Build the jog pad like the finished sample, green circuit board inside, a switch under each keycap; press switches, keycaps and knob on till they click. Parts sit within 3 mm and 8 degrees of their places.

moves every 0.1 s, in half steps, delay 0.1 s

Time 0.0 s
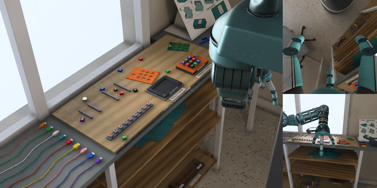C539 R601760562500600500417500555148t500416653i573542653m427542653e568715510

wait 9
R500498500503500499500
R497490497517502492500t500506500i495497500m505497500
R493482492533508486500t500512500i490494500m510494500
R482476485550518481500t500511500i490494500m510494500
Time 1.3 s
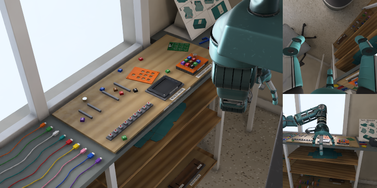C539 R601759562504600509418498556145t500419653i570540653m430540653e567717508

R473474481564526480500t500509500i491495500m509495500
R460474473573536489500t500506500i491495500m509495500
R449474466579542500500t500505500i491495500m509495500
R439472459574542516500t500505500i491495500m509495500
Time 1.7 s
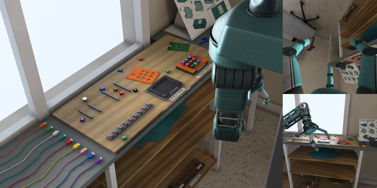C539 R595752559521583552431475568118t500432653i557533653m443533653e559730488

R431472458567540532500t500507500i491495500m509495500
R426472455559534544500t500508500i491495500m510495500
R420472453554528551500t500508500i490494500m510494500
R417476451549520557500t500508499i490494499m510494499
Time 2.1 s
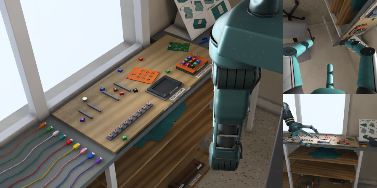C539 R579746550523556580463430560096t500440653i547527653m453527653e552735462

R415480451544514564500t500508500i490494495m510494495
R413488450533508568500t500508500i490494490m510494490
R411496449521502571500t500509500i489494485m511494485
R412508452511498573500t500512494i490494488m510494488
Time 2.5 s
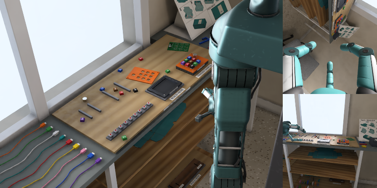C539 R560742539510540591508408539068t500450653i533519646m467519646e550733437

R414516452502496573500t500512490i491495493m509495493
R414520452491494573500t500511487i491495498m509495498
R413520454481494571500t500512489i495497500m505497500
R414518457462496564500t500510493i496497500m504497500
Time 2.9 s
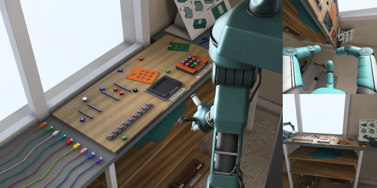C539 R540745528487540590554426541041t500465641i522513637m478513637e544728422

R415518459445498554500t500507497i496498500m504498500
R418516463432500539500t500505499
R422516465422504526500t500504500m502499500
R424516468423510511500t500504500
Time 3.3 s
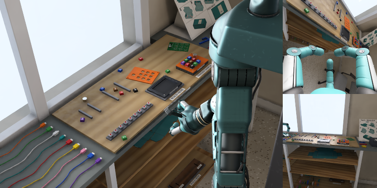C539 R522749518469567568574472561028t500474636i518510637m482510637e550730426

R424518468424516499500i498499499m502499499
R426522469427518487500t500501500i500500499m500500499
R429528472436520477500t500501499i498499499m502499499
R444530479452516476500t500502500i501500500m499500500
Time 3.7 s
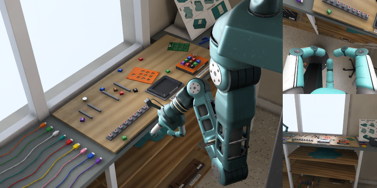C539 R506754509479594526582503557024t500477636i517510636m483510636e554735449

R461530485470512480500
R482522492483506488500
R495508498
R500500500
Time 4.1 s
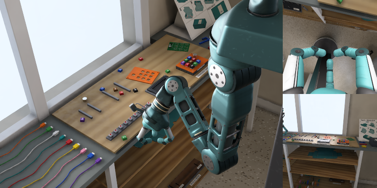C539 R500760505493600507586503550024t500479636i517510636m483510636e549735461

hold
hold
hold
hold
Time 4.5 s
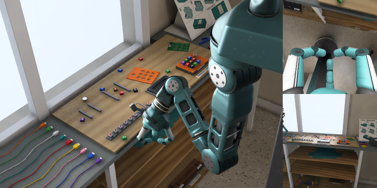C539 R500759505492599507586503550024t500479636i517510636m483510636e549735461

R499500502
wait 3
B500500497
B500500490
B500500481
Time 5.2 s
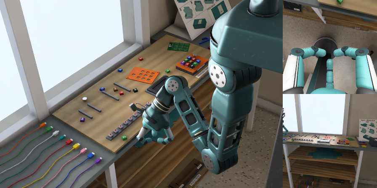C539 R500760506492599507586503550024t500479636i517510636m483510636e549735462

B500500472
R502500501 B500500465
B500500457
B500500450
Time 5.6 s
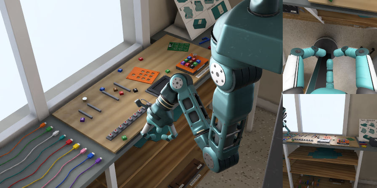C539 R505760511493599508590503543024t500479636i517510636m483510636e550735463

R500500500500502500500 B500500444
B500500439
B500500433
R502500500 B500500428
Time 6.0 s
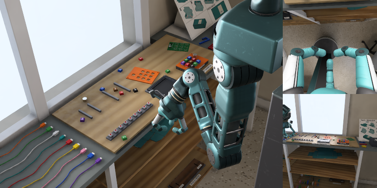C539 R516760521494599509596503527024t500479636i517510636m483510636e554735466

B500500424
B500500422
B500500419
B500500418
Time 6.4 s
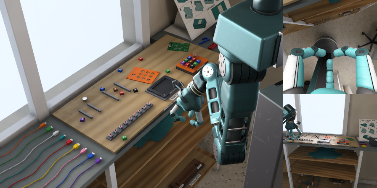C539 R535760531497599510600503504024t500479636i517510636m483510636e558735468

B500500417
B500500418
B500500419
B500500421
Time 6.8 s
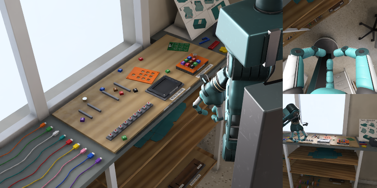C539 R557760536499599510598503479024t500479636i517510636m483510636e564735470

B500500424
B500500428
B500500433
B500500439
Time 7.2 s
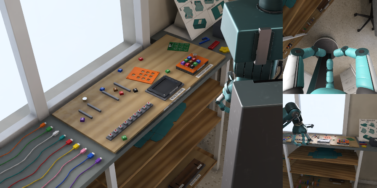C539 R578760536501599510590503457024t500479636i517510636m483510636e570735470

B500500444
B500500451
R498500501 B500500458
B500500465
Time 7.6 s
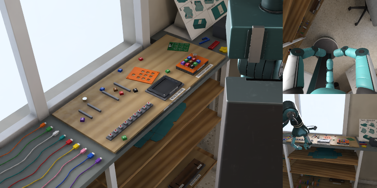C539 R594760533503599510582503442024t500479636i517510636m483510636e574735470

B500500473
B500500482
B500500491
R499500501500498500500 B502500498
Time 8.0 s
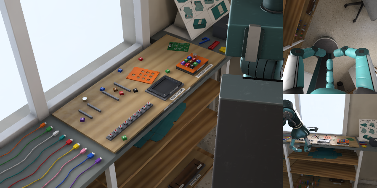C539 R601760531504599510576503436024t500479636i517510636m483510636e576735469

B508500504
B518500511
B529500517
R501502507 B539501522
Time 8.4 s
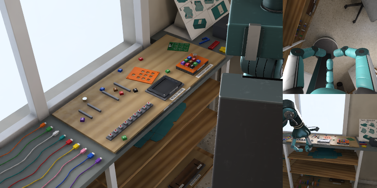C539 R601759534504599510577503437024t500479636i517510636m483510636e577735473

B547501526
R500502506 B554501529
B560502532
B564502536
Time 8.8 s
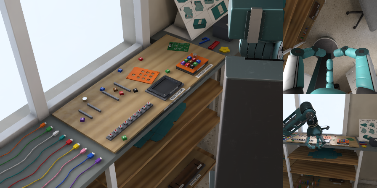C539 R598759556503599510582503443024t500479636i517510636m483510636e579735493

B566502535
B567502535
B566502536
B564502535
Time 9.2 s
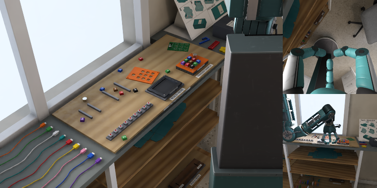C539 R592760587502599510588503452024t500479636i517510636m483510636e579735522

B560502532
B554502529
B547502525
B539501520
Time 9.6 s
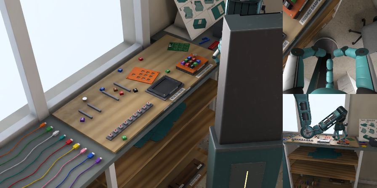C539 R582760615501599510592503461024t500479636i517510636m483510636e577735549

B530501514
B519501510
B509501505
B502501505
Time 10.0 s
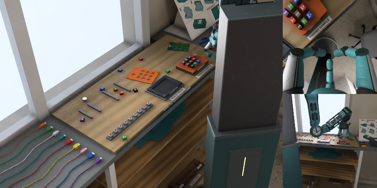C539 R576760630501599510594503466024t500479636i517510636m483510636e574735562

B500501513
B499501527
B500501540
B500501551
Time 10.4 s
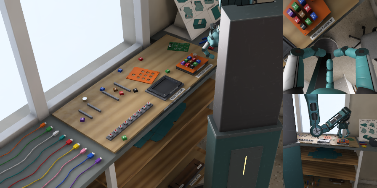C539 R573759629500599511595503470024t500479636i517510636m483510636e573735563

B500501559
R497500499 B500501566
B500501572
B500501576
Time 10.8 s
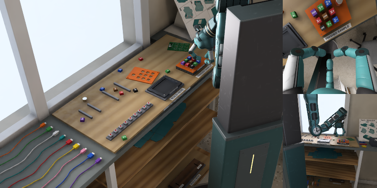C539 R557760628498599510599503487024t500479636i517510636m483510636e569735562

B500501577
B500501576
B499501573
B499501568
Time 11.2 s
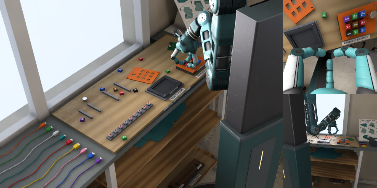C539 R537760621496599510599503510024t500479636i517510636m483510636e563735560

B499501561
B500501553
B500501543
B499501531
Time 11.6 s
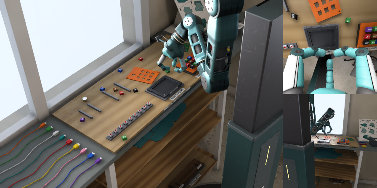C539 R522759612494599509596503528024t500479636i517510636m483510636e559735558

R502500502 B499501518
B499501507
hold
hold
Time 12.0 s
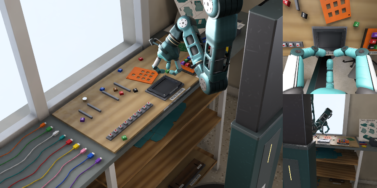C539 R517760609494599508594503534024t500479636i517510636m483510636e558735557

hold
R498500501 B500500500
R485496511
R468492521498500500500
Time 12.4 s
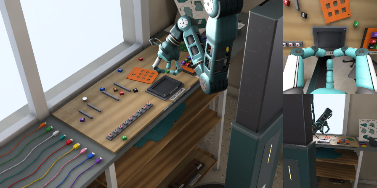C539 R517760609494599508594503534024t500479636i517510636m483510636e558735557

R450490535497500497500
R437488546495500497500
R427486552495500497500
R421484552497500497500
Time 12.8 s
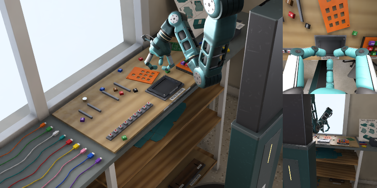C539 R507757616495600506594502534024t500479636i517510636m483510636e552734568

R418482554496500499500
R420482554496500499500
R427482552497500497500
R432484547497500497500
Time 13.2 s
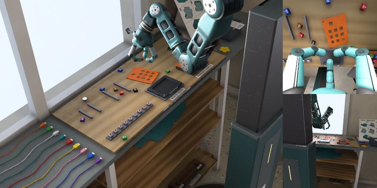C539 R490754628498600502594501534024t500479636i517510636m483510636e540727584

R445488538
R463492526498500500500
R480496514
hold
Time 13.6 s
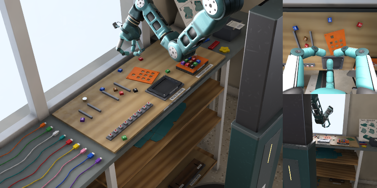C539 R478751636500600500594500534024t500479636i517510636m483510636e530719593

hold
hold
hold
hold
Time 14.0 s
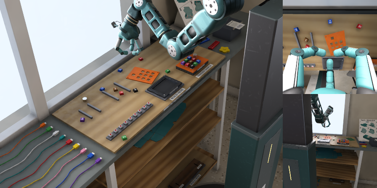C539 R477751637500600500594500534024t500479636i517510636m483510636e530718594

R513496516500506500500
R529494534500510500500
R542492554500514500500
R553490567500518500500
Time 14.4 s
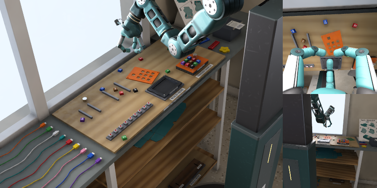C539 R481750641500600500596500529024t500479636i517510636m483510636e531718595

R561490577500520500500
R566488583502522500500
R568488583502524499500
R568488583500524498500
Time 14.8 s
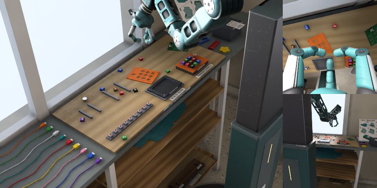C539 R495748659500600500599500514024t500479636i517510636m483510636e536714603

R566488583500522500500
R567486585500522500500
R567486585500522500500
R566488583502522499500
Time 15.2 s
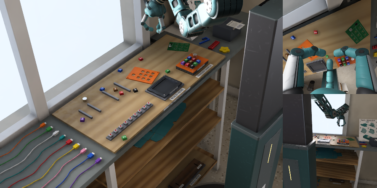C539 R509745677500600499600500496024t500479636i517510636m483510636e543706614

R563488578502522499500
R557488570502520500500
R545490557502516500500
R533494539500512500500
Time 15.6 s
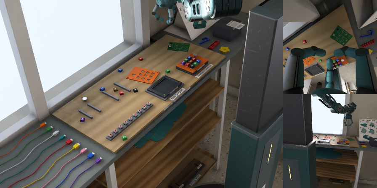C539 R522743694500600500598500481024t500479636i517510636m483510636e549694624

R517498521
R504498507502502499500
R498500500
hold
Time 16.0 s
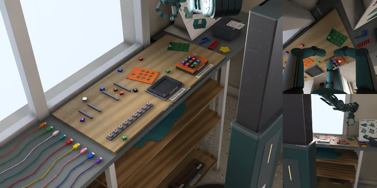C539 R526742698500600500597500477024t500479636i517510636m483510636e551688628

hold
hold
R500502500
R500512500e500512500
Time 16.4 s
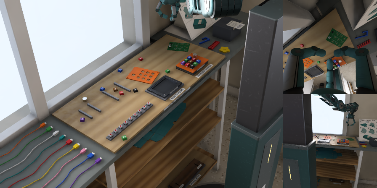C539 R526742698500600500597500477024t500479636i517510636m483510636e551689628

R500526500e500526500
R500538500e500538500
R500546500e500542500
R500550500e500542500
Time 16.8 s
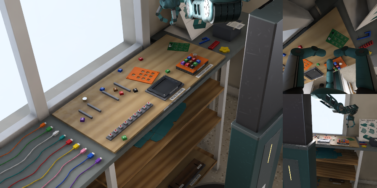C539 R526749697500600500597500477024t500479636i517510636m483510636e551694628

R500544500e500540500
R500540500e500540500
R500538500e500540500
R500540500e500540500
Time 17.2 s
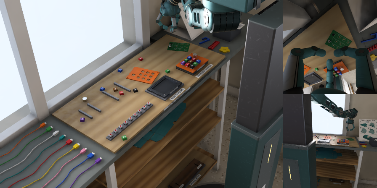C539 R526759697500600500597500477024t500479636i517510636m483510636e551703628

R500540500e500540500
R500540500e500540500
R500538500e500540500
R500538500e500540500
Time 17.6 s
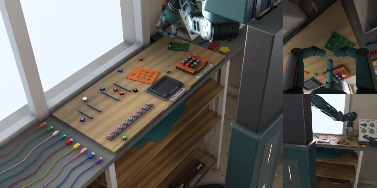C539 R526768698500600500597500477024t500479636i517510636m483510636e551711628

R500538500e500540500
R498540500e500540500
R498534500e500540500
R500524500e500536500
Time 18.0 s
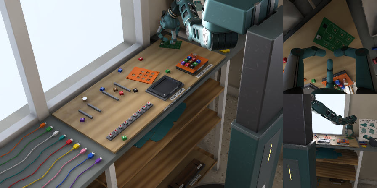C539 R525777697500600500597500477024t500479636i517510636m483510636e551720628

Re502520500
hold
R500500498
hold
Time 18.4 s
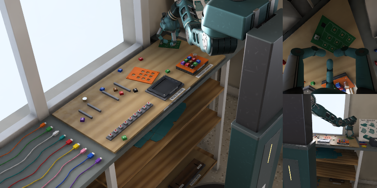C539 R526778698500600500597500477024t500479636i517510636m483510636e551725628

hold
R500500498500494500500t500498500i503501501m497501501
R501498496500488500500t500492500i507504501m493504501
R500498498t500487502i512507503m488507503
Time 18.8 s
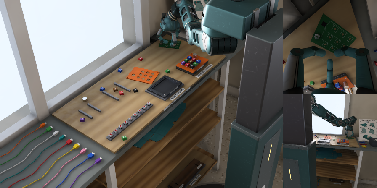C539 R526779697500600500598500480026t500478636i519511636m482511636e551725628

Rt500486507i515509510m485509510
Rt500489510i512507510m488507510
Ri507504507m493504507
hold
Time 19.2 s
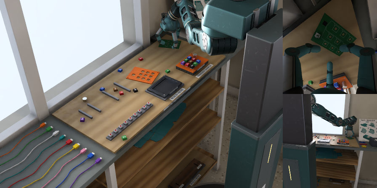C539 R526778697500600500598500482061t500462645i534520646m466520646e551724628

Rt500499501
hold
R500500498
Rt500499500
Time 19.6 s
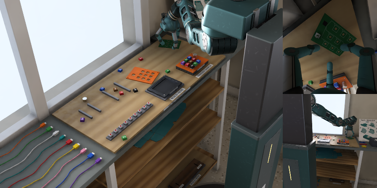C539 R526778697500600500598500482064t500461647i535520647m465520647e551724628

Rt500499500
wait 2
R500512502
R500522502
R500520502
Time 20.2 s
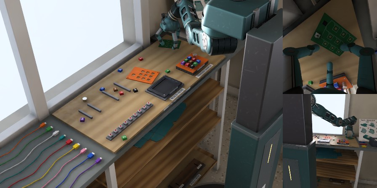C539 R526779697500600500598500482064t500460647i535520647m465520647e551725628

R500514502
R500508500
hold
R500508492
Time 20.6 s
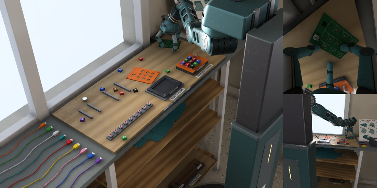C539 R526782697500600501598500482064t500460647i535520647m465520647e551724628

R498508483
R498508475t500499501
R498508475
R500508484
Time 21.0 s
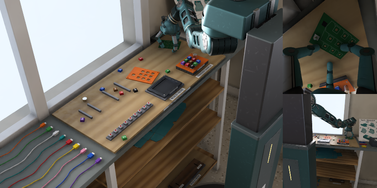C539 R525782695500600501598500482064t500460647i535520647m465520647e551729626

hold
Rt500498501i500500501
hold
R501506496
R499500496
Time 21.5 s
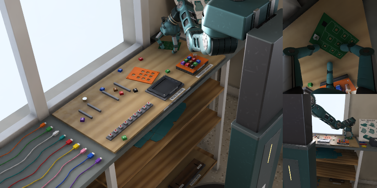C539 R525782693500600501598501482064t500460647i535520647m465520647e551731624

R500492498498496500500t500502498i498499497m503498496
R502488500508484502500t500507492i493496489m508496489
R506484501520468503500t500513489i490494489m510494490
R511482499531452500500i490495493m510494494
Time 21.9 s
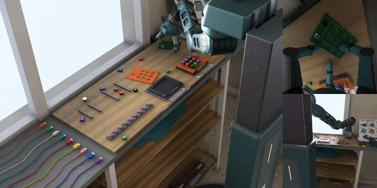C539 R525780693499600503599501487057t500462645i532518644m469518643e551732624

R512478501540438498500i491495498m509495498
R514480502548430491500t500502499i495497500m505497500
R514482502553426485500t500502500i495497500m505497500
R514482502555426477500t500505500
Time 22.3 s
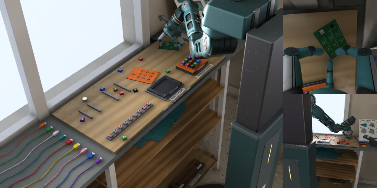C539 R528776694494595531595496530034t500472637i521512637m479512637e554740619

R514480503555430469500t500504500i499500500m501500500
R513482505557434461500t500509495i490494493m510494493
R513482505559438455500t500501500i499499500m501500500
R513482505555442448500t500502499i496498498m504498498
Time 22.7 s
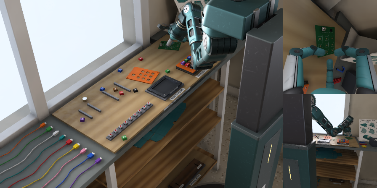C539 R531771696488576563563456564025t500478636i517510636m483510636e555748611

R513482505546446440500t500499502i504502503m496502503
R513486505534446430500
R515492508521446425500
R514504510508446421500
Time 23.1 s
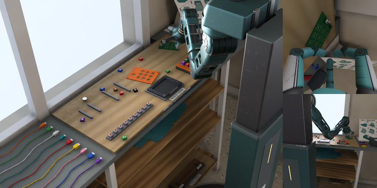C539 R534767697486557581506419558022t500479636i516509636m484509636e552754604

R514510510497448421500
R514500510487446422500
R514484510477444426500
R514468510465440433500
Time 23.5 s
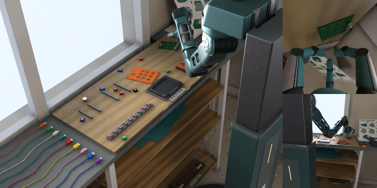C539 R537768699488565575439435546024t500479636i517510636m483510636e547750607

R512458511455440441500
R514454512448438452500
R512452511444438459500
R512450511444438467500
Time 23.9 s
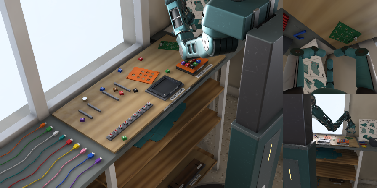C539 R540761701493589546404482521024t500479636i518510636m483510636e542735620

R508452508448442477500
R509462506458454487500
R505472503468466494500
R502486500484480498500
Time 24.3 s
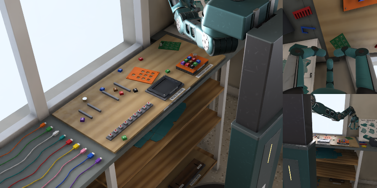C539 R543751702499600507402500482024t500479636i518510636m483510636e541710632

R500496500496494499500
R500502500
hold
R500502500500500500500
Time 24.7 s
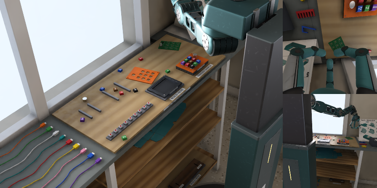C539 R543749702500600500404500473024t500479636i518510636m483510636e541703634

R500508500e500506500
R500522500e500520500
R498536500e500534500
R498546500e500542500
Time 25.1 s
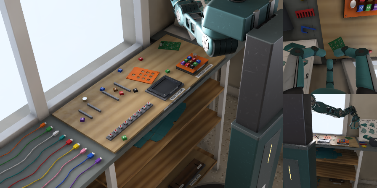C539 R543751702500600500404500473024t500479636i518510636m483510636e541705634

R500546500e500544500
R500544500e500542500
R500542500e500540500
R500540500e500540500
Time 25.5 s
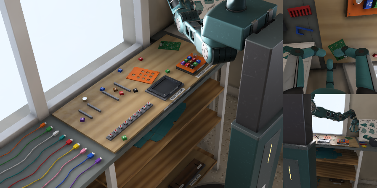C539 R543761702500600500404500473024t500479636i518510636m483510636e541714634

R500540500e500542500
R500540500e500542500
R500540500e500540500
R500538500e500538500
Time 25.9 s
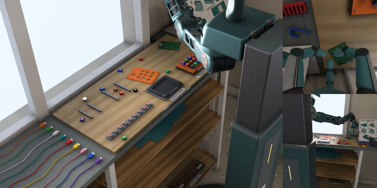C539 R543770702500600500404500473024t500479636i518510636m483510636e541724634

R500536498e501540502
R500528500e500536502
R500516500e500522502
hold
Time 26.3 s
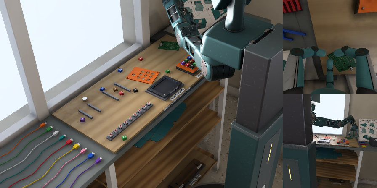C539 R543778702500600500404500473024t500479636i518510636m483510636e541732634

hold
hold
hold
hold
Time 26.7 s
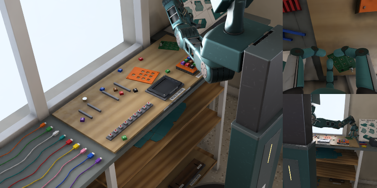C539 R543778702500600500404500473024t500479636i518510636m483510636e541733634

R500496500
R500484500e500484500
R500468500e500466500
R500454500e500456500
R500450498e500456500
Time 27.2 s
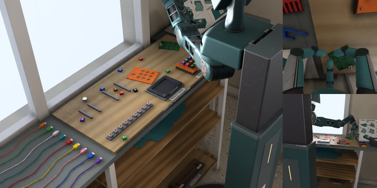C539 R543775702500600500404500473024t500479636i518510636m483510636e541729634

R500452498e500456500
R500456500e500456500
R500460500e500456500
R500458500e500456500
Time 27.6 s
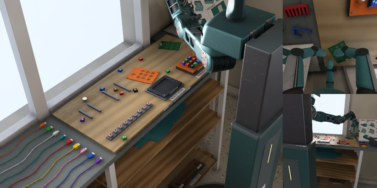C539 R543764702500600500404500473024t500479636i518510636m483510636e541719634

R500456500e500456500
R500462500e500460500
R500474500e500468500
hold
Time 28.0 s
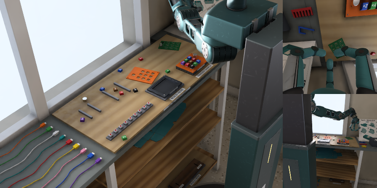C539 R543755702500600500404500473024t500479636i518510636m483510636e541710634

hold
hold
hold
hold
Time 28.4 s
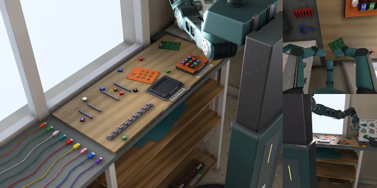C539 R543754702500600500404500473024t500479636i518510636m483510636e541708634

R496502499514512502500
R493506496530524505500
R489512493540536512500
R487512493549544517500
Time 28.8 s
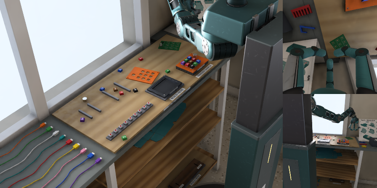C539 R542755702498599515401500485024t500479636i518510636m483510636e541717631

R487514493558548525500
R485514494565550535500
R483502494564552547500
R483486496560550556500
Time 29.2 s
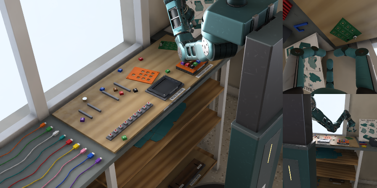C539 R539757702491581558404477518024t500479636i518510636m483510636e542740620

R482476498550548564500
R480472497541544572500
R480470499529540580500
R480472499518538585500
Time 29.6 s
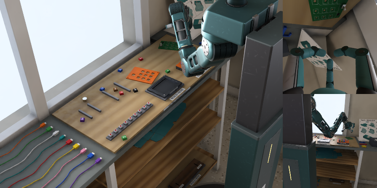C539 R534751702485548586439427530024t500479636i518510636m483510636e545753609

R479480501503536587500
R475492500488532588500
R475504502476532587500
R477514502467534582500
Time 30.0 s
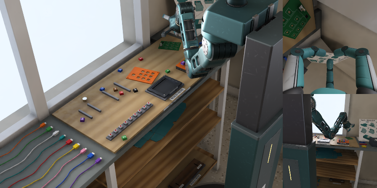C539 R529748702482538591504408539024t500479636i518510636m483510636e549755608

R477520502454538575500
R477520502444540566500
R479520503438544557500
R479520503434548547500
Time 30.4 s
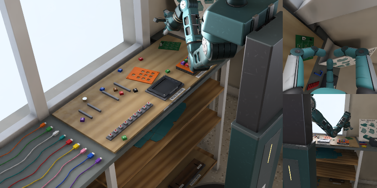C539 R524752702482559579561444556024t500479636i518510636m483510636e552750614

R479520503432554541500
R479520503431560534500
R479520503435564527500
R478520505437568519500
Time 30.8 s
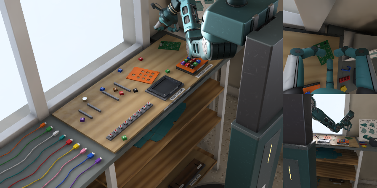C539 R519758702488588547592492538024t500479636i518510636m483510636e551739623

R479520503442568510500
R479520503448566501500
R483518502459554498500
R487512501470542495500
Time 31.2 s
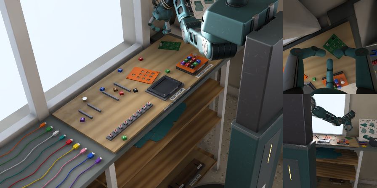C539 R515762702497599510599504489024t500479636i518510636m483510636e546724630

R494508500484524496500
R498502500496508499500
hold
hold
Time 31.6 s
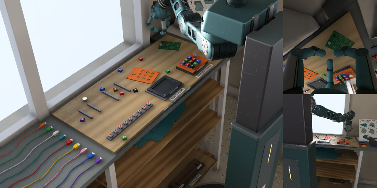C539 R514764701500600500597500474024t500479636i518510636m483510636e544715633

hold
R500508500
R500522500e500516500
R500538500e500530500
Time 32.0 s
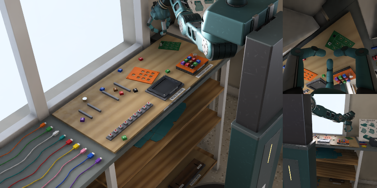C539 R514765701500600500597500474024t500479636i518510636m483510636e544716633

R500544500e500538500
R500538500e500536500
R500532500e500532502
R500530500e500532502
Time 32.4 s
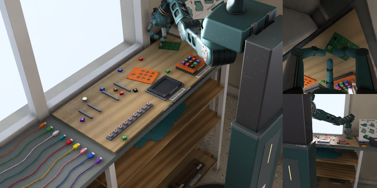C539 R514774701500600500597500474024t500479636i518510636m483510636e544723632

R500528500e500534502
R500520500e500530502
Re499514504
hold
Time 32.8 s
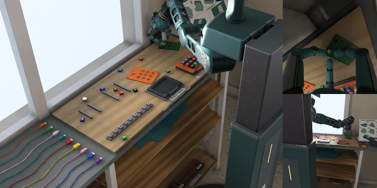C539 R514779701500600500597500474024t500479636i518510636m483510636e544730633

hold
hold
hold
R500512500
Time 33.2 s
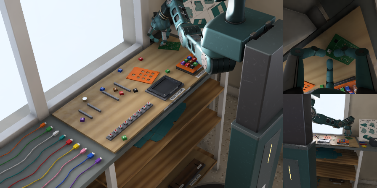C539 R514779701500600500597500474024t500479636i518510636m483510636e544730633

R502522500
R502524500
R500520500
R500516500
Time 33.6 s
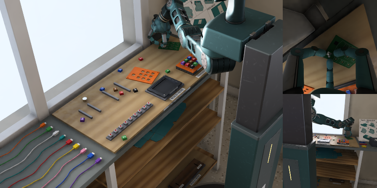C539 R514783702500600500597500474024t500479636i518510636m483510636e544731632

R498510500
hold
R500502500
Rt500503500i498499500m502499500
Rt500505500i496498500m504498500
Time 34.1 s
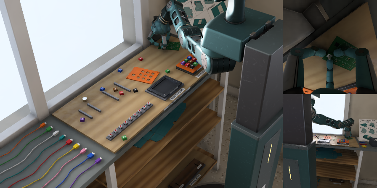C539 R514785702500600500597500474024t500479636i518510636m483510636e544732632

Rt500505500
Rt500504500i496498500m504498500
Rt500504500i496498500m504498500
Ri496498500m504498500
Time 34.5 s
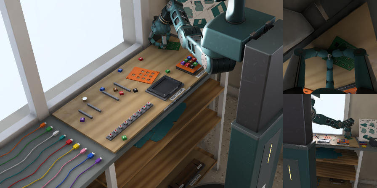C539 R514785702500600500597500474015t500485636i514508636m487508636e544732632

Rt500499500i499500500m501500500
Rt500502497i495497496m505497496
Rt500506495i490494492m509495492
Rt500509494i488493490m512493490
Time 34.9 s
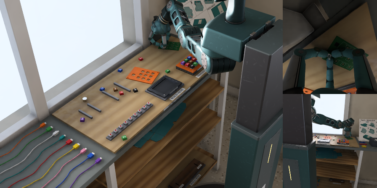C539 R514785702500600500597500474011t500486636i512507636m488507636e544732632

R500498500
R500494500
R500490500
hold
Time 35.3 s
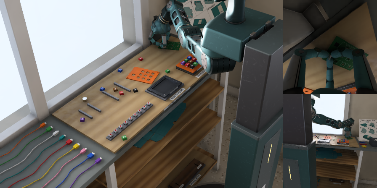C539 R514784702500600500597500474010t500487635i512507636m489507635e544732632

hold
hold
R500496500
R500488500e500488500
R500478500e500476500
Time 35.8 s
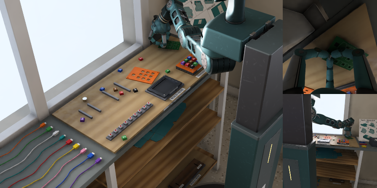C539 R514783702500600500597500474010t500487635i512507636m489507636e544731632

R500468498e500466500
R500458498e500458500
R500450500e500452502
R500442500e500452502
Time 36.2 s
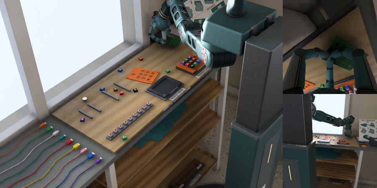C539 R514776702500600500597500474010t500487635i512507636m489507635e544724632

R500448500e500454502
R500456500e500456500
R500456498e500456500
R498454500e500456500
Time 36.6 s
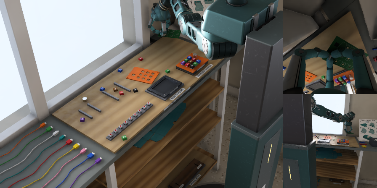C539 R514765702500600500597500474010t500487635i512507636m489507635e544714632

R498456500e500456500
R500458500e500456500
R500458500e500456500
R500456500e500456500
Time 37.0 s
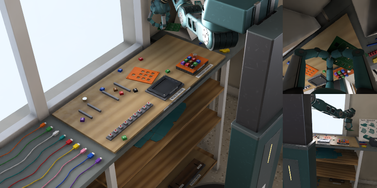C539 R514755702500600500597500474010t500487635i512507636m489507635e544705632

R500456500e500456500
R500456498e500456500
R500456498e500456500
R500456500e500454500
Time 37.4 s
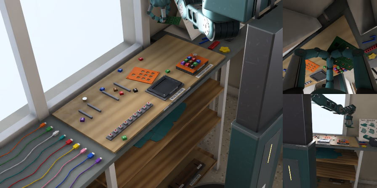C539 R514746702500600500597500474010t500487635i512507636m489507635e544695632

R500458500e500454500
R500464500e500456500
R500472500e500464500
R500484498e500482502
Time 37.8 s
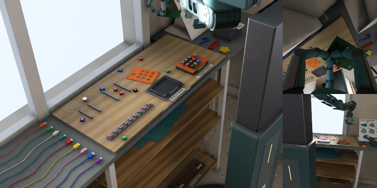C539 R514737702500600500597500474010t500487635i512507636m489507635e544685632

hold
hold
R500512492506486501500
R501528480514470503500
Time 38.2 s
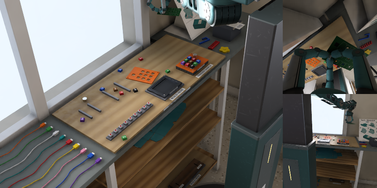C539 R514735701500600500597500474010t500487635i512507636m489507636e544683632

R503546466520454503500
R503554457527440501500
R504560452532430498500
R505560448534426494500t500507496i489493491m511493491
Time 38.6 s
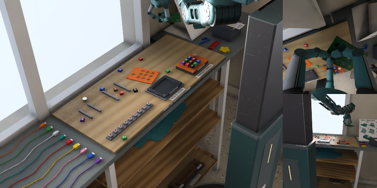C539 R514744695496599514600503507010t500487635i512507636m489507635e546701625

R504558445538424489500
R502554445541424486500
R502550445542424482500
R504548445543426476500
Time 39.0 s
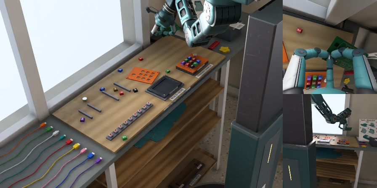C539 R515757684488592538580486559010t500486635i511507636m489507635e549719610

R504544445546428473500
R502538445547430469500
R502524443545432462500
R502512443542434457500
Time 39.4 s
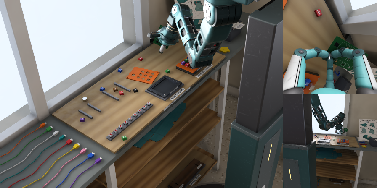C539 R516766672478578559533449580010t500486635i511507636m489507635e550733592

R502502443539434452500
R502496443536436447500
R502498443529436443500
R503504441523436440500
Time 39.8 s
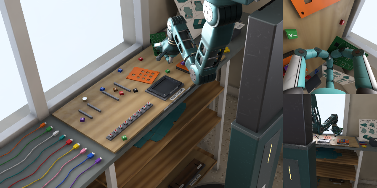C539 R516767660472568568474426562010t500486635i511507636m489507635e551739575

R502508443516436438500
R504508445507434438500
R503508447497434439500
R503508449491434440500i489493490m511492491
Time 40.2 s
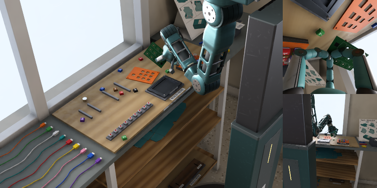C539 R517768647471573562420446526010t500486635i511507636m489507635e552742564

R502510451484432442500i489492490m511492491
R500514452476430447500i489492490m511492491
R499516454471428451500i489492491m511492491
R501518455468428455500i489492491m511492491
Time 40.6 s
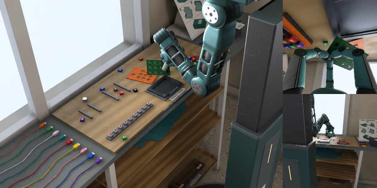C539 R517771636479590539403485482010t500486635i511507636m489506635e551742563

R501520457469430461500i489492491m511492491
R500520461469436469500i489492491m511492491
R500522469474448479500i489492491m511492491
R501520480481462487500i489492491m511492491
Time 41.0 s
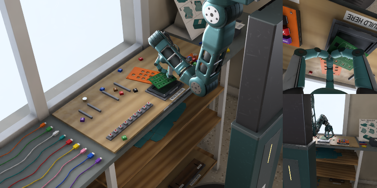C539 R518776625495599510423502436010t500486635i511507636m489506636e550742563

R501514488489480493500i489492491m511492491
R501504496496494499500i489492491m511492491
Ri489492491m511492491
Ri489492491m511492491
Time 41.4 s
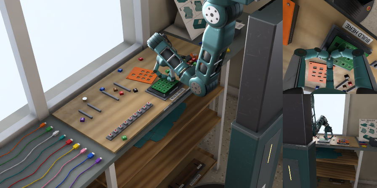C539 R518779622500600500436500423010t500486635i511507636m489506636e550742563

Rt500507497i489492491m511492491
Ri489492491m511492491
Ri489492491m511492491
Ri489492490m511492491
Ri489492490m511492491
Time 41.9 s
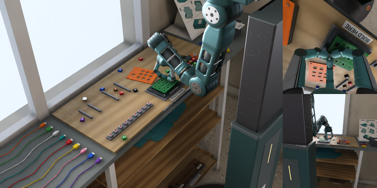C539 R518779622500600500436500424010t500487636i511507636m489506636e550742563

R498506501i489492490m511492491
R498510501t500507496i489492491m511492491
R498512501i489492491m511492491
R500510500i489492491m511492491
R501506496i489492490m511492491
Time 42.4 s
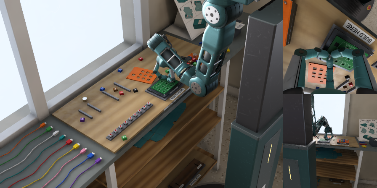C539 R518780622500600500435500424010t500487636i511507636m489506636e550742563

R500504494i489492490m511492491
Ri489492491m511492491
R500502502t500505497i492494493m508494493
Rt500502499i497498498m503498498
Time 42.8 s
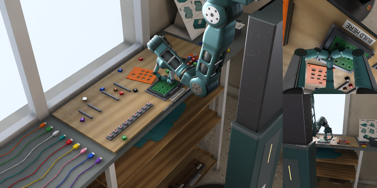C539 R518781622500600500436500424010t500487636i512507636m489507636e550742562

Rt500499500i501500500m499500500
Rt500498500
Rt500497500i502501500m498501500
Rt500497501i502501500m498501500
Rt500495501i504502500m496502500
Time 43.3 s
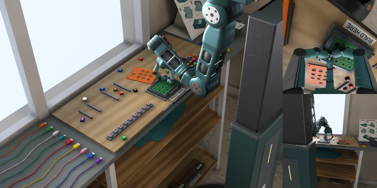C539 R518781622500600500436500424014t500485635i513508636m487507636e550742563

hold
Rt500495501i502501500m498501500
hold
R502500500
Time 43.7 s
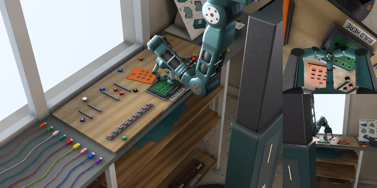C539 R518781622500600500436500424021t500481635i516509636m484509636e550742563

R500492500
R500482500
R500472500t500501500
R500470500m499500500
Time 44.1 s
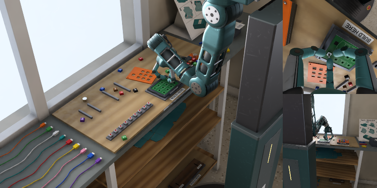C539 R518779622500600500435500424023t500479636i516509636m484509636e550742563

R500480500i501500500
R500492500
hold
hold
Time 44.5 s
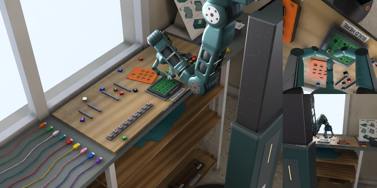C539 R518775622500600500436500424023t500480636i517510636m483510636e549741564

R496494499511514507500t500497500i503502500m497502500
R492486500521528516500t500492500i508504500m492505500
R490482498529542526500t500487503i512507503m488507503
R486482497534554536500t500486508i515509510m485509510
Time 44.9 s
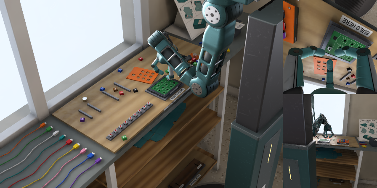C539 R516773622493599511425502434033t500475636i521512636m479512636e550742562

R484482496536560546500t500488510i512507511m488507511
R484482498533562556500i507504507m493504507
R482482499523564564500
R479480501512564567500
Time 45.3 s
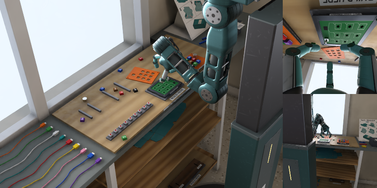C539 R512769622470585543406482472063t500461646i535520647m465520647e558743554

R477480502501562570500
R477480502492560572500
R477480502482558572500t500499500
R476480504474556572500
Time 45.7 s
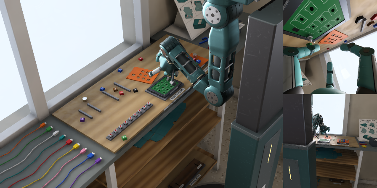C539 R507764623455566560425435514063t500461647i535520647m465520647e563743550

R474486504464554567500
R474496504455552563500
R472508505446552557500
R472516505440554549500
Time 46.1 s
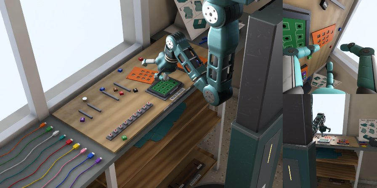C539 R501762624450560563477421557064t500460647i535520647m465520647e562743550

R474520504435554537500
R474522504432556526500
R474520506431558513500
R474520506429560503500
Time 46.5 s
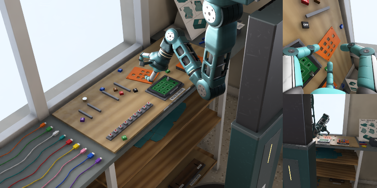C539 R496767625458576549526458587064t500460647i535520647m465520647e556743558

R476522506432564493500
R476524506436566486500
R476524504445564480500
R478524505452560478500
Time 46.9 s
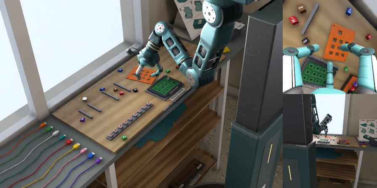C539 R491772625482596521566496575064t500460647i535520647m465520647e547740573

R484524504464548479500
R489522501478536482500
R496514499490520489500
hold
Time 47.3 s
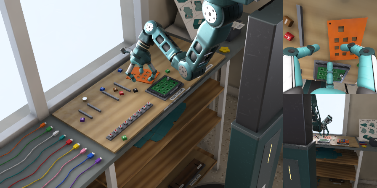C539 R488777625500600500586500550064t500460647i535520647m465520647e540735581

R500500500
hold
R500502500
R500512500
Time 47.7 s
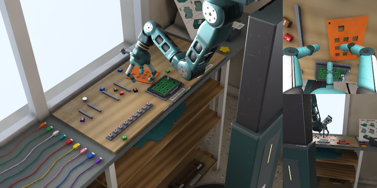C539 R488778625501600500587499549064t500460647i535520647m465520647e540735581

R500520500
R500520500
R500516500
hold
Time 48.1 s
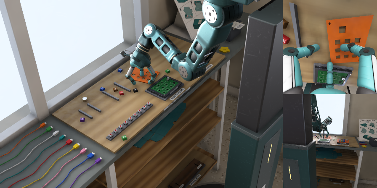C539 R488781625500600500587499550064t500460647i535520647m465520647e540736581

R500506500
R502506507i500500501
R507506514m499500501
R510506519
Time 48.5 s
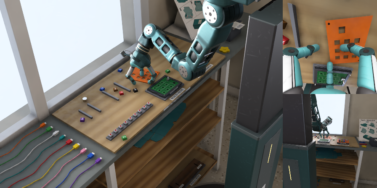C539 R488781626501600501587499550063t500460647i534519646m466520646e540735581

R510506519i502501501
R507506512
R503506505i503502502m499501502
Ri504502502
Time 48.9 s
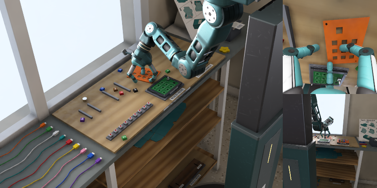C539 R490781629500600501587499550062t500460647i533519646m466520646e540735583

hold
R500506500
R500500500i504502501
R500492502498502501500t500497504i506504505m496503505
R496490509498512501500t500492505i511507506m490506506
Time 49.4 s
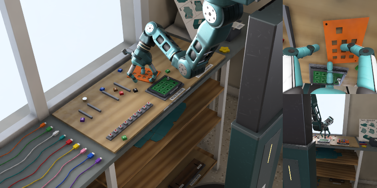C539 R490781629501600500587499550065t500460647i536521648m465520648e540735583

R491490518500526500500t500487505i511506504m488507504
R485492527502542500500t500484502i514508501m487507501
R479492536502556500500t500483501i514508500m487508500
R475490541500564500500t500486500m488507499
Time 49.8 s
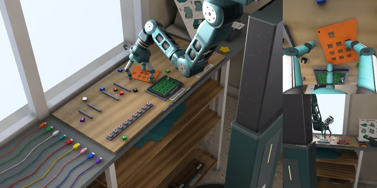C539 R487779634500600500596500527097t500444653i550529653m451528653e539734584

R475490543500566500500
R475490543502564500500
R476490539502558500500m499501500
R482494529502548500500
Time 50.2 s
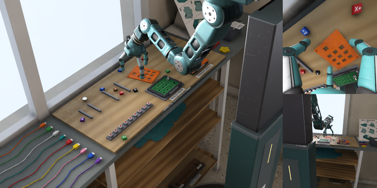C539 R482777644500600500598499479117t500433653i558533653m442534652e536732586

R486494521502534500500
R493498511500518500500
R499500504
hold
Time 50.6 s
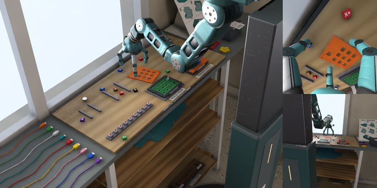C539 R479776647500600499591499458118t500433653i558533653m442534652e534730588

hold
hold
R500502494500502500500
R499504489500506500500
R498510491
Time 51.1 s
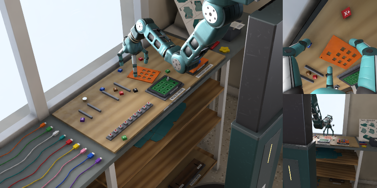C539 R479776647500600500590500457118t500433653i558533653m442534652e534731588

R499518496
R500520498
R500516500
R500510500
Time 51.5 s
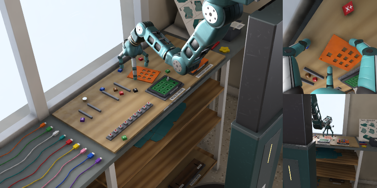C539 R479780646500600500590499456118t500433653i558533653m442534652e534732586

R500506500t500503500i499499499m503498500
Rt500509500i494497499m507496500
Rt500512500i491495500m511494500
Ri489494500m511494500
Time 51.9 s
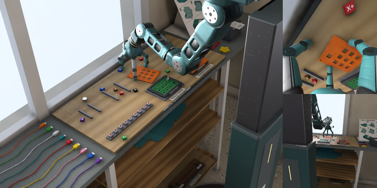C539 R479781646500600500590500456109t500439653i555532652m445532652e534732586

Rt500505500i501500500m499501500
Rt500503500
Rt500504500
Rt500495500i495497500m505497500
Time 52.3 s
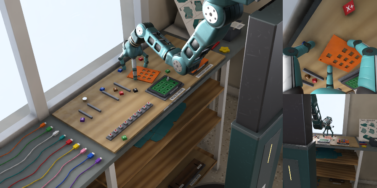C539 R479781646500600500590499456102t500446653i554531652m446531652e534732586

Rt500498500i489494500m512493500
hold
Rt500504500i488493500m512493500
Rt500505500i488493500m512493500
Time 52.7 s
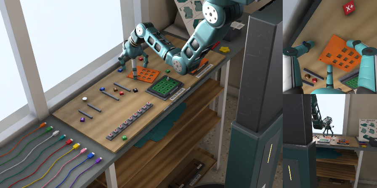C539 R479780646500600500590499456099t500445653i551530652m450529652e534732586

Rt500505500i486492500m513492500
Rt500504500i485491500m515492500
Rt500504499i484491499m516491499
Ri483490499m517490499
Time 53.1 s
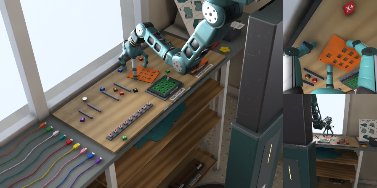C539 R479780646501600500590499456095t500450653i551529652m450529652e534732586

Rt500503499i481489498m519489498
Rt500503500i480489498m520489498
Rt500503500i479488498m521488498
Rt500496501i492495500m507496500
Ri491495500m509495500
Ri489494500m510494500
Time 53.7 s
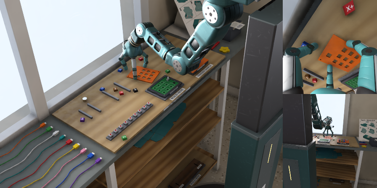C539 R479780646501600500590499456092t500454652i551529652m450529652e534732586

Ri488493500m511493500
R500500500i486492500m513493500
R500498500i485491500m514492500
R500492500i484491499m516491499
R500484500502498500500i483490499m517490499
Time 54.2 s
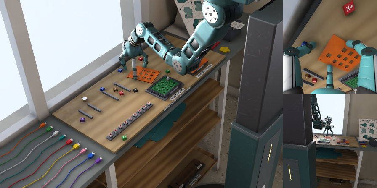C539 R479780646501600500590499456095t500450653i551529653m449529653e534732586

R505472497505488503500i481489498m518489498
R510462494509474506500i480489498m520489498
R517454490516456510500i479488497m521488497
R522452487524440512500i478487497m522487497
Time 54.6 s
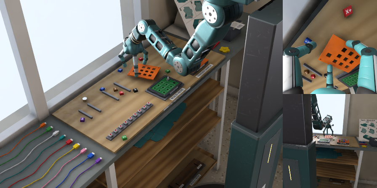C539 R480775645498600503594503465095t500450653i550529653m449529653e536733585

R527456484531428510500i476486497m524486496
R529464483535422507500i475486496m525486496
R529476483540420504500i474485496m526485495
R529486483544420499500i473484495m528484495
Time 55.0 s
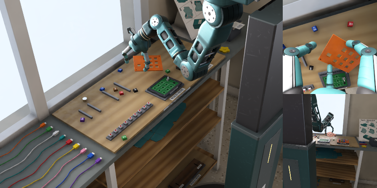C539 R485765642484596521598513518095t500450653i550529653m449529653e543736581

R529492483549422494500i472484495m529483494
R529494483552426490500i470483494m530483493
R529496483553430485500i469482493m531482493
R529498483557432479500i468481493m532481492
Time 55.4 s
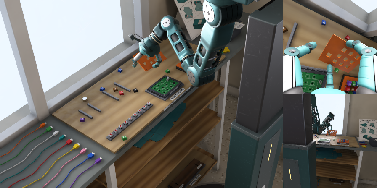C539 R491762639468586541571493570095t500450653i550529653m449529653e549739574

R527498482560436476500i467481492m533481492
R527498482563438473500i466480492m535480491
R527500482562442466500i465480491
R527500482560444459500i464479490m536479490
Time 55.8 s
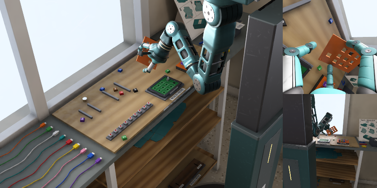C539 R497762635457569558526448582095t500450653i550529653m449529653e554742564

R527498482554446452500i463479490m537479490
R527498482549448444500i462478490m538478490
R529500485546448441500
R529500485540448438500i461477489m539477489
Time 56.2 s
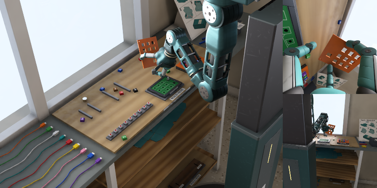C539 R504761632453560565472420553095t500450653i550529653m449529653e558743555

R529500485535448435500i460477489m540477489
R529500485530448431500i459476489m541477489
R526498486518446430500
R524500486508446430500m542476489
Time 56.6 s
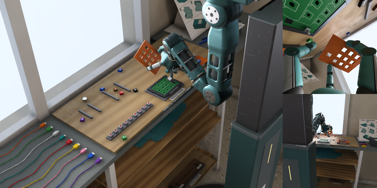C539 R510761628457564564423437510095t500450653i550529653m449529653e562743550

R524504487497444431500i459476488m541476488
R523508489488440433500
R521512491477438436500
R521516491467440442500
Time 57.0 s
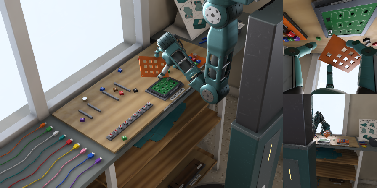C539 R516763625471584546406483471095t500450653i550529653m450529653e558743554

R518520492463442451500
R516522494461446459500
R512524495466458471500
R509522496474470481500
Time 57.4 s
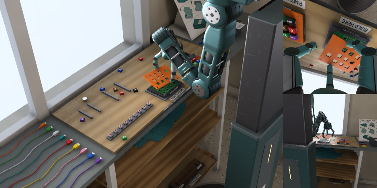C539 R520767622493599513425503434095t500450653i550529653m450529653e551742561

R505514497485484492500
R502504499496494499500
hold
R500498498500500500500
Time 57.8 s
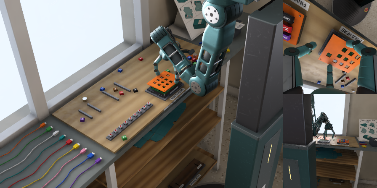C539 R522771621500600500435500424095t500450653i550529653m450529653e550742564

hold
hold
hold
R500508502
R498514501
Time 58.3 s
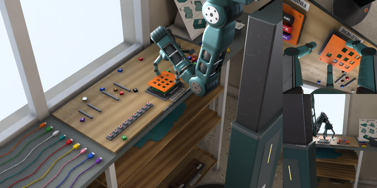C539 R522770621500600500436500424095t500450653i550529653m450529653e550742563

R498516500
R500516500
R500514500
R500512500
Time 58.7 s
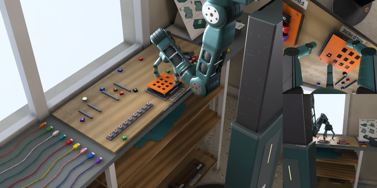C539 R521774621500600500435500424095t500450653i550529653m450529653e551742563

R500510500
R500512500t500493500i464479492m536479492
Rt500488500i467481494m532481494
Ri468482494
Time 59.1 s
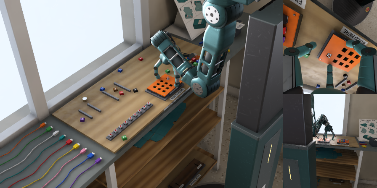C539 R522776621500600500435500424095t500449653i551529653m450529653e551742562

Rm531482494
Ri469482495
Ri470483495m530483495
Rm529483495
Ri471483495
Ri472484496m528484496
Rm527484496
Ri473484496m527485496
Ri474485496m526485496
Rm525485496
Ri475485497m525486497
Ri475486497m524486497
Ri476486497m523487497
Ri477487497
Rm522487497
Ri478487497m521488498
Ri479488497
Rm520488498
Ri480488498m519489498
Ri481489498
Rm518490498
Ri482490498
Rm517490499
Ri483490498m516491499
Ri484491498
Rm515491499
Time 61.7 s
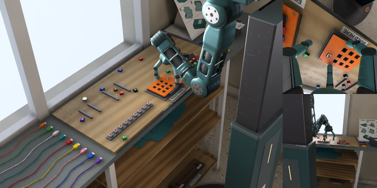C539 R522776621500600500435500424103t500438653i551529653m449529653e551742562

Ri485492499m514492499
Ri486492499
Ri487492499m513493499
Ri487493499m512493499
Ri488493499
Ri489493499m511494499
Ri489494499m510494499
Ri490494500
Ri491495500m509495500
hold
Ri492495500m508495500
Ri493496500m507496500
hold
Ri494497500m506497500
Ri495497500
Rm505497500
Ri496498500m504498500
Ri497498500
Rm503498500
Ri498499500m502499500
Ri499499500
R500498500i499500500m501499500
R500490500i500500501m500500501
R500480500i501500501
R500470500i502501500m498501500
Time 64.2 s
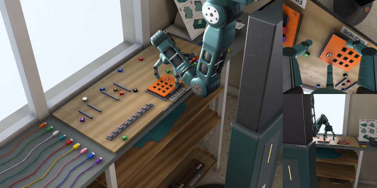C539 R522775621500600500436500424103t500438653i551529653m449529653e551742562

R500466500i503502500m497502500
R500476500i502501499m497502499
R500492500
hold
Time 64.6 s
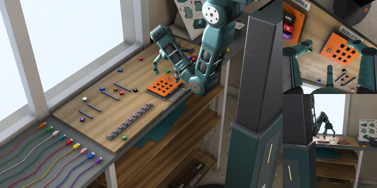C539 R522769621500600500435500424107t500438653i553531653m446531653e549742564

Ri501501500
R497500497t500504500i498499500m503499500
R486500482502494500500t500510500i493496500m508496500
R474502465503488503500t500512500i490494500m511494500
R458504444505480503500i490494500m511494500
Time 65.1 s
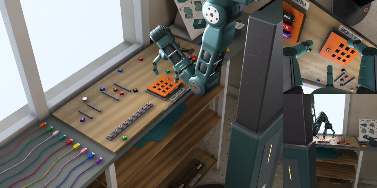C539 R520769620500600501437500423101t500442653i551530652m448530652e550742563

R444504426507474506500t500505500i490494499m511494499
R437504416506470508500t500503500i490494494m510494494
R434504411504468507500t500507498i490494490m510494490
R430506408502468507500t500511492i489494486m511494486
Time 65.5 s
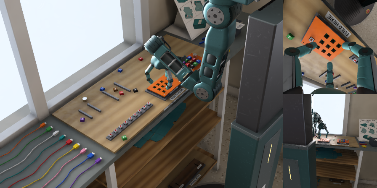C539 R509770605496600505452503412075t500451653i539522651m462522651e553743556

R429506408500468506500t500512488i490494489m510494489
R430506410499468504500t500512487i490494494m509495494
R428504410498466501500t500510491i491495498m509495498
R428504410496466501500t500507495i490494499m509495499
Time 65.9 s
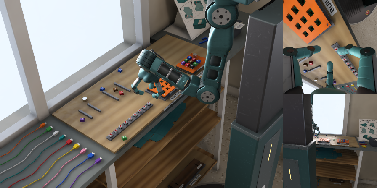C539 R494771585491599506474503403045t500465641i525515637m475515637e553743553

R429504408496468501500t500505499i495497500m505497500
R429504408498468500500t500504500i496498500m504498500
R428504410499466498500t500504500
R428506410498466493500t500504500
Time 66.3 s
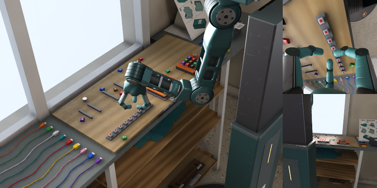C539 R478772565491600502499502400028t500473637i517510637m482510636e544741551

R428506410498468491500t500507500
R431508414498470491500t500503499i496498498m503498498
R441512425498474491500t500502500i499500500m501500500
R456520446500480494500t500501499i498499499m502499499
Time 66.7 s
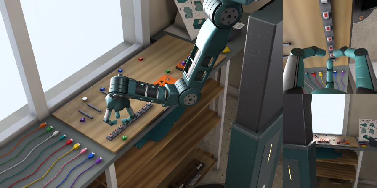C539 R463774545497600500523501403021t500480637i516509636m484509636e530737544

R474526464499486498500t500505498i495497497m505497497
R487518484t500502500i501501501m499501501
R497506497
Ri504502502
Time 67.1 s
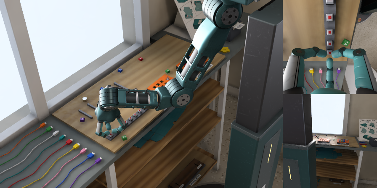C539 R456778537501600500534500406014t500483635i512507635m487507634e524734540

R502500500500500500500
R500500500
hold
hold
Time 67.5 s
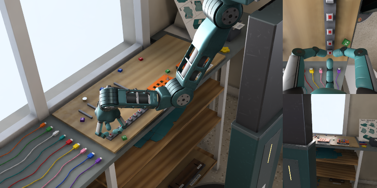C539 R457779537500600500534500406020t500482636i516509637m484509637e524734540

R502508500500498500500
R502518500
R502518500
R500514500
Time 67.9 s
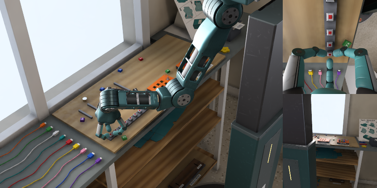C539 R457781537500600500535500406020t500482636i516509637m484509637e524734540

R500510500
hold
R500502502
Rt500503500i497498500m503498500
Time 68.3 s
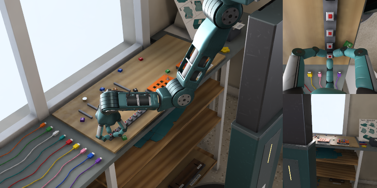C539 R457783537500600500535500406020t500482636i516509637m484509637e525734540

Rt500505500i495497500m505497500
Rt500505500
Rt500505500i495497500m505497500
Rt500502497i495497496m505497496
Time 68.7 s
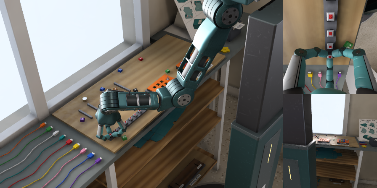C539 R457783537500600500535500406013t500485637i513508637m487507637e525734540

Rt500502497
R500498500
R500482500i496498497m504498497
R501464502
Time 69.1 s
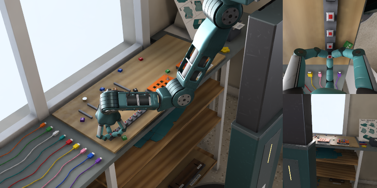C539 R457782537501600500535500406012t500485636i512507636m488507636e525734540

R506464516
R512476534
R525488558
R537496575
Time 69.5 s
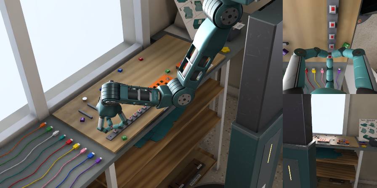C539 R459776542500600500535500406012t500485636i513507636m488507636e525735542

R546498586
R554500590
R560500588
R565500585
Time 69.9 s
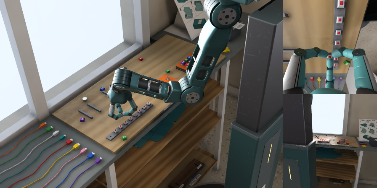C539 R469775561500600499535499406012t500485636i513507636m488507636e535739549

R568500583
R568500581
R569500579
R571500580
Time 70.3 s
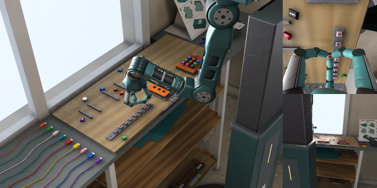C539 R484775579500600499535499406012t500485636i513507636m488507636e549742553

R573500578
R573500576
R576500573
R580500568
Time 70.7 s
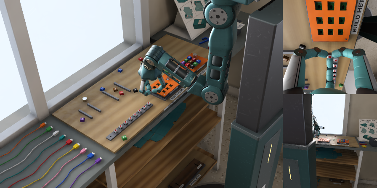C539 R500775596500600499535499406012t500485636i513507636m488507636e559743552

R579500561502502500500
R574502552
R559508538
R544512523
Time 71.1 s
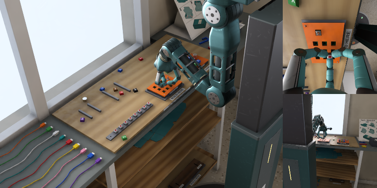C539 R517775608499600499534500406012t500485636i513507636m488507636e564743548

R524508512
hold
hold
R498500500500500498500
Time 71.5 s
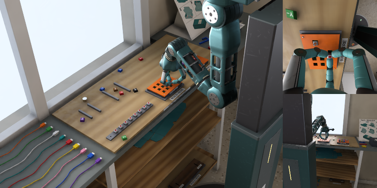C539 R521777611500600500534500406012t500485636i513507636m488507636e565743546

hold
R500500500
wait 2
R500508498
R500514498t500502499i497497497m503497497
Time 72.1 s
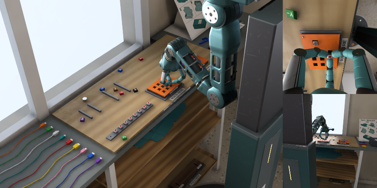C539 R521777611500600500534500406012t500485636i513507636m488507636e565743546

R500514498500502500500i497497497m503497497
R500508500i497497498m502498498
R500504500t500501500i499499500m501499500
Rt500499500i501500500m499500500
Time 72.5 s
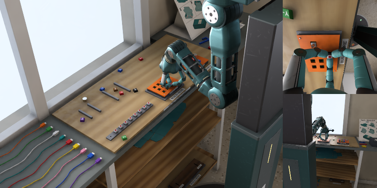C539 R521779610501600500533500406013t500485636i513507636m488507636e566743545

Rt500498500i501501500m499501500
Ri502501500m498501500
hold
R500498500
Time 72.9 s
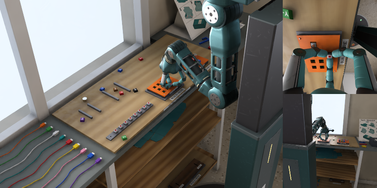C539 R521780610500600500533500406015t500484636i514508637m487508636e566743545

R500490500
R499482498
R499486498
hold
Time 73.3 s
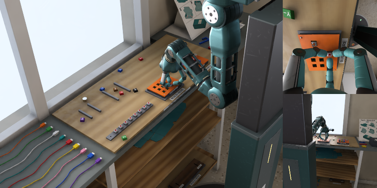C539 R521778610500600500533500406017t500483636i515509637m486508637e566743545

hold
Rt500503501i497498500m503498500
Rt500505501i495497500m505497500
Rt500505500
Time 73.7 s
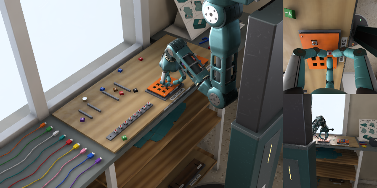C539 R521777610500600500533500406014t500485637i514508637m487508637e565743546

Rt500505499i495497499m505497499
Rt500505499i495497499m505497499
Rt500505500i495497500
Rt500504500i496498500m504498500
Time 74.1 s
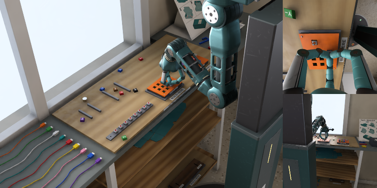C539 R521777610500600500533500406001t500491636i508505636m492504636e565743546

Rt500501499i499499499m501499499
Rt500503498i496498497m504498497
R500506500
R500514500m504498498
R500524500
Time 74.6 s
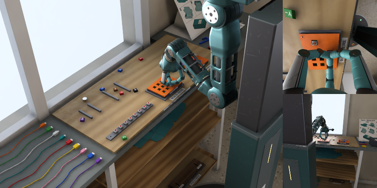C539 R521777610500600500533500406000t500492636i507504637m493504636e566743545

R500534498t500504498i494497496m505497497
R500534498
hold
hold
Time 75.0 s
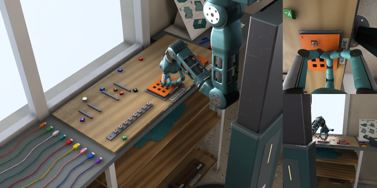C539 R521778610499600502533502406000t500493634i508504635m494504634e566742545

hold
R500516498t500502501i495497499m504498500
R500504498t500498502i500500501m499501501
R500502500t500493502i505503501m494504502
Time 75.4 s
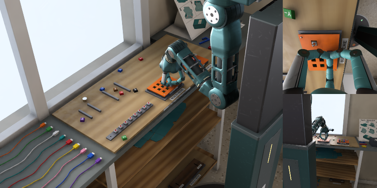C539 R521778610500600501533501406000t500493635i507504635m494503635e566743545

R500500500t500495502i503502501m496503502
R500494498t500489502i507504501m492505502
R499486496t500493501i506503501
R487486486t500495500m495503500
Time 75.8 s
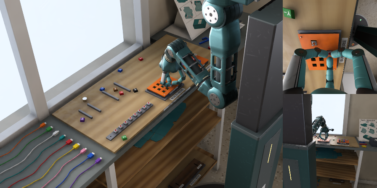C539 R521777610500600500533500406013t500484636i512507636m488507636e566743545

R472490470t500499500
R455494451
R442498434
R435500424
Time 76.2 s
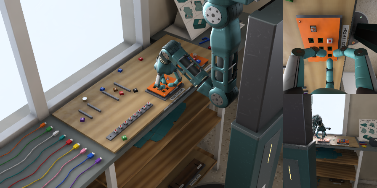C539 R513775602501600500533500406020t500481637i516509637m484509636e566743546

R431500421
R428502418
R426502417
R426500417
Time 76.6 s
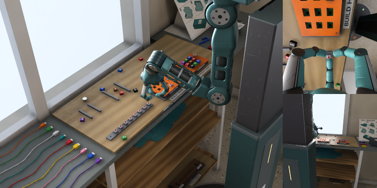C539 R498776584501600501533500406020t500481637i516509637m484509636e564743551

R428500418
R428500418498498501500
R428500418
R428500418
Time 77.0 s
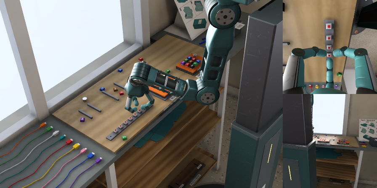C539 R482775566500600500534500406020t500481637i516509637m484509636e551743552

R428500418
R433502423
R439504431
R454512447
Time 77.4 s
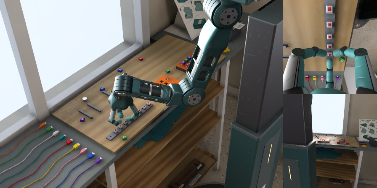C539 R467776549500600500534500406020t500481637i516509637m484509636e536739547

R471518466
R487514484
hold
R500500500
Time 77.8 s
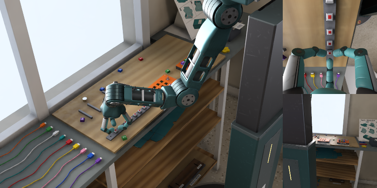C539 R461779542500600500534500406020t500481637i516509637m484509636e529737543

hold
hold
R500510500
R500518502500498500500
R501518502
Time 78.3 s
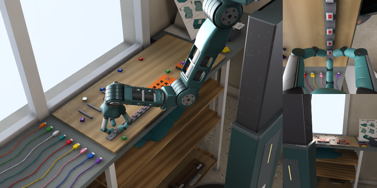C539 R461779542500600500534500406020t500481637i516509637m484509636e529737543

R500514500
R500508500
R500504500
hold
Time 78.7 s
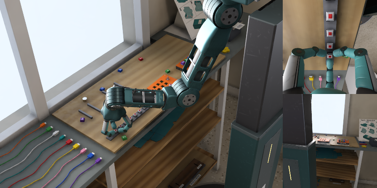C539 R461782542500600500535500406020t500481637i516509637m484509636e530737543

Rt500506500i495497500m504498500
hold
Rm504498500
Rt500499500i500500499
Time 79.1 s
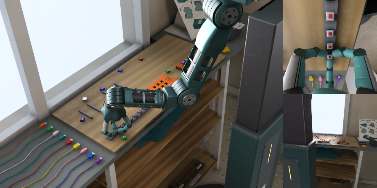C539 R461783542500600500535500406014t500485637i513508637m486508637e530737544

Rt500503497i494497495m504497496
hold
R500490500i494497497m504498497
R500472500
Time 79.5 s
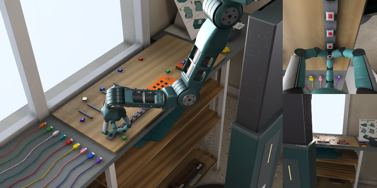C539 R461783542500600500535500406012t500485636i513507636m488507636e530737544

R502464509
R508470527
R516482551
R526492575
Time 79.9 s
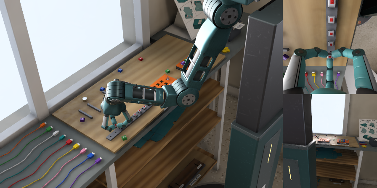C539 R462776545500600500535500406012t500485636i512507637m487507636e530737544

R538498588
R548500597
R556500597
R561500594
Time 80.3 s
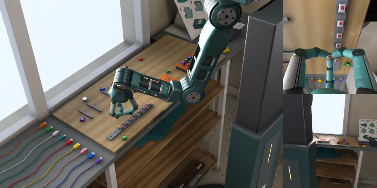C539 R470775563500600499535499406012t500485636i512507637m487507636e538740551

R564500590
R566500589
R568500589
R570500590502502499500m503498498
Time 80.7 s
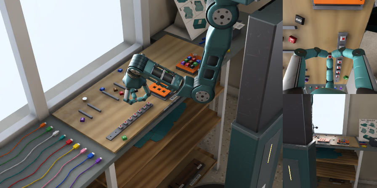C539 R484775583500600499535499406012t500485636i512507637m487507636e550742554

R573500587i496496497m503498498
R574500581i496496497
R576500573i496496497
R576500565i496496497
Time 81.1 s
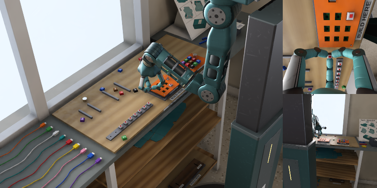C539 R499775602500600499534499406012t500485636i512507637m487507636e557743554

R570504551i496496497
R553510534i496496497m503497498
R534510519
R515506508i496496497m503497498
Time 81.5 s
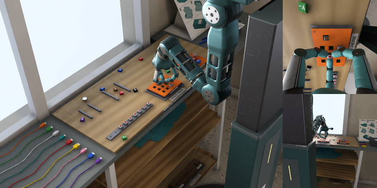C539 R514776614500600500534500406012t500485636i512507637m487507636e561743551

R501502502i496496497m503497498
Ri496496497m503497498
Ri496496497m503497498
Ri496496497m503497498
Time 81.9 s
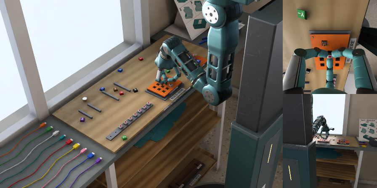C539 R516777615500600500534500406012t500485636i512507637m488507636e561743551

Rt500504498i496496497m503497498
Ri496496497m503497498
Ri496496497m503497498
R500504500i496496497m503497498
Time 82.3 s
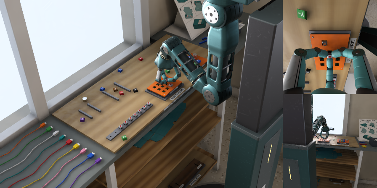C539 R516777615500600500534500406012t500486636i512507637m488507636e561743551

R499510498500502500500i496496497m503497498
R499512498i496496497m503497498
R500510500i496496497m503497498
R500506500t500502499i498498499m501499499
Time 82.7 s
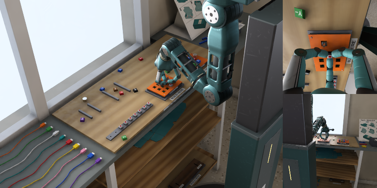C539 R516779614500600500533500406012t500486636i512507637m488507636e562743550

Rt500499500i499500500m500500501
Ri501501500m499501500
Rt500498500i502501500m498501500
Rt500498500
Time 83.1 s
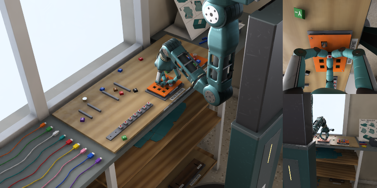C539 R516779615500600500533500406014t500484637i513507637m487508637e562743550

hold
R500496500i502501501
R500486498i502501501
R499482498t500506500i501500500m504497500
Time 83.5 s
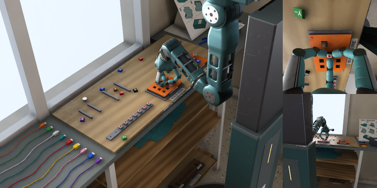C539 R516779614501600500533500406017t500483637i514508637m486508636e562743550

Ri499500500
hold
Rt500505500m505497500
Rt500505500
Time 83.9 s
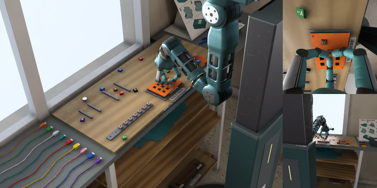C539 R516777614500600500533500406010t500488637i514508637m490506637e561743551

Rt500505500m504497500
hold
Rt500503498i495497498m504497497
R500502502
R500510502
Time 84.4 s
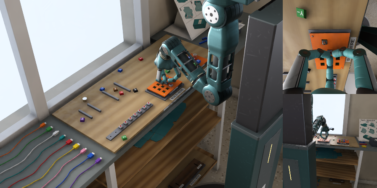C539 R516777614500600500533500406004t500493637i513508636m492504638e561743551

R500518500
R500528498
R502530499t500504498i498499499m506496497
hold
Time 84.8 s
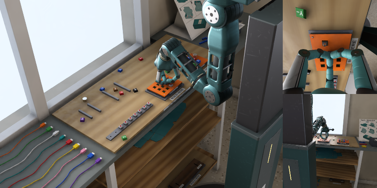C539 R515779615500600501533501406001t500493635i509505635m493504635e562743550

hold
R503512497t500503500m504498499
R503500497t500501500i499500500m502499500
R503496497t500499500i501500500m499500500
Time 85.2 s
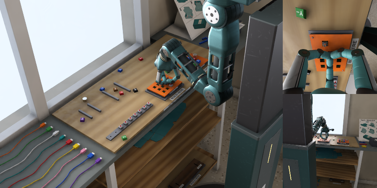C539 R515779615500600501533501406001t500493635i510505635m493504635e562743550

R500494498t500500499i500500499m500500499
R500490498t500495500i504503501m496503500
R499486496t500490501i508504502m492505501
R488486482i506504502
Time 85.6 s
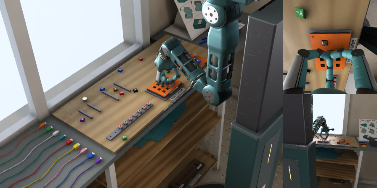C539 R516778614500600500533500406003t500491635i510506634m492505635e561743551

R473488466i503502501
R458494446
R444498428
R437500414
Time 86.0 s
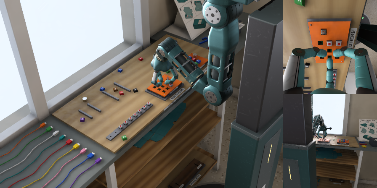C539 R510775607501600500533500406019t500482636i516509636m485509636e562743550

R432500409
R430502408
R429502408
R429500408
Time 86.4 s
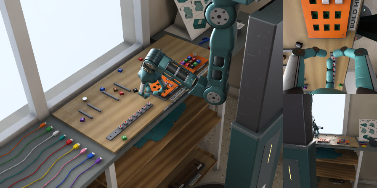C539 R496775588501600501533501406020t500482636i516509636m484509636e559743552

R431498406
R431500406498498501500
R430500408
R435502413
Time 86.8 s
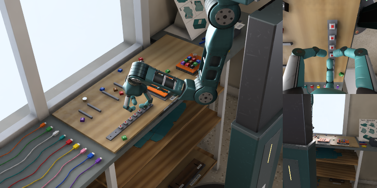C539 R481775567500600501534501406020t500482636i516509636m484509636e548742552

R442504421
R457512442
R471518460
R486514480
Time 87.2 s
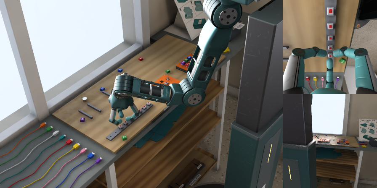C539 R468777551500600501534501406020t500482636i516509636m484509636e535739547

hold
hold
hold
hold
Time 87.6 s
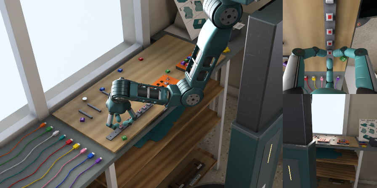C539 R466778548500600500534500406020t500482636i516509636m484509636e534739546

R500510500
R500520500
R500520500
R500514500
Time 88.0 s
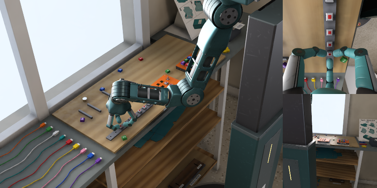C539 R466781548500600500534500406020t500482636i516509636m484509636e535739546

R500508500
hold
hold
Rt500503500i498499500m502499500
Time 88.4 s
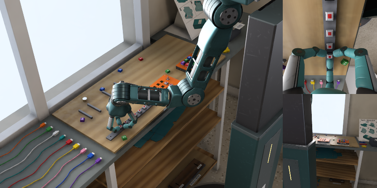C539 R466783548500600500534500406020t500482636i516509636m484509636e535739546

Rt500505500i496498500m504498500
Rt500505500
Rt500505500i496498500m504497500
Rt500501498i498499498m502499498
R500502500t500502497i495497496m504497496
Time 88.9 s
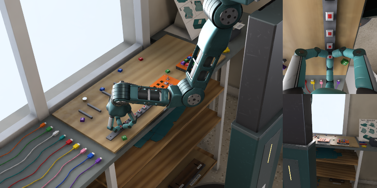C539 R466783548500600500534500406013t500486637i514508637m487508637e535739546

R500500500
R500482500i496498497m504498497
R499464504t500502499
R502466517
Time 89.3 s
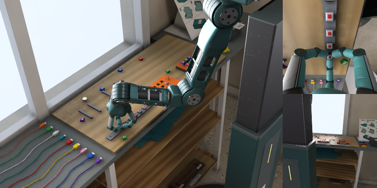C539 R466781548500600500534500406013t500486636i513508636m487507636e535739546

R508476535
R514488559
R521494580
R531498590
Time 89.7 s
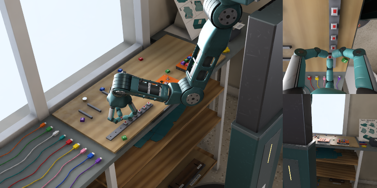C539 R468776555500600500534500406013t500486636i513508636m487507636e535739548

R538500592
R547500592
R551500591
R554500590
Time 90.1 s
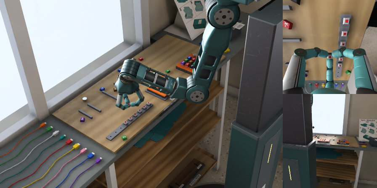C539 R476775576500600499534499406013t500486636i513508636m487507636e543741554

R554500588
R556500587
R559500585
R562500582
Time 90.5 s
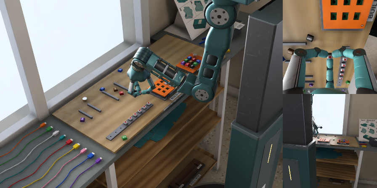C539 R488775595500600499534499406013t500486636i513508636m487507636e551742556

R565500578
R567500569
R566502558
R555506543
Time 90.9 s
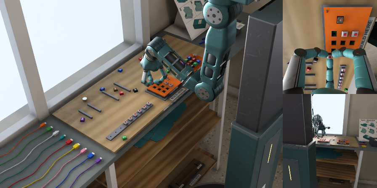C539 R502775612500600499534499406013t500486636i513508636m487507636e555743557

R541512527
R519510513
R505504503
hold
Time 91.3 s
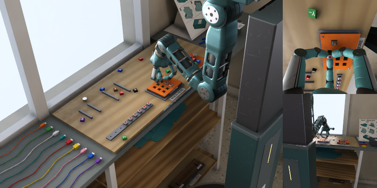C539 R511777619500600500534500406013t500486636i513508636m487507636e557743555

hold
hold
R500504500
R500508502
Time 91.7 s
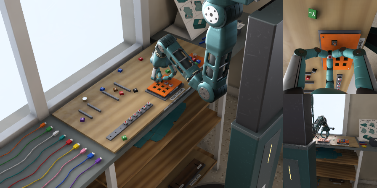C539 R511777619500600500534500406013t500486636i513508636m487507636e557743555

R500510502
R500508500i497498498m503498498
Rt500501500i499499500m501499500
Rt500499500i501500500m499500500
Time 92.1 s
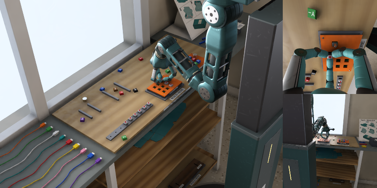C539 R511779619500600500534500406013t500486636i513508636m487507636e558743555

Rt500498500i501501500m499501500
Rm498501500
hold
Rt500499500
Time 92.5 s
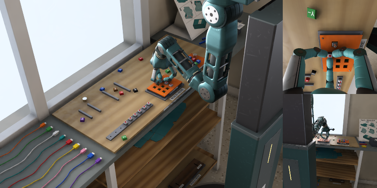C539 R511779619500600500534500406015t500484636i514508636m486508636e558743555

R500492500
R499484498t500503500i498499500m503499500
R499486498t500505500i496498500m504497500
hold
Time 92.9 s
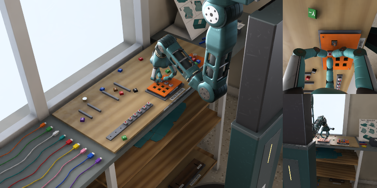C539 R511777618500600500534500406015t500485636i514508636m486508637e557743555

Rt500504500i496498500m505497500
Rt500504500i496498500m505497500
Rt500504500i496498500m505497500
Rt500504500i496498500m505497499
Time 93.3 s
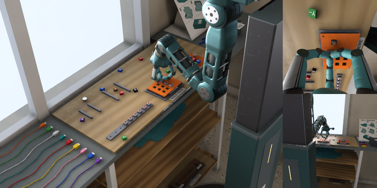C539 R511777618500600500534500406003t500491636i509505636m492505637e557743555

Rt500504500i496497500
Rt500501499i498499498
R500506500t500502498i496498497m505497497
R500514500t500503498
R500524500
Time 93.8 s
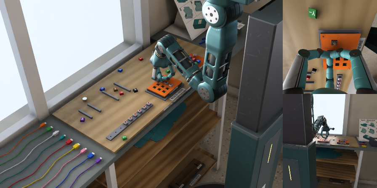C539 R511778619500600500534500406000t500492637i508504637m494504638e557743555

R500530500t500505497i493496496m507496495
R500530498i493496496
R500530498t500506498
Ri492495496m509495495
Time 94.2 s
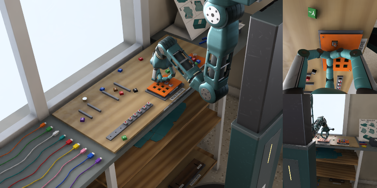C539 R511779619499600502534502406000t500492635i508505636m493504636e558743555

Rt500507497i491495495
R500524500t500505498i493496496m507496496
R500514500t500502499i497498499m503498499
R500502500t500499500i501500500m499500500
R500498500t500498500
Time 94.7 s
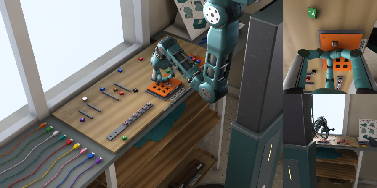C539 R511779619499600501534501406000t500492635i508505636m493504636e558743555

R500496500t500500499
R502490499t500499500
R501484496t500495500i504503500m495503500
R490484483t500491501i507504501m492505500
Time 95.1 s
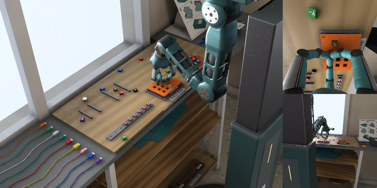C539 R511778619500600500534500406002t500491635i509505636m492504636e557743555

R477490467
R464496446
R456498429
R451500415
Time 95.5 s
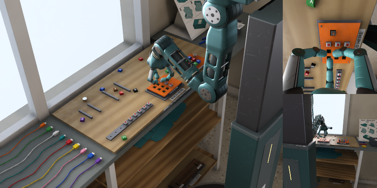C539 R506775612500600500534500406018t500482636i515509637m485509636e558743554

R446500410
R443500409
R442502411
R443502409
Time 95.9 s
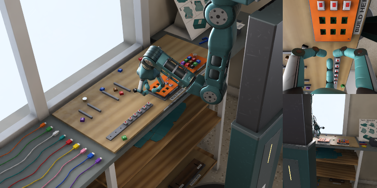C539 R495775593500600501534501406020t500482636i516509637m484509636e557743553

R445500410
R445500410
R445500410
R447502414
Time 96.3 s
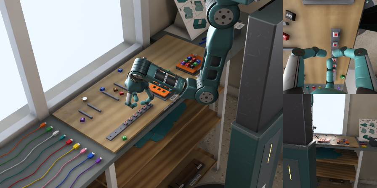C539 R483775573500600501534501406020t500482636i516509637m484509636e550742553

R453504424
R463512441
R477518461
R490514481
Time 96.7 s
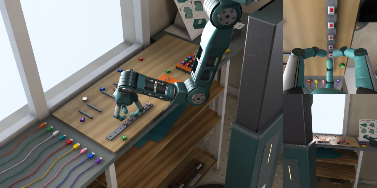C539 R472777556500600501534501406020t500482636i516509637m484509636e540741549

hold
hold
R500500502
hold
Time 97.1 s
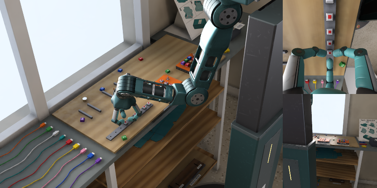C539 R471778554500600500534500406020t500482636i516509637m484509636e539740548

hold
R500510500500498500500
R500518500500496500500
R502520500
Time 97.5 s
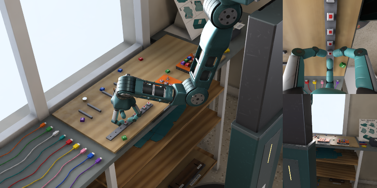C539 R471780554500600500535500406020t500482636i516509637m484509636e539740548

R500514500
R500508500
R500504498t500503500i497498499m502499500
Rt500505500i495497499m504498500
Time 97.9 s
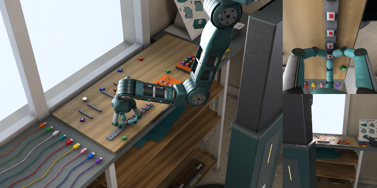C539 R471783554500600500535500406020t500482636i516509637m484509636e540741548

R500502500t500505500i495497500
Rt500502500i498499500m504498500
Rt500499500m501500500
Rt500503498i495497497m504498497
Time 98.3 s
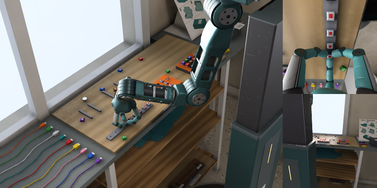C539 R471783554500600500535500406013t500485637i513507637m487507637e540741548

R500498500
R500482500i495497497
R501466504
R503464519
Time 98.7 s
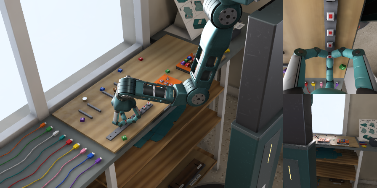C539 R471780554500600500535500406012t500485636i512507637m488507636e540741548

R511474540
R523488566
R537496584
R554498594
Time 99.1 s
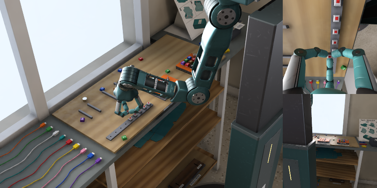C539 R475776564500600500535500407012t500485636i512507637m488507636e541741551

R567500595500502500500
R574500591
R577500588
R582500585
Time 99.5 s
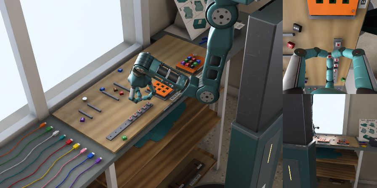C539 R489775585500600499535499406012t500485636i512507637m488507636e553743554

R585500581
R586500569502502499500
R583502554
R569508536
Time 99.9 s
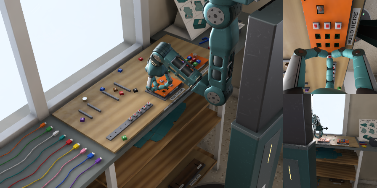C539 R508775601500600499534499406012t500485636i512507637m488507636e562743551

R550512521
R527508509
hold
Ri495497496
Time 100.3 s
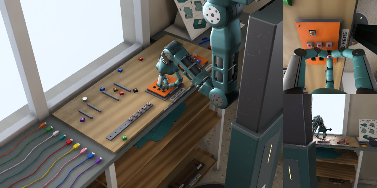C539 R517777605500600500534500406012t500485636i512507637m488507636e567743546

hold
hold
R500506502
R500512502
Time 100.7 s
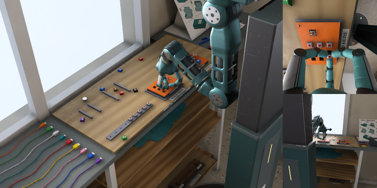C539 R517777605500600500534500406012t500485636i512507636m488507636e567743546

R500512502
R500510500i497497497m503498498
Rt500501499i499499499m501499499
Rt500499500i501500500m499500500
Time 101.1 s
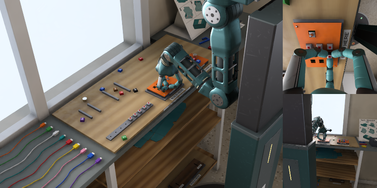C539 R517780606500600500534500406012t500485636i512507636m488507636e567742545

Rt500498500i501501500m499501500
Rt500498500i502501500m498501500
hold
R500498500
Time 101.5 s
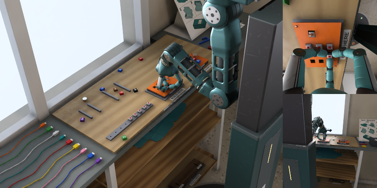C539 R517780606500600500534500406016t500483636i514508637m486508636e567742545

R498490500
R498482500
R500486500
R500494500
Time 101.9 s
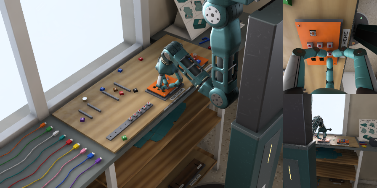C539 R517777605500600500534500406017t500483636i515508637m486508636e567743546

hold
Rt500503500i497498500m502499500
Rt500505500i495497500m504498500
Rt500505500
Rt500505500i495497500m504498500
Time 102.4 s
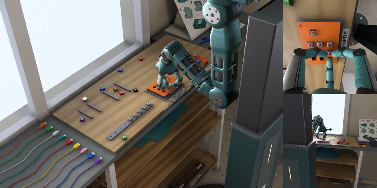C539 R517777605500600500534500406013t500485636i513507637m487507636e567743546

Rt500504500i495497500m504498500
Rt500504500i495497500m504498500
Rt500505500i495497500m504497500
Rt500505500i497498499m505497500
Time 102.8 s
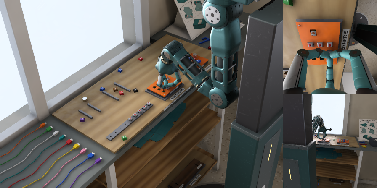C539 R517777605500600500534500406002t500491637i507504637m491505637e566743546

R500502500t500502498i497498497m503498498
R500506500t500503498i494497496m504497497
R500514500t500503497
R500524500t500507496i490494493m508495494
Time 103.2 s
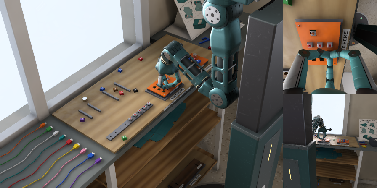C539 R517778605500600500534500406000t500492637i507504638m493504637e567743546

R500532500t500509494i487493490m512493491
R498532500t500510493i486492489m513493490
R498530500t500511493i485491488m514492489
Ri484491488m515491489
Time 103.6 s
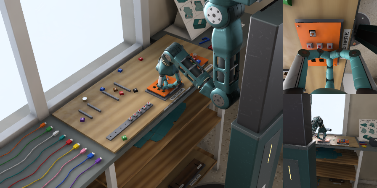C539 R517779606499600502534502406000t500492636i507504636m492504636e567742545

hold
R498526500t500509495i488493492m511493492
R498516500t500503499i495497498m504498498
R498504500t500499500i500500501m500500501
R498500500t500498500i501501500m499501500
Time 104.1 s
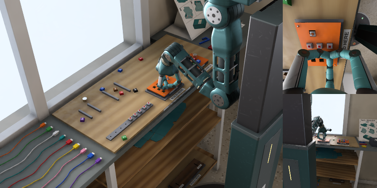C539 R517779606500600501534501406000t500492636i507504636m492504636e567743545

R498498500t500500499i500500499m500500499
R500492500t500499500i501500500m499501500
R499486498t500497500i503502500m497502500
R489486487t500491501i508505500m493504500
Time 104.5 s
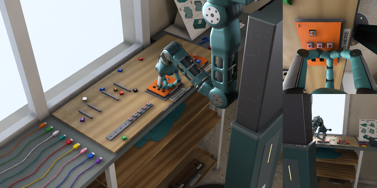C539 R516778605500600500534500406002t500491636i508504636m492505636e567743546

R474490471m493504500
R458494454
R447498441
R439500431
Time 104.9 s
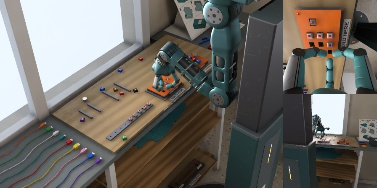C539 R511775600500600500534500406018t500482637i515509636m485509636e567743547

R434502426
R431500423
R433500423
R433500423
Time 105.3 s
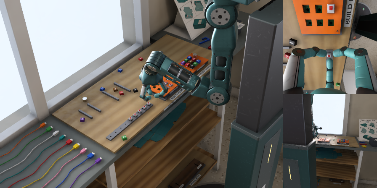C539 R497775584501600501534500406020t500482637i516509637m484509636e562743552

R432502425
R436504428
R444506436
R458512452
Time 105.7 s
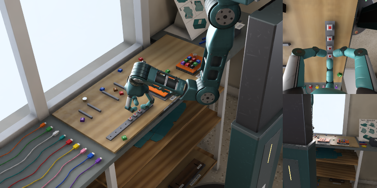C539 R483776567501600501534500406020t500482637i516509637m484509636e549742552

R473518468
R486512484
hold
hold
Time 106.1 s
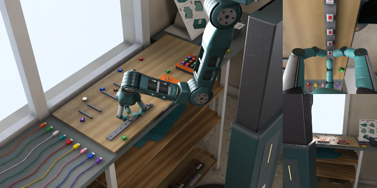C539 R476778560501600500534500406020t500482637i516509637m484509636e544741550

hold
hold
R502512500
R502520500500498500500
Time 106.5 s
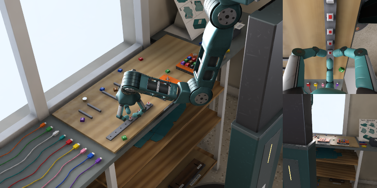C539 R476778560500600500534500406020t500482637i516509637m484509636e544741550

R502520500
R500514500
R500508500
R500504500
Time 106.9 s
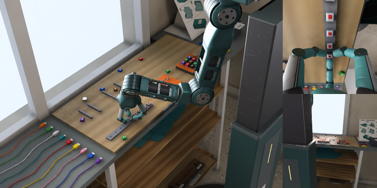C539 R476782560501600500535500406020t500482637i516509637m484509636e545742550

hold
hold
Rt500503500i498499500m502499500
Rt500506500i496497500m504498500
hold
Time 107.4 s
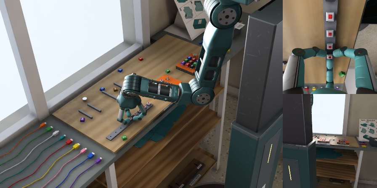C539 R476783560500600500535500406019t500482637i515509637m484509636e545742550

Rt500505500i495497500m504498500
Rt500501498i497498497m503498498
Rt500504496i493496494m507496495
R500498500t500502497i496498496m504498496
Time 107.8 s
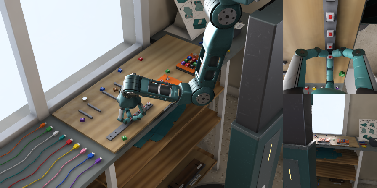C539 R476783560500600500535500406013t500486637i513508638m486508637e545742550

R500482500
R500466502
R502466517
R505476538
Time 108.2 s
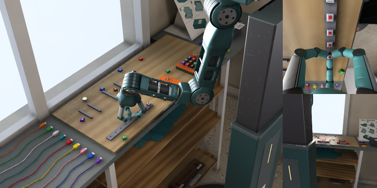C539 R476779560500600500535500406013t500486636i513507636m487508636e545742550

R513488561
R523494580
R535498589
R547500592
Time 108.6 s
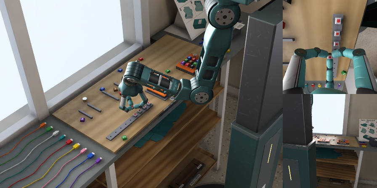C539 R479775572501600500535499406013t500486636i513507636m487508636e546742553

R555500590
R563500586
R566500583
R569500579502502500500
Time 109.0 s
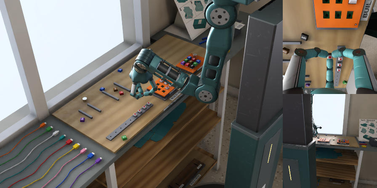C539 R491776592500600499535499406013t500486636i513507636m487508636e554743554

R572500568
R571502555
R559506538
R544512521
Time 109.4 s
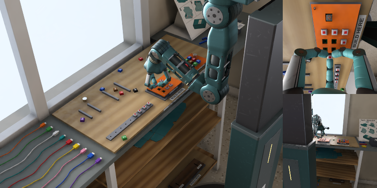C539 R506776607500600499534500406013t500486636i513507636m487508636e560743552

R523508508
R508502502
R500500500
hold
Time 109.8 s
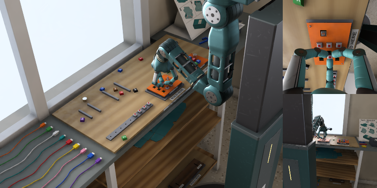C539 R512777610500600500534500406013t500486636i513507636m487508636e562743550

hold
R498506501
R498512501500502500500
R498512501
R500508500t500502499i497498498m503498498
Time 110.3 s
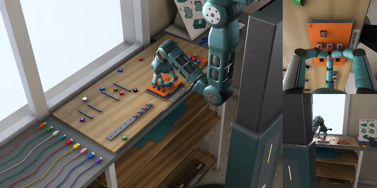C539 R512778610500600500533500406013t500486636i513507636m487508636e562743550

R500504500t500501500i499499500m501499500
Rt500499500i501500500m499500500
Rt500498500i501501500m499501500
hold
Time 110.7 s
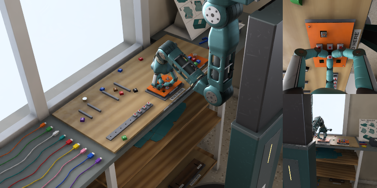C539 R512779610500600500533500406014t500486636i513508636m486508636e562743550

Ri501501500
hold
R500490498
R499482498t500503500i498499500m502499500
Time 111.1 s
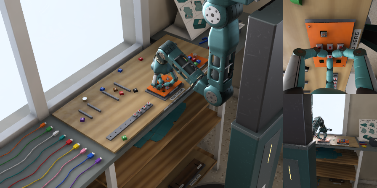C539 R511780610500600500533500406016t500484636i514508636m486508636e562743550

R499486498t500505500i496498500m504498500
hold
R500498500t500504500i496498500m504498500
Rt500504500i496498500m504498500
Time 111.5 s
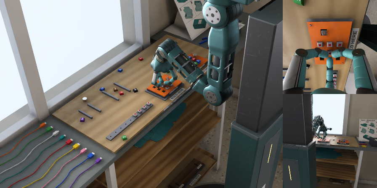C539 R511777610500600500533500406009t500488636i512507636m488507636e562743550

R500500500t500504500i496498500m504498500
Rt500504500i496498500m504498500
Rt500504500i496497500m504498500
Rt500501499i499499499m501499499
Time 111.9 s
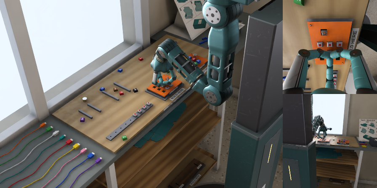C539 R511777610500600500533500406000t500492637i508504637m492504637e562743550

R500506500t500503498i496498497m504498497
R500514500
R500524500t500505497i494497496m506497496
R500532500
R500530498
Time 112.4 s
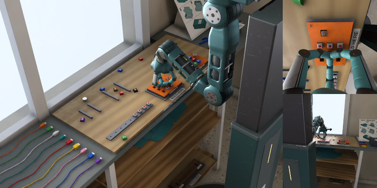C539 R511778610500600501533501406000t500493636i508504636m492504636e562743550

hold
hold
R500514498t500502500i497498499m503498499
R500502498t500500501i499500500m501500500
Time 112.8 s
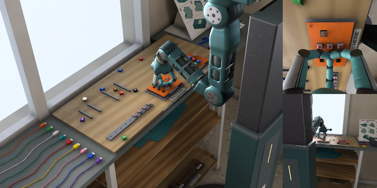C539 R511779610499600501533502406000t500493635i508505635m492504635e562743550

R500498498t500499500i501500500m499500500
R500496498
R500490498
R499486498t500493500i505503500m495503500
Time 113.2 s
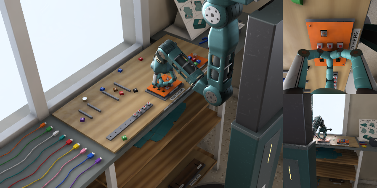C539 R511778610500600500533500406002t500492636i508505635m492505636e562743550

R487486484t500491501i507504501m493504500
R475488467t500492501
R462494447
R452500430t500498500
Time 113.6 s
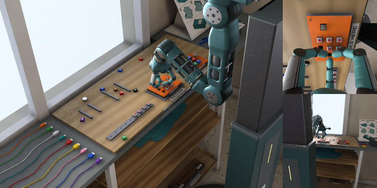C539 R509775606500600500533500406016t500483636i514508636m486508636e562743551

R445500418m499501501
R440500412
R436500410
R436500411
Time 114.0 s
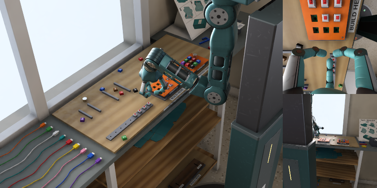C539 R497775589500600501533501406019t500482636i515509637m485509637e560743552

R441504415498498500500
R449506423
R461512443
R474518463
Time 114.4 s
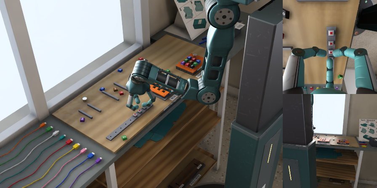C539 R484776571501600501534501406020t500482636i515509637m484509637e551743552

R488514482
hold
R500500500
hold
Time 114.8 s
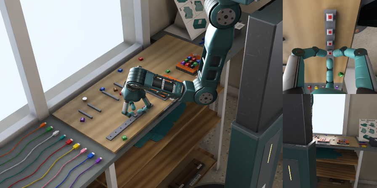C539 R481779565501600500534500406020t500482636i515509637m484509637e549742551

hold
R500510500
R500518500
R502518500
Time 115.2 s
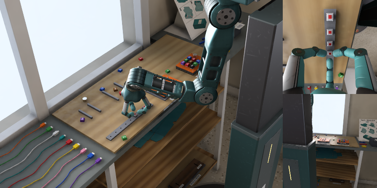C539 R481780565501600500534500406020t500482636i515509637m484509637e549742551

R500514500
R500510500
Rt500503500i497499500m503498500
Rt500505500i496497500m505497500
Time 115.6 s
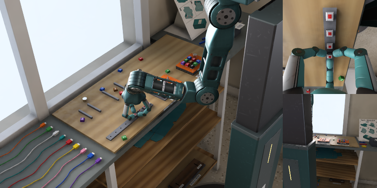C539 R481783565501600500534500406020t500482636i515509637m484509637e550742552

R500500500
Rt500504501i495497500m505497500
Rt500502498i495497496m505497496
Rt500502497
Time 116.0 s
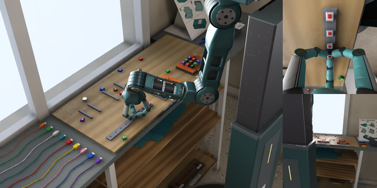C539 R481782565500600500534500406013t500485637i513507638m488507638e550742552

R500500500
R500482500i496498497
R499464504m504498497
R499466520
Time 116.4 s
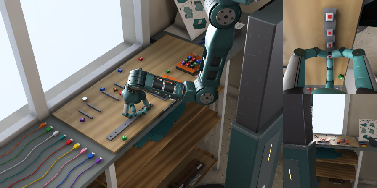C539 R481780565500600500534500406012t500485636i512507636m488507636e550742552

R502476542
R508488568
R517494589
R532498601
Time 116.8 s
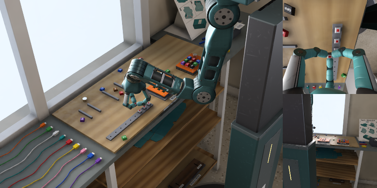C539 R482776577501600500534500406012t500485636i512507636m488507636e548742553

R544500604
R553500602
R557500599
R564500588
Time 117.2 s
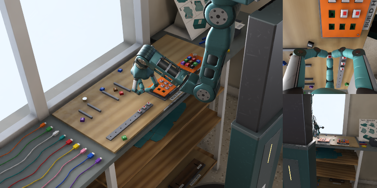C539 R492775599500600499534499406012t500485636i512507636m488507636e552743556

R566502572
R558506550
R545510528
R526510513
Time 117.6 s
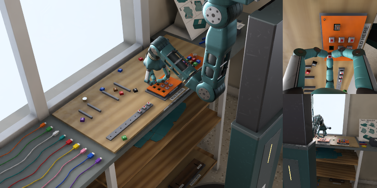C539 R505776613500600500534499406012t500485636i512507636m488507636e556743556

hold
hold
hold
hold
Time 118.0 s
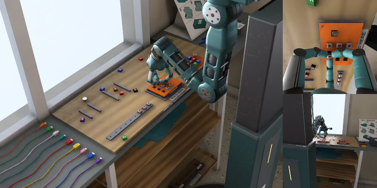C539 R507777614500600500534500406012t500485636i512507636m488507636e557743555

hold
R500504498
R499510498
R498512500
R500510502t500502499i497497498m502498498
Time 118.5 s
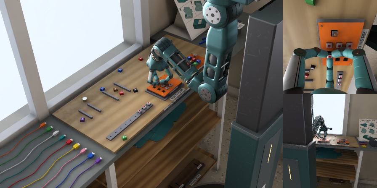C539 R507778614500600500534500406012t500485636i512507636m488507636e557743555

Rt500501499i499499499m501499499
Rt500499500i501500500m499500500
Rt500498500i501501500m499501500
Ri502501500
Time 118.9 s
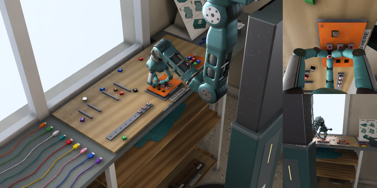C539 R507779614500600500534500406013t500484636i513507636m488507636e558743554

hold
R500498500
R500490498
R499482498
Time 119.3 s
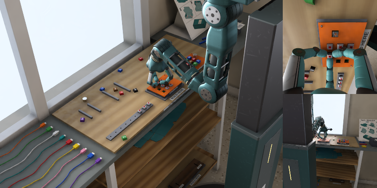C539 R507779614501600500534500406016t500483636i514508636m487508636e558743554

R498486500m498501500
hold
hold
Rt500502501i498499500m503498500
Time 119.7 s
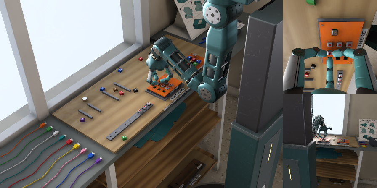C539 R506777614500600500534500406017t500483636i514508636m485508636e557743555

Rt500505501i496498500m504498500
Rm504497500
Rt500505500i496497500m504497500
Rt500505500i496497500m504497500
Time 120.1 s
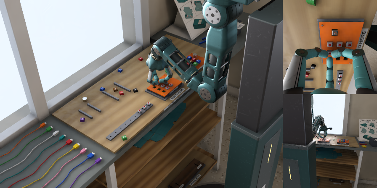C539 R506777614500600500534500406009t500487637i511506636m489506637e557743555

Rt500505500i496497500m504497500
Rt500505500i496497500m505497500
Rt500505500i496497500
Rt500503498i496498497m504498497
R500506500t500504497i495497496m505497496
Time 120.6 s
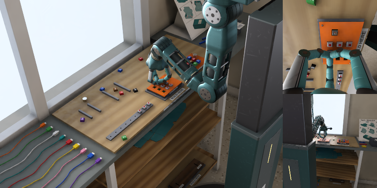C539 R506777614500600500534500406000t500492638i507504638m493504638e557743555

R500514500
R500524500
R500532498i496498499
R500532498t500507496i491495496m509495494
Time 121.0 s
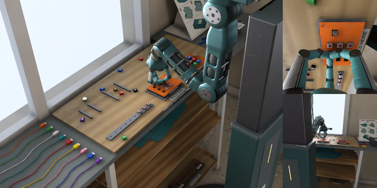C539 R506778614500600501534501406000t500493637i507504635m493504637e557743555

Rt500510494i487493493m513492490
Rt500512493i486492491m515491488
Ri486492492m515491489
R500528498t500509495i489494494m511493492
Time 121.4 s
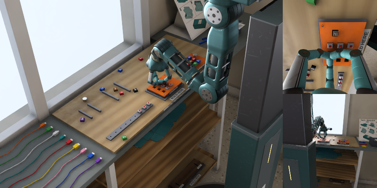C539 R506778614499600502534502406000t500493636i507504634m493504636e558743554

R500516498t500503498i496498498m504498497
R500504498t500499500i500500501m499500500
R500500498t500498500i501501500
R500498498t500499500i501500500
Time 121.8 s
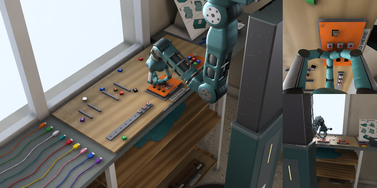C539 R506778614500600500534500406000t500492636i507504634m493504636e557743555

R500492498t500499500
R501486496t500496500i504502500m496502500
R494486484t500491501i508504501m492505500
R483490469
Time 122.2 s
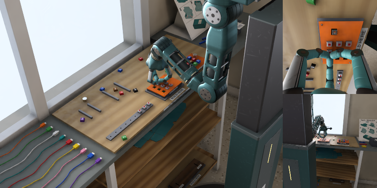C539 R506776613500600500534500406005t500489636i509505634m491505636e557743555

R472494448t500495500i505503502
R466498431
R462500420
R460500415
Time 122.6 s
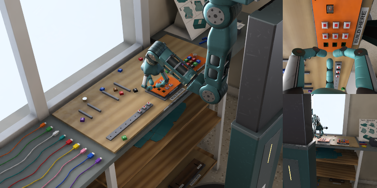C539 R500775601501600500534500406020t500482636i516509636m484509637e558743553

R458500413
R458502415
R459504419
R463506427
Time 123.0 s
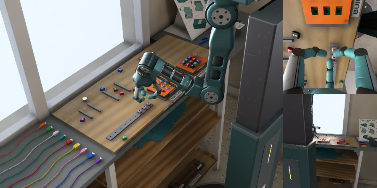C539 R491775582500600501534501406020t500482636i516509636m484509637e557743553

R473512444
R482518465
R492514483
hold
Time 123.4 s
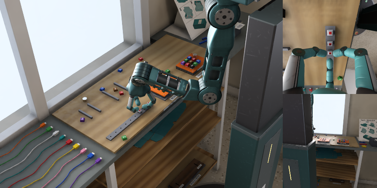C539 R486778571501600501534500406020t500482636i516509636m484509637e553743552

hold
hold
hold
R502510500500498500500
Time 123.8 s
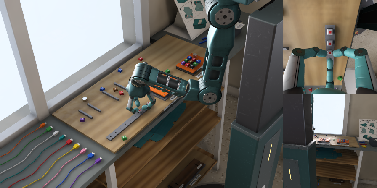C539 R486778571500600500534500406020t500482636i516509636m484509637e553743552

R502520500
R500520500500498500500
R500514500
R500508500
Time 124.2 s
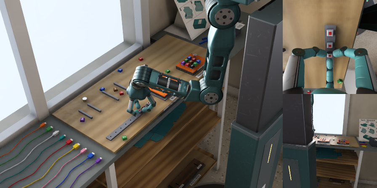C539 R486782571501600500535500406020t500482636i516509636m484509637e555743552

R500504500
hold
hold
Rt500503500i498499500m503498500
Rt500505500i496498500m505497500
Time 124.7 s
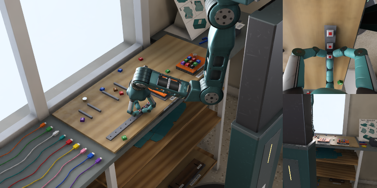C539 R486783571501600500535500406020t500482636i516509636m484509637e555743552

hold
Rt500504500i496498500m505497499
Rt500501499i497498498m503498498
Rt500502498i495497496m504497496
R500500500
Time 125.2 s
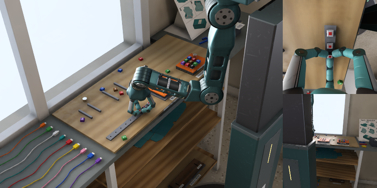C539 R486782571500600500535500406013t500486637i513508637m488507637e555743552

R500482500i496498497
R501464502
R499466518
R502478540
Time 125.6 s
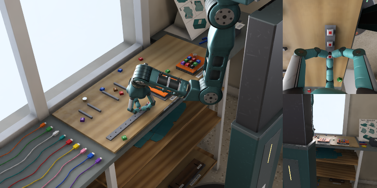C539 R486779571500600500535500406012t500486636i513507636m488507636e554743552

R515488564
R533494581
R555498586500502500500
R570500582
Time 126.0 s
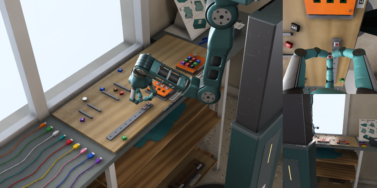C539 R489775584500600500535500406012t500486636i513507636m488507636e555743553

R580500568
R580502549
R569506528
R550510513
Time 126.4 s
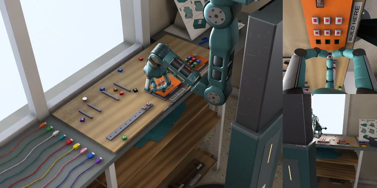C539 R506776599500600499534499406012t500486636i513507636m488507636e563743550

R526508504
R508504500
hold
hold
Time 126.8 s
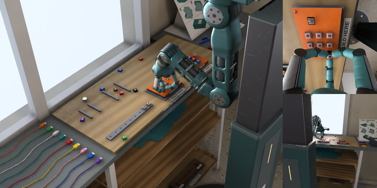C539 R513777600500600500534500406012t500486636i513507636m488507636e567743546

R500500500500502500500
hold
hold
R498506501t500502498m503498498
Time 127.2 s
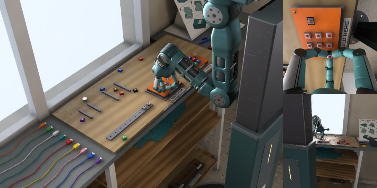C539 R513777600500600500534500406012t500486636i513507636m488507636e567743546

R498512501500498500500
R500512502
R502508500i497498498m502498499
R500504500t500501500i499499500m501499500
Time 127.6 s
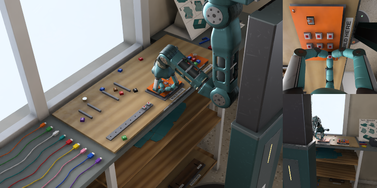C539 R512779601500600500534500406012t500486636i513507636m488507636e568743546

Rt500499500i501500500m499500500
Rt500498500i501501500m499501500
R500500500t500498500i502501500
Rm499501500
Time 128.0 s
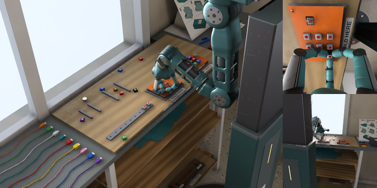C539 R512780601500600500534500406014t500485636i514508637m487508637e568743546

R500498500
R500490498
R499482498
R500486500
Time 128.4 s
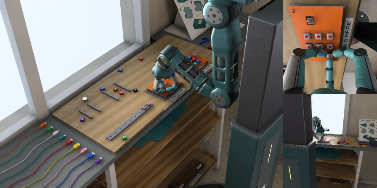C539 R512779601500600500534500406017t500484636i515509637m486508637e568743546

R500494500
hold
Rt500503501i497498500m503498500
Rt500505501i495497500m505497500
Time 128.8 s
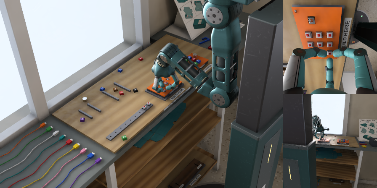C539 R512777600500600500534500406017t500484636i515509637m486508637e567743547

Rt500505500
Rt500505499i495497499m505497499
Rt500505499i495497499m505497499
Rt500504500i495497500m505497500
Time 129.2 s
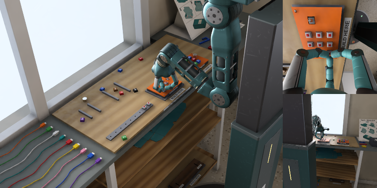C539 R512777600500600500534500406004t500490636i510506637m491505637e567743547

Rt500504500i496498500m504498500
Rt500501500i499499499m501499499
Rt500503498i496498497m504497497
R500506500
R500514500m505497497
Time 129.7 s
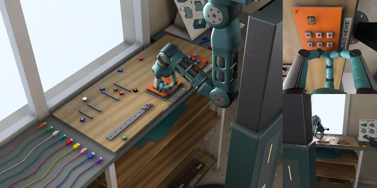C539 R512777600500600500534500406000t500492637i508504637m493504638e567743547

R500524500
R500532500t500504499i494496496m506496496
R500530498t500504498i493496496m507496496
R502528500t500505498m507496496
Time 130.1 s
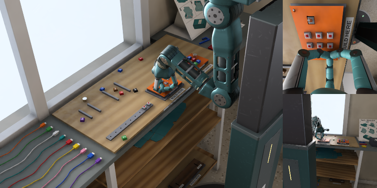C539 R512779601499600501534501406000t500492635i508505636m493504636e568742546

hold
hold
R502514499t500504499i494496497m506496497
R502502499t500501499i498499499m502499499
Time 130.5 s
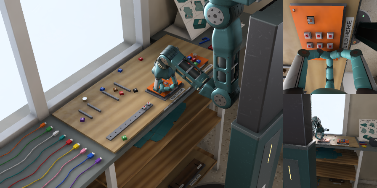C539 R512779601499600501534501406000t500492635i508505635m493504636e568742546

R500498500t500499500i501500500m500500499
R500496500t500500499i500500499
R502490500t500499500i501500500m499500500
R499486496t500495500i504502500m495503500
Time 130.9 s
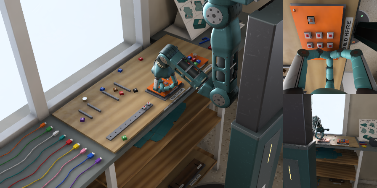C539 R512778601500600500534500406001t500492635i508505636m493504636e568743546

R486486484t500491501i507504500m492505500
R469490469t500492501i507504501
R451494448t500495501m495503501
R439498433
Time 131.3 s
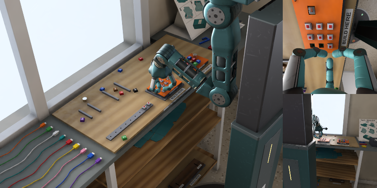C539 R508775596500600500534500406017t500483636i515508636m486508636e567743548

R432502427
R433504429
R448514444
R466520463
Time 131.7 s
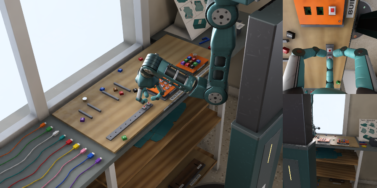C539 R494776580500600501534500406020t500482636i516509636m484509636e560743552

R484514482
R495504495500502502500
hold
hold
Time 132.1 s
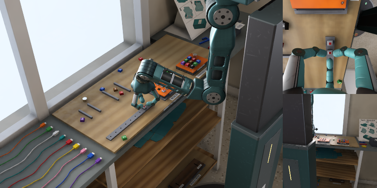C539 R490778577500600500534500406020t500482636i516509636m484509636e558743552

hold
R500510500500498500500
R500520500500496500500
R502518500
R502512500
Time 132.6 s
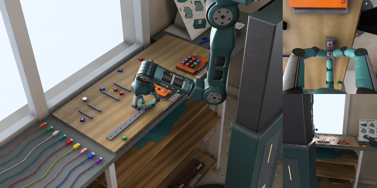C539 R490781577500600500535500406020t500482636i516509636m484509636e559743552

R500510500
hold
R500502500
Rt500503500i498499500m502499500
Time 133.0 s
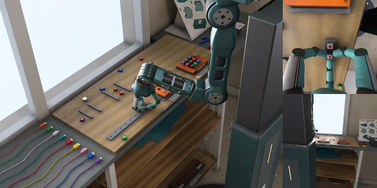C539 R490783577500600500535500406020t500482636i516509636m484509636e560743552

Rt500505500i496498500m504497500
Rt500505500i496497500
Rt500504500i496497500m504497500
Rt500501499i497498498m503498498
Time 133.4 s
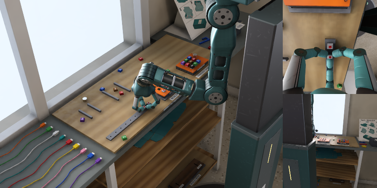C539 R491783577500600500535500406014t500486637i514508637m487508637e560743552

Rt500502497i495497496m505497496
R500498500
R500482500i496498497m504498497
R500466502
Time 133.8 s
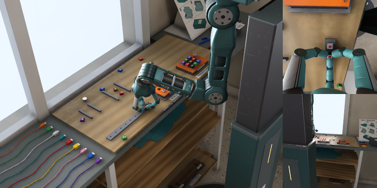C539 R491782577500600500535500406012t500486636i513507636m488507636e560743552

R498468516m503498498
R498478532
R505486553
R515492570
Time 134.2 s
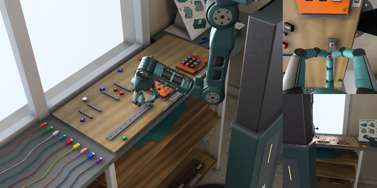C539 R490776580500600500535500406012t500486636i513507636m488507636e557743553

R530498578500502500500
R542500577
R553500567
R556502555
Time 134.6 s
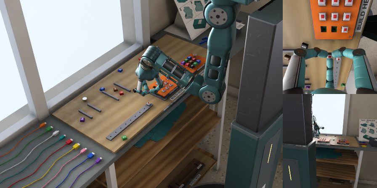C539 R496775596500600499534499406012t500486636i513507636m488507636e557743553

R547506535
R537512518
R521508505
R506502501
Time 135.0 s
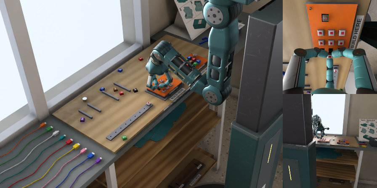C539 R507777605500600500534500406012t500486636i513507636m488507636e562743551

hold
hold
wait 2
R500506500
R500512500i497497497m502498498
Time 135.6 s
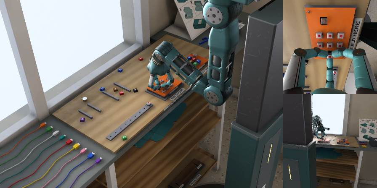C539 R507777605500600500534500406012t500486636i513507636m488507636e562743550

R500512500i497497497m502498498
R500508500t500502499i498497498m502498498
R500504500t500501500i499499500m501499500
Rt500499500i501500500m499500500
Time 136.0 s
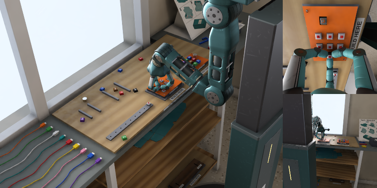C539 R507779605500600500534500406012t500486636i513507636m488507636e563743550

Rt500498500i501501500m499501500
Ri502501500m498501500
hold
R500498500
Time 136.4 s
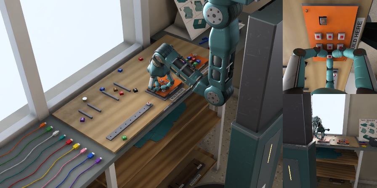C539 R507779605500600500534500406015t500484636i514508636m487508636e563743550

R500490500
R499482498
R499486498
hold
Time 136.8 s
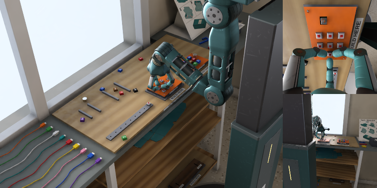C539 R507777605500600500534500406017t500483636i515509636m486508636e562743550

Rt500499500
Rt500503500i498499500m502499500
Rt500505500i496498500m504497500
hold
Rt500504500i496498500m504497500
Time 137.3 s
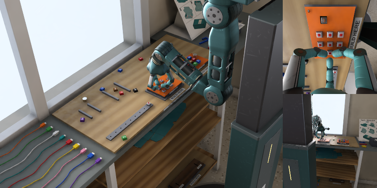C539 R507777605500600500534500406013t500486636i514508636m487507637e562743551

Rt500504501i496498500m505497500
Rt500504501i496498500
Rt500504500i496497500m505497500
Rt500505500i496497500
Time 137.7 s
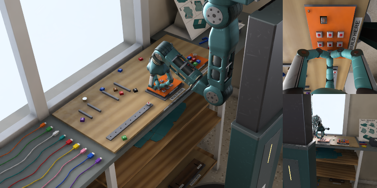C539 R507777605500600500534500406002t500491637i509505637m492504637e562743551

Rt500501499i499500499m501499499
R500506500t500504497i496498497m504497496
R500514500t500504497m505497496
R500524500
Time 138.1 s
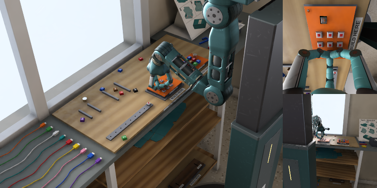C539 R507778605500600500534500406000t500492637i507504637m493504638e562743550

R500530500t500506497i494497497m507496496
R502530499
Rt500505498
R500528500
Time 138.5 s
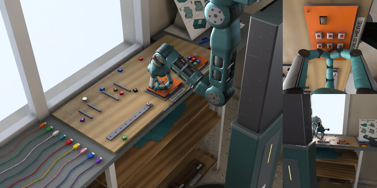C539 R507779605498600501534502406000t500492636i508505636m493504636e563743550

hold
R500526500t500504499i495497498m505497498
R500514500t500501500i498499500m502499500
R500502500t500499500i500500501m500500501
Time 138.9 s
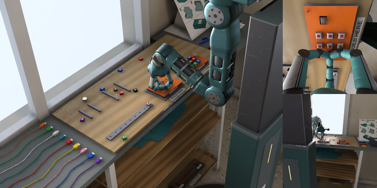C539 R507779605499600501534501406000t500492636i508505636m493504636e563743550

R500498500t500498500i501501500m499501500
R500496500t500500499i500500499m500500499
R502490499t500499500i501500500m499500500
R501486496t500495500i505503500m495503500
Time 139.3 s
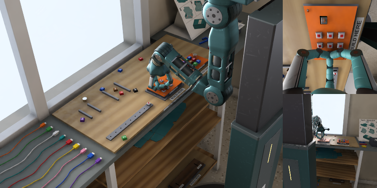C539 R507778605500600500534500406002t500491636i508505636m492504636e562743550

R491486485t500491501i507504501m492505501
R481490470m493504500
R473496452
R467500436i502501500m498501500
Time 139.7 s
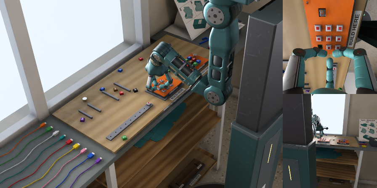C539 R505775600500600500534500406017t500483637i514508636m486508636e562743551

R464502429
R463506433
R472514449
R482518466
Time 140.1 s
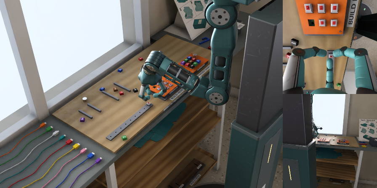C539 R497776586500600501534501406020t500482637i516509636m484509636e562743551

R492512483
R497506495
hold
hold
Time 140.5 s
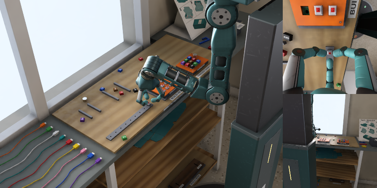C539 R495779582500600500534500406020t500482637i516509636m484509636e562743552

hold
R500508500500502500500
R500516500
R500518500
R500514500
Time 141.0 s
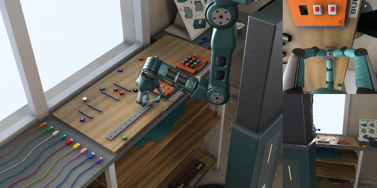C539 R495780582500600500533500406020t500482637i516509636m484509636e562743552

R500510500
hold
hold
Rt500504500i498499500m502499500
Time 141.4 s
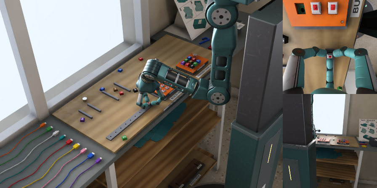C539 R495783582500600500533500406020t500482637i516509636m484509636e563743551

Rt500506500i496498500m504498500
hold
Rt500505500i496498500m504497500
Rt500502498i498499498m502499498
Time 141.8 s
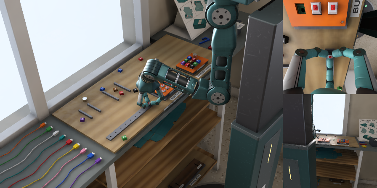C539 R495782582500600500533500406013t500486637i514508637m487508637e563743551

Rt500503497i495497496m504497496
R500500500
R500482500m504498497
R501464502
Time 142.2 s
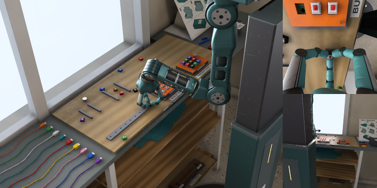C539 R495782582500600500533500406012t500487636i513508636m487507636e563743551

R504466516
R508476533
R514486557
R520494575
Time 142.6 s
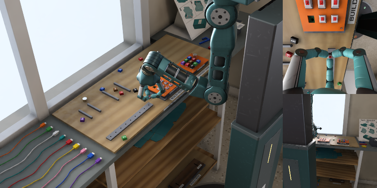C539 R497776587500600500533500406012t500487636i513508636m487507636e561743552

R522500584
R523502582
R519506565
R511510544
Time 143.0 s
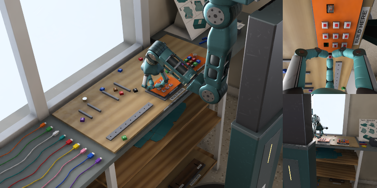C539 R501776605500600499533499406012t500487636i513508636m487507636e558743554

R505510522
hold
hold
hold
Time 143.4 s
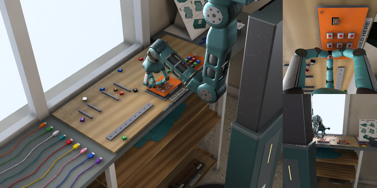C539 R502777609500600500533500406012t500487636i513508636m487507636e557743555

hold
R502506500
R502512500
R500512500
R500508500t500502499i496498498m503498498
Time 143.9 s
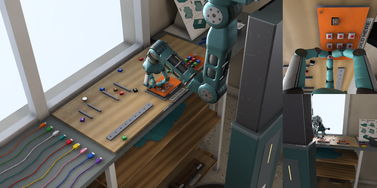C539 R503778609500600500533500406012t500487636i513508636m487507636e557743554

R500506500t500501499i499499499m501499499
Rt500499500i501500500m499500500
Rt500499500i501501500m499501500
Rt500498500i502501500m498501500
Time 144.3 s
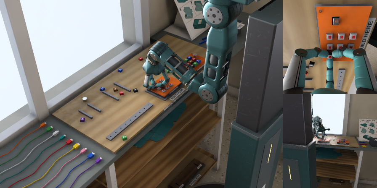C539 R502780609500600500533500406013t500486637i514508636m487508636e558743554

hold
R500498500
R500490498i502501501
R499482498
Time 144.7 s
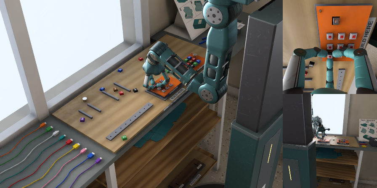C539 R502780609500600500533500406017t500484637i515508636m485508636e557743554

R499486498t500499500i500500501
R500494500i499500500
hold
Rt500503500i497498499m502499500
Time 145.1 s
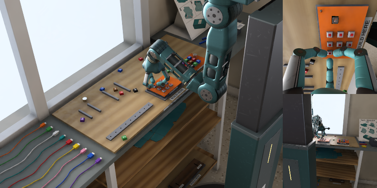C539 R502777609500600500533500406018t500484636i515509637m485509636e557743554

Rt500505500i495497500m504498500
hold
Rt500504500i496497500m504498500
Rt500504500i495497500m504497500
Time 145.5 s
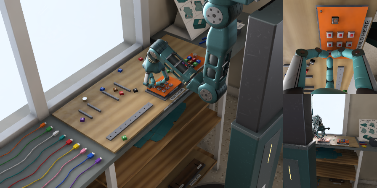C539 R502777609500600500533500406009t500488636i511506637m488507636e557743554

Rt500504500i495497500m504498500
Rt500505500i495497500m504497500
Rt500505500i496498499m504497500
Rt500501499i498499498m502499499
R500506500t500503497i495497496m504498497
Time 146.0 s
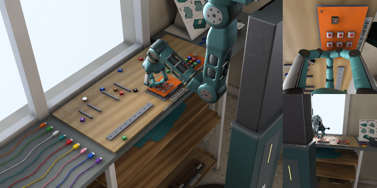C539 R502777609500600500533500406000t500493638i507504638m492504638e557743554

R500514500i494497496
R500524500t500504498
R500534498t500504498i492496495m506497496
R500532498t500505498m507496496
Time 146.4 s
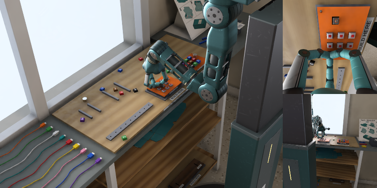C539 R502778609500600501533501406000t500493636i507504637m492504637e557743554

Rt500506498i491495496
Ri491495495m508495496
Rt500507497i490494494m509495495
R500526498t500505498i492495496m507496496
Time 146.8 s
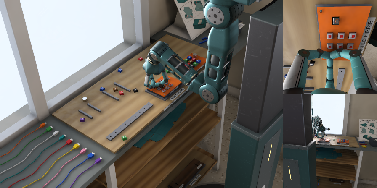C539 R502779609499600501533502406000t500493635i507504636m492505636e558743554

R500514498t500502499i497498499m503498499
R500504498t500499500i500500501m499500500
R500500498t500498500i501501500
R500496498t500499500i501500500
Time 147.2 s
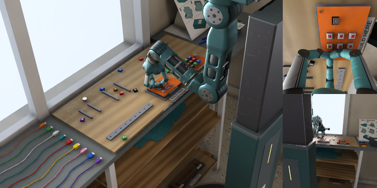C539 R502779609500600500533500406000t500492635i507504636m492505636e557743554

R500490498
R496486501500502502500t500497500i503502500m497501500
R480488505496508507500t500491501i508504500m492504501
R459490508492516515500t500490501i509505500m492505501
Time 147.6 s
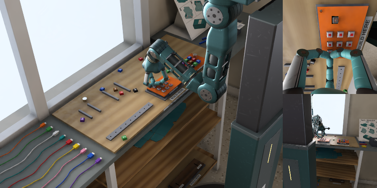C539 R502776609499600499532500405005t500489635i509505636m490506636e557743555

R436490509483526525500
R420490507476536531500m497502500
R412490506468546535500
R407486509464552536500
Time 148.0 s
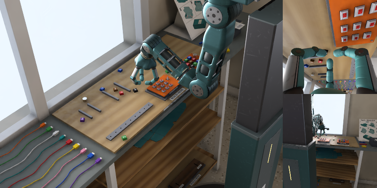C539 R486774610478597488511490401022t500481636i517510636m483510637e550742560

R410482514462556536500
R412478521461560533500
R417472526459562531500
R421468534460562529500
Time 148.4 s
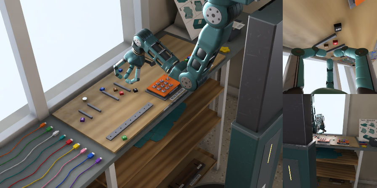C539 R465770613447582478476460412023t500481636i517510636m483510637e540739569

R428468541458564527500
R434466549457566522500
R443468556456568520500
R448468559454572517500
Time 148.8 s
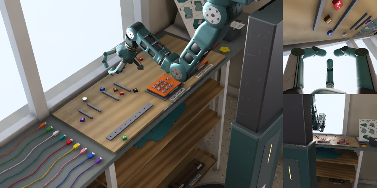C539 R449762623424563487451430448023t500481636i517510636m483510637e532734578

R457472563453572513500
R466474568452572509500
R476478568453574505500
R487480567452576502500
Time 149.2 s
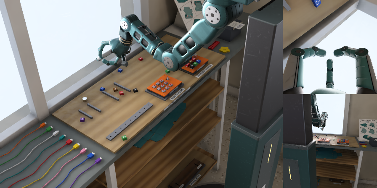C539 R440756638417556510445417506023t500481636i517510636m483510637e524727587

R496484563451578500500
R506486557450578495500
R516488550447576489500
R525490541448576485500
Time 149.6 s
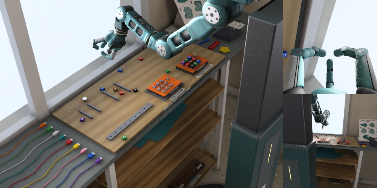C539 R441753652432565532464431564023t500481636i517510636m483510637e519718596

R532490529449576483500
R539488516448574478500
R544482505447572474500
R547476493448570470500
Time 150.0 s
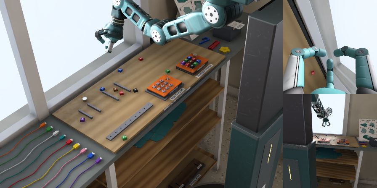C539 R449751657462587532503466594023t500481636i517510636m483510637e514707605

R546470483450564469500
R543468478454556470500
R535470478463544476500
R526476480474530481500
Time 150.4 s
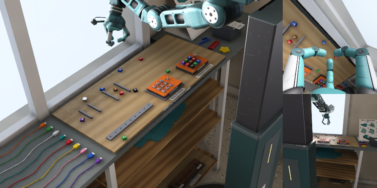C539 R459745653493599508542495591023t500481636i517510636m483510637e512695612

R514486487486516488500
hold
hold
hold
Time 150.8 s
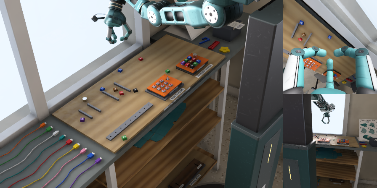C539 R462742650501600500551500586023t500481636i517510636m483510637e511691614

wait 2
R502506500e502510500
R502518500e502522500
R500532500e500534500
R498542500e500542500
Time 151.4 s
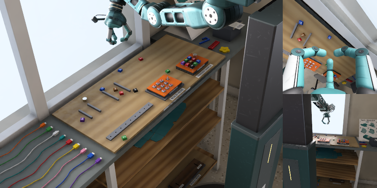C539 R462744650500600500551500586023t500481636i517510636m483510637e511693614

R500552500e500546500
R500556500e502546499
R500550500e500544500
R500542500e500542500
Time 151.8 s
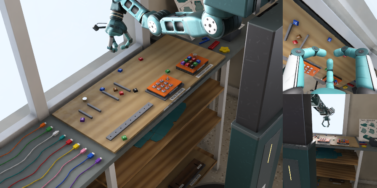C539 R462755650501600500551500586023t500481636i517510636m483510637e511703614

R500538500e500540500
R500538500e500540500
R500540500e500542500
R500542500e500542500
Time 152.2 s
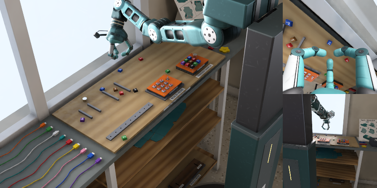C539 R462764650500600500551500586023t500481636i517510636m483510637e511712614

R500540500e500542500
R500540500e500542500
R500542500e500542500
R500540500e500542500
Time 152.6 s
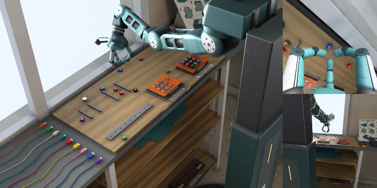C539 R462773650500600500551500586023t500481636i517510636m483510637e511721614

R500532500e500540500
R500520500e500532500
hold
R500502500
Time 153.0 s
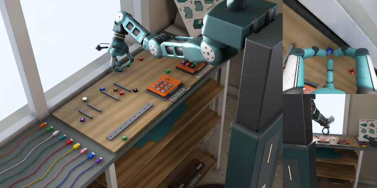C539 R462780650500600500551500586023t500481636i517510636m483510637e511729614

hold
hold
hold
R500510500
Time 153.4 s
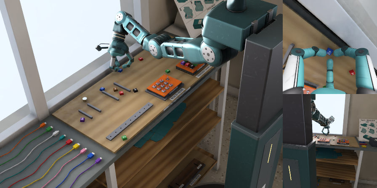C539 R462781650500600500551500586023t500481636i517510636m483510637e511729614

R502516500
R502518500
R500514500
R500510500
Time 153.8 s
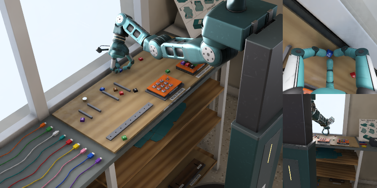C539 R462784650501600500551500586023t500481636i517510636m483510637e511730614

hold
hold
R500500500t500504500i498499500m503499500
Rt500506500i496498500m504497500
Ri496498500
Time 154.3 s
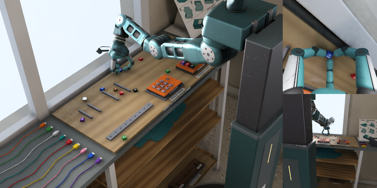C539 R462785650501600500551500586022t500481636i517510636m483510637e512730614

Rt500499500i498499500m501500500
Rt500500499i497498498m503498498
Rt500502498i496498497m504498497
hold
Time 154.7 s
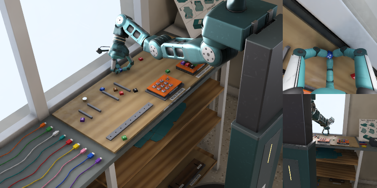C539 R462784650500600500551500586017t500484637i515509637m485509637e512730614

hold
R500492500t500503498i494497496m506496496
R500486500t500504497i494496495m507496495
R500490500
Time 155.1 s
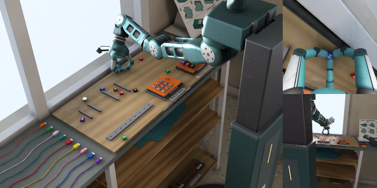C539 R462783650500600500551500586017t500485636i515509637m485508637e512730614

Rt500504498
hold
R500500500
R500498500
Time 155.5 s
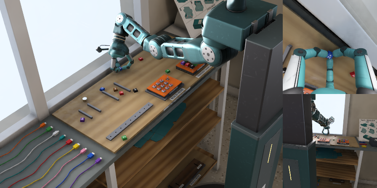C539 R462783650500600500551500586016t500485636i515509636m485508637e512730614

R500492500e500494500
R500478500e500482498
R500464500e500470500
R500454500e500464500
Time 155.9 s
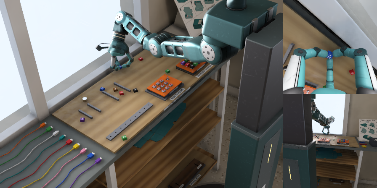C539 R462779650500600500551500586016t500485636i515509636m485508637e511728614

R500460498e500464500
R500462498e500464498
R500462500e500462500
R500464500e500464500
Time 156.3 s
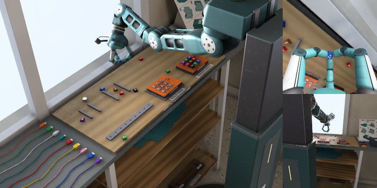C539 R462770650500600500551500586016t500485636i515509636m485508637e511720614

R500468500e502464500
R500466500e500464500
R500464500e500464500
R500464500e500464500
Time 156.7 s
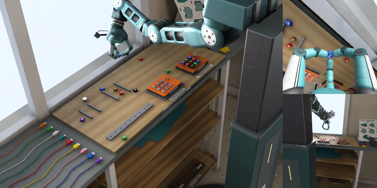C539 R462762650500600500551500586016t500485636i515509636m485508637e511712614

R500466500e502464500
R500464500e502464500
R500466500e502466499
R500476500e502468499
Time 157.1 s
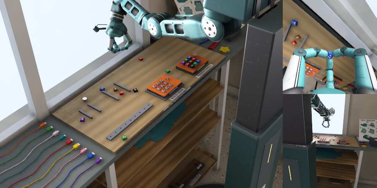C539 R462754650500600500551500586016t500485636i515509636m485508637e511704614

Re502480499
hold
hold
hold
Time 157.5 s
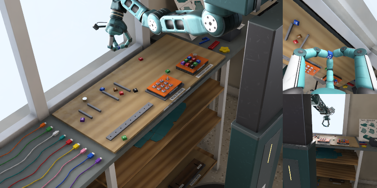C539 R462752650500600500551500586016t500485636i515509636m485508637e511700614

R500498500
R502502499500504500500
R507516496500514500500
R515534491500530500500
R524550486500546500500
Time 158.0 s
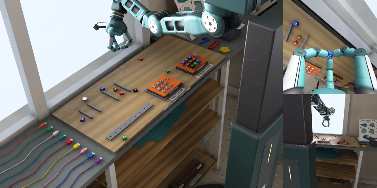C539 R463754650500600500555500584016t500485636i515509636m485508637e513703613

R535558478500560500500
R545556468500570500500
R555548462502574500500
R564538458502576500500
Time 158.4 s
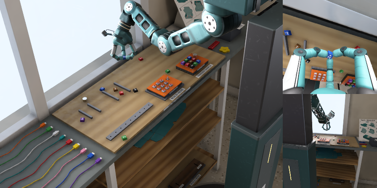C539 R470766645501600500585500553016t500485636i515509636m485508637e522723603

R569530456500576500500
R572520452500574500500
R577514449500570500500
R579508448500566500500t500503499i493496495m508495494
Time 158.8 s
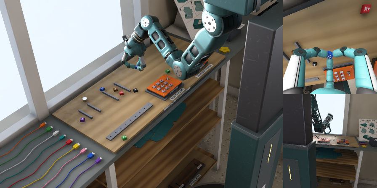C539 R485773636500600500600500499016t500485636i515509636m485508637e537741586

R582504446500564500500
R577502449500558498500
R570502454500550498500
R554506464500538498500
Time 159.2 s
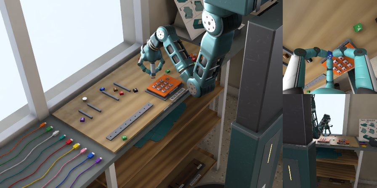C539 R502774624500600500588500453016t500485636i515509636m485508637e549749568

R537510476499526498500
R518508488
R505504497500502500500
hold
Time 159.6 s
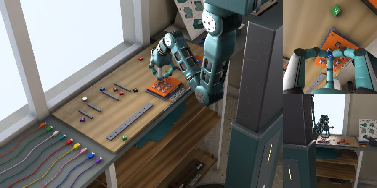C539 R511775618500600500576500435016t500485636i515509636m485508637e555751559

hold
hold
R498506500
R498512501
R498510501
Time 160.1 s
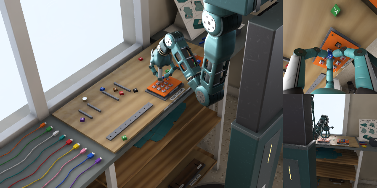C539 R511776618500600500576500436016t500485636i515509636m485508637e556751559

R500508500t500502499i495497497m506497496
R500504500t500501500i498499499m502499499
Rt500499500i501500500m499500500
Rt500498500i501501500m499501500
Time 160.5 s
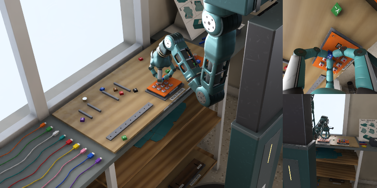C539 R511778619500600500576500436017t500485636i515509636m485508637e556751558

Rt500498500i502501500m498501500
hold
hold
R500492500
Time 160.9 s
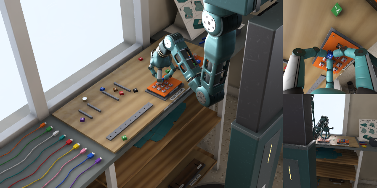C539 R511778619500600500576500436020t500483637i516509636m484509637e556751558

R500486502t500503500i498499501m503498500
R500488502t500505500i496498500m505497500
Rt500505500
Rt500504500i495497500m505497500
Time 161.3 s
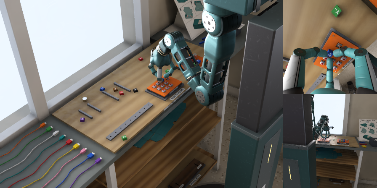C539 R511776619500600500577500436016t500485637i515509637m485508637e555751559

Rt500503500i496498500
Rt500499500i498499500m501500500
Rt500502499i497498498m503498498
Rt500501500i498499500m501499500
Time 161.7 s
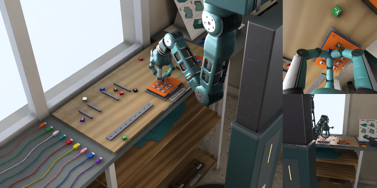C539 R511776619500600500576500436007t500488637i511506637m490506637e555751560

R500502500t500502499i498499499m503498498
R500506500t500503498i496498497m505497497
R500514500t500500501i500500501m499500500
R500520500t500499501
R500526498m498501502
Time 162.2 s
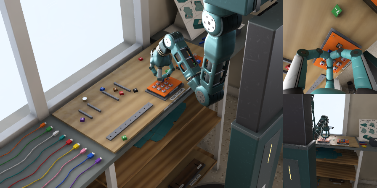C539 R511777619500600500576500436001t500491635i508505635m493504635e556751559

R500528498t500498502m498501503
Ri502501502
Rt500500501i499499501m501500501
Rt500502500i496498499m503498499
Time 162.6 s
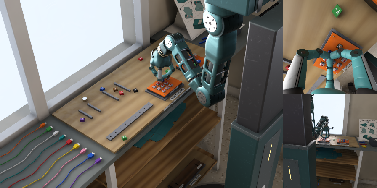C539 R511777619499600501576502436001t500491634i508505634m493504634e556751559

R500520498t500502499i495497498m504498498
R500504498t500500501i498499500m501500500
R497486497t500496502i502501502m497502502
R483478487498490500500t500489503i509505503m490506503
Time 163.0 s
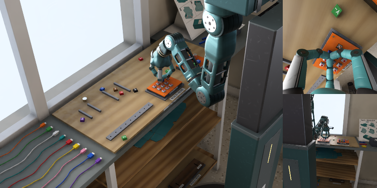C539 R511777619500600501576501436000t500491634i508504633m494504633e556751559

R465480475500480500500i509505502m490506503
R445490463500468500500
R427496455500458500500
R415500445500452500500
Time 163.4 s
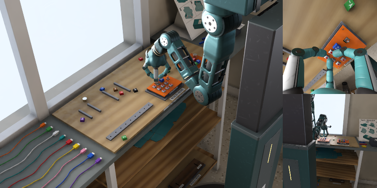C539 R503774614500600500585500447021t500481637i516509636m484509636e553751561

R408502441500450500500
R406500439498448501500
R406500439498446501500
R406500439500446502500
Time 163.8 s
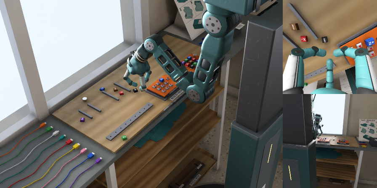C539 R484774602501600500598499482023t500480637i517510636m483510637e546750563

R406500441500448502500
R406500441500448502500
R406500441498446501500
R406498439498446501500
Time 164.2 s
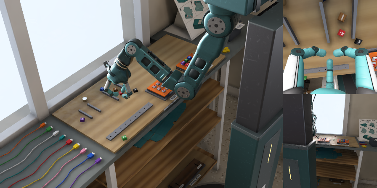C539 R463774588501600501597499522023t500480637i517510636m483510637e533746566

R406498441500448502500
R406500441500448502500
R408502441498448501500
R413510445498452501500
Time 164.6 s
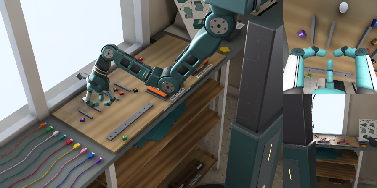C539 R443774575501600501581499559023t500480637i517510636m483510637e516738566

R424518452500456502500
R447528466500468502500
R468532480500482502500
R485522492500492502500
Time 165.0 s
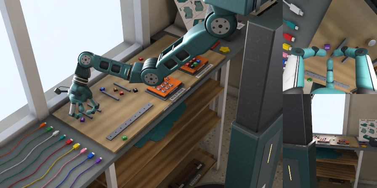C539 R427778564501600500558499582023t500480637i517510636m483510637e501726565

hold
hold
hold
hold
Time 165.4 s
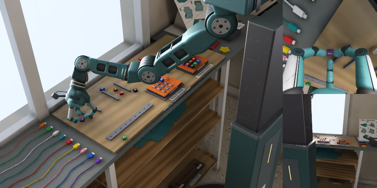C539 R425781563500600500555500584023t500480637i517510636m483510637e499724565

R500508502500502500500
R501514502
R501516502500502500500
R502514500
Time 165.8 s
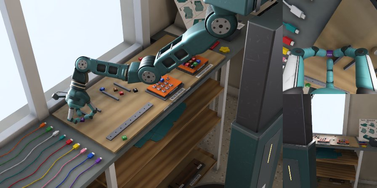C539 R425782563500600500556500583023t500480637i517510636m483510637e499725565

R500508500
R500504500
hold
hold
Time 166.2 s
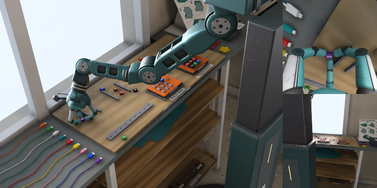C539 R425784564500600500556500583023t500480637i517510636m483510637e499725565

R500500500t500506500i496498500m504497500
hold
Rt500506500i496498500m505497500
Rt500500499i499499499m502499499
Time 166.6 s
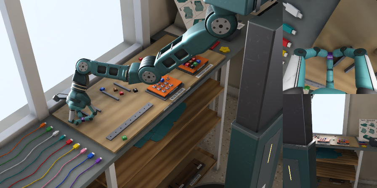C539 R425784564500600500556500583017t500484637i515509637m485509637e499725565

Rt500502497i496498496m504498496
hold
Ri496498497m503498497
Ri497498498
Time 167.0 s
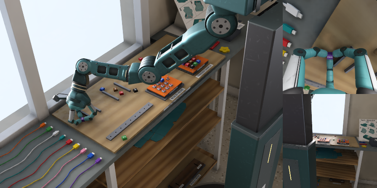C539 R425785564500600500556500583017t500484636i515509636m485508636e499725565

hold
hold
R500492500t500504498i494497497m505497497
R502482500t500505497i494496496m506497496
R509472506500502500500
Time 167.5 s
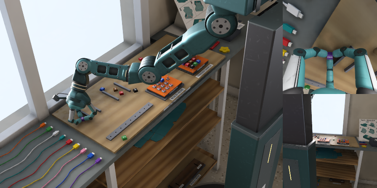C539 R425783564500600500556500583017t500484636i515508636m485508636e499725565

R521464514500506500500
R545462526500510500500
R568466540500516500500
R586480551500520500500
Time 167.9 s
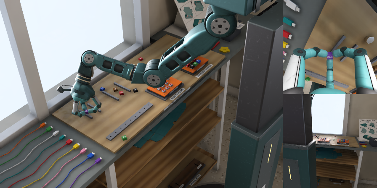C539 R432776568500600500561500580017t500484636i515508636m485508636e504729566

R595492557500522498500
R597498558499522498500
R597500558499522498500
R597502558500524498500
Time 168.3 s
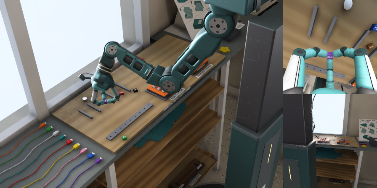C539 R452774580499600499573501569017t500484636i515508636m485508636e520740568

R597502558500524498500
R599502558500522498500
R597500558500522498500
R595500557500522498500
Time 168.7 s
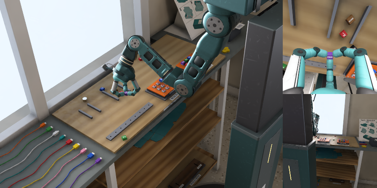C539 R474774592499600500584501555017t500484636i515508636m485508636e535746569

R595500557500522498500
R591502554500522498500
R582502550500520498500
R562508539500516498500
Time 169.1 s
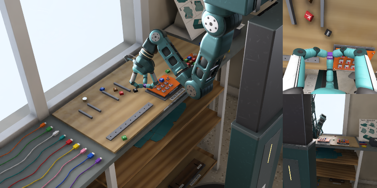C539 R494774604500600499592501540017t500484636i515508636m485508636e546749568

R543512525500510498500
R524510512
hold
hold
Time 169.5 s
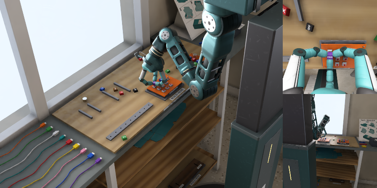C539 R502776609500600499594500534017t500484636i515508636m485508636e550750567

hold
hold
R500506502
R498512501502502500500
R498512500
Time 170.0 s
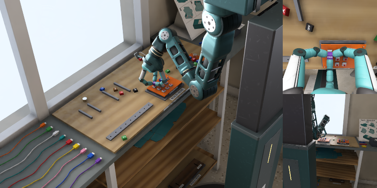C539 R502776609500600500594500534017t500484636i515508636m485508636e550750567

R500510498500500500500t500504498i495497497m505498498
Rt500501499i498499499m502499499
Rt500499500i501500500m499500500
Rt500498500i501501500m499501500
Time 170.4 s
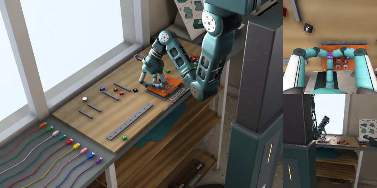C539 R502778609500600500594500534017t500484636i515508636m485508636e551750566

Rt500498500i502501500m498501500
hold
R500498500
R500490500m499501500
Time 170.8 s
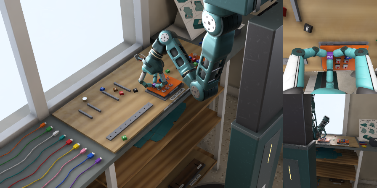C539 R502778609500600500594500534021t500482636i516510636m484509636e551750566

R502484499t500499500
R502488499
hold
R500498500
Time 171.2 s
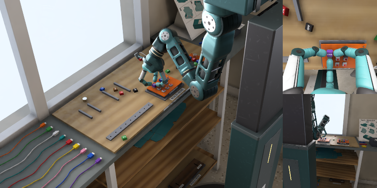C539 R502776609500600500594500534022t500481636i517510636m483510636e551750566

Rt500503500i498499500m502499500
Rt500505500i496498500m504498500
hold
Rt500504500i496498500m504498500
Rt500504500i496498500m504498500
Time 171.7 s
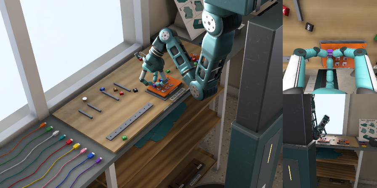C539 R502776609500600500594500534015t500485636i514508636m486508636e551750567

Rt500504500i496498500m504498500
Rt500500499i499499499m501499499
Rt500502498i496498497m504498497
R500502500t500499500i499500500m501500500
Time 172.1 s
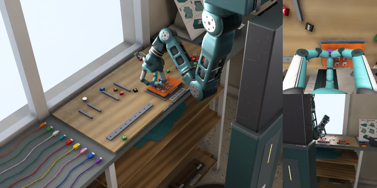C539 R502776609500600500594500534007t500489636i510506636m490506636e551750567

R500506500t500502499i497498499m503499499
R500514500t500504499i496498498m504498498
R500520500t500505498i495497497m505497497
R502524499
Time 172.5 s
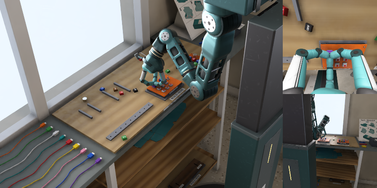C539 R502777609500600500594500534002t500490634i508504634m492505634e551750566

R502524500
hold
hold
R500502500
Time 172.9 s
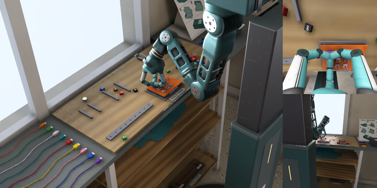C539 R502777609499600501594500534001t500492633i508504633m492505633e551750566

R498486500t500500501i498499500m503499500
R481480501498494500500t500493502i505503502m495503502
R462480503500486500500t500489502i509505502m491505502
R441488506500478500500t500490502i509505502
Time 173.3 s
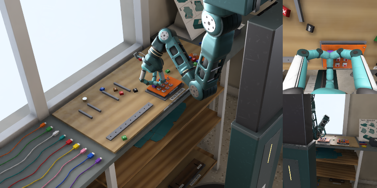C539 R500775609500600500594500535002t500491635i508505634m492505634e549750568

R421496509500474500500
R407500509500470500500
R399500509500466500500
R396500511500464502500
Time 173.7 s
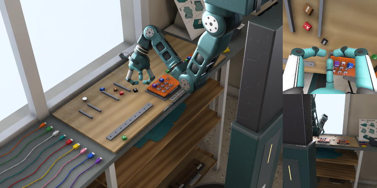C539 R485774611501600500585499553022t500481637i516509636m483510636e539745576

R397500509500464502500
R399500509500466502500
R401502510501466502500
R409510510501468502500
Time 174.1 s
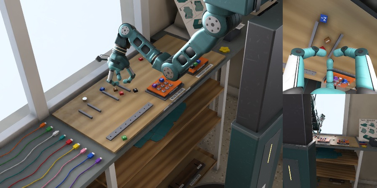C539 R462774613501600500568500573022t500480637i517510637m483510636e521735585

R419520508500472502500
R443528506500480502500
R466532504500488500500
R487522501500494500500
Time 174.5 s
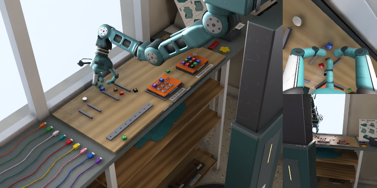C539 R444778614500600500551500586022t500480637i517510637m483510636e507720591

R498508501
hold
hold
hold
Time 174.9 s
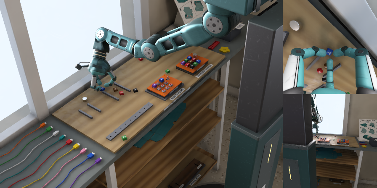C539 R442781615501600500549500587022t500480637i517510637m483510636e504717592

R500508498500498500500
R502514499500496500500
R502514499500496500500
R500512500
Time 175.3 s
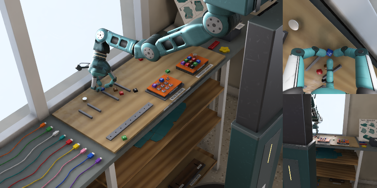C539 R443782615500600500548500588022t500480637i517510637m483510636e504717592

R500510500
hold
hold
R500500500t500504500i498499500m502499500
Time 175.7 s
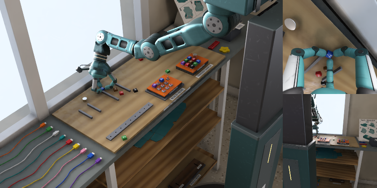C539 R443784614500600500547500588022t500480637i517510637m483510636e504716592

Rt500506500i496497500m504498500
Rm504498500
Rt500500499i499500500m501500500
Rt500501498i497498497m503498497
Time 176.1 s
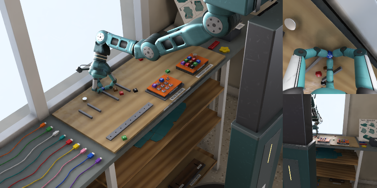C539 R443784615500600500547500588017t500485637i515509637m485509637e504716592

Rt500502497i496498496m504498496
Rt500503498i496498497m504498497
hold
hold
R500492500t500504498i494496496m506496496
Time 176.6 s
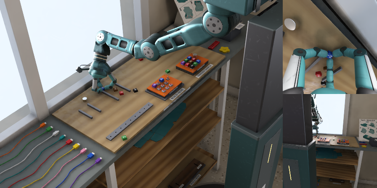C539 R443784615500600500547500588017t500484636i515508636m485509636e504716592

R500486500t500505498i493496496m507496496
R500490500i493496495
hold
hold
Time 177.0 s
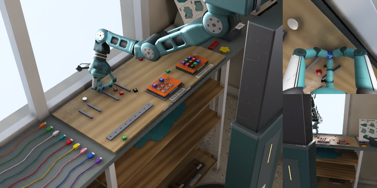C539 R443783614500600500547500588016t500485636i515508636m485509636e504717592

R500494500
R500482500e502484499
R500466500e500466498
R500454500e500460498
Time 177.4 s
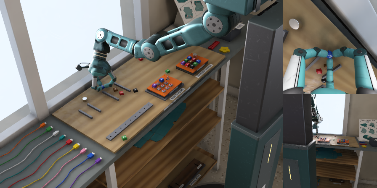C539 R443781615500600500547500588016t500485636i515508636m485509636e504716592

R502452499e502464499
R502456499e502462499
R500460500e500458500
R500464500e500458500
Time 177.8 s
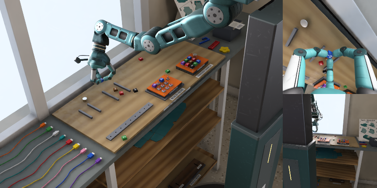C539 R443770614500600500547500588016t500485636i515508636m485509636e504707592

R500474500e498458501
hold
R500500500
hold
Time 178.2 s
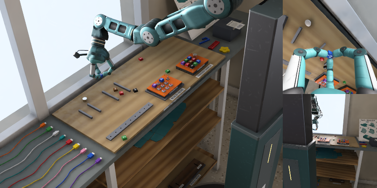C539 R443765614501600500547500588016t500485636i515508636m485509636e504699592

hold
hold
R513504499506486508500
R527508499512472518500
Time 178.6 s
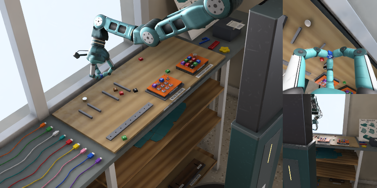C539 R443765614501600500547500588016t500485636i515508636m485509636e504700592

R547516495519458523500
R557518494526446527500
R564520493536438530500
R567516494545434528500
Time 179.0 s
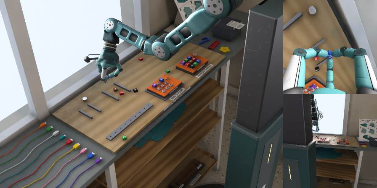C539 R451768614482598511519492598016t500485636i515508636m485509636e517715585

R567508494552436523500
R566498492557438519500
R568490492559440511500
R569486495560442499500
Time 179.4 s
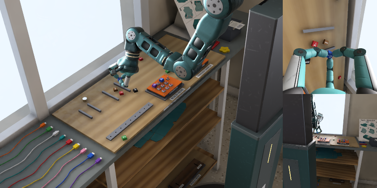C539 R465770613455584530477456587016t500485636i515508636m485509636e537729571

R569486495560442484500
R569490495556442473500
R569500495551444463500
R569508495546446456500
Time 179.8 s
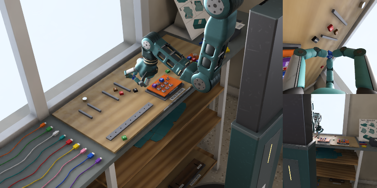C539 R481767612445572541442431543016t500485636i515508636m485509636e552734558

R569512497538444450500
R566514498529444443500
R565514498517444440500
R563516497506442437500
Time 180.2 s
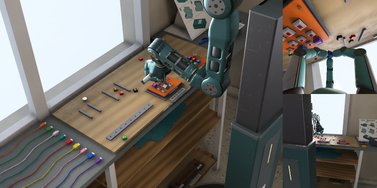C539 R496769611455579541412453493016t500485636i515508636m485509636e560734552

R558514500495440439500
R555514502484438442500
R553514501478440449500
R550512498474446456500
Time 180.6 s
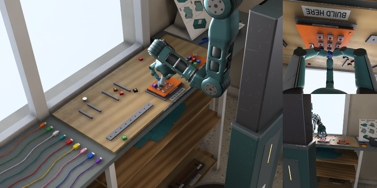C539 R510773611479595523413492452016t500485636i515508636m485509636e559734553

R539508500475456469500
R529506499480466481500
R515504500490480489500
R504502499
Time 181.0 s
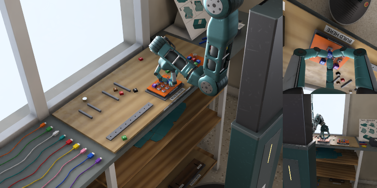C539 R520775610499600501433500425016t500485636i515508636m485509636e557734555

R500500500500500500500
hold
hold
R500506500
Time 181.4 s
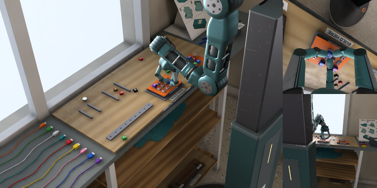C539 R520775610500600500435500424016t500485636i515508636m485509636e557734555

R498512500
R498514500
R500510500t500503498i494497496m506497496
Rt500501499i498499499m502499499
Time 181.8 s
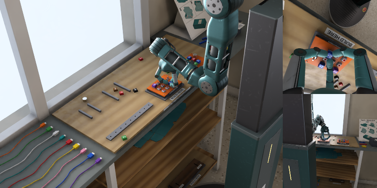C539 R520778610500600500435500424016t500485636i515508636m485509636e557734554

Rt500499500i501500500m499500500
Rt500498500i501501500m499501500
Rt500498500i502501500m498501500
hold
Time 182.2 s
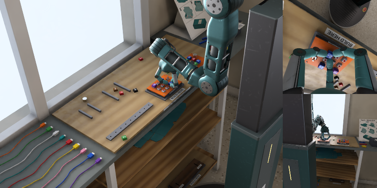C539 R520778610500600500435500424019t500483637i516509637m484509637e557734554

Rt500499500
R500492500t500499500
R502484500t500503500i497498500m502499500
R502486500t500505500i496497500m504497500
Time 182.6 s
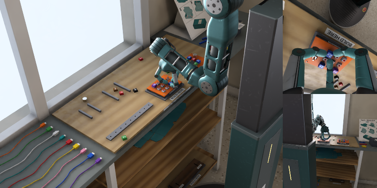C539 R520777610500600500435500424021t500482636i517510637m483510636e557734554

hold
Rt500504500i495497500m504497500
Rt500504500m504497500
Rt500501500i498499499m502499499
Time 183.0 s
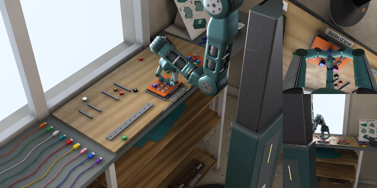C539 R521776610500600500435500424010t500488636i511507637m488507637e557734555

Rt500503498i495497497m505497497
Rt500500499i499499499m501500499
R500502500t500502499i497498499m503498499
R500508500t500500501i501501501m500500501
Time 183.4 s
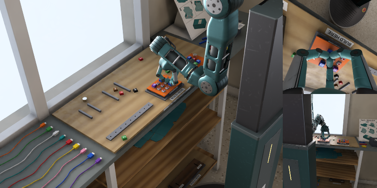C539 R521776610500600500435500424003t500490635i508505635m491505635e557734555

R500514500t500501500i499499500m501499500
R500520500t500499501i501501501m499500501
R500526500
R500526498
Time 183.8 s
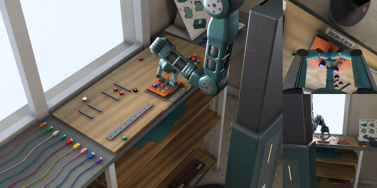C539 R520777610500600501435501424002t500491634i508504634m492505634e557734554

Rt500500501i499499501m501499501
R500524500t500502500i496498499m504498499
Rt500503499i495497498m505497498
R500520500t500503500
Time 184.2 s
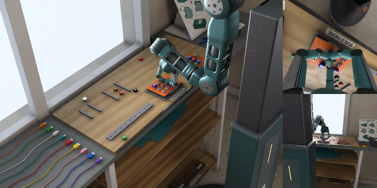C539 R521778610500600501435501424000t500491633i507504633m493504633e557734554

R500502498t500500502i499500501m501499501
R498484501496498499500t500496503i503502503m497502503
R492478516498494500500t500489503i510506503m491505503
R483482533500488500500m491505502
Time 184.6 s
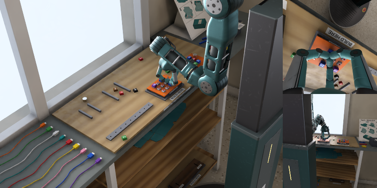C539 R520776611500600500436500423003t500489635i508505634m491505635e557734555

R473490551500482500500i508504502m493504501
R462496569500476500500
R456500584500472500500
R453500589500468500500
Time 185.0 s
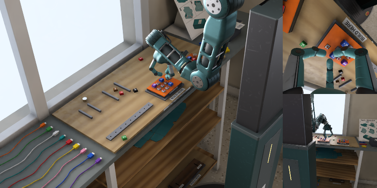C539 R513774623500600499449500414022t500480637i517510637m483510636e550733562

R453500589502468500500
R453500589502468500500
R453498589502468500500
R453498589502468500500
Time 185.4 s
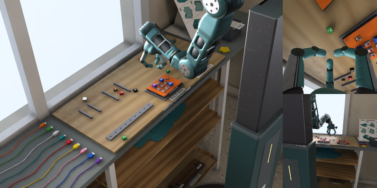C539 R503774643501600499471499404023t500480637i517510637m483510636e540729575

R452500591501468502500
R451502589501468502500
R454510583502472500500
R461518573502474500500
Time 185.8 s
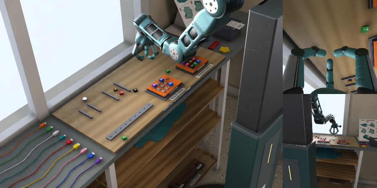C539 R493774663501600499494499400023t500480637i517510637m483510636e532720590

R472526553501482502500
R482530530501488502500
R493520513
hold
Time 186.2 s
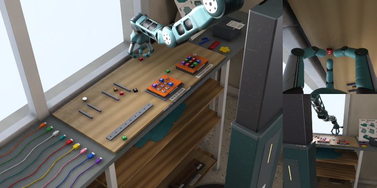C539 R487780673501600499507499400023t500480637i517510637m483510636e525709602

R500502498
hold
hold
hold
R500508500
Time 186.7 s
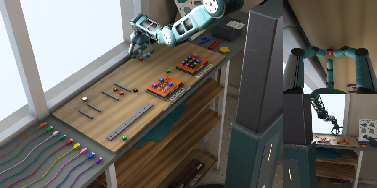C539 R487780673500600500507500400023t500480637i517510637m483510636e525709602

R499516498
R499516498
R500512500
R500508502
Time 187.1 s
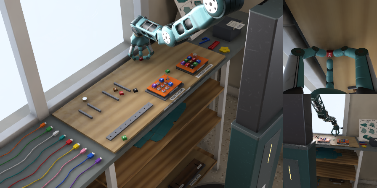C539 R487783672500600500507500400023t500480637i517510637m483510636e525708602

hold
hold
R500500500t500504500i497498500m502499500
Rt500506500i495497500m504498500
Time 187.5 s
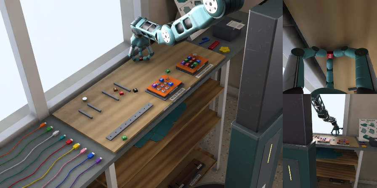C539 R487784673500600500507500400023t500480637i517510637m483510636e525707603

Rt500506500
Rt500502500i498499500m504498500
Rt500501499i498499498m502499499
Rt500503497i495497496m504498497
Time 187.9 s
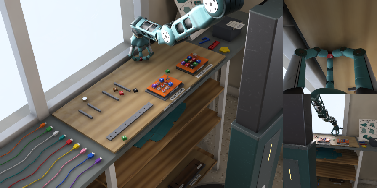C539 R487784673500600500507500400016t500484638i515508638m486508637e525707603

Rt500503497
Rt500502498i496498497m503499498
hold
Rt500503498
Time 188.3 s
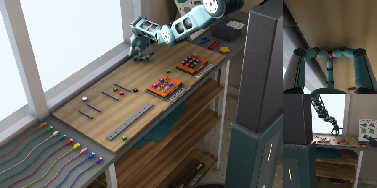C539 R487784673500600500507500400016t500484636i514508636m486508636e525707603

hold
Ri495497497m504498497
R500494500t500505497i493496496m506496496
R500484498500498500500
R504470493
R509460482500498500500
R521456458500494500500
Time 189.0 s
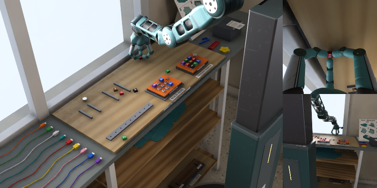C539 R488780672500600500507500400015t500484636i514508637m486508636e526710601

R531458434500490500500
R542470414500488500500
R547484403498488500500
R551494395498486500500
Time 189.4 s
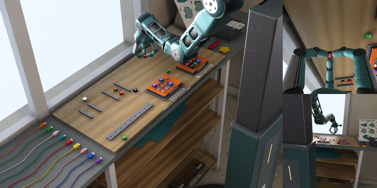C539 R494772659500600501514501401015t500484636i514508637m486508636e535722588

R551500395498486500500
R551502397499486498500
R551502397499486498500
R547504403498486500500
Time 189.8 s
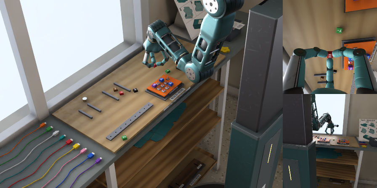C539 R505771636500600501524501403015t500484636i514508637m486508636e548732568

R545508410498488500500
R534516432498490500500
R521524456498494500500
R509518480
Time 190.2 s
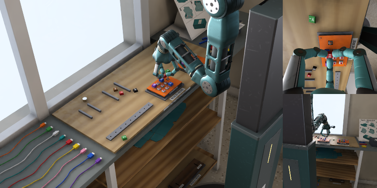C539 R514772618500600501533501405015t500484636i514508637m486508636e560734552

R503508495
R500502500
Ri493495495m507496495
hold
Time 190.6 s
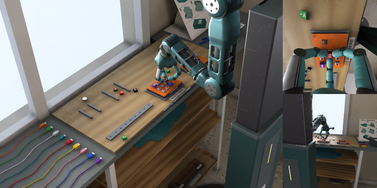C539 R516775615500600500533500406015t500484636i514508637m486508636e563734549

hold
R500506500
R500510500
R500510500
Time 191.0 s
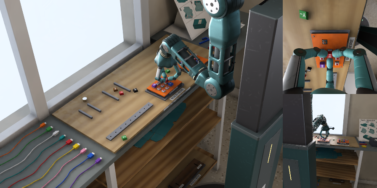C539 R516775615500600500533500406015t500484636i514508637m486508636e563734549

R500508500t500504498i495496497m505497497
Rt500501499i498499499m502499499
R500502500t500499500i501500500m499500500
Rt500498500i501501500m499501500
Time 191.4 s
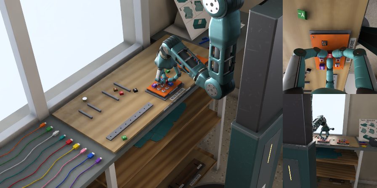C539 R516777615500600500533500406015t500484636i514508637m486508636e563734549

Ri502501500m498501500
Rt500498500
R500500500i502501501
R498496500t500498501i502501501
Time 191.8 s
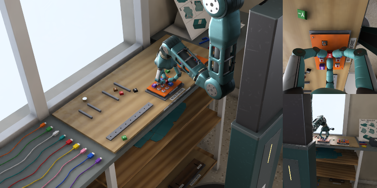C539 R516777615500600500533500406018t500483636i515508636m484509636e563734549

R499492498t500502501i499499501m502499500
Rt500505500i496498500m504498500
hold
Rt500505500i495497500m504497500
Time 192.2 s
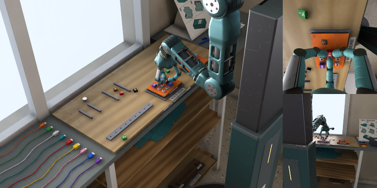C539 R516776614500600500533500406014t500485636i513508637m486508637e563734549

Rt500501500i498499500m502499500
Rt500501499i497498498m503498498
Rt500501500i498499500m502499500
Rt500501500i498499499m502499499
Rt500503499i496498498m503498498
Rt500501500i500500501m501500500
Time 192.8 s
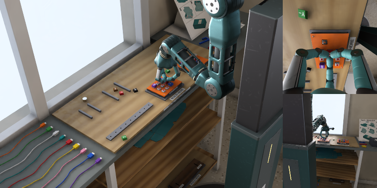C539 R516776614500600500533500406004t500489636i508505636m491505635e563734549

Rt500501499i498499499m502499499
R500506500t500500501i501501501m499500502
R500514500
R500520500
R500526498t500499501
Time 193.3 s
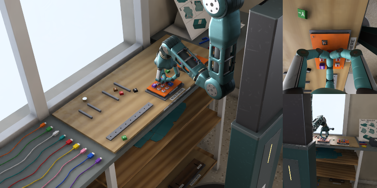C539 R515777615500600500533500406002t500490635i508504635m492505635e563734549

R500528498i502501502
hold
Rt500501500i499499500m502499500
Rt500502500i496498499m504498499
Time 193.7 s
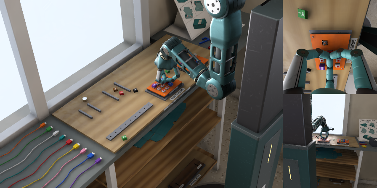C539 R515777615499600502533502406003t500490634i508505634m492505634e563734549

R500522498t500503499i495497498m505497498
R500504498t500500501i498499500m502499500
R499486498t500496502i503502502m498501502
R484480500t500489503i510506503m491505503
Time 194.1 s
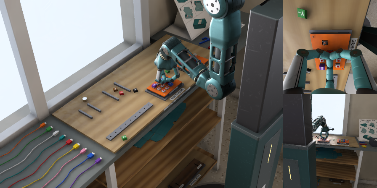C539 R515777614500600501533501406000t500491634i506504633m493504634e563734549

R465480499i510506503m491505502
R443490496
R423496495
R408500497500502500500
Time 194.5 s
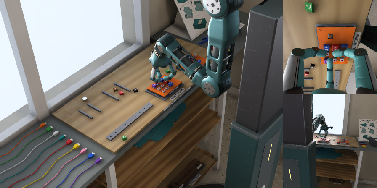C539 R508774614500600500533500406020t500481637i516509636m484509636e559734553

R402500498
R402500496
R402500496500502502500
R402500496
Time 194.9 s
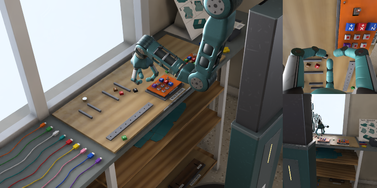C539 R487774613501600500532500405022t500480637i517510637m483510636e546733561

R404502494500502500500
R408510495
R420518496
R445526498
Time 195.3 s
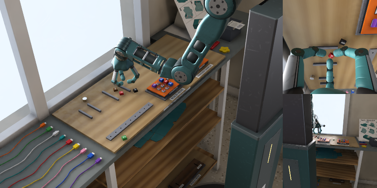C539 R466775612501600500531500405023t500480637i517510637m483510636e530727567

R468528498
R486518498501502502500
hold
R500500500500500502500
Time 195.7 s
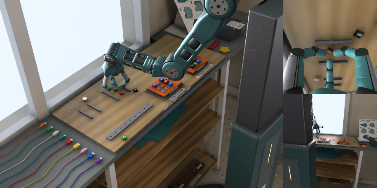C539 R458780612501600500531500405023t500480637i517510637m483510636e523724568

hold
hold
R494486492
R486470484
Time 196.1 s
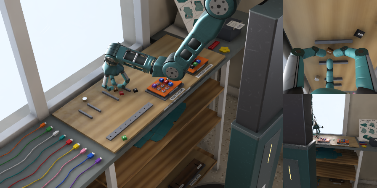C539 R458780612500600500530500405023t500480637i517510637m483510636e523724568

R476454473
R470446465
R468442463
R468442465
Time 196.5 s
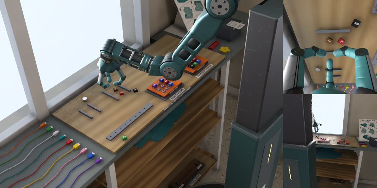C539 R453771607500600500530500405023t500480637i517510637m483510636e520723567

R474452471
R481464479
R490482489
hold
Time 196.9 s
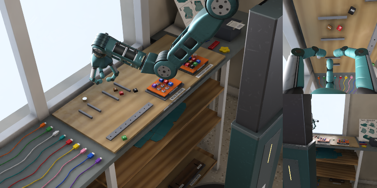C539 R447761600500600500530500405023t500480637i517510637m483510636e514720565

hold
hold
hold
R508514508
R516530517
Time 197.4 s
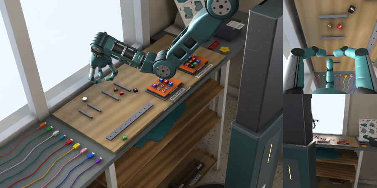C539 R447760600500600500531500405023t500480637i517510637m483510636e514719565

R524544527500502500500
R531554533
R534558536
R532558535
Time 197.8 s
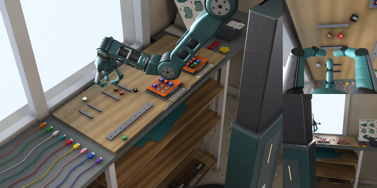C539 R453771606500600500530500405023t500480637i517510637m483510636e518722567

R526548529500502500500
R519536521
R510518511
hold
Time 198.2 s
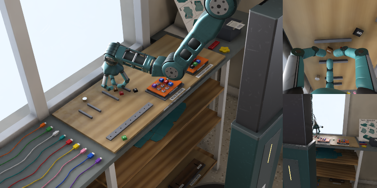C539 R458780612500600499529499404023t500480637i517510637m483510636e523724568

hold
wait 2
R500508500500498500500
R498516500500496500500
R498516500
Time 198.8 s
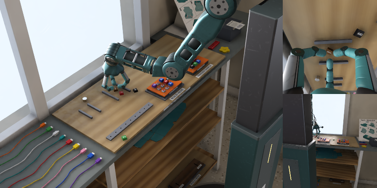C539 R458781612500600500529500404023t500480637i517510637m483510636e523724568

R498512500
R500508500
R500504500
hold
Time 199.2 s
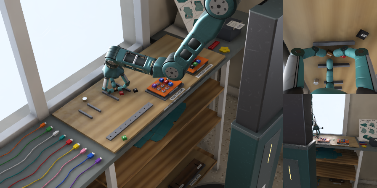C539 R458784612500600500530500405023t500480637i517510637m483510636e523724568

hold
Rt500504500i497498500m502499500
Rt500506500i495497500m504498500
hold
Rt500505500i495497500m504498500
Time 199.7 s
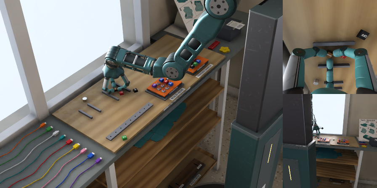C539 R458784612500600500530500405018t500483637i515509637m485509636e523724568

Rt500501498i497498497m502499498
Rt500502497i496497496m504498497
hold
hold
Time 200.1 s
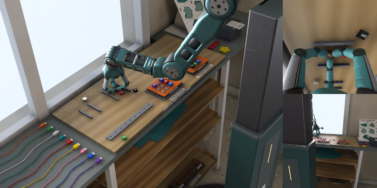C539 R458784612500600500530500405016t500485636i514508637m485509637e523724568

Rt500502499
Rt500501499i497498497m503499498
hold
Rt500502499i496498497m504498497
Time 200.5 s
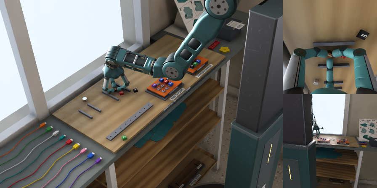C539 R458784612500600500530500405016t500484636i514508637m485508637e523724568

R500494500i495497497m505497497
R502484500t500503499
R508472500500504500500
R519464499500510500500i494497496
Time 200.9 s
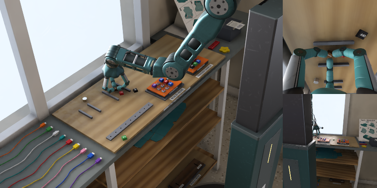C539 R458782612500600500531500405016t500485636i514508637m485508636e523724568

R542462498500522500500
R565464498500534500500t500503498m506497496
R580474495500544500500i493496496
R590486496500550498500t500504497i493496495m507496495
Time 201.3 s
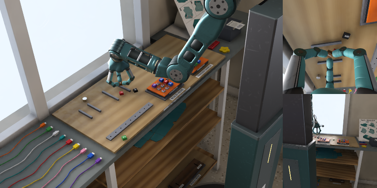C539 R466774611500600500515500401016t500485636i514508637m485508636e528727567

R594494497500550498500
R594498495500552498500i492496494
R594502495499552498500
R592502496498552500500
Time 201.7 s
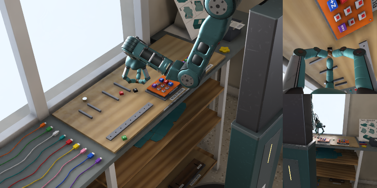C539 R486772610500600501477500403016t500485636i514508637m485508636e539731563

R589502498500548498500
R579504497500544498500
R561510497499534498500
R542514498499522498500
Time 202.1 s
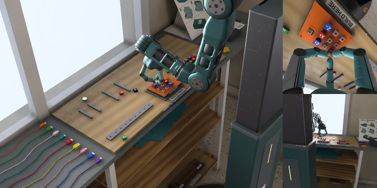C539 R505773609499600500444500417016t500485636i514508637m485508636e549733560

R521512499500510498500
hold
hold
hold
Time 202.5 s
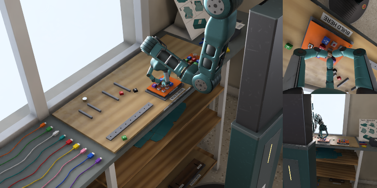C539 R511775609500600500436500424016t500485636i514508637m485508636e552734558

hold
R500506500
R500510500
R500510498
R500506500t500503499i494497496m506497496
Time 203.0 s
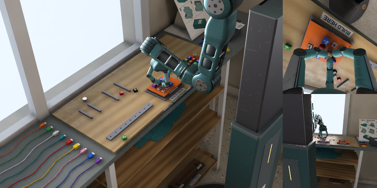C539 R511776609501600500436501423016t500485636i514508637m485508636e552734558

R500504500t500501500i498499499m502499499
Rt500499500i501500500m499500500
Rt500498500i501501500m499501500
Rt500497500i502501500m498501500
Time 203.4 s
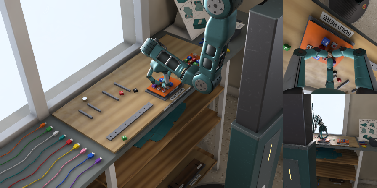C539 R511777609501600500436501423016t500485636i514508637m485508636e552734558

Rt500498500i502501500
hold
R501496502t500499500
R501492502t500502501i497498500m502499500
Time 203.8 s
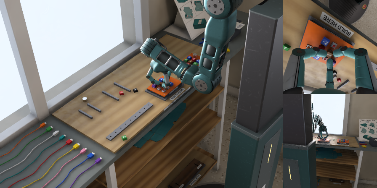C539 R511777609501600500436501423020t500482636i516509637m484509636e552734558

Rt500505501i495497500m504498500
Rt500505500
Rt500505500i495497500m504497500
Rm504497500
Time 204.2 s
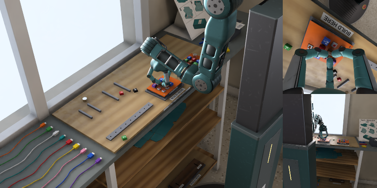C539 R511776609501600500436501423012t500487637i512507637m487508636e552734558

Rt500501499i498499498m502499499
Rt500503498i495497496m505497497
Rt500501499i499499499m501499499
Rt500502499i497498499m503498499
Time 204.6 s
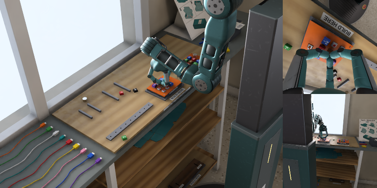C539 R511776609501600500436501423003t500490635i508504635m491505635e552734558

R500506500t500503498i496498497m504498497
R500514500t500500501i501501501m500500501
R500520500i502501502
R500524498m499501503
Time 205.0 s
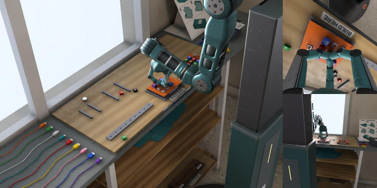C539 R511777610500600501436501423000t500491634i507504634m492504634e552734558

R500526498t500498503m498501503
Rt500497503m498501503
Rt500499501i500500501m501500501
Rt500501500i497498499m503498499
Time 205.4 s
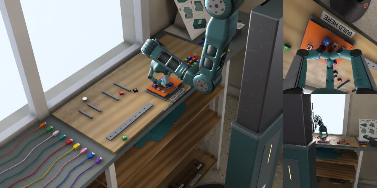C539 R511777610500600501436501423000t500491634i507504633m492504634e552733558

R500520498t500502500i496498499m504498498
R500504498t500500501i499500500m501499500
R502486500498504500500t500496503i503502503m498501502
R503482505506516508500t500489503i510506503m491505503
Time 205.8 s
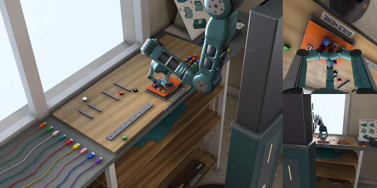C539 R511777609500600500436500424000t500491634i507504633m492504634e552734558

R504484509514530516500i510506503m491505502
R508488510523546524500m493504502
R510488517528560534500
R509488521528568544500
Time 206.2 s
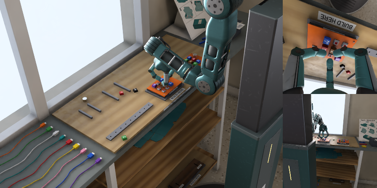C539 R512774612488598515417498444021t500481636i516509636m484509636e555734556

R509488523525572550500
R510486527519576554500
R509484529512576557500
R509484529502576558500
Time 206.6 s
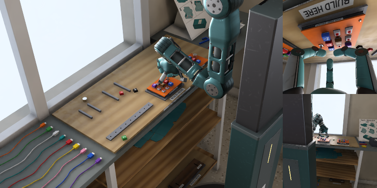C539 R513770618468584543405468492023t500480636i517510637m483510637e562734550

R509484531495576559500
R508482533489574559500
R508484533483572560500
R508490533475572558500
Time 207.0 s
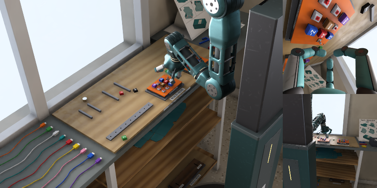C539 R515766625463571560438433542023t500480636i517510637m483510637e563734548

R508498535469570556500
R508510535462570550500
R506518534456572544500
R506522534451572537500
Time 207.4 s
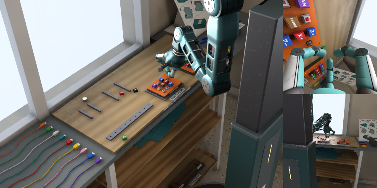C539 R517767633468573561499436577023t500480636i517510637m483510637e560734553

R506526534447572530500
R504528532440570518500
R503526530436568507500
R503524528437562494500
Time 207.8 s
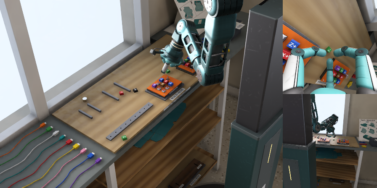C539 R518773640482590540553475581023t500480636i517510637m483510637e556733567

R502526523441554489500
R501524519452540488500
R503522513466528487500
R503514505484516492500
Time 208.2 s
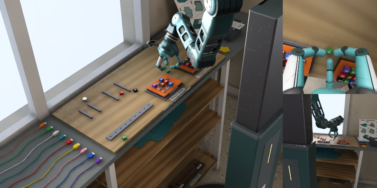C539 R519779644498600505578499562023t500480636i517510637m483510637e551726586

hold
R500500498500500500500
hold
hold
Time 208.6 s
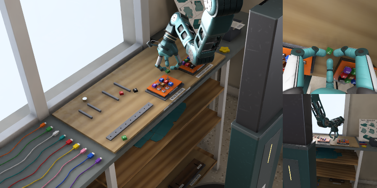C539 R519780644500600500581500558023t500480636i517510637m483510637e550725590

R500500500
R500502500
R499508498
R499514498
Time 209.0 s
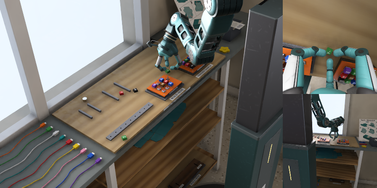C539 R519780644500600500581500559023t500480636i517510637m483510637e550725590

R500516500
R500514500
R500510500
hold
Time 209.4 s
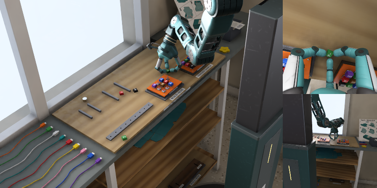C539 R519783644500600500581500559023t500480636i517510637m483510637e550725590

hold
R500500500t500503500i497499500m503499500
Rt500505500i496497500m504497500
Rt500505500
Rt500504500i495497500m505497500
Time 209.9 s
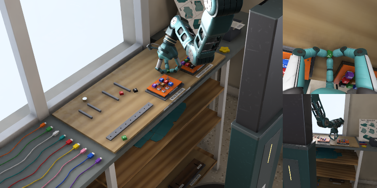C539 R519784644500600500581500559017t500484636i515509637m486508637e550725590

Rt500500499i498499498m502499498
Rt500502497i496498496m504497496
Rt500502498
Ri496498497
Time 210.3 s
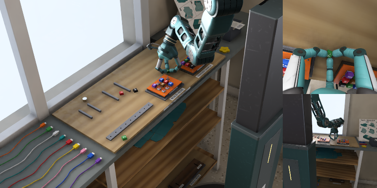C539 R519784644500600500581500559016t500484636i514508636m486508637e550725590

Rt500502499i496498498
hold
Rm503498498
Rt500503498i495497497m504497497
R500494500t500504497i493496496m506496496
R500484498
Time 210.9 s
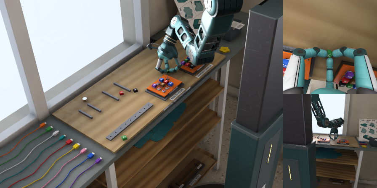C539 R519783644500600500581500559016t500484636i514508636m486508636e550725590

R500472492500508500500
R499464479500520500500
R496462460500540500500
R494466441500558500500
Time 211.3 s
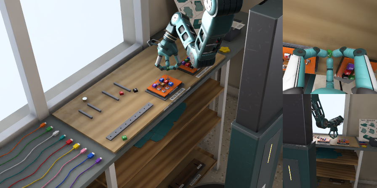C539 R519777641501600500587499549016t500484636i514508636m486508636e551726587

R494476426500570500500
R493486420500578500500
R494494418500580500500
R493498420500580502500
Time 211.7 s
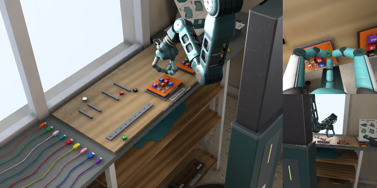C539 R518772625501600500600499497016t500484636i514508636m486508636e555733567

R494502424500576502500
R495504431500570500500
R495510445500554500500
R497516462500538500500
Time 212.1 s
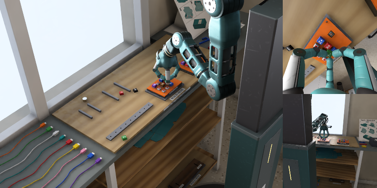C539 R517773609501600500584500446016t500484636i514508636m486508636e563734547

R499512481500520500500
hold
hold
hold
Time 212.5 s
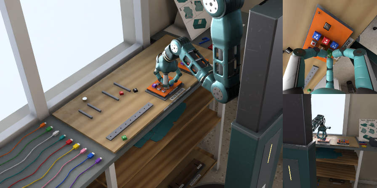C539 R516775605500600501576500436016t500484636i514508636m486508636e568733542

R500500498
hold
hold
hold
R500506500
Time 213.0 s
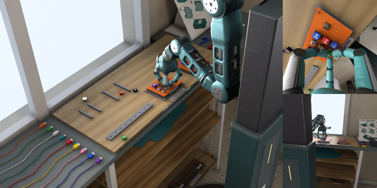C539 R517775605500600500577500436016t500484636i514508636m486508636e568733542

R502510500
R502510500
R500508500t500503498i495496496m505497497
Rt500501499i498499499m502499499
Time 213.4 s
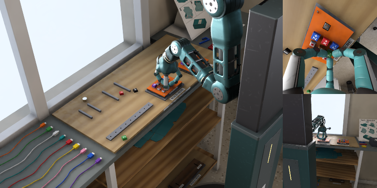C539 R517777605500600500577500436015t500484636i514508636m486508636e568733541

Rt500499500i501500500m499500500
Rt500498500i501501500m499501500
Rt500497500i502501500m498501500
Rt500498500
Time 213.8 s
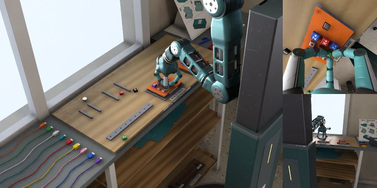C539 R517777605500600500577500436017t500483636i514508636m486508636e568733541

Ri502501501
R500496502i502501501
R498492501t500502501i499499501m502499500
R498494501t500505501i496498500m504498500
hold
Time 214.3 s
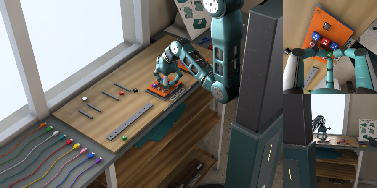C539 R516776605500600500577500436020t500482636i516509637m485509636e568733542

Rt500505500i495497500m504498500
Rt500504500i496498500m504498500
Rt500501499i497499498m503498498
Rt500501500i498499500m502499500
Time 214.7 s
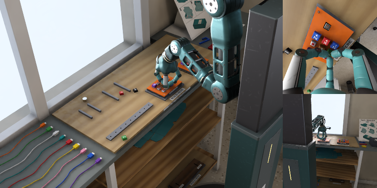C539 R516776605500600500577500436008t500488636i511506637m489506636e568733542

Rt500501499i498499499m501499499
Rt500503498i496498498m503498498
Rt500501500i499500500m501500500
Rt500501500i498499499m503499499
R500506500t500500501i501501501m499501501
R500514500t500500501
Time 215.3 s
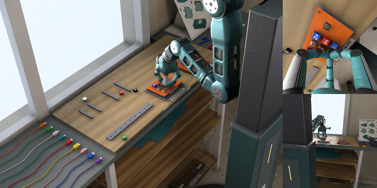C539 R516776605500600500577500436002t500490635i508504635m492504635e568733542

R500520500m499501501
R502528499i501501502
R502528499m499501503
Rt500499501i500500501m500500501
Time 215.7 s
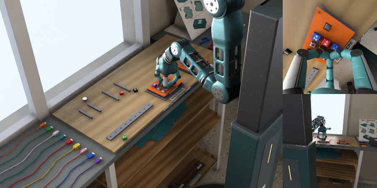C539 R516777605499600502577502436002t500491634i508505634m492505634e568733541

Rt500501500i498499499m502499499
Rt500503499i495497498m505497498
R502520499
R502504499t500500501i498499500m502499500
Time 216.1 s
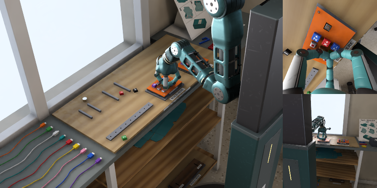C539 R516778605499600501577501436001t500491633i508504633m492505633e568733541

R499486498497498497500t500496502i502501502m498501502
R485480500498488500500t500489503i509505503m491505503
R467482500500472500500t500490502i510505502
R449490499500454500500
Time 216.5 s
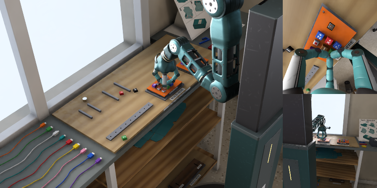C539 R514775605500600500581500441012t500485636i512507635m488507635e567734543

R432496499500442500500
R419500500500432500500t500499500i501501501
R413500501498426501500
R413500501498426501500
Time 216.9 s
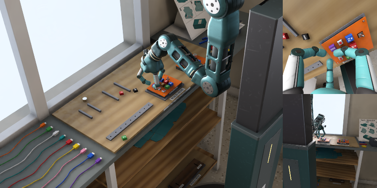C539 R499774605501600501599499483023t500481636i517510636m483510637e559734553

R414500499500424502500
R414500499500424502500
R416500499500426500500
R419508500500430500500
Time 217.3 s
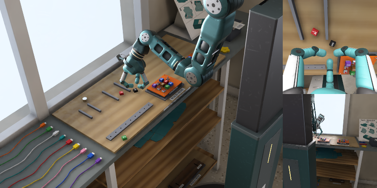C539 R480774605501600500592499540023t500480636i517510637m483510637e545732566

R428518500498438501500
R447526499498454501500
R467528500500472502500
R486520498500486502500
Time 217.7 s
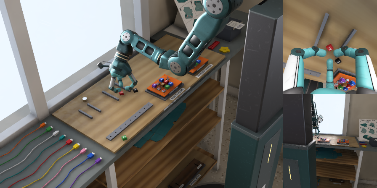C539 R466779605501600500568500573023t500480636i517510637m483510637e530725576

hold
R502500500
hold
hold
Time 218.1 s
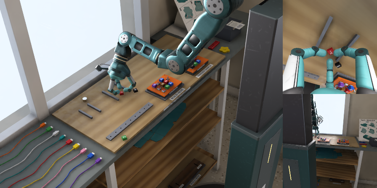C539 R465780605500600500565500576023t500480636i517510637m483510637e528724577

hold
R500508502502504500500
R501514502502508500500
R502516500
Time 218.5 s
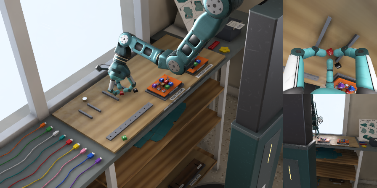C539 R465781605500600500567500574023t500480636i517510637m483510637e528724577

R500512500
R500508500
R500506500
hold
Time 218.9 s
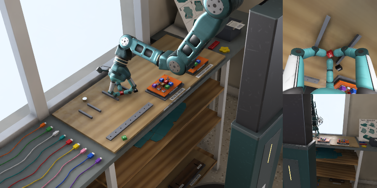C539 R465784605500600500568500573023t500480636i517510637m483510637e529724577

hold
Rt500503500i497498500m503498500
Rt500505500i495497500m505497500
Rt500505500
Rt500504500i495497499m505497499
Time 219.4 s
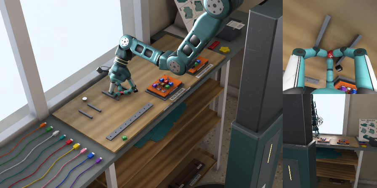C539 R465784605500600500568500573017t500483636i514508637m486508637e529724577

Rt500501499i498499498m503498498
Rt500502497i496498496m504497496
hold
Rt500502498i496498497
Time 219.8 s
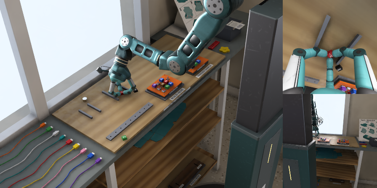C539 R465784605500600500568500573016t500483636i514508636m486508637e529724577

hold
hold
R500492500t500504498i495497497m506496496
R500484500500498500500
R504474499504486507500i494497497
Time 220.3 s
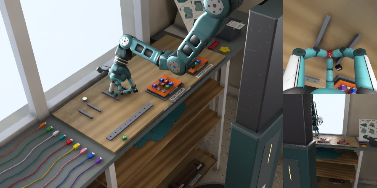C539 R465783605500600500568500573016t500483636i514508636m486508637e529724577

R513468499509472515500t500505497i494496496m507496495
R521468497517456521500
R527468499528440528500
R533470498538430530500
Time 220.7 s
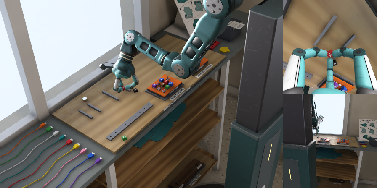C539 R468776605486599509547499588016t500483636i514508636m486508637e533727574

R536474497546428528500
R534478496554428524500
R533480498559430519500
R533482498564432508500
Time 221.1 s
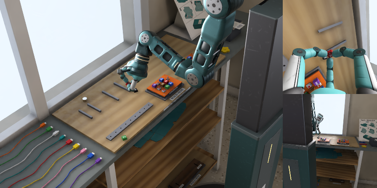C539 R475770605456586528498468595016t500483636i514508636m486508637e546732565

R533482498566432498500
R533484498566434486500
R533488498564436475500
R535496499560436466500
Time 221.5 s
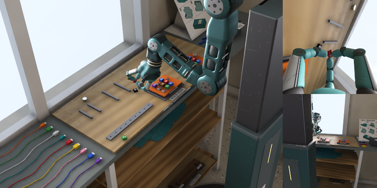C539 R482766605442571540455431557016t500483636i514508636m486508637e556734555

R535504501554436458500
R533508500548436450500
R532510502541436444500
R532512502530434439500
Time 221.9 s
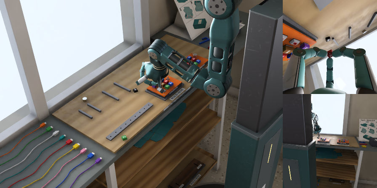C539 R490767605446574540419441499016t500483636i514508636m486508637e561734551

R531512502522432437500
R528512503513430439500
R528512503507428440500
R531512502500424444500
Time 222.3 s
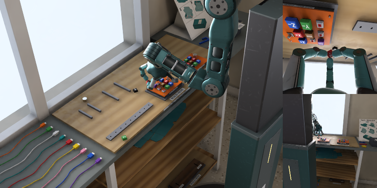C539 R497770605466590527417484447016t500483636i514508636m486508637e559734552

R531512502492422449500
R529514501489424456500
R526514503487430464500
R522512502486442474500
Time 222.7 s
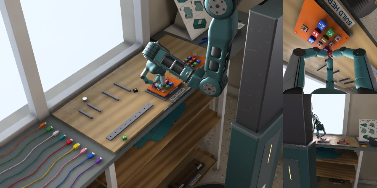C539 R504773605490599509457504410016t500483636i514508636m486508637e558734553

R516510502488458482500
R508508500494478490500
R502502499497492497500
hold
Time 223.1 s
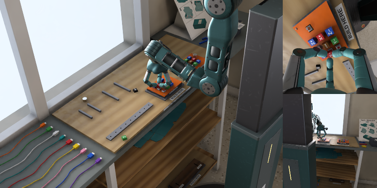C539 R507775605500600500482500402016t500483636i514508636m486508637e558734554

hold
hold
R500506500
R500512498i494496497m507495495
R500512498m507495495
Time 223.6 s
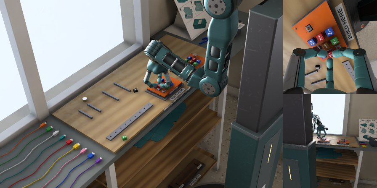C539 R507776605500600500483500402016t500483636i514508636m486508637e558734554

R500508500t500504497i496497497m505496496
Rt500501499i499499499m502499499
Rt500499500i500500499m499500500
Rt500498500i501501500m499501500
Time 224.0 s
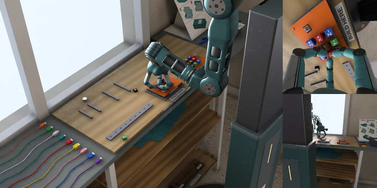C539 R507777605500600500483500402016t500483636i514508637m486508637e558734553

Rt500497501i502501500m498501500
Rm498501500
Rt500498501
R502496499t500498501
R502492499t500502501i497498500m503498500
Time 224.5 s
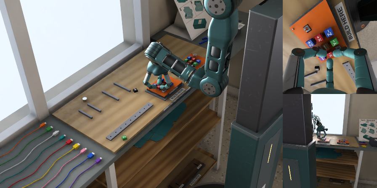C539 R507777605500600500482500402020t500482636i515509637m484509637e558734553

Rt500505501i495497500m504497500
Rt500505500
Rt500505500i496497500m505497500
Rt500502500i499500500m502499500
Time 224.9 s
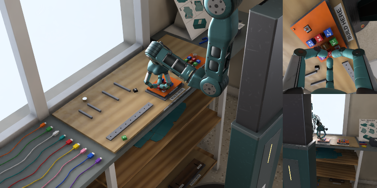C539 R507776605500600500482500402012t500485637i512507637m487507637e558734553

Rt500502499i497498498m503498498
Rt500502500i499499500m502499500
Rt500501499i498499499m502499499
Rt500503498i496498497m504498497
R500506500t500501500i500500501m500500501
R500514500i501501501m499500501
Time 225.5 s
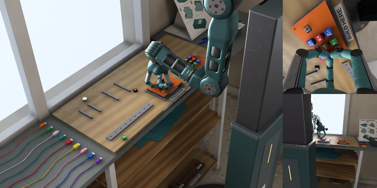C539 R507776605500600500482500402003t500489635i508505635m492505635e558734553

R502520500
R502528499
R502528499t500499502m499501502
Rt500499501i500500501m500500501
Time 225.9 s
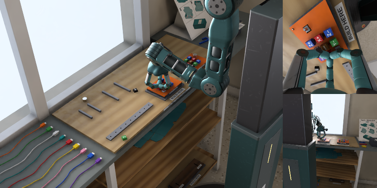C539 R507777605499600501483501402002t500490634i508505634m492505634e559734553

Rt500501501i497498500m503498500
Rt500503499i495497498m505497498
R502520499
R502504500t500500501i498499500m502499500
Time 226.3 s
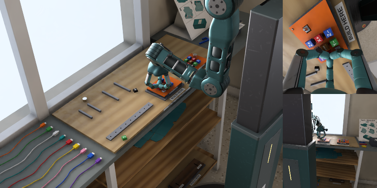C539 R507777605499600501483501402001t500491633i508504633m492504633e559734553

R498486500499498498500t500494503i505503503m496503503
R483480502500488498500t500491503i509505503m492505503
R464480505500476500500t500492502m492505502
R440490508500460500500
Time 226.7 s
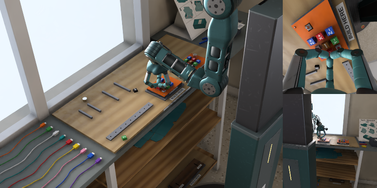C539 R506775605500600500486500401008t500486635i510506635m490506635e558734554

R420498513500448500500
R414508515500444500500
R418518514500446500500
R440528510500460502500
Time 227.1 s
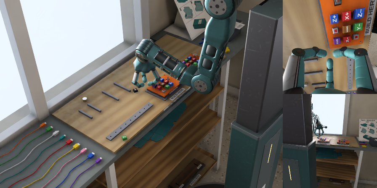C539 R490775607501600500521500402019t500482636i515509636m484509636e549733558

R464530505500476502500
R485520500500488502500
R496508499
R500502500
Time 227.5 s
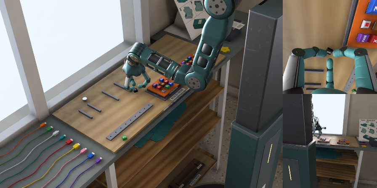C539 R481780609501600500542500409019t500482636i515509636m484509636e545732561

hold
hold
R500508500
R500514500500498500500
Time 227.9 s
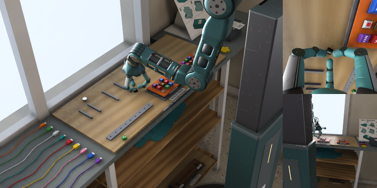C539 R481780609500600500542500409019t500482636i515509636m484509636e545732561

R500514500
R500512500
R500510500
R500506500
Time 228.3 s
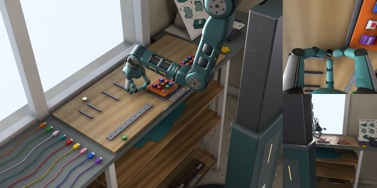C539 R481783609500600500543500410019t500482636i515509636m484509636e545732561

hold
hold
Rt500503500i498499500m502499500
Rt500505500i496498500m504498500
Rt500505500
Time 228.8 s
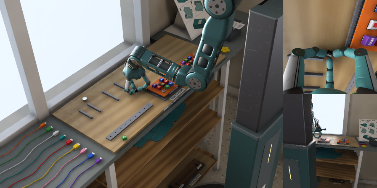C539 R481784609500600500543500410019t500482636i515509636m484509636e545732560

Rt500500499i499500500m501500500
Rt500502498i497498497m503498497
Ri496498497
Rm504498497
hold
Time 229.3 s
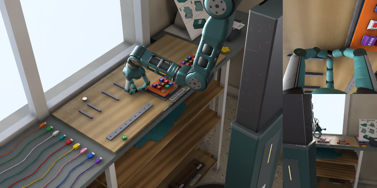C539 R481784609500600500543500410016t500484636i514508636m486508637e545732560

hold
R500494500t500504498i494497496m506497496
R500486500t500504497i493496495m507496495
hold
R500496500
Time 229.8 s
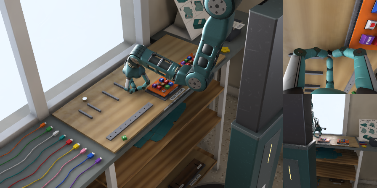C539 R481782609500600500543500410016t500485636i514508636m486508636e545732561

hold
hold
R500498500
R500490500e500490500
R500474500e500474500
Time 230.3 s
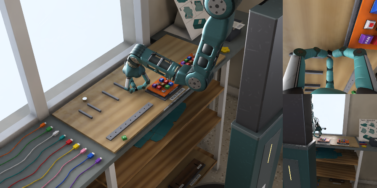C539 R481781609500600500543500410016t500485636i514508636m486508636e545732561

R500462500e500462500
R500458500e500458500
R500466500e500462500
R500480500e500476500
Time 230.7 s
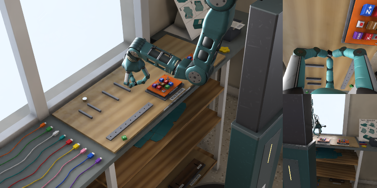C539 R481773609500600500543500410016t500485636i514508636m486508636e545725561

hold
hold
hold
hold
R516496496500516500500
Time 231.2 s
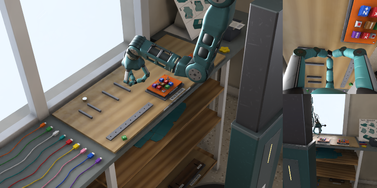C539 R481772609500600500543500410016t500485636i514508636m486508636e545722561

R534494490500534500500
R551496486500552500500
R564498483500568500500
R573498479500578500500
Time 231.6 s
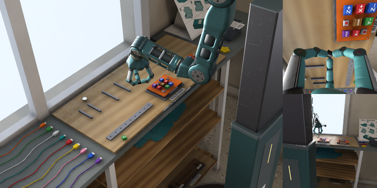C539 R487771607500600500521500402016t500485636i514508636m486508636e548723559

R578500478500582498500
R576504478500580498500
R569510480499572498500
R553516487499556498500
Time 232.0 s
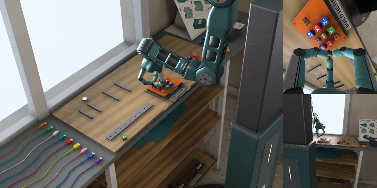C539 R503771602499600501462500407016t500485636i514508636m486508636e555724555

R535522490500538498500
R518516494500520498500t500503499i493497495m507497496
Rm507497496
R500500500498500500500m507497496
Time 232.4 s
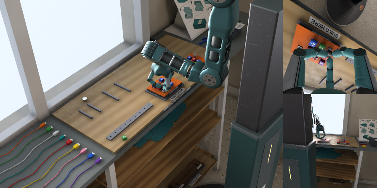C539 R512775600500600501435501424016t500484636i514508636m486508636e557724554

Ri493497495m507497496
hold
hold
R500506500
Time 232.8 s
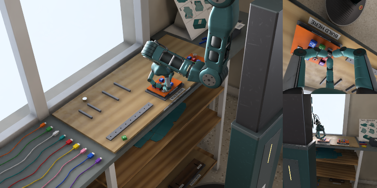C539 R512775600500600500435500424016t500485637i514508636m486508637e557724554

R500510500
R500510500
R500508500t500502499i495498497m505498497
Rt500501500i498499499m502499499
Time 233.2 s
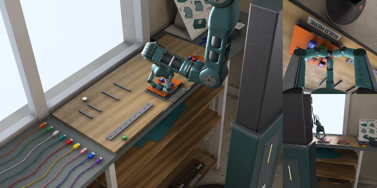C539 R512777600500600500435500424016t500485637i514508636m486508637e557724554

Rt500499500i501500500m499500500
Rt500498500i501501500m499501500
Rt500497500i502501500m498501500
Rt500498500
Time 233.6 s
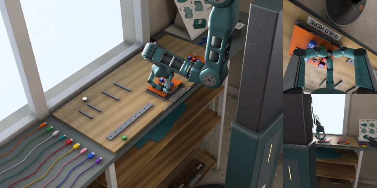C539 R512777600500600500435500424018t500483636i515509636m485509636e557724554

Rm498501501
R500496500t500499501m498501501
R501492502t500502501i498499500m502499501
Rt500505500i496498500m504498500
Ri496498500m505497500
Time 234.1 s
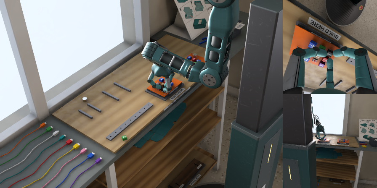C539 R512776600500600500435500424018t500483637i515509636m484509637e557724554

Rt500505500i496497500m505497500
Rt500501500i498499500m502499500
Rt500502499i497498498m503498498
Rt500501500i498499500m502499500
Rt500501499i498499499m502499499
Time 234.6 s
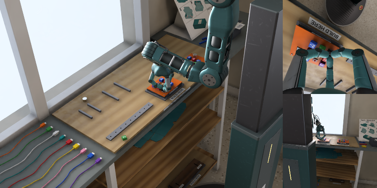C539 R512776600500600500435500424007t500489636i510506636m490506636e557724554

Rt500503498i496498498m504498497
R500506500t500501500i499500500m501500500
R500514500t500502499i498499498m503498498
R500522500t500499502i501501502m499501502
R500526498
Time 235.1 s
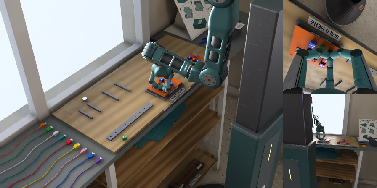C539 R512777600500600500436500424002t500491635i508505635m492504635e557724554

R500526498t500498502i502501502
Rt500500501i499500501m501499501
Rt500502500i497498499m504498499
Ri495497498m505497498
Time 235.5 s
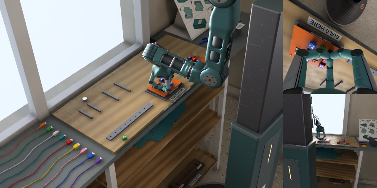C539 R512777600500600501435500424002t500491633i508505633m493504633e557724554

R500520498t500503500i496497499
R500502498t500500502i500500501m501499501
R499486496t500496503i503502503m497502503
R490480481500496500500t500489503i510506503m490506503
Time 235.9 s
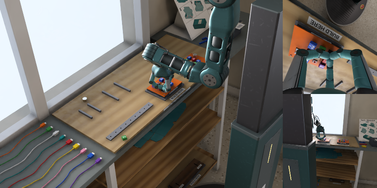C539 R512777600500600500435500424000t500491634i507504633m493504634e557724554

R478480464503492503500m490506502
R465488442505486505500
R455496425504480507500i503502501
R447500414502478509500
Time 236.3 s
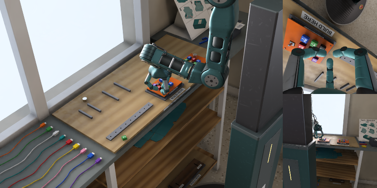C539 R507774593498600502440501420021t500481637i516509636m484509636e559724553

R441500409501476511500
R439500406501476513500
R442502405499476510500
R440500402498474508500
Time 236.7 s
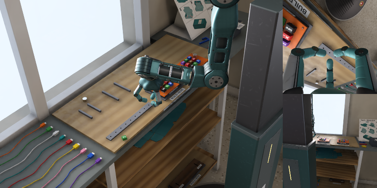C539 R495774574490599504455499411023t500480637i517510636m483510637e558724552

R438500404497474505500
R438500404496476501500
R439502406496476499500
R442508413498478491500
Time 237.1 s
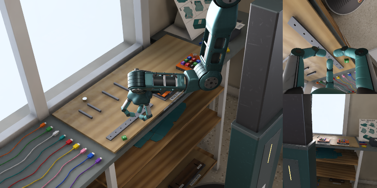C539 R482774552487599501473497404023t500480637i517510636m483510637e549723549

R449518423500480484500
R463526443501486482500
R477530467500492485500
R489520485500496492500
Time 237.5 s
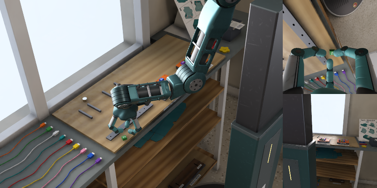C539 R472778536497600500486500401023t500480637i517510636m483510637e533719542

hold
hold
hold
hold
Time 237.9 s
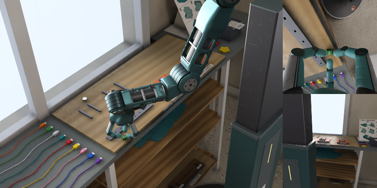C539 R470780534501600500488500401023t500480637i517510636m483510637e529717540

hold
R498508501500498500500
R500516502500496500500
R500516502
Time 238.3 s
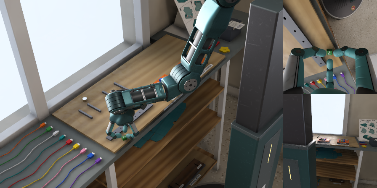C539 R470781534501600500489500401023t500480637i517510636m483510637e529718540

R500512502
R500508500
R500504500
R500502500
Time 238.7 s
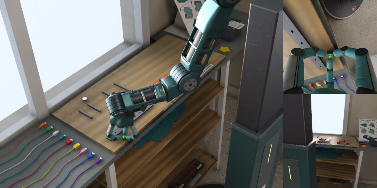C539 R470784534501600500490500401023t500480637i517510636m483510637e529717540

hold
hold
Rt500504500i498499500m503499500
Rt500506500i496498500m504497500
Rt500506500
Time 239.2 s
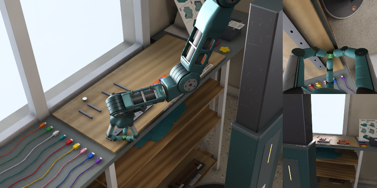C539 R470784534501600500490500401020t500482637i516509636m484509637e529717540

Rt500505500i496497500m505497500
Rt500501499i498499499m501499499
Rt500502497i495497497m504498497
hold
Ri496498497
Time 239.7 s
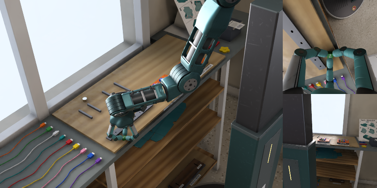C539 R470784534500600500490500401016t500485637i515509637m486508637e529717540

hold
hold
R500494500t500503498i495497497m504498497
R501484502
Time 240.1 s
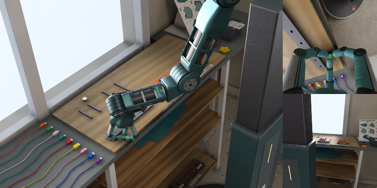C539 R470784534501600500490500401016t500485637i515509637m486508637e529717540

R504470507
R510460519500496500500i495497496m505497497
R520456544500492500500t500504497i494496495
R530458568500490500500i493496495m506496496
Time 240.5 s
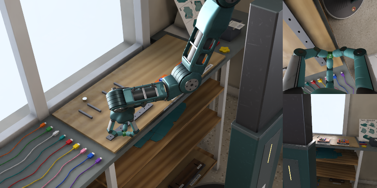C539 R471778536500600500491500400016t500485637i515509637m486508636e531718541

R540470586500486500500
R545484598500484500500
R548494603500484500500
R546498603502484500500
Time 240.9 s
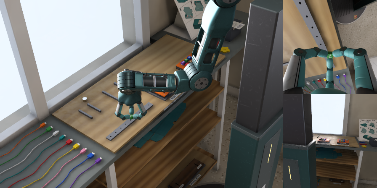C539 R479771554500600500501500400016t500485636i515509637m486508636e543722549

R547500601502484500500
R547500601502484500500
R546500603502484500500
R546502604502482500500
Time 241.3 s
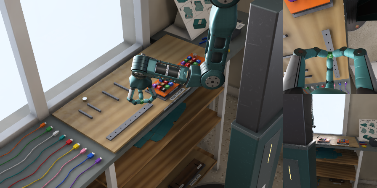C539 R490771576500600499513499401016t500485636i515509637m486508636e556724552

R546502603502482500500
R547502601502484499500
R542502595502486500500
R538508586500486500500
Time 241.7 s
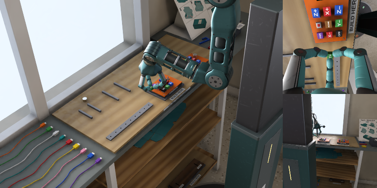C539 R500771599500600500526500403016t500485636i515509637m486508636e562724551

R529518565500490500500
R518522544502494500500
R507516520
R503506505502498499500
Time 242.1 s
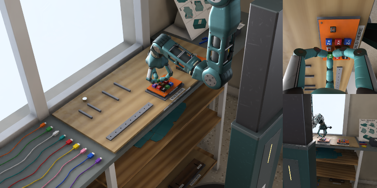C539 R506774613500600499533499406016t500485636i515509637m486508636e560724552

R500500500
R500500498500500500500
hold
R500500500t500505497i493495494
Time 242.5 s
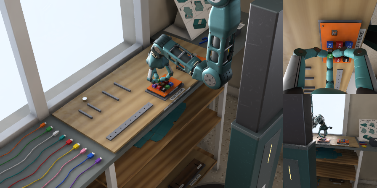C539 R507775614500600500534500406016t500485636i515509637m486508636e560724552

hold
hold
R498506500
R498510501
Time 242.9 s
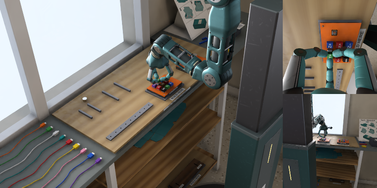C539 R507775614500600500534500406016t500485636i515509636m486508636e560724552

R500510502
R500506500t500504498i494496497m505497497
R500504500t500501499i498499499m502499499
Rt500499500i501500500m499500500
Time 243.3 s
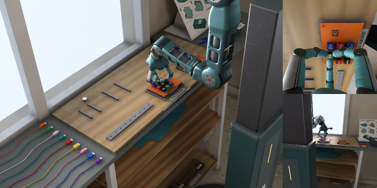C539 R506777614500600500534500406016t500485637i515509636m486508636e560724552

Rt500498500i501501500m499501500
Ri502501500m498501500
Rt500498500
R500500498
R499496498i502501501m498501501
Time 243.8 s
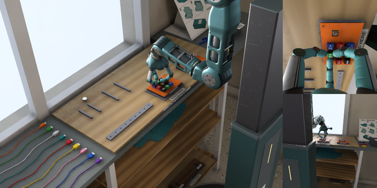C539 R506777614500600500534500406019t500483637i516509636m485509636e560724552

R499492496i501501500
Rt500499500i499500500
hold
hold
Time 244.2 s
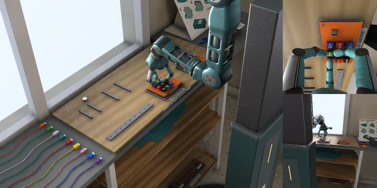C539 R506776614500600500534500406021t500482636i517510636m484509637e560724552

Rt500505500i496498500m505497500
Ri496498500
Rt500505500i496498500
Rt500504500i496498500m505497499
Rt500500499i499500500m501499499
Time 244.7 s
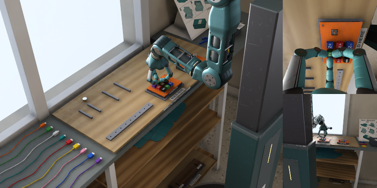C539 R506776614500600500534500406012t500486636i513507636m488507637e560724552

Rt500502498i496498497m504498497
Rt500499500i499500500m501500500
Rt500502500i497498499m503498499
Rt500504499i496498498m504498498
Rt500505497i494497496m506497496
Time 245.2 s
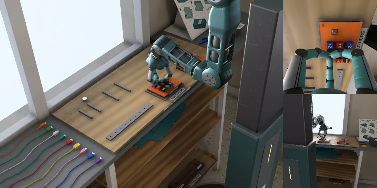C539 R506776614500600500534500406006t500488636i510506636m491505635e560724552

Rt500499501i501500501m499501501
Rt500499502m498501502
R500504500i501501502
R500510500
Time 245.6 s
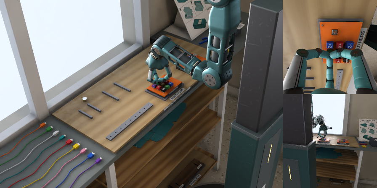C539 R506776614500600500534500406003t500489636i509505636m492505636e560724552

R500516500
R500524498
R500528498
R500528498t500499502
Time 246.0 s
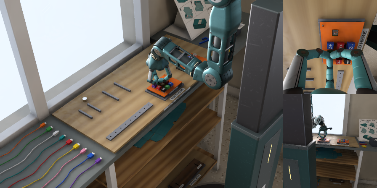C539 R506777614499600501534501406003t500490635i509505635m491505635e560724552

Rt500500501i500500501m500500501
Rt500502500i497498499m503498499
Rt500503498i495497497m505497497
R500514498t500502500i496498499m504498499
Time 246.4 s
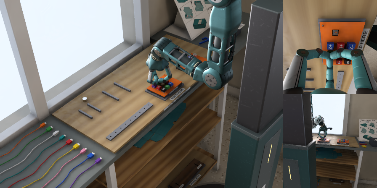C539 R506777614499600501534501406002t500491634i508504633m492505633e560724552

R502494499t500497502i502501502m499501501
R491484496499498498500t500492503i507504503m494504503
R469484492500496500500t500485504i514508503m487507503
R443488488500494500500t500488501
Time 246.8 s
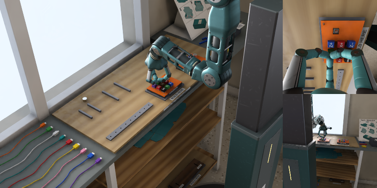C539 R504776613500600500535500406009t500486635i510506635m489506635e560724552

R420492482500490500500
R402492479500488500500
R390492478500486500500t500499500
R386490477500486502500
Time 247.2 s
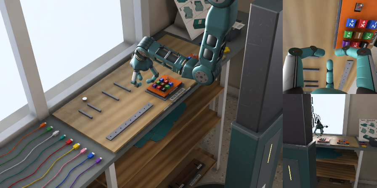C539 R486774609501600500542500409030t500477636i521512636m480512637e551723558

R387490475500486502500
R389490474500486500500
R389490476500486500500
R387490475500486502500
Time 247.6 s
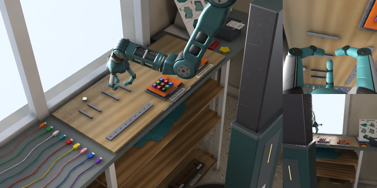C539 R461772604501600501551500414031t500476636i521512636m480512637e533719563

R387492475498486501500
R392492477500488502500
R398490478500488502500
R414492482500488502500
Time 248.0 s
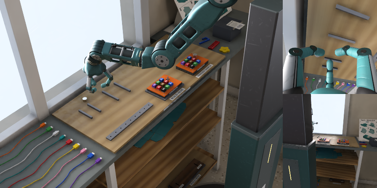C539 R437770599501600500560500420031t500476636i521512636m480512637e513709566

R433494487500492502500
R459498490500496500500
R484500496
hold
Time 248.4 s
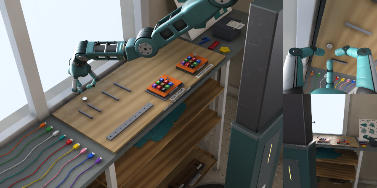C539 R424769596501600500564500423031t500476636i521512636m480512637e498695567

hold
hold
hold
R500502500
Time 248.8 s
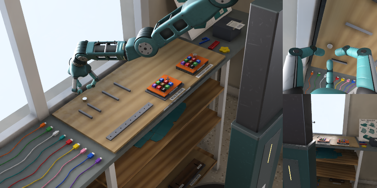C539 R424769596500600500564500423031t500476636i521512636m480512637e498695567

R500510500e502514500
R500526500e502530500
R502540500e502542500
R500540500e502544500
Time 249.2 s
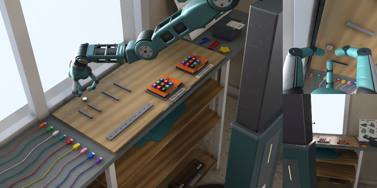C539 R425773596501600500564500423031t500476636i521512636m480512637e498698567

R500534500e502538500
R498520500e500520500
Re500504500
hold
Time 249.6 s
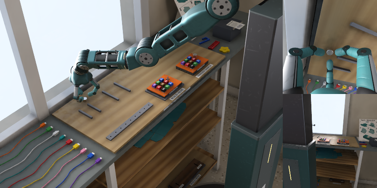C539 R424779596501600500564500423031t500476636i521512636m480512637e498706567

hold
hold
hold
R502508500
R502514499
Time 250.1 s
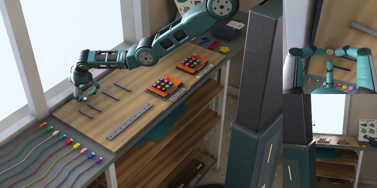C539 R424779596500600500564500423031t500476636i521512636m480512637e498705567

R500516498
R500512500
R500508500
R500506500
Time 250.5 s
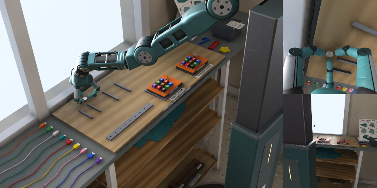C539 R425782596501600500564500423031t500476636i521512636m480512637e497704567

hold
hold
Rt500503500i498499500m503498500
Rt500506500i496498500m505497500
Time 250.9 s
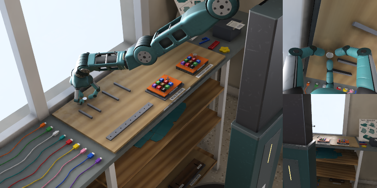C539 R425783596500600500564500423031t500476636i521512636m480512637e496704567

Ri496498500
Rt500504500i496497500m505497499
Rt500503500i496497500m505497499
Rt500503500i496497500m505497500
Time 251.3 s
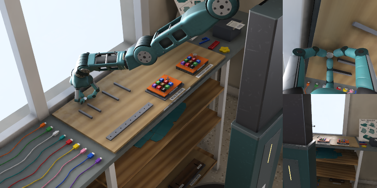C539 R425783596500600500564500423019t500482636i516509637m485508637e496704567

Rt500504500i496497500m504498500
Rt500499500i496497500m499500500
Rt500501499i498499498m503498498
Rt500503497i496497496m505497496
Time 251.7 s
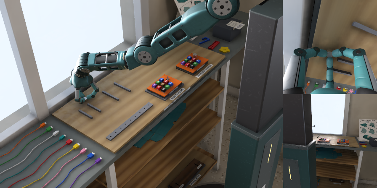C539 R425782596500600500564500423014t500483637i513508637m487507637e496704567

R500500502
R500494500t500503498i497498497m504497497
R500486500t500502498i497498498
R500480500
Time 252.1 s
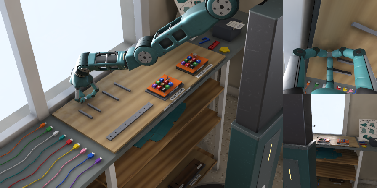C539 R425782596501600500564500423014t500483636i513508636m487507637e497704567

R502480500
R500488500
hold
hold
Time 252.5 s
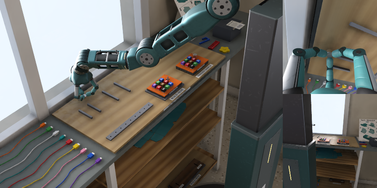C539 R425778596500600500564500423014t500483636i513508636m487507637e498706567

hold
hold
R512482503500502500500t500504498i495497496m506496495
R525466508500504500500t500506497i492495494m509494493
R550466515500510500500m509494493
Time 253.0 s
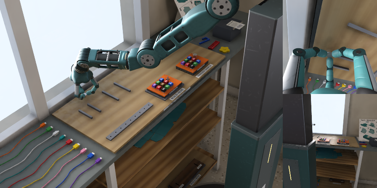C539 R426776596500600500563500422014t500483636i513508636m487507637e499707567

R575474521500516500500t500507496i491494493m511493492
R593484526500520500500t500508495i489494492m512492491
R602494528500522500500t500509494i488493491m513491489
R604500530500524498500m513491489
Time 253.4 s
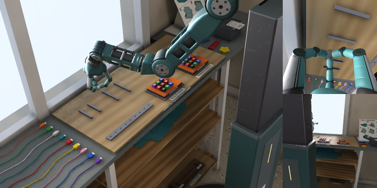C539 R443771601499600500553501415014t500483636i513508636m488507637e513719566

R604500530499524498500m513491489
R602500530499522498500m513491489
R604502528500522498500
R604502528500522498500
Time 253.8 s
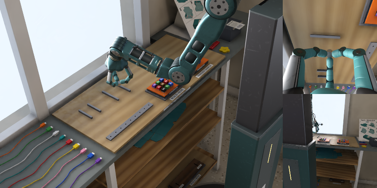C539 R465771608500600500538500407014t500483636i513508636m488507637e529727565

R602500528500522500500
R602500530500522500500
R602500530500522498500
R602500528500524498500m513491489
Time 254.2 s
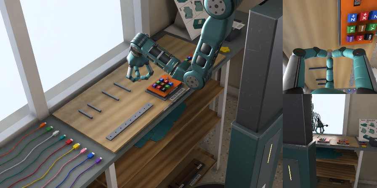C539 R488771614499600500521500402014t500483636i513508636m488507637e543732562

R602500528500524498500m513491489
R596502528500520498500m513491489
R586504526500518498500m513491489
R565510519500514498500m513491489
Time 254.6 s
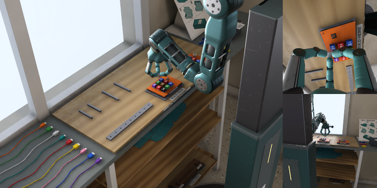C539 R510771620500600500505500400014t500483636i513508636m488507637e554734558

R545516511500510498500m513491489
R523512506t500508495i490494493m511492491
Rt500506496i492495494m509493492
Rm509493492
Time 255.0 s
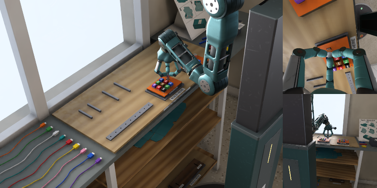C539 R518773622500600500499500400014t500483636i513508636m488507637e557734555

Rm509493492
Rm509493492
Rm509492492
Rm509492492
Rm509492492
R500502500m509492492
R500506502m509492492
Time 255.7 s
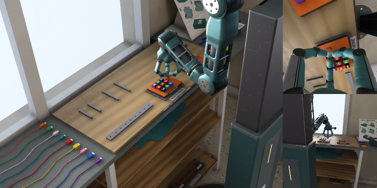C539 R518773622501600500499500400014t500483636i513508636m488507637e557734555

R498512501m509492492
R498512501m509492492
R500508500t500505497i494496496m507494494
R500504500t500502499i498499499m503498498
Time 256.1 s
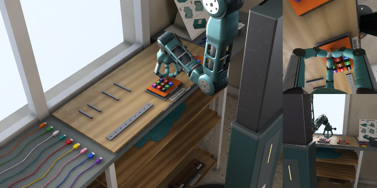C539 R518775623501600500499500400014t500483636i513508636m488507637e557734555

Rt500499500i501500500m499500500
Rt500498500i501501500m499501500
Rt500497500i502501500m498501500
Rt500499500i502501500m497502500
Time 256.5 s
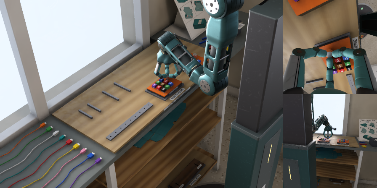C539 R518776623501600500499500400016t500482636i514508636m487508637e558734555

hold
R500496500
R502492500t500503500i498499500m503498500
R501494502t500505500i496498500m504497500
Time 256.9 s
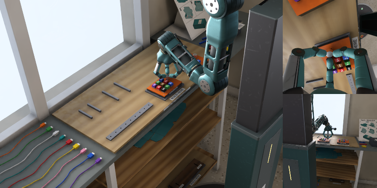C539 R518775623501600500499500400019t500482636i515509636m484509637e558734555

Rt500505500
Rt500505500i496498500m504497500
Rt500499500i499500500m501500500
Rt500502498i496498497m504498497
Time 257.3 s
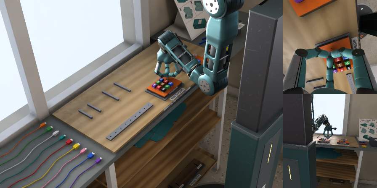C539 R518775623501600500499500400009t500488636i511506636m489506637e557734556

Rt500502500i498499500m502499500
Rt500503499i497498498m504498498
Rt500505497i493496495m507496495
Rt500501501i500500501m499500501
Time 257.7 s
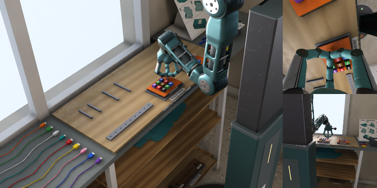C539 R518775623501600500499500400003t500489635i509505635m492504635e557734556

Rt500501500i498499499m502499499
R500506500t500501500i497498499m503498499
R500514500t500499501i501500501m499501501
R500520498
R500526498
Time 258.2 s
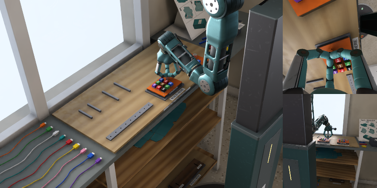C539 R518776623500600500499500400001t500491635i508505635m493504635e557734555

R500528498i501501502m498501502
Rt500498502
Rt500501501i498499500m502499500
Rt500504498i493496496m506496496
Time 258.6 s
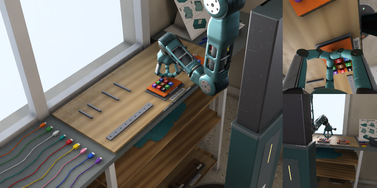C539 R518776623500600501499501400002t500491634i508505634m493504634e558734555

R500520498t500506497i492495495m508495495
R500504498t500502499i495497497m504497497
R500484498t500496502i501501502m498501502
R497470495t500488503i510506503m489506503
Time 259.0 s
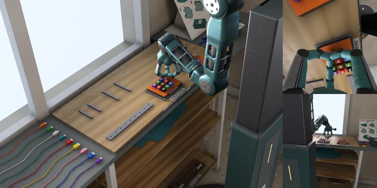C539 R518776623500600500499500400000t500492633i507504633m494504633e558734555

R493460488500498500500t500482504i515509503m484509503
R486454476500494500500t500480503i518511502m481511502
R478452464500492500500t500483505i518510508m482510508
R470458455500490500500t500487507i513508509m487508509
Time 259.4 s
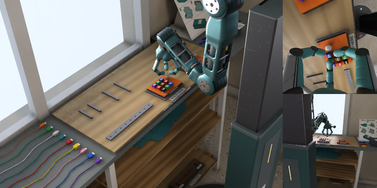C539 R516768620500600500501500400031t500475637i520512636m480512636e557734556

R467464452500488500500i508505507
R472472458498490500500
R479482468498492501500
R489490485
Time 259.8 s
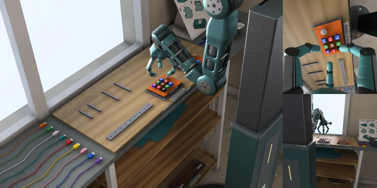C539 R510760610501600501509501400060t500462644i533519645m467519645e556734556

hold
R500500500
hold
hold
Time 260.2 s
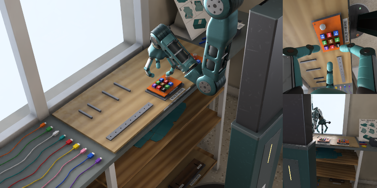C539 R508759608500600500510500401060t500462644i533519645m467519645e555734556

hold
hold
hold
hold
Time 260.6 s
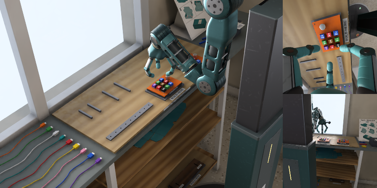C539 R508759608500600500510500401060t500462644i533519645m467519645e556734556

hold
hold
hold
hold
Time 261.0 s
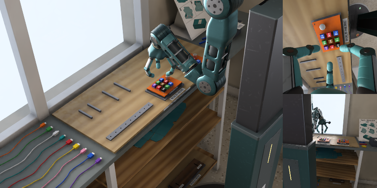C539 R508759608500600500510500401060t500462644i533519645m467519645e556734556

done
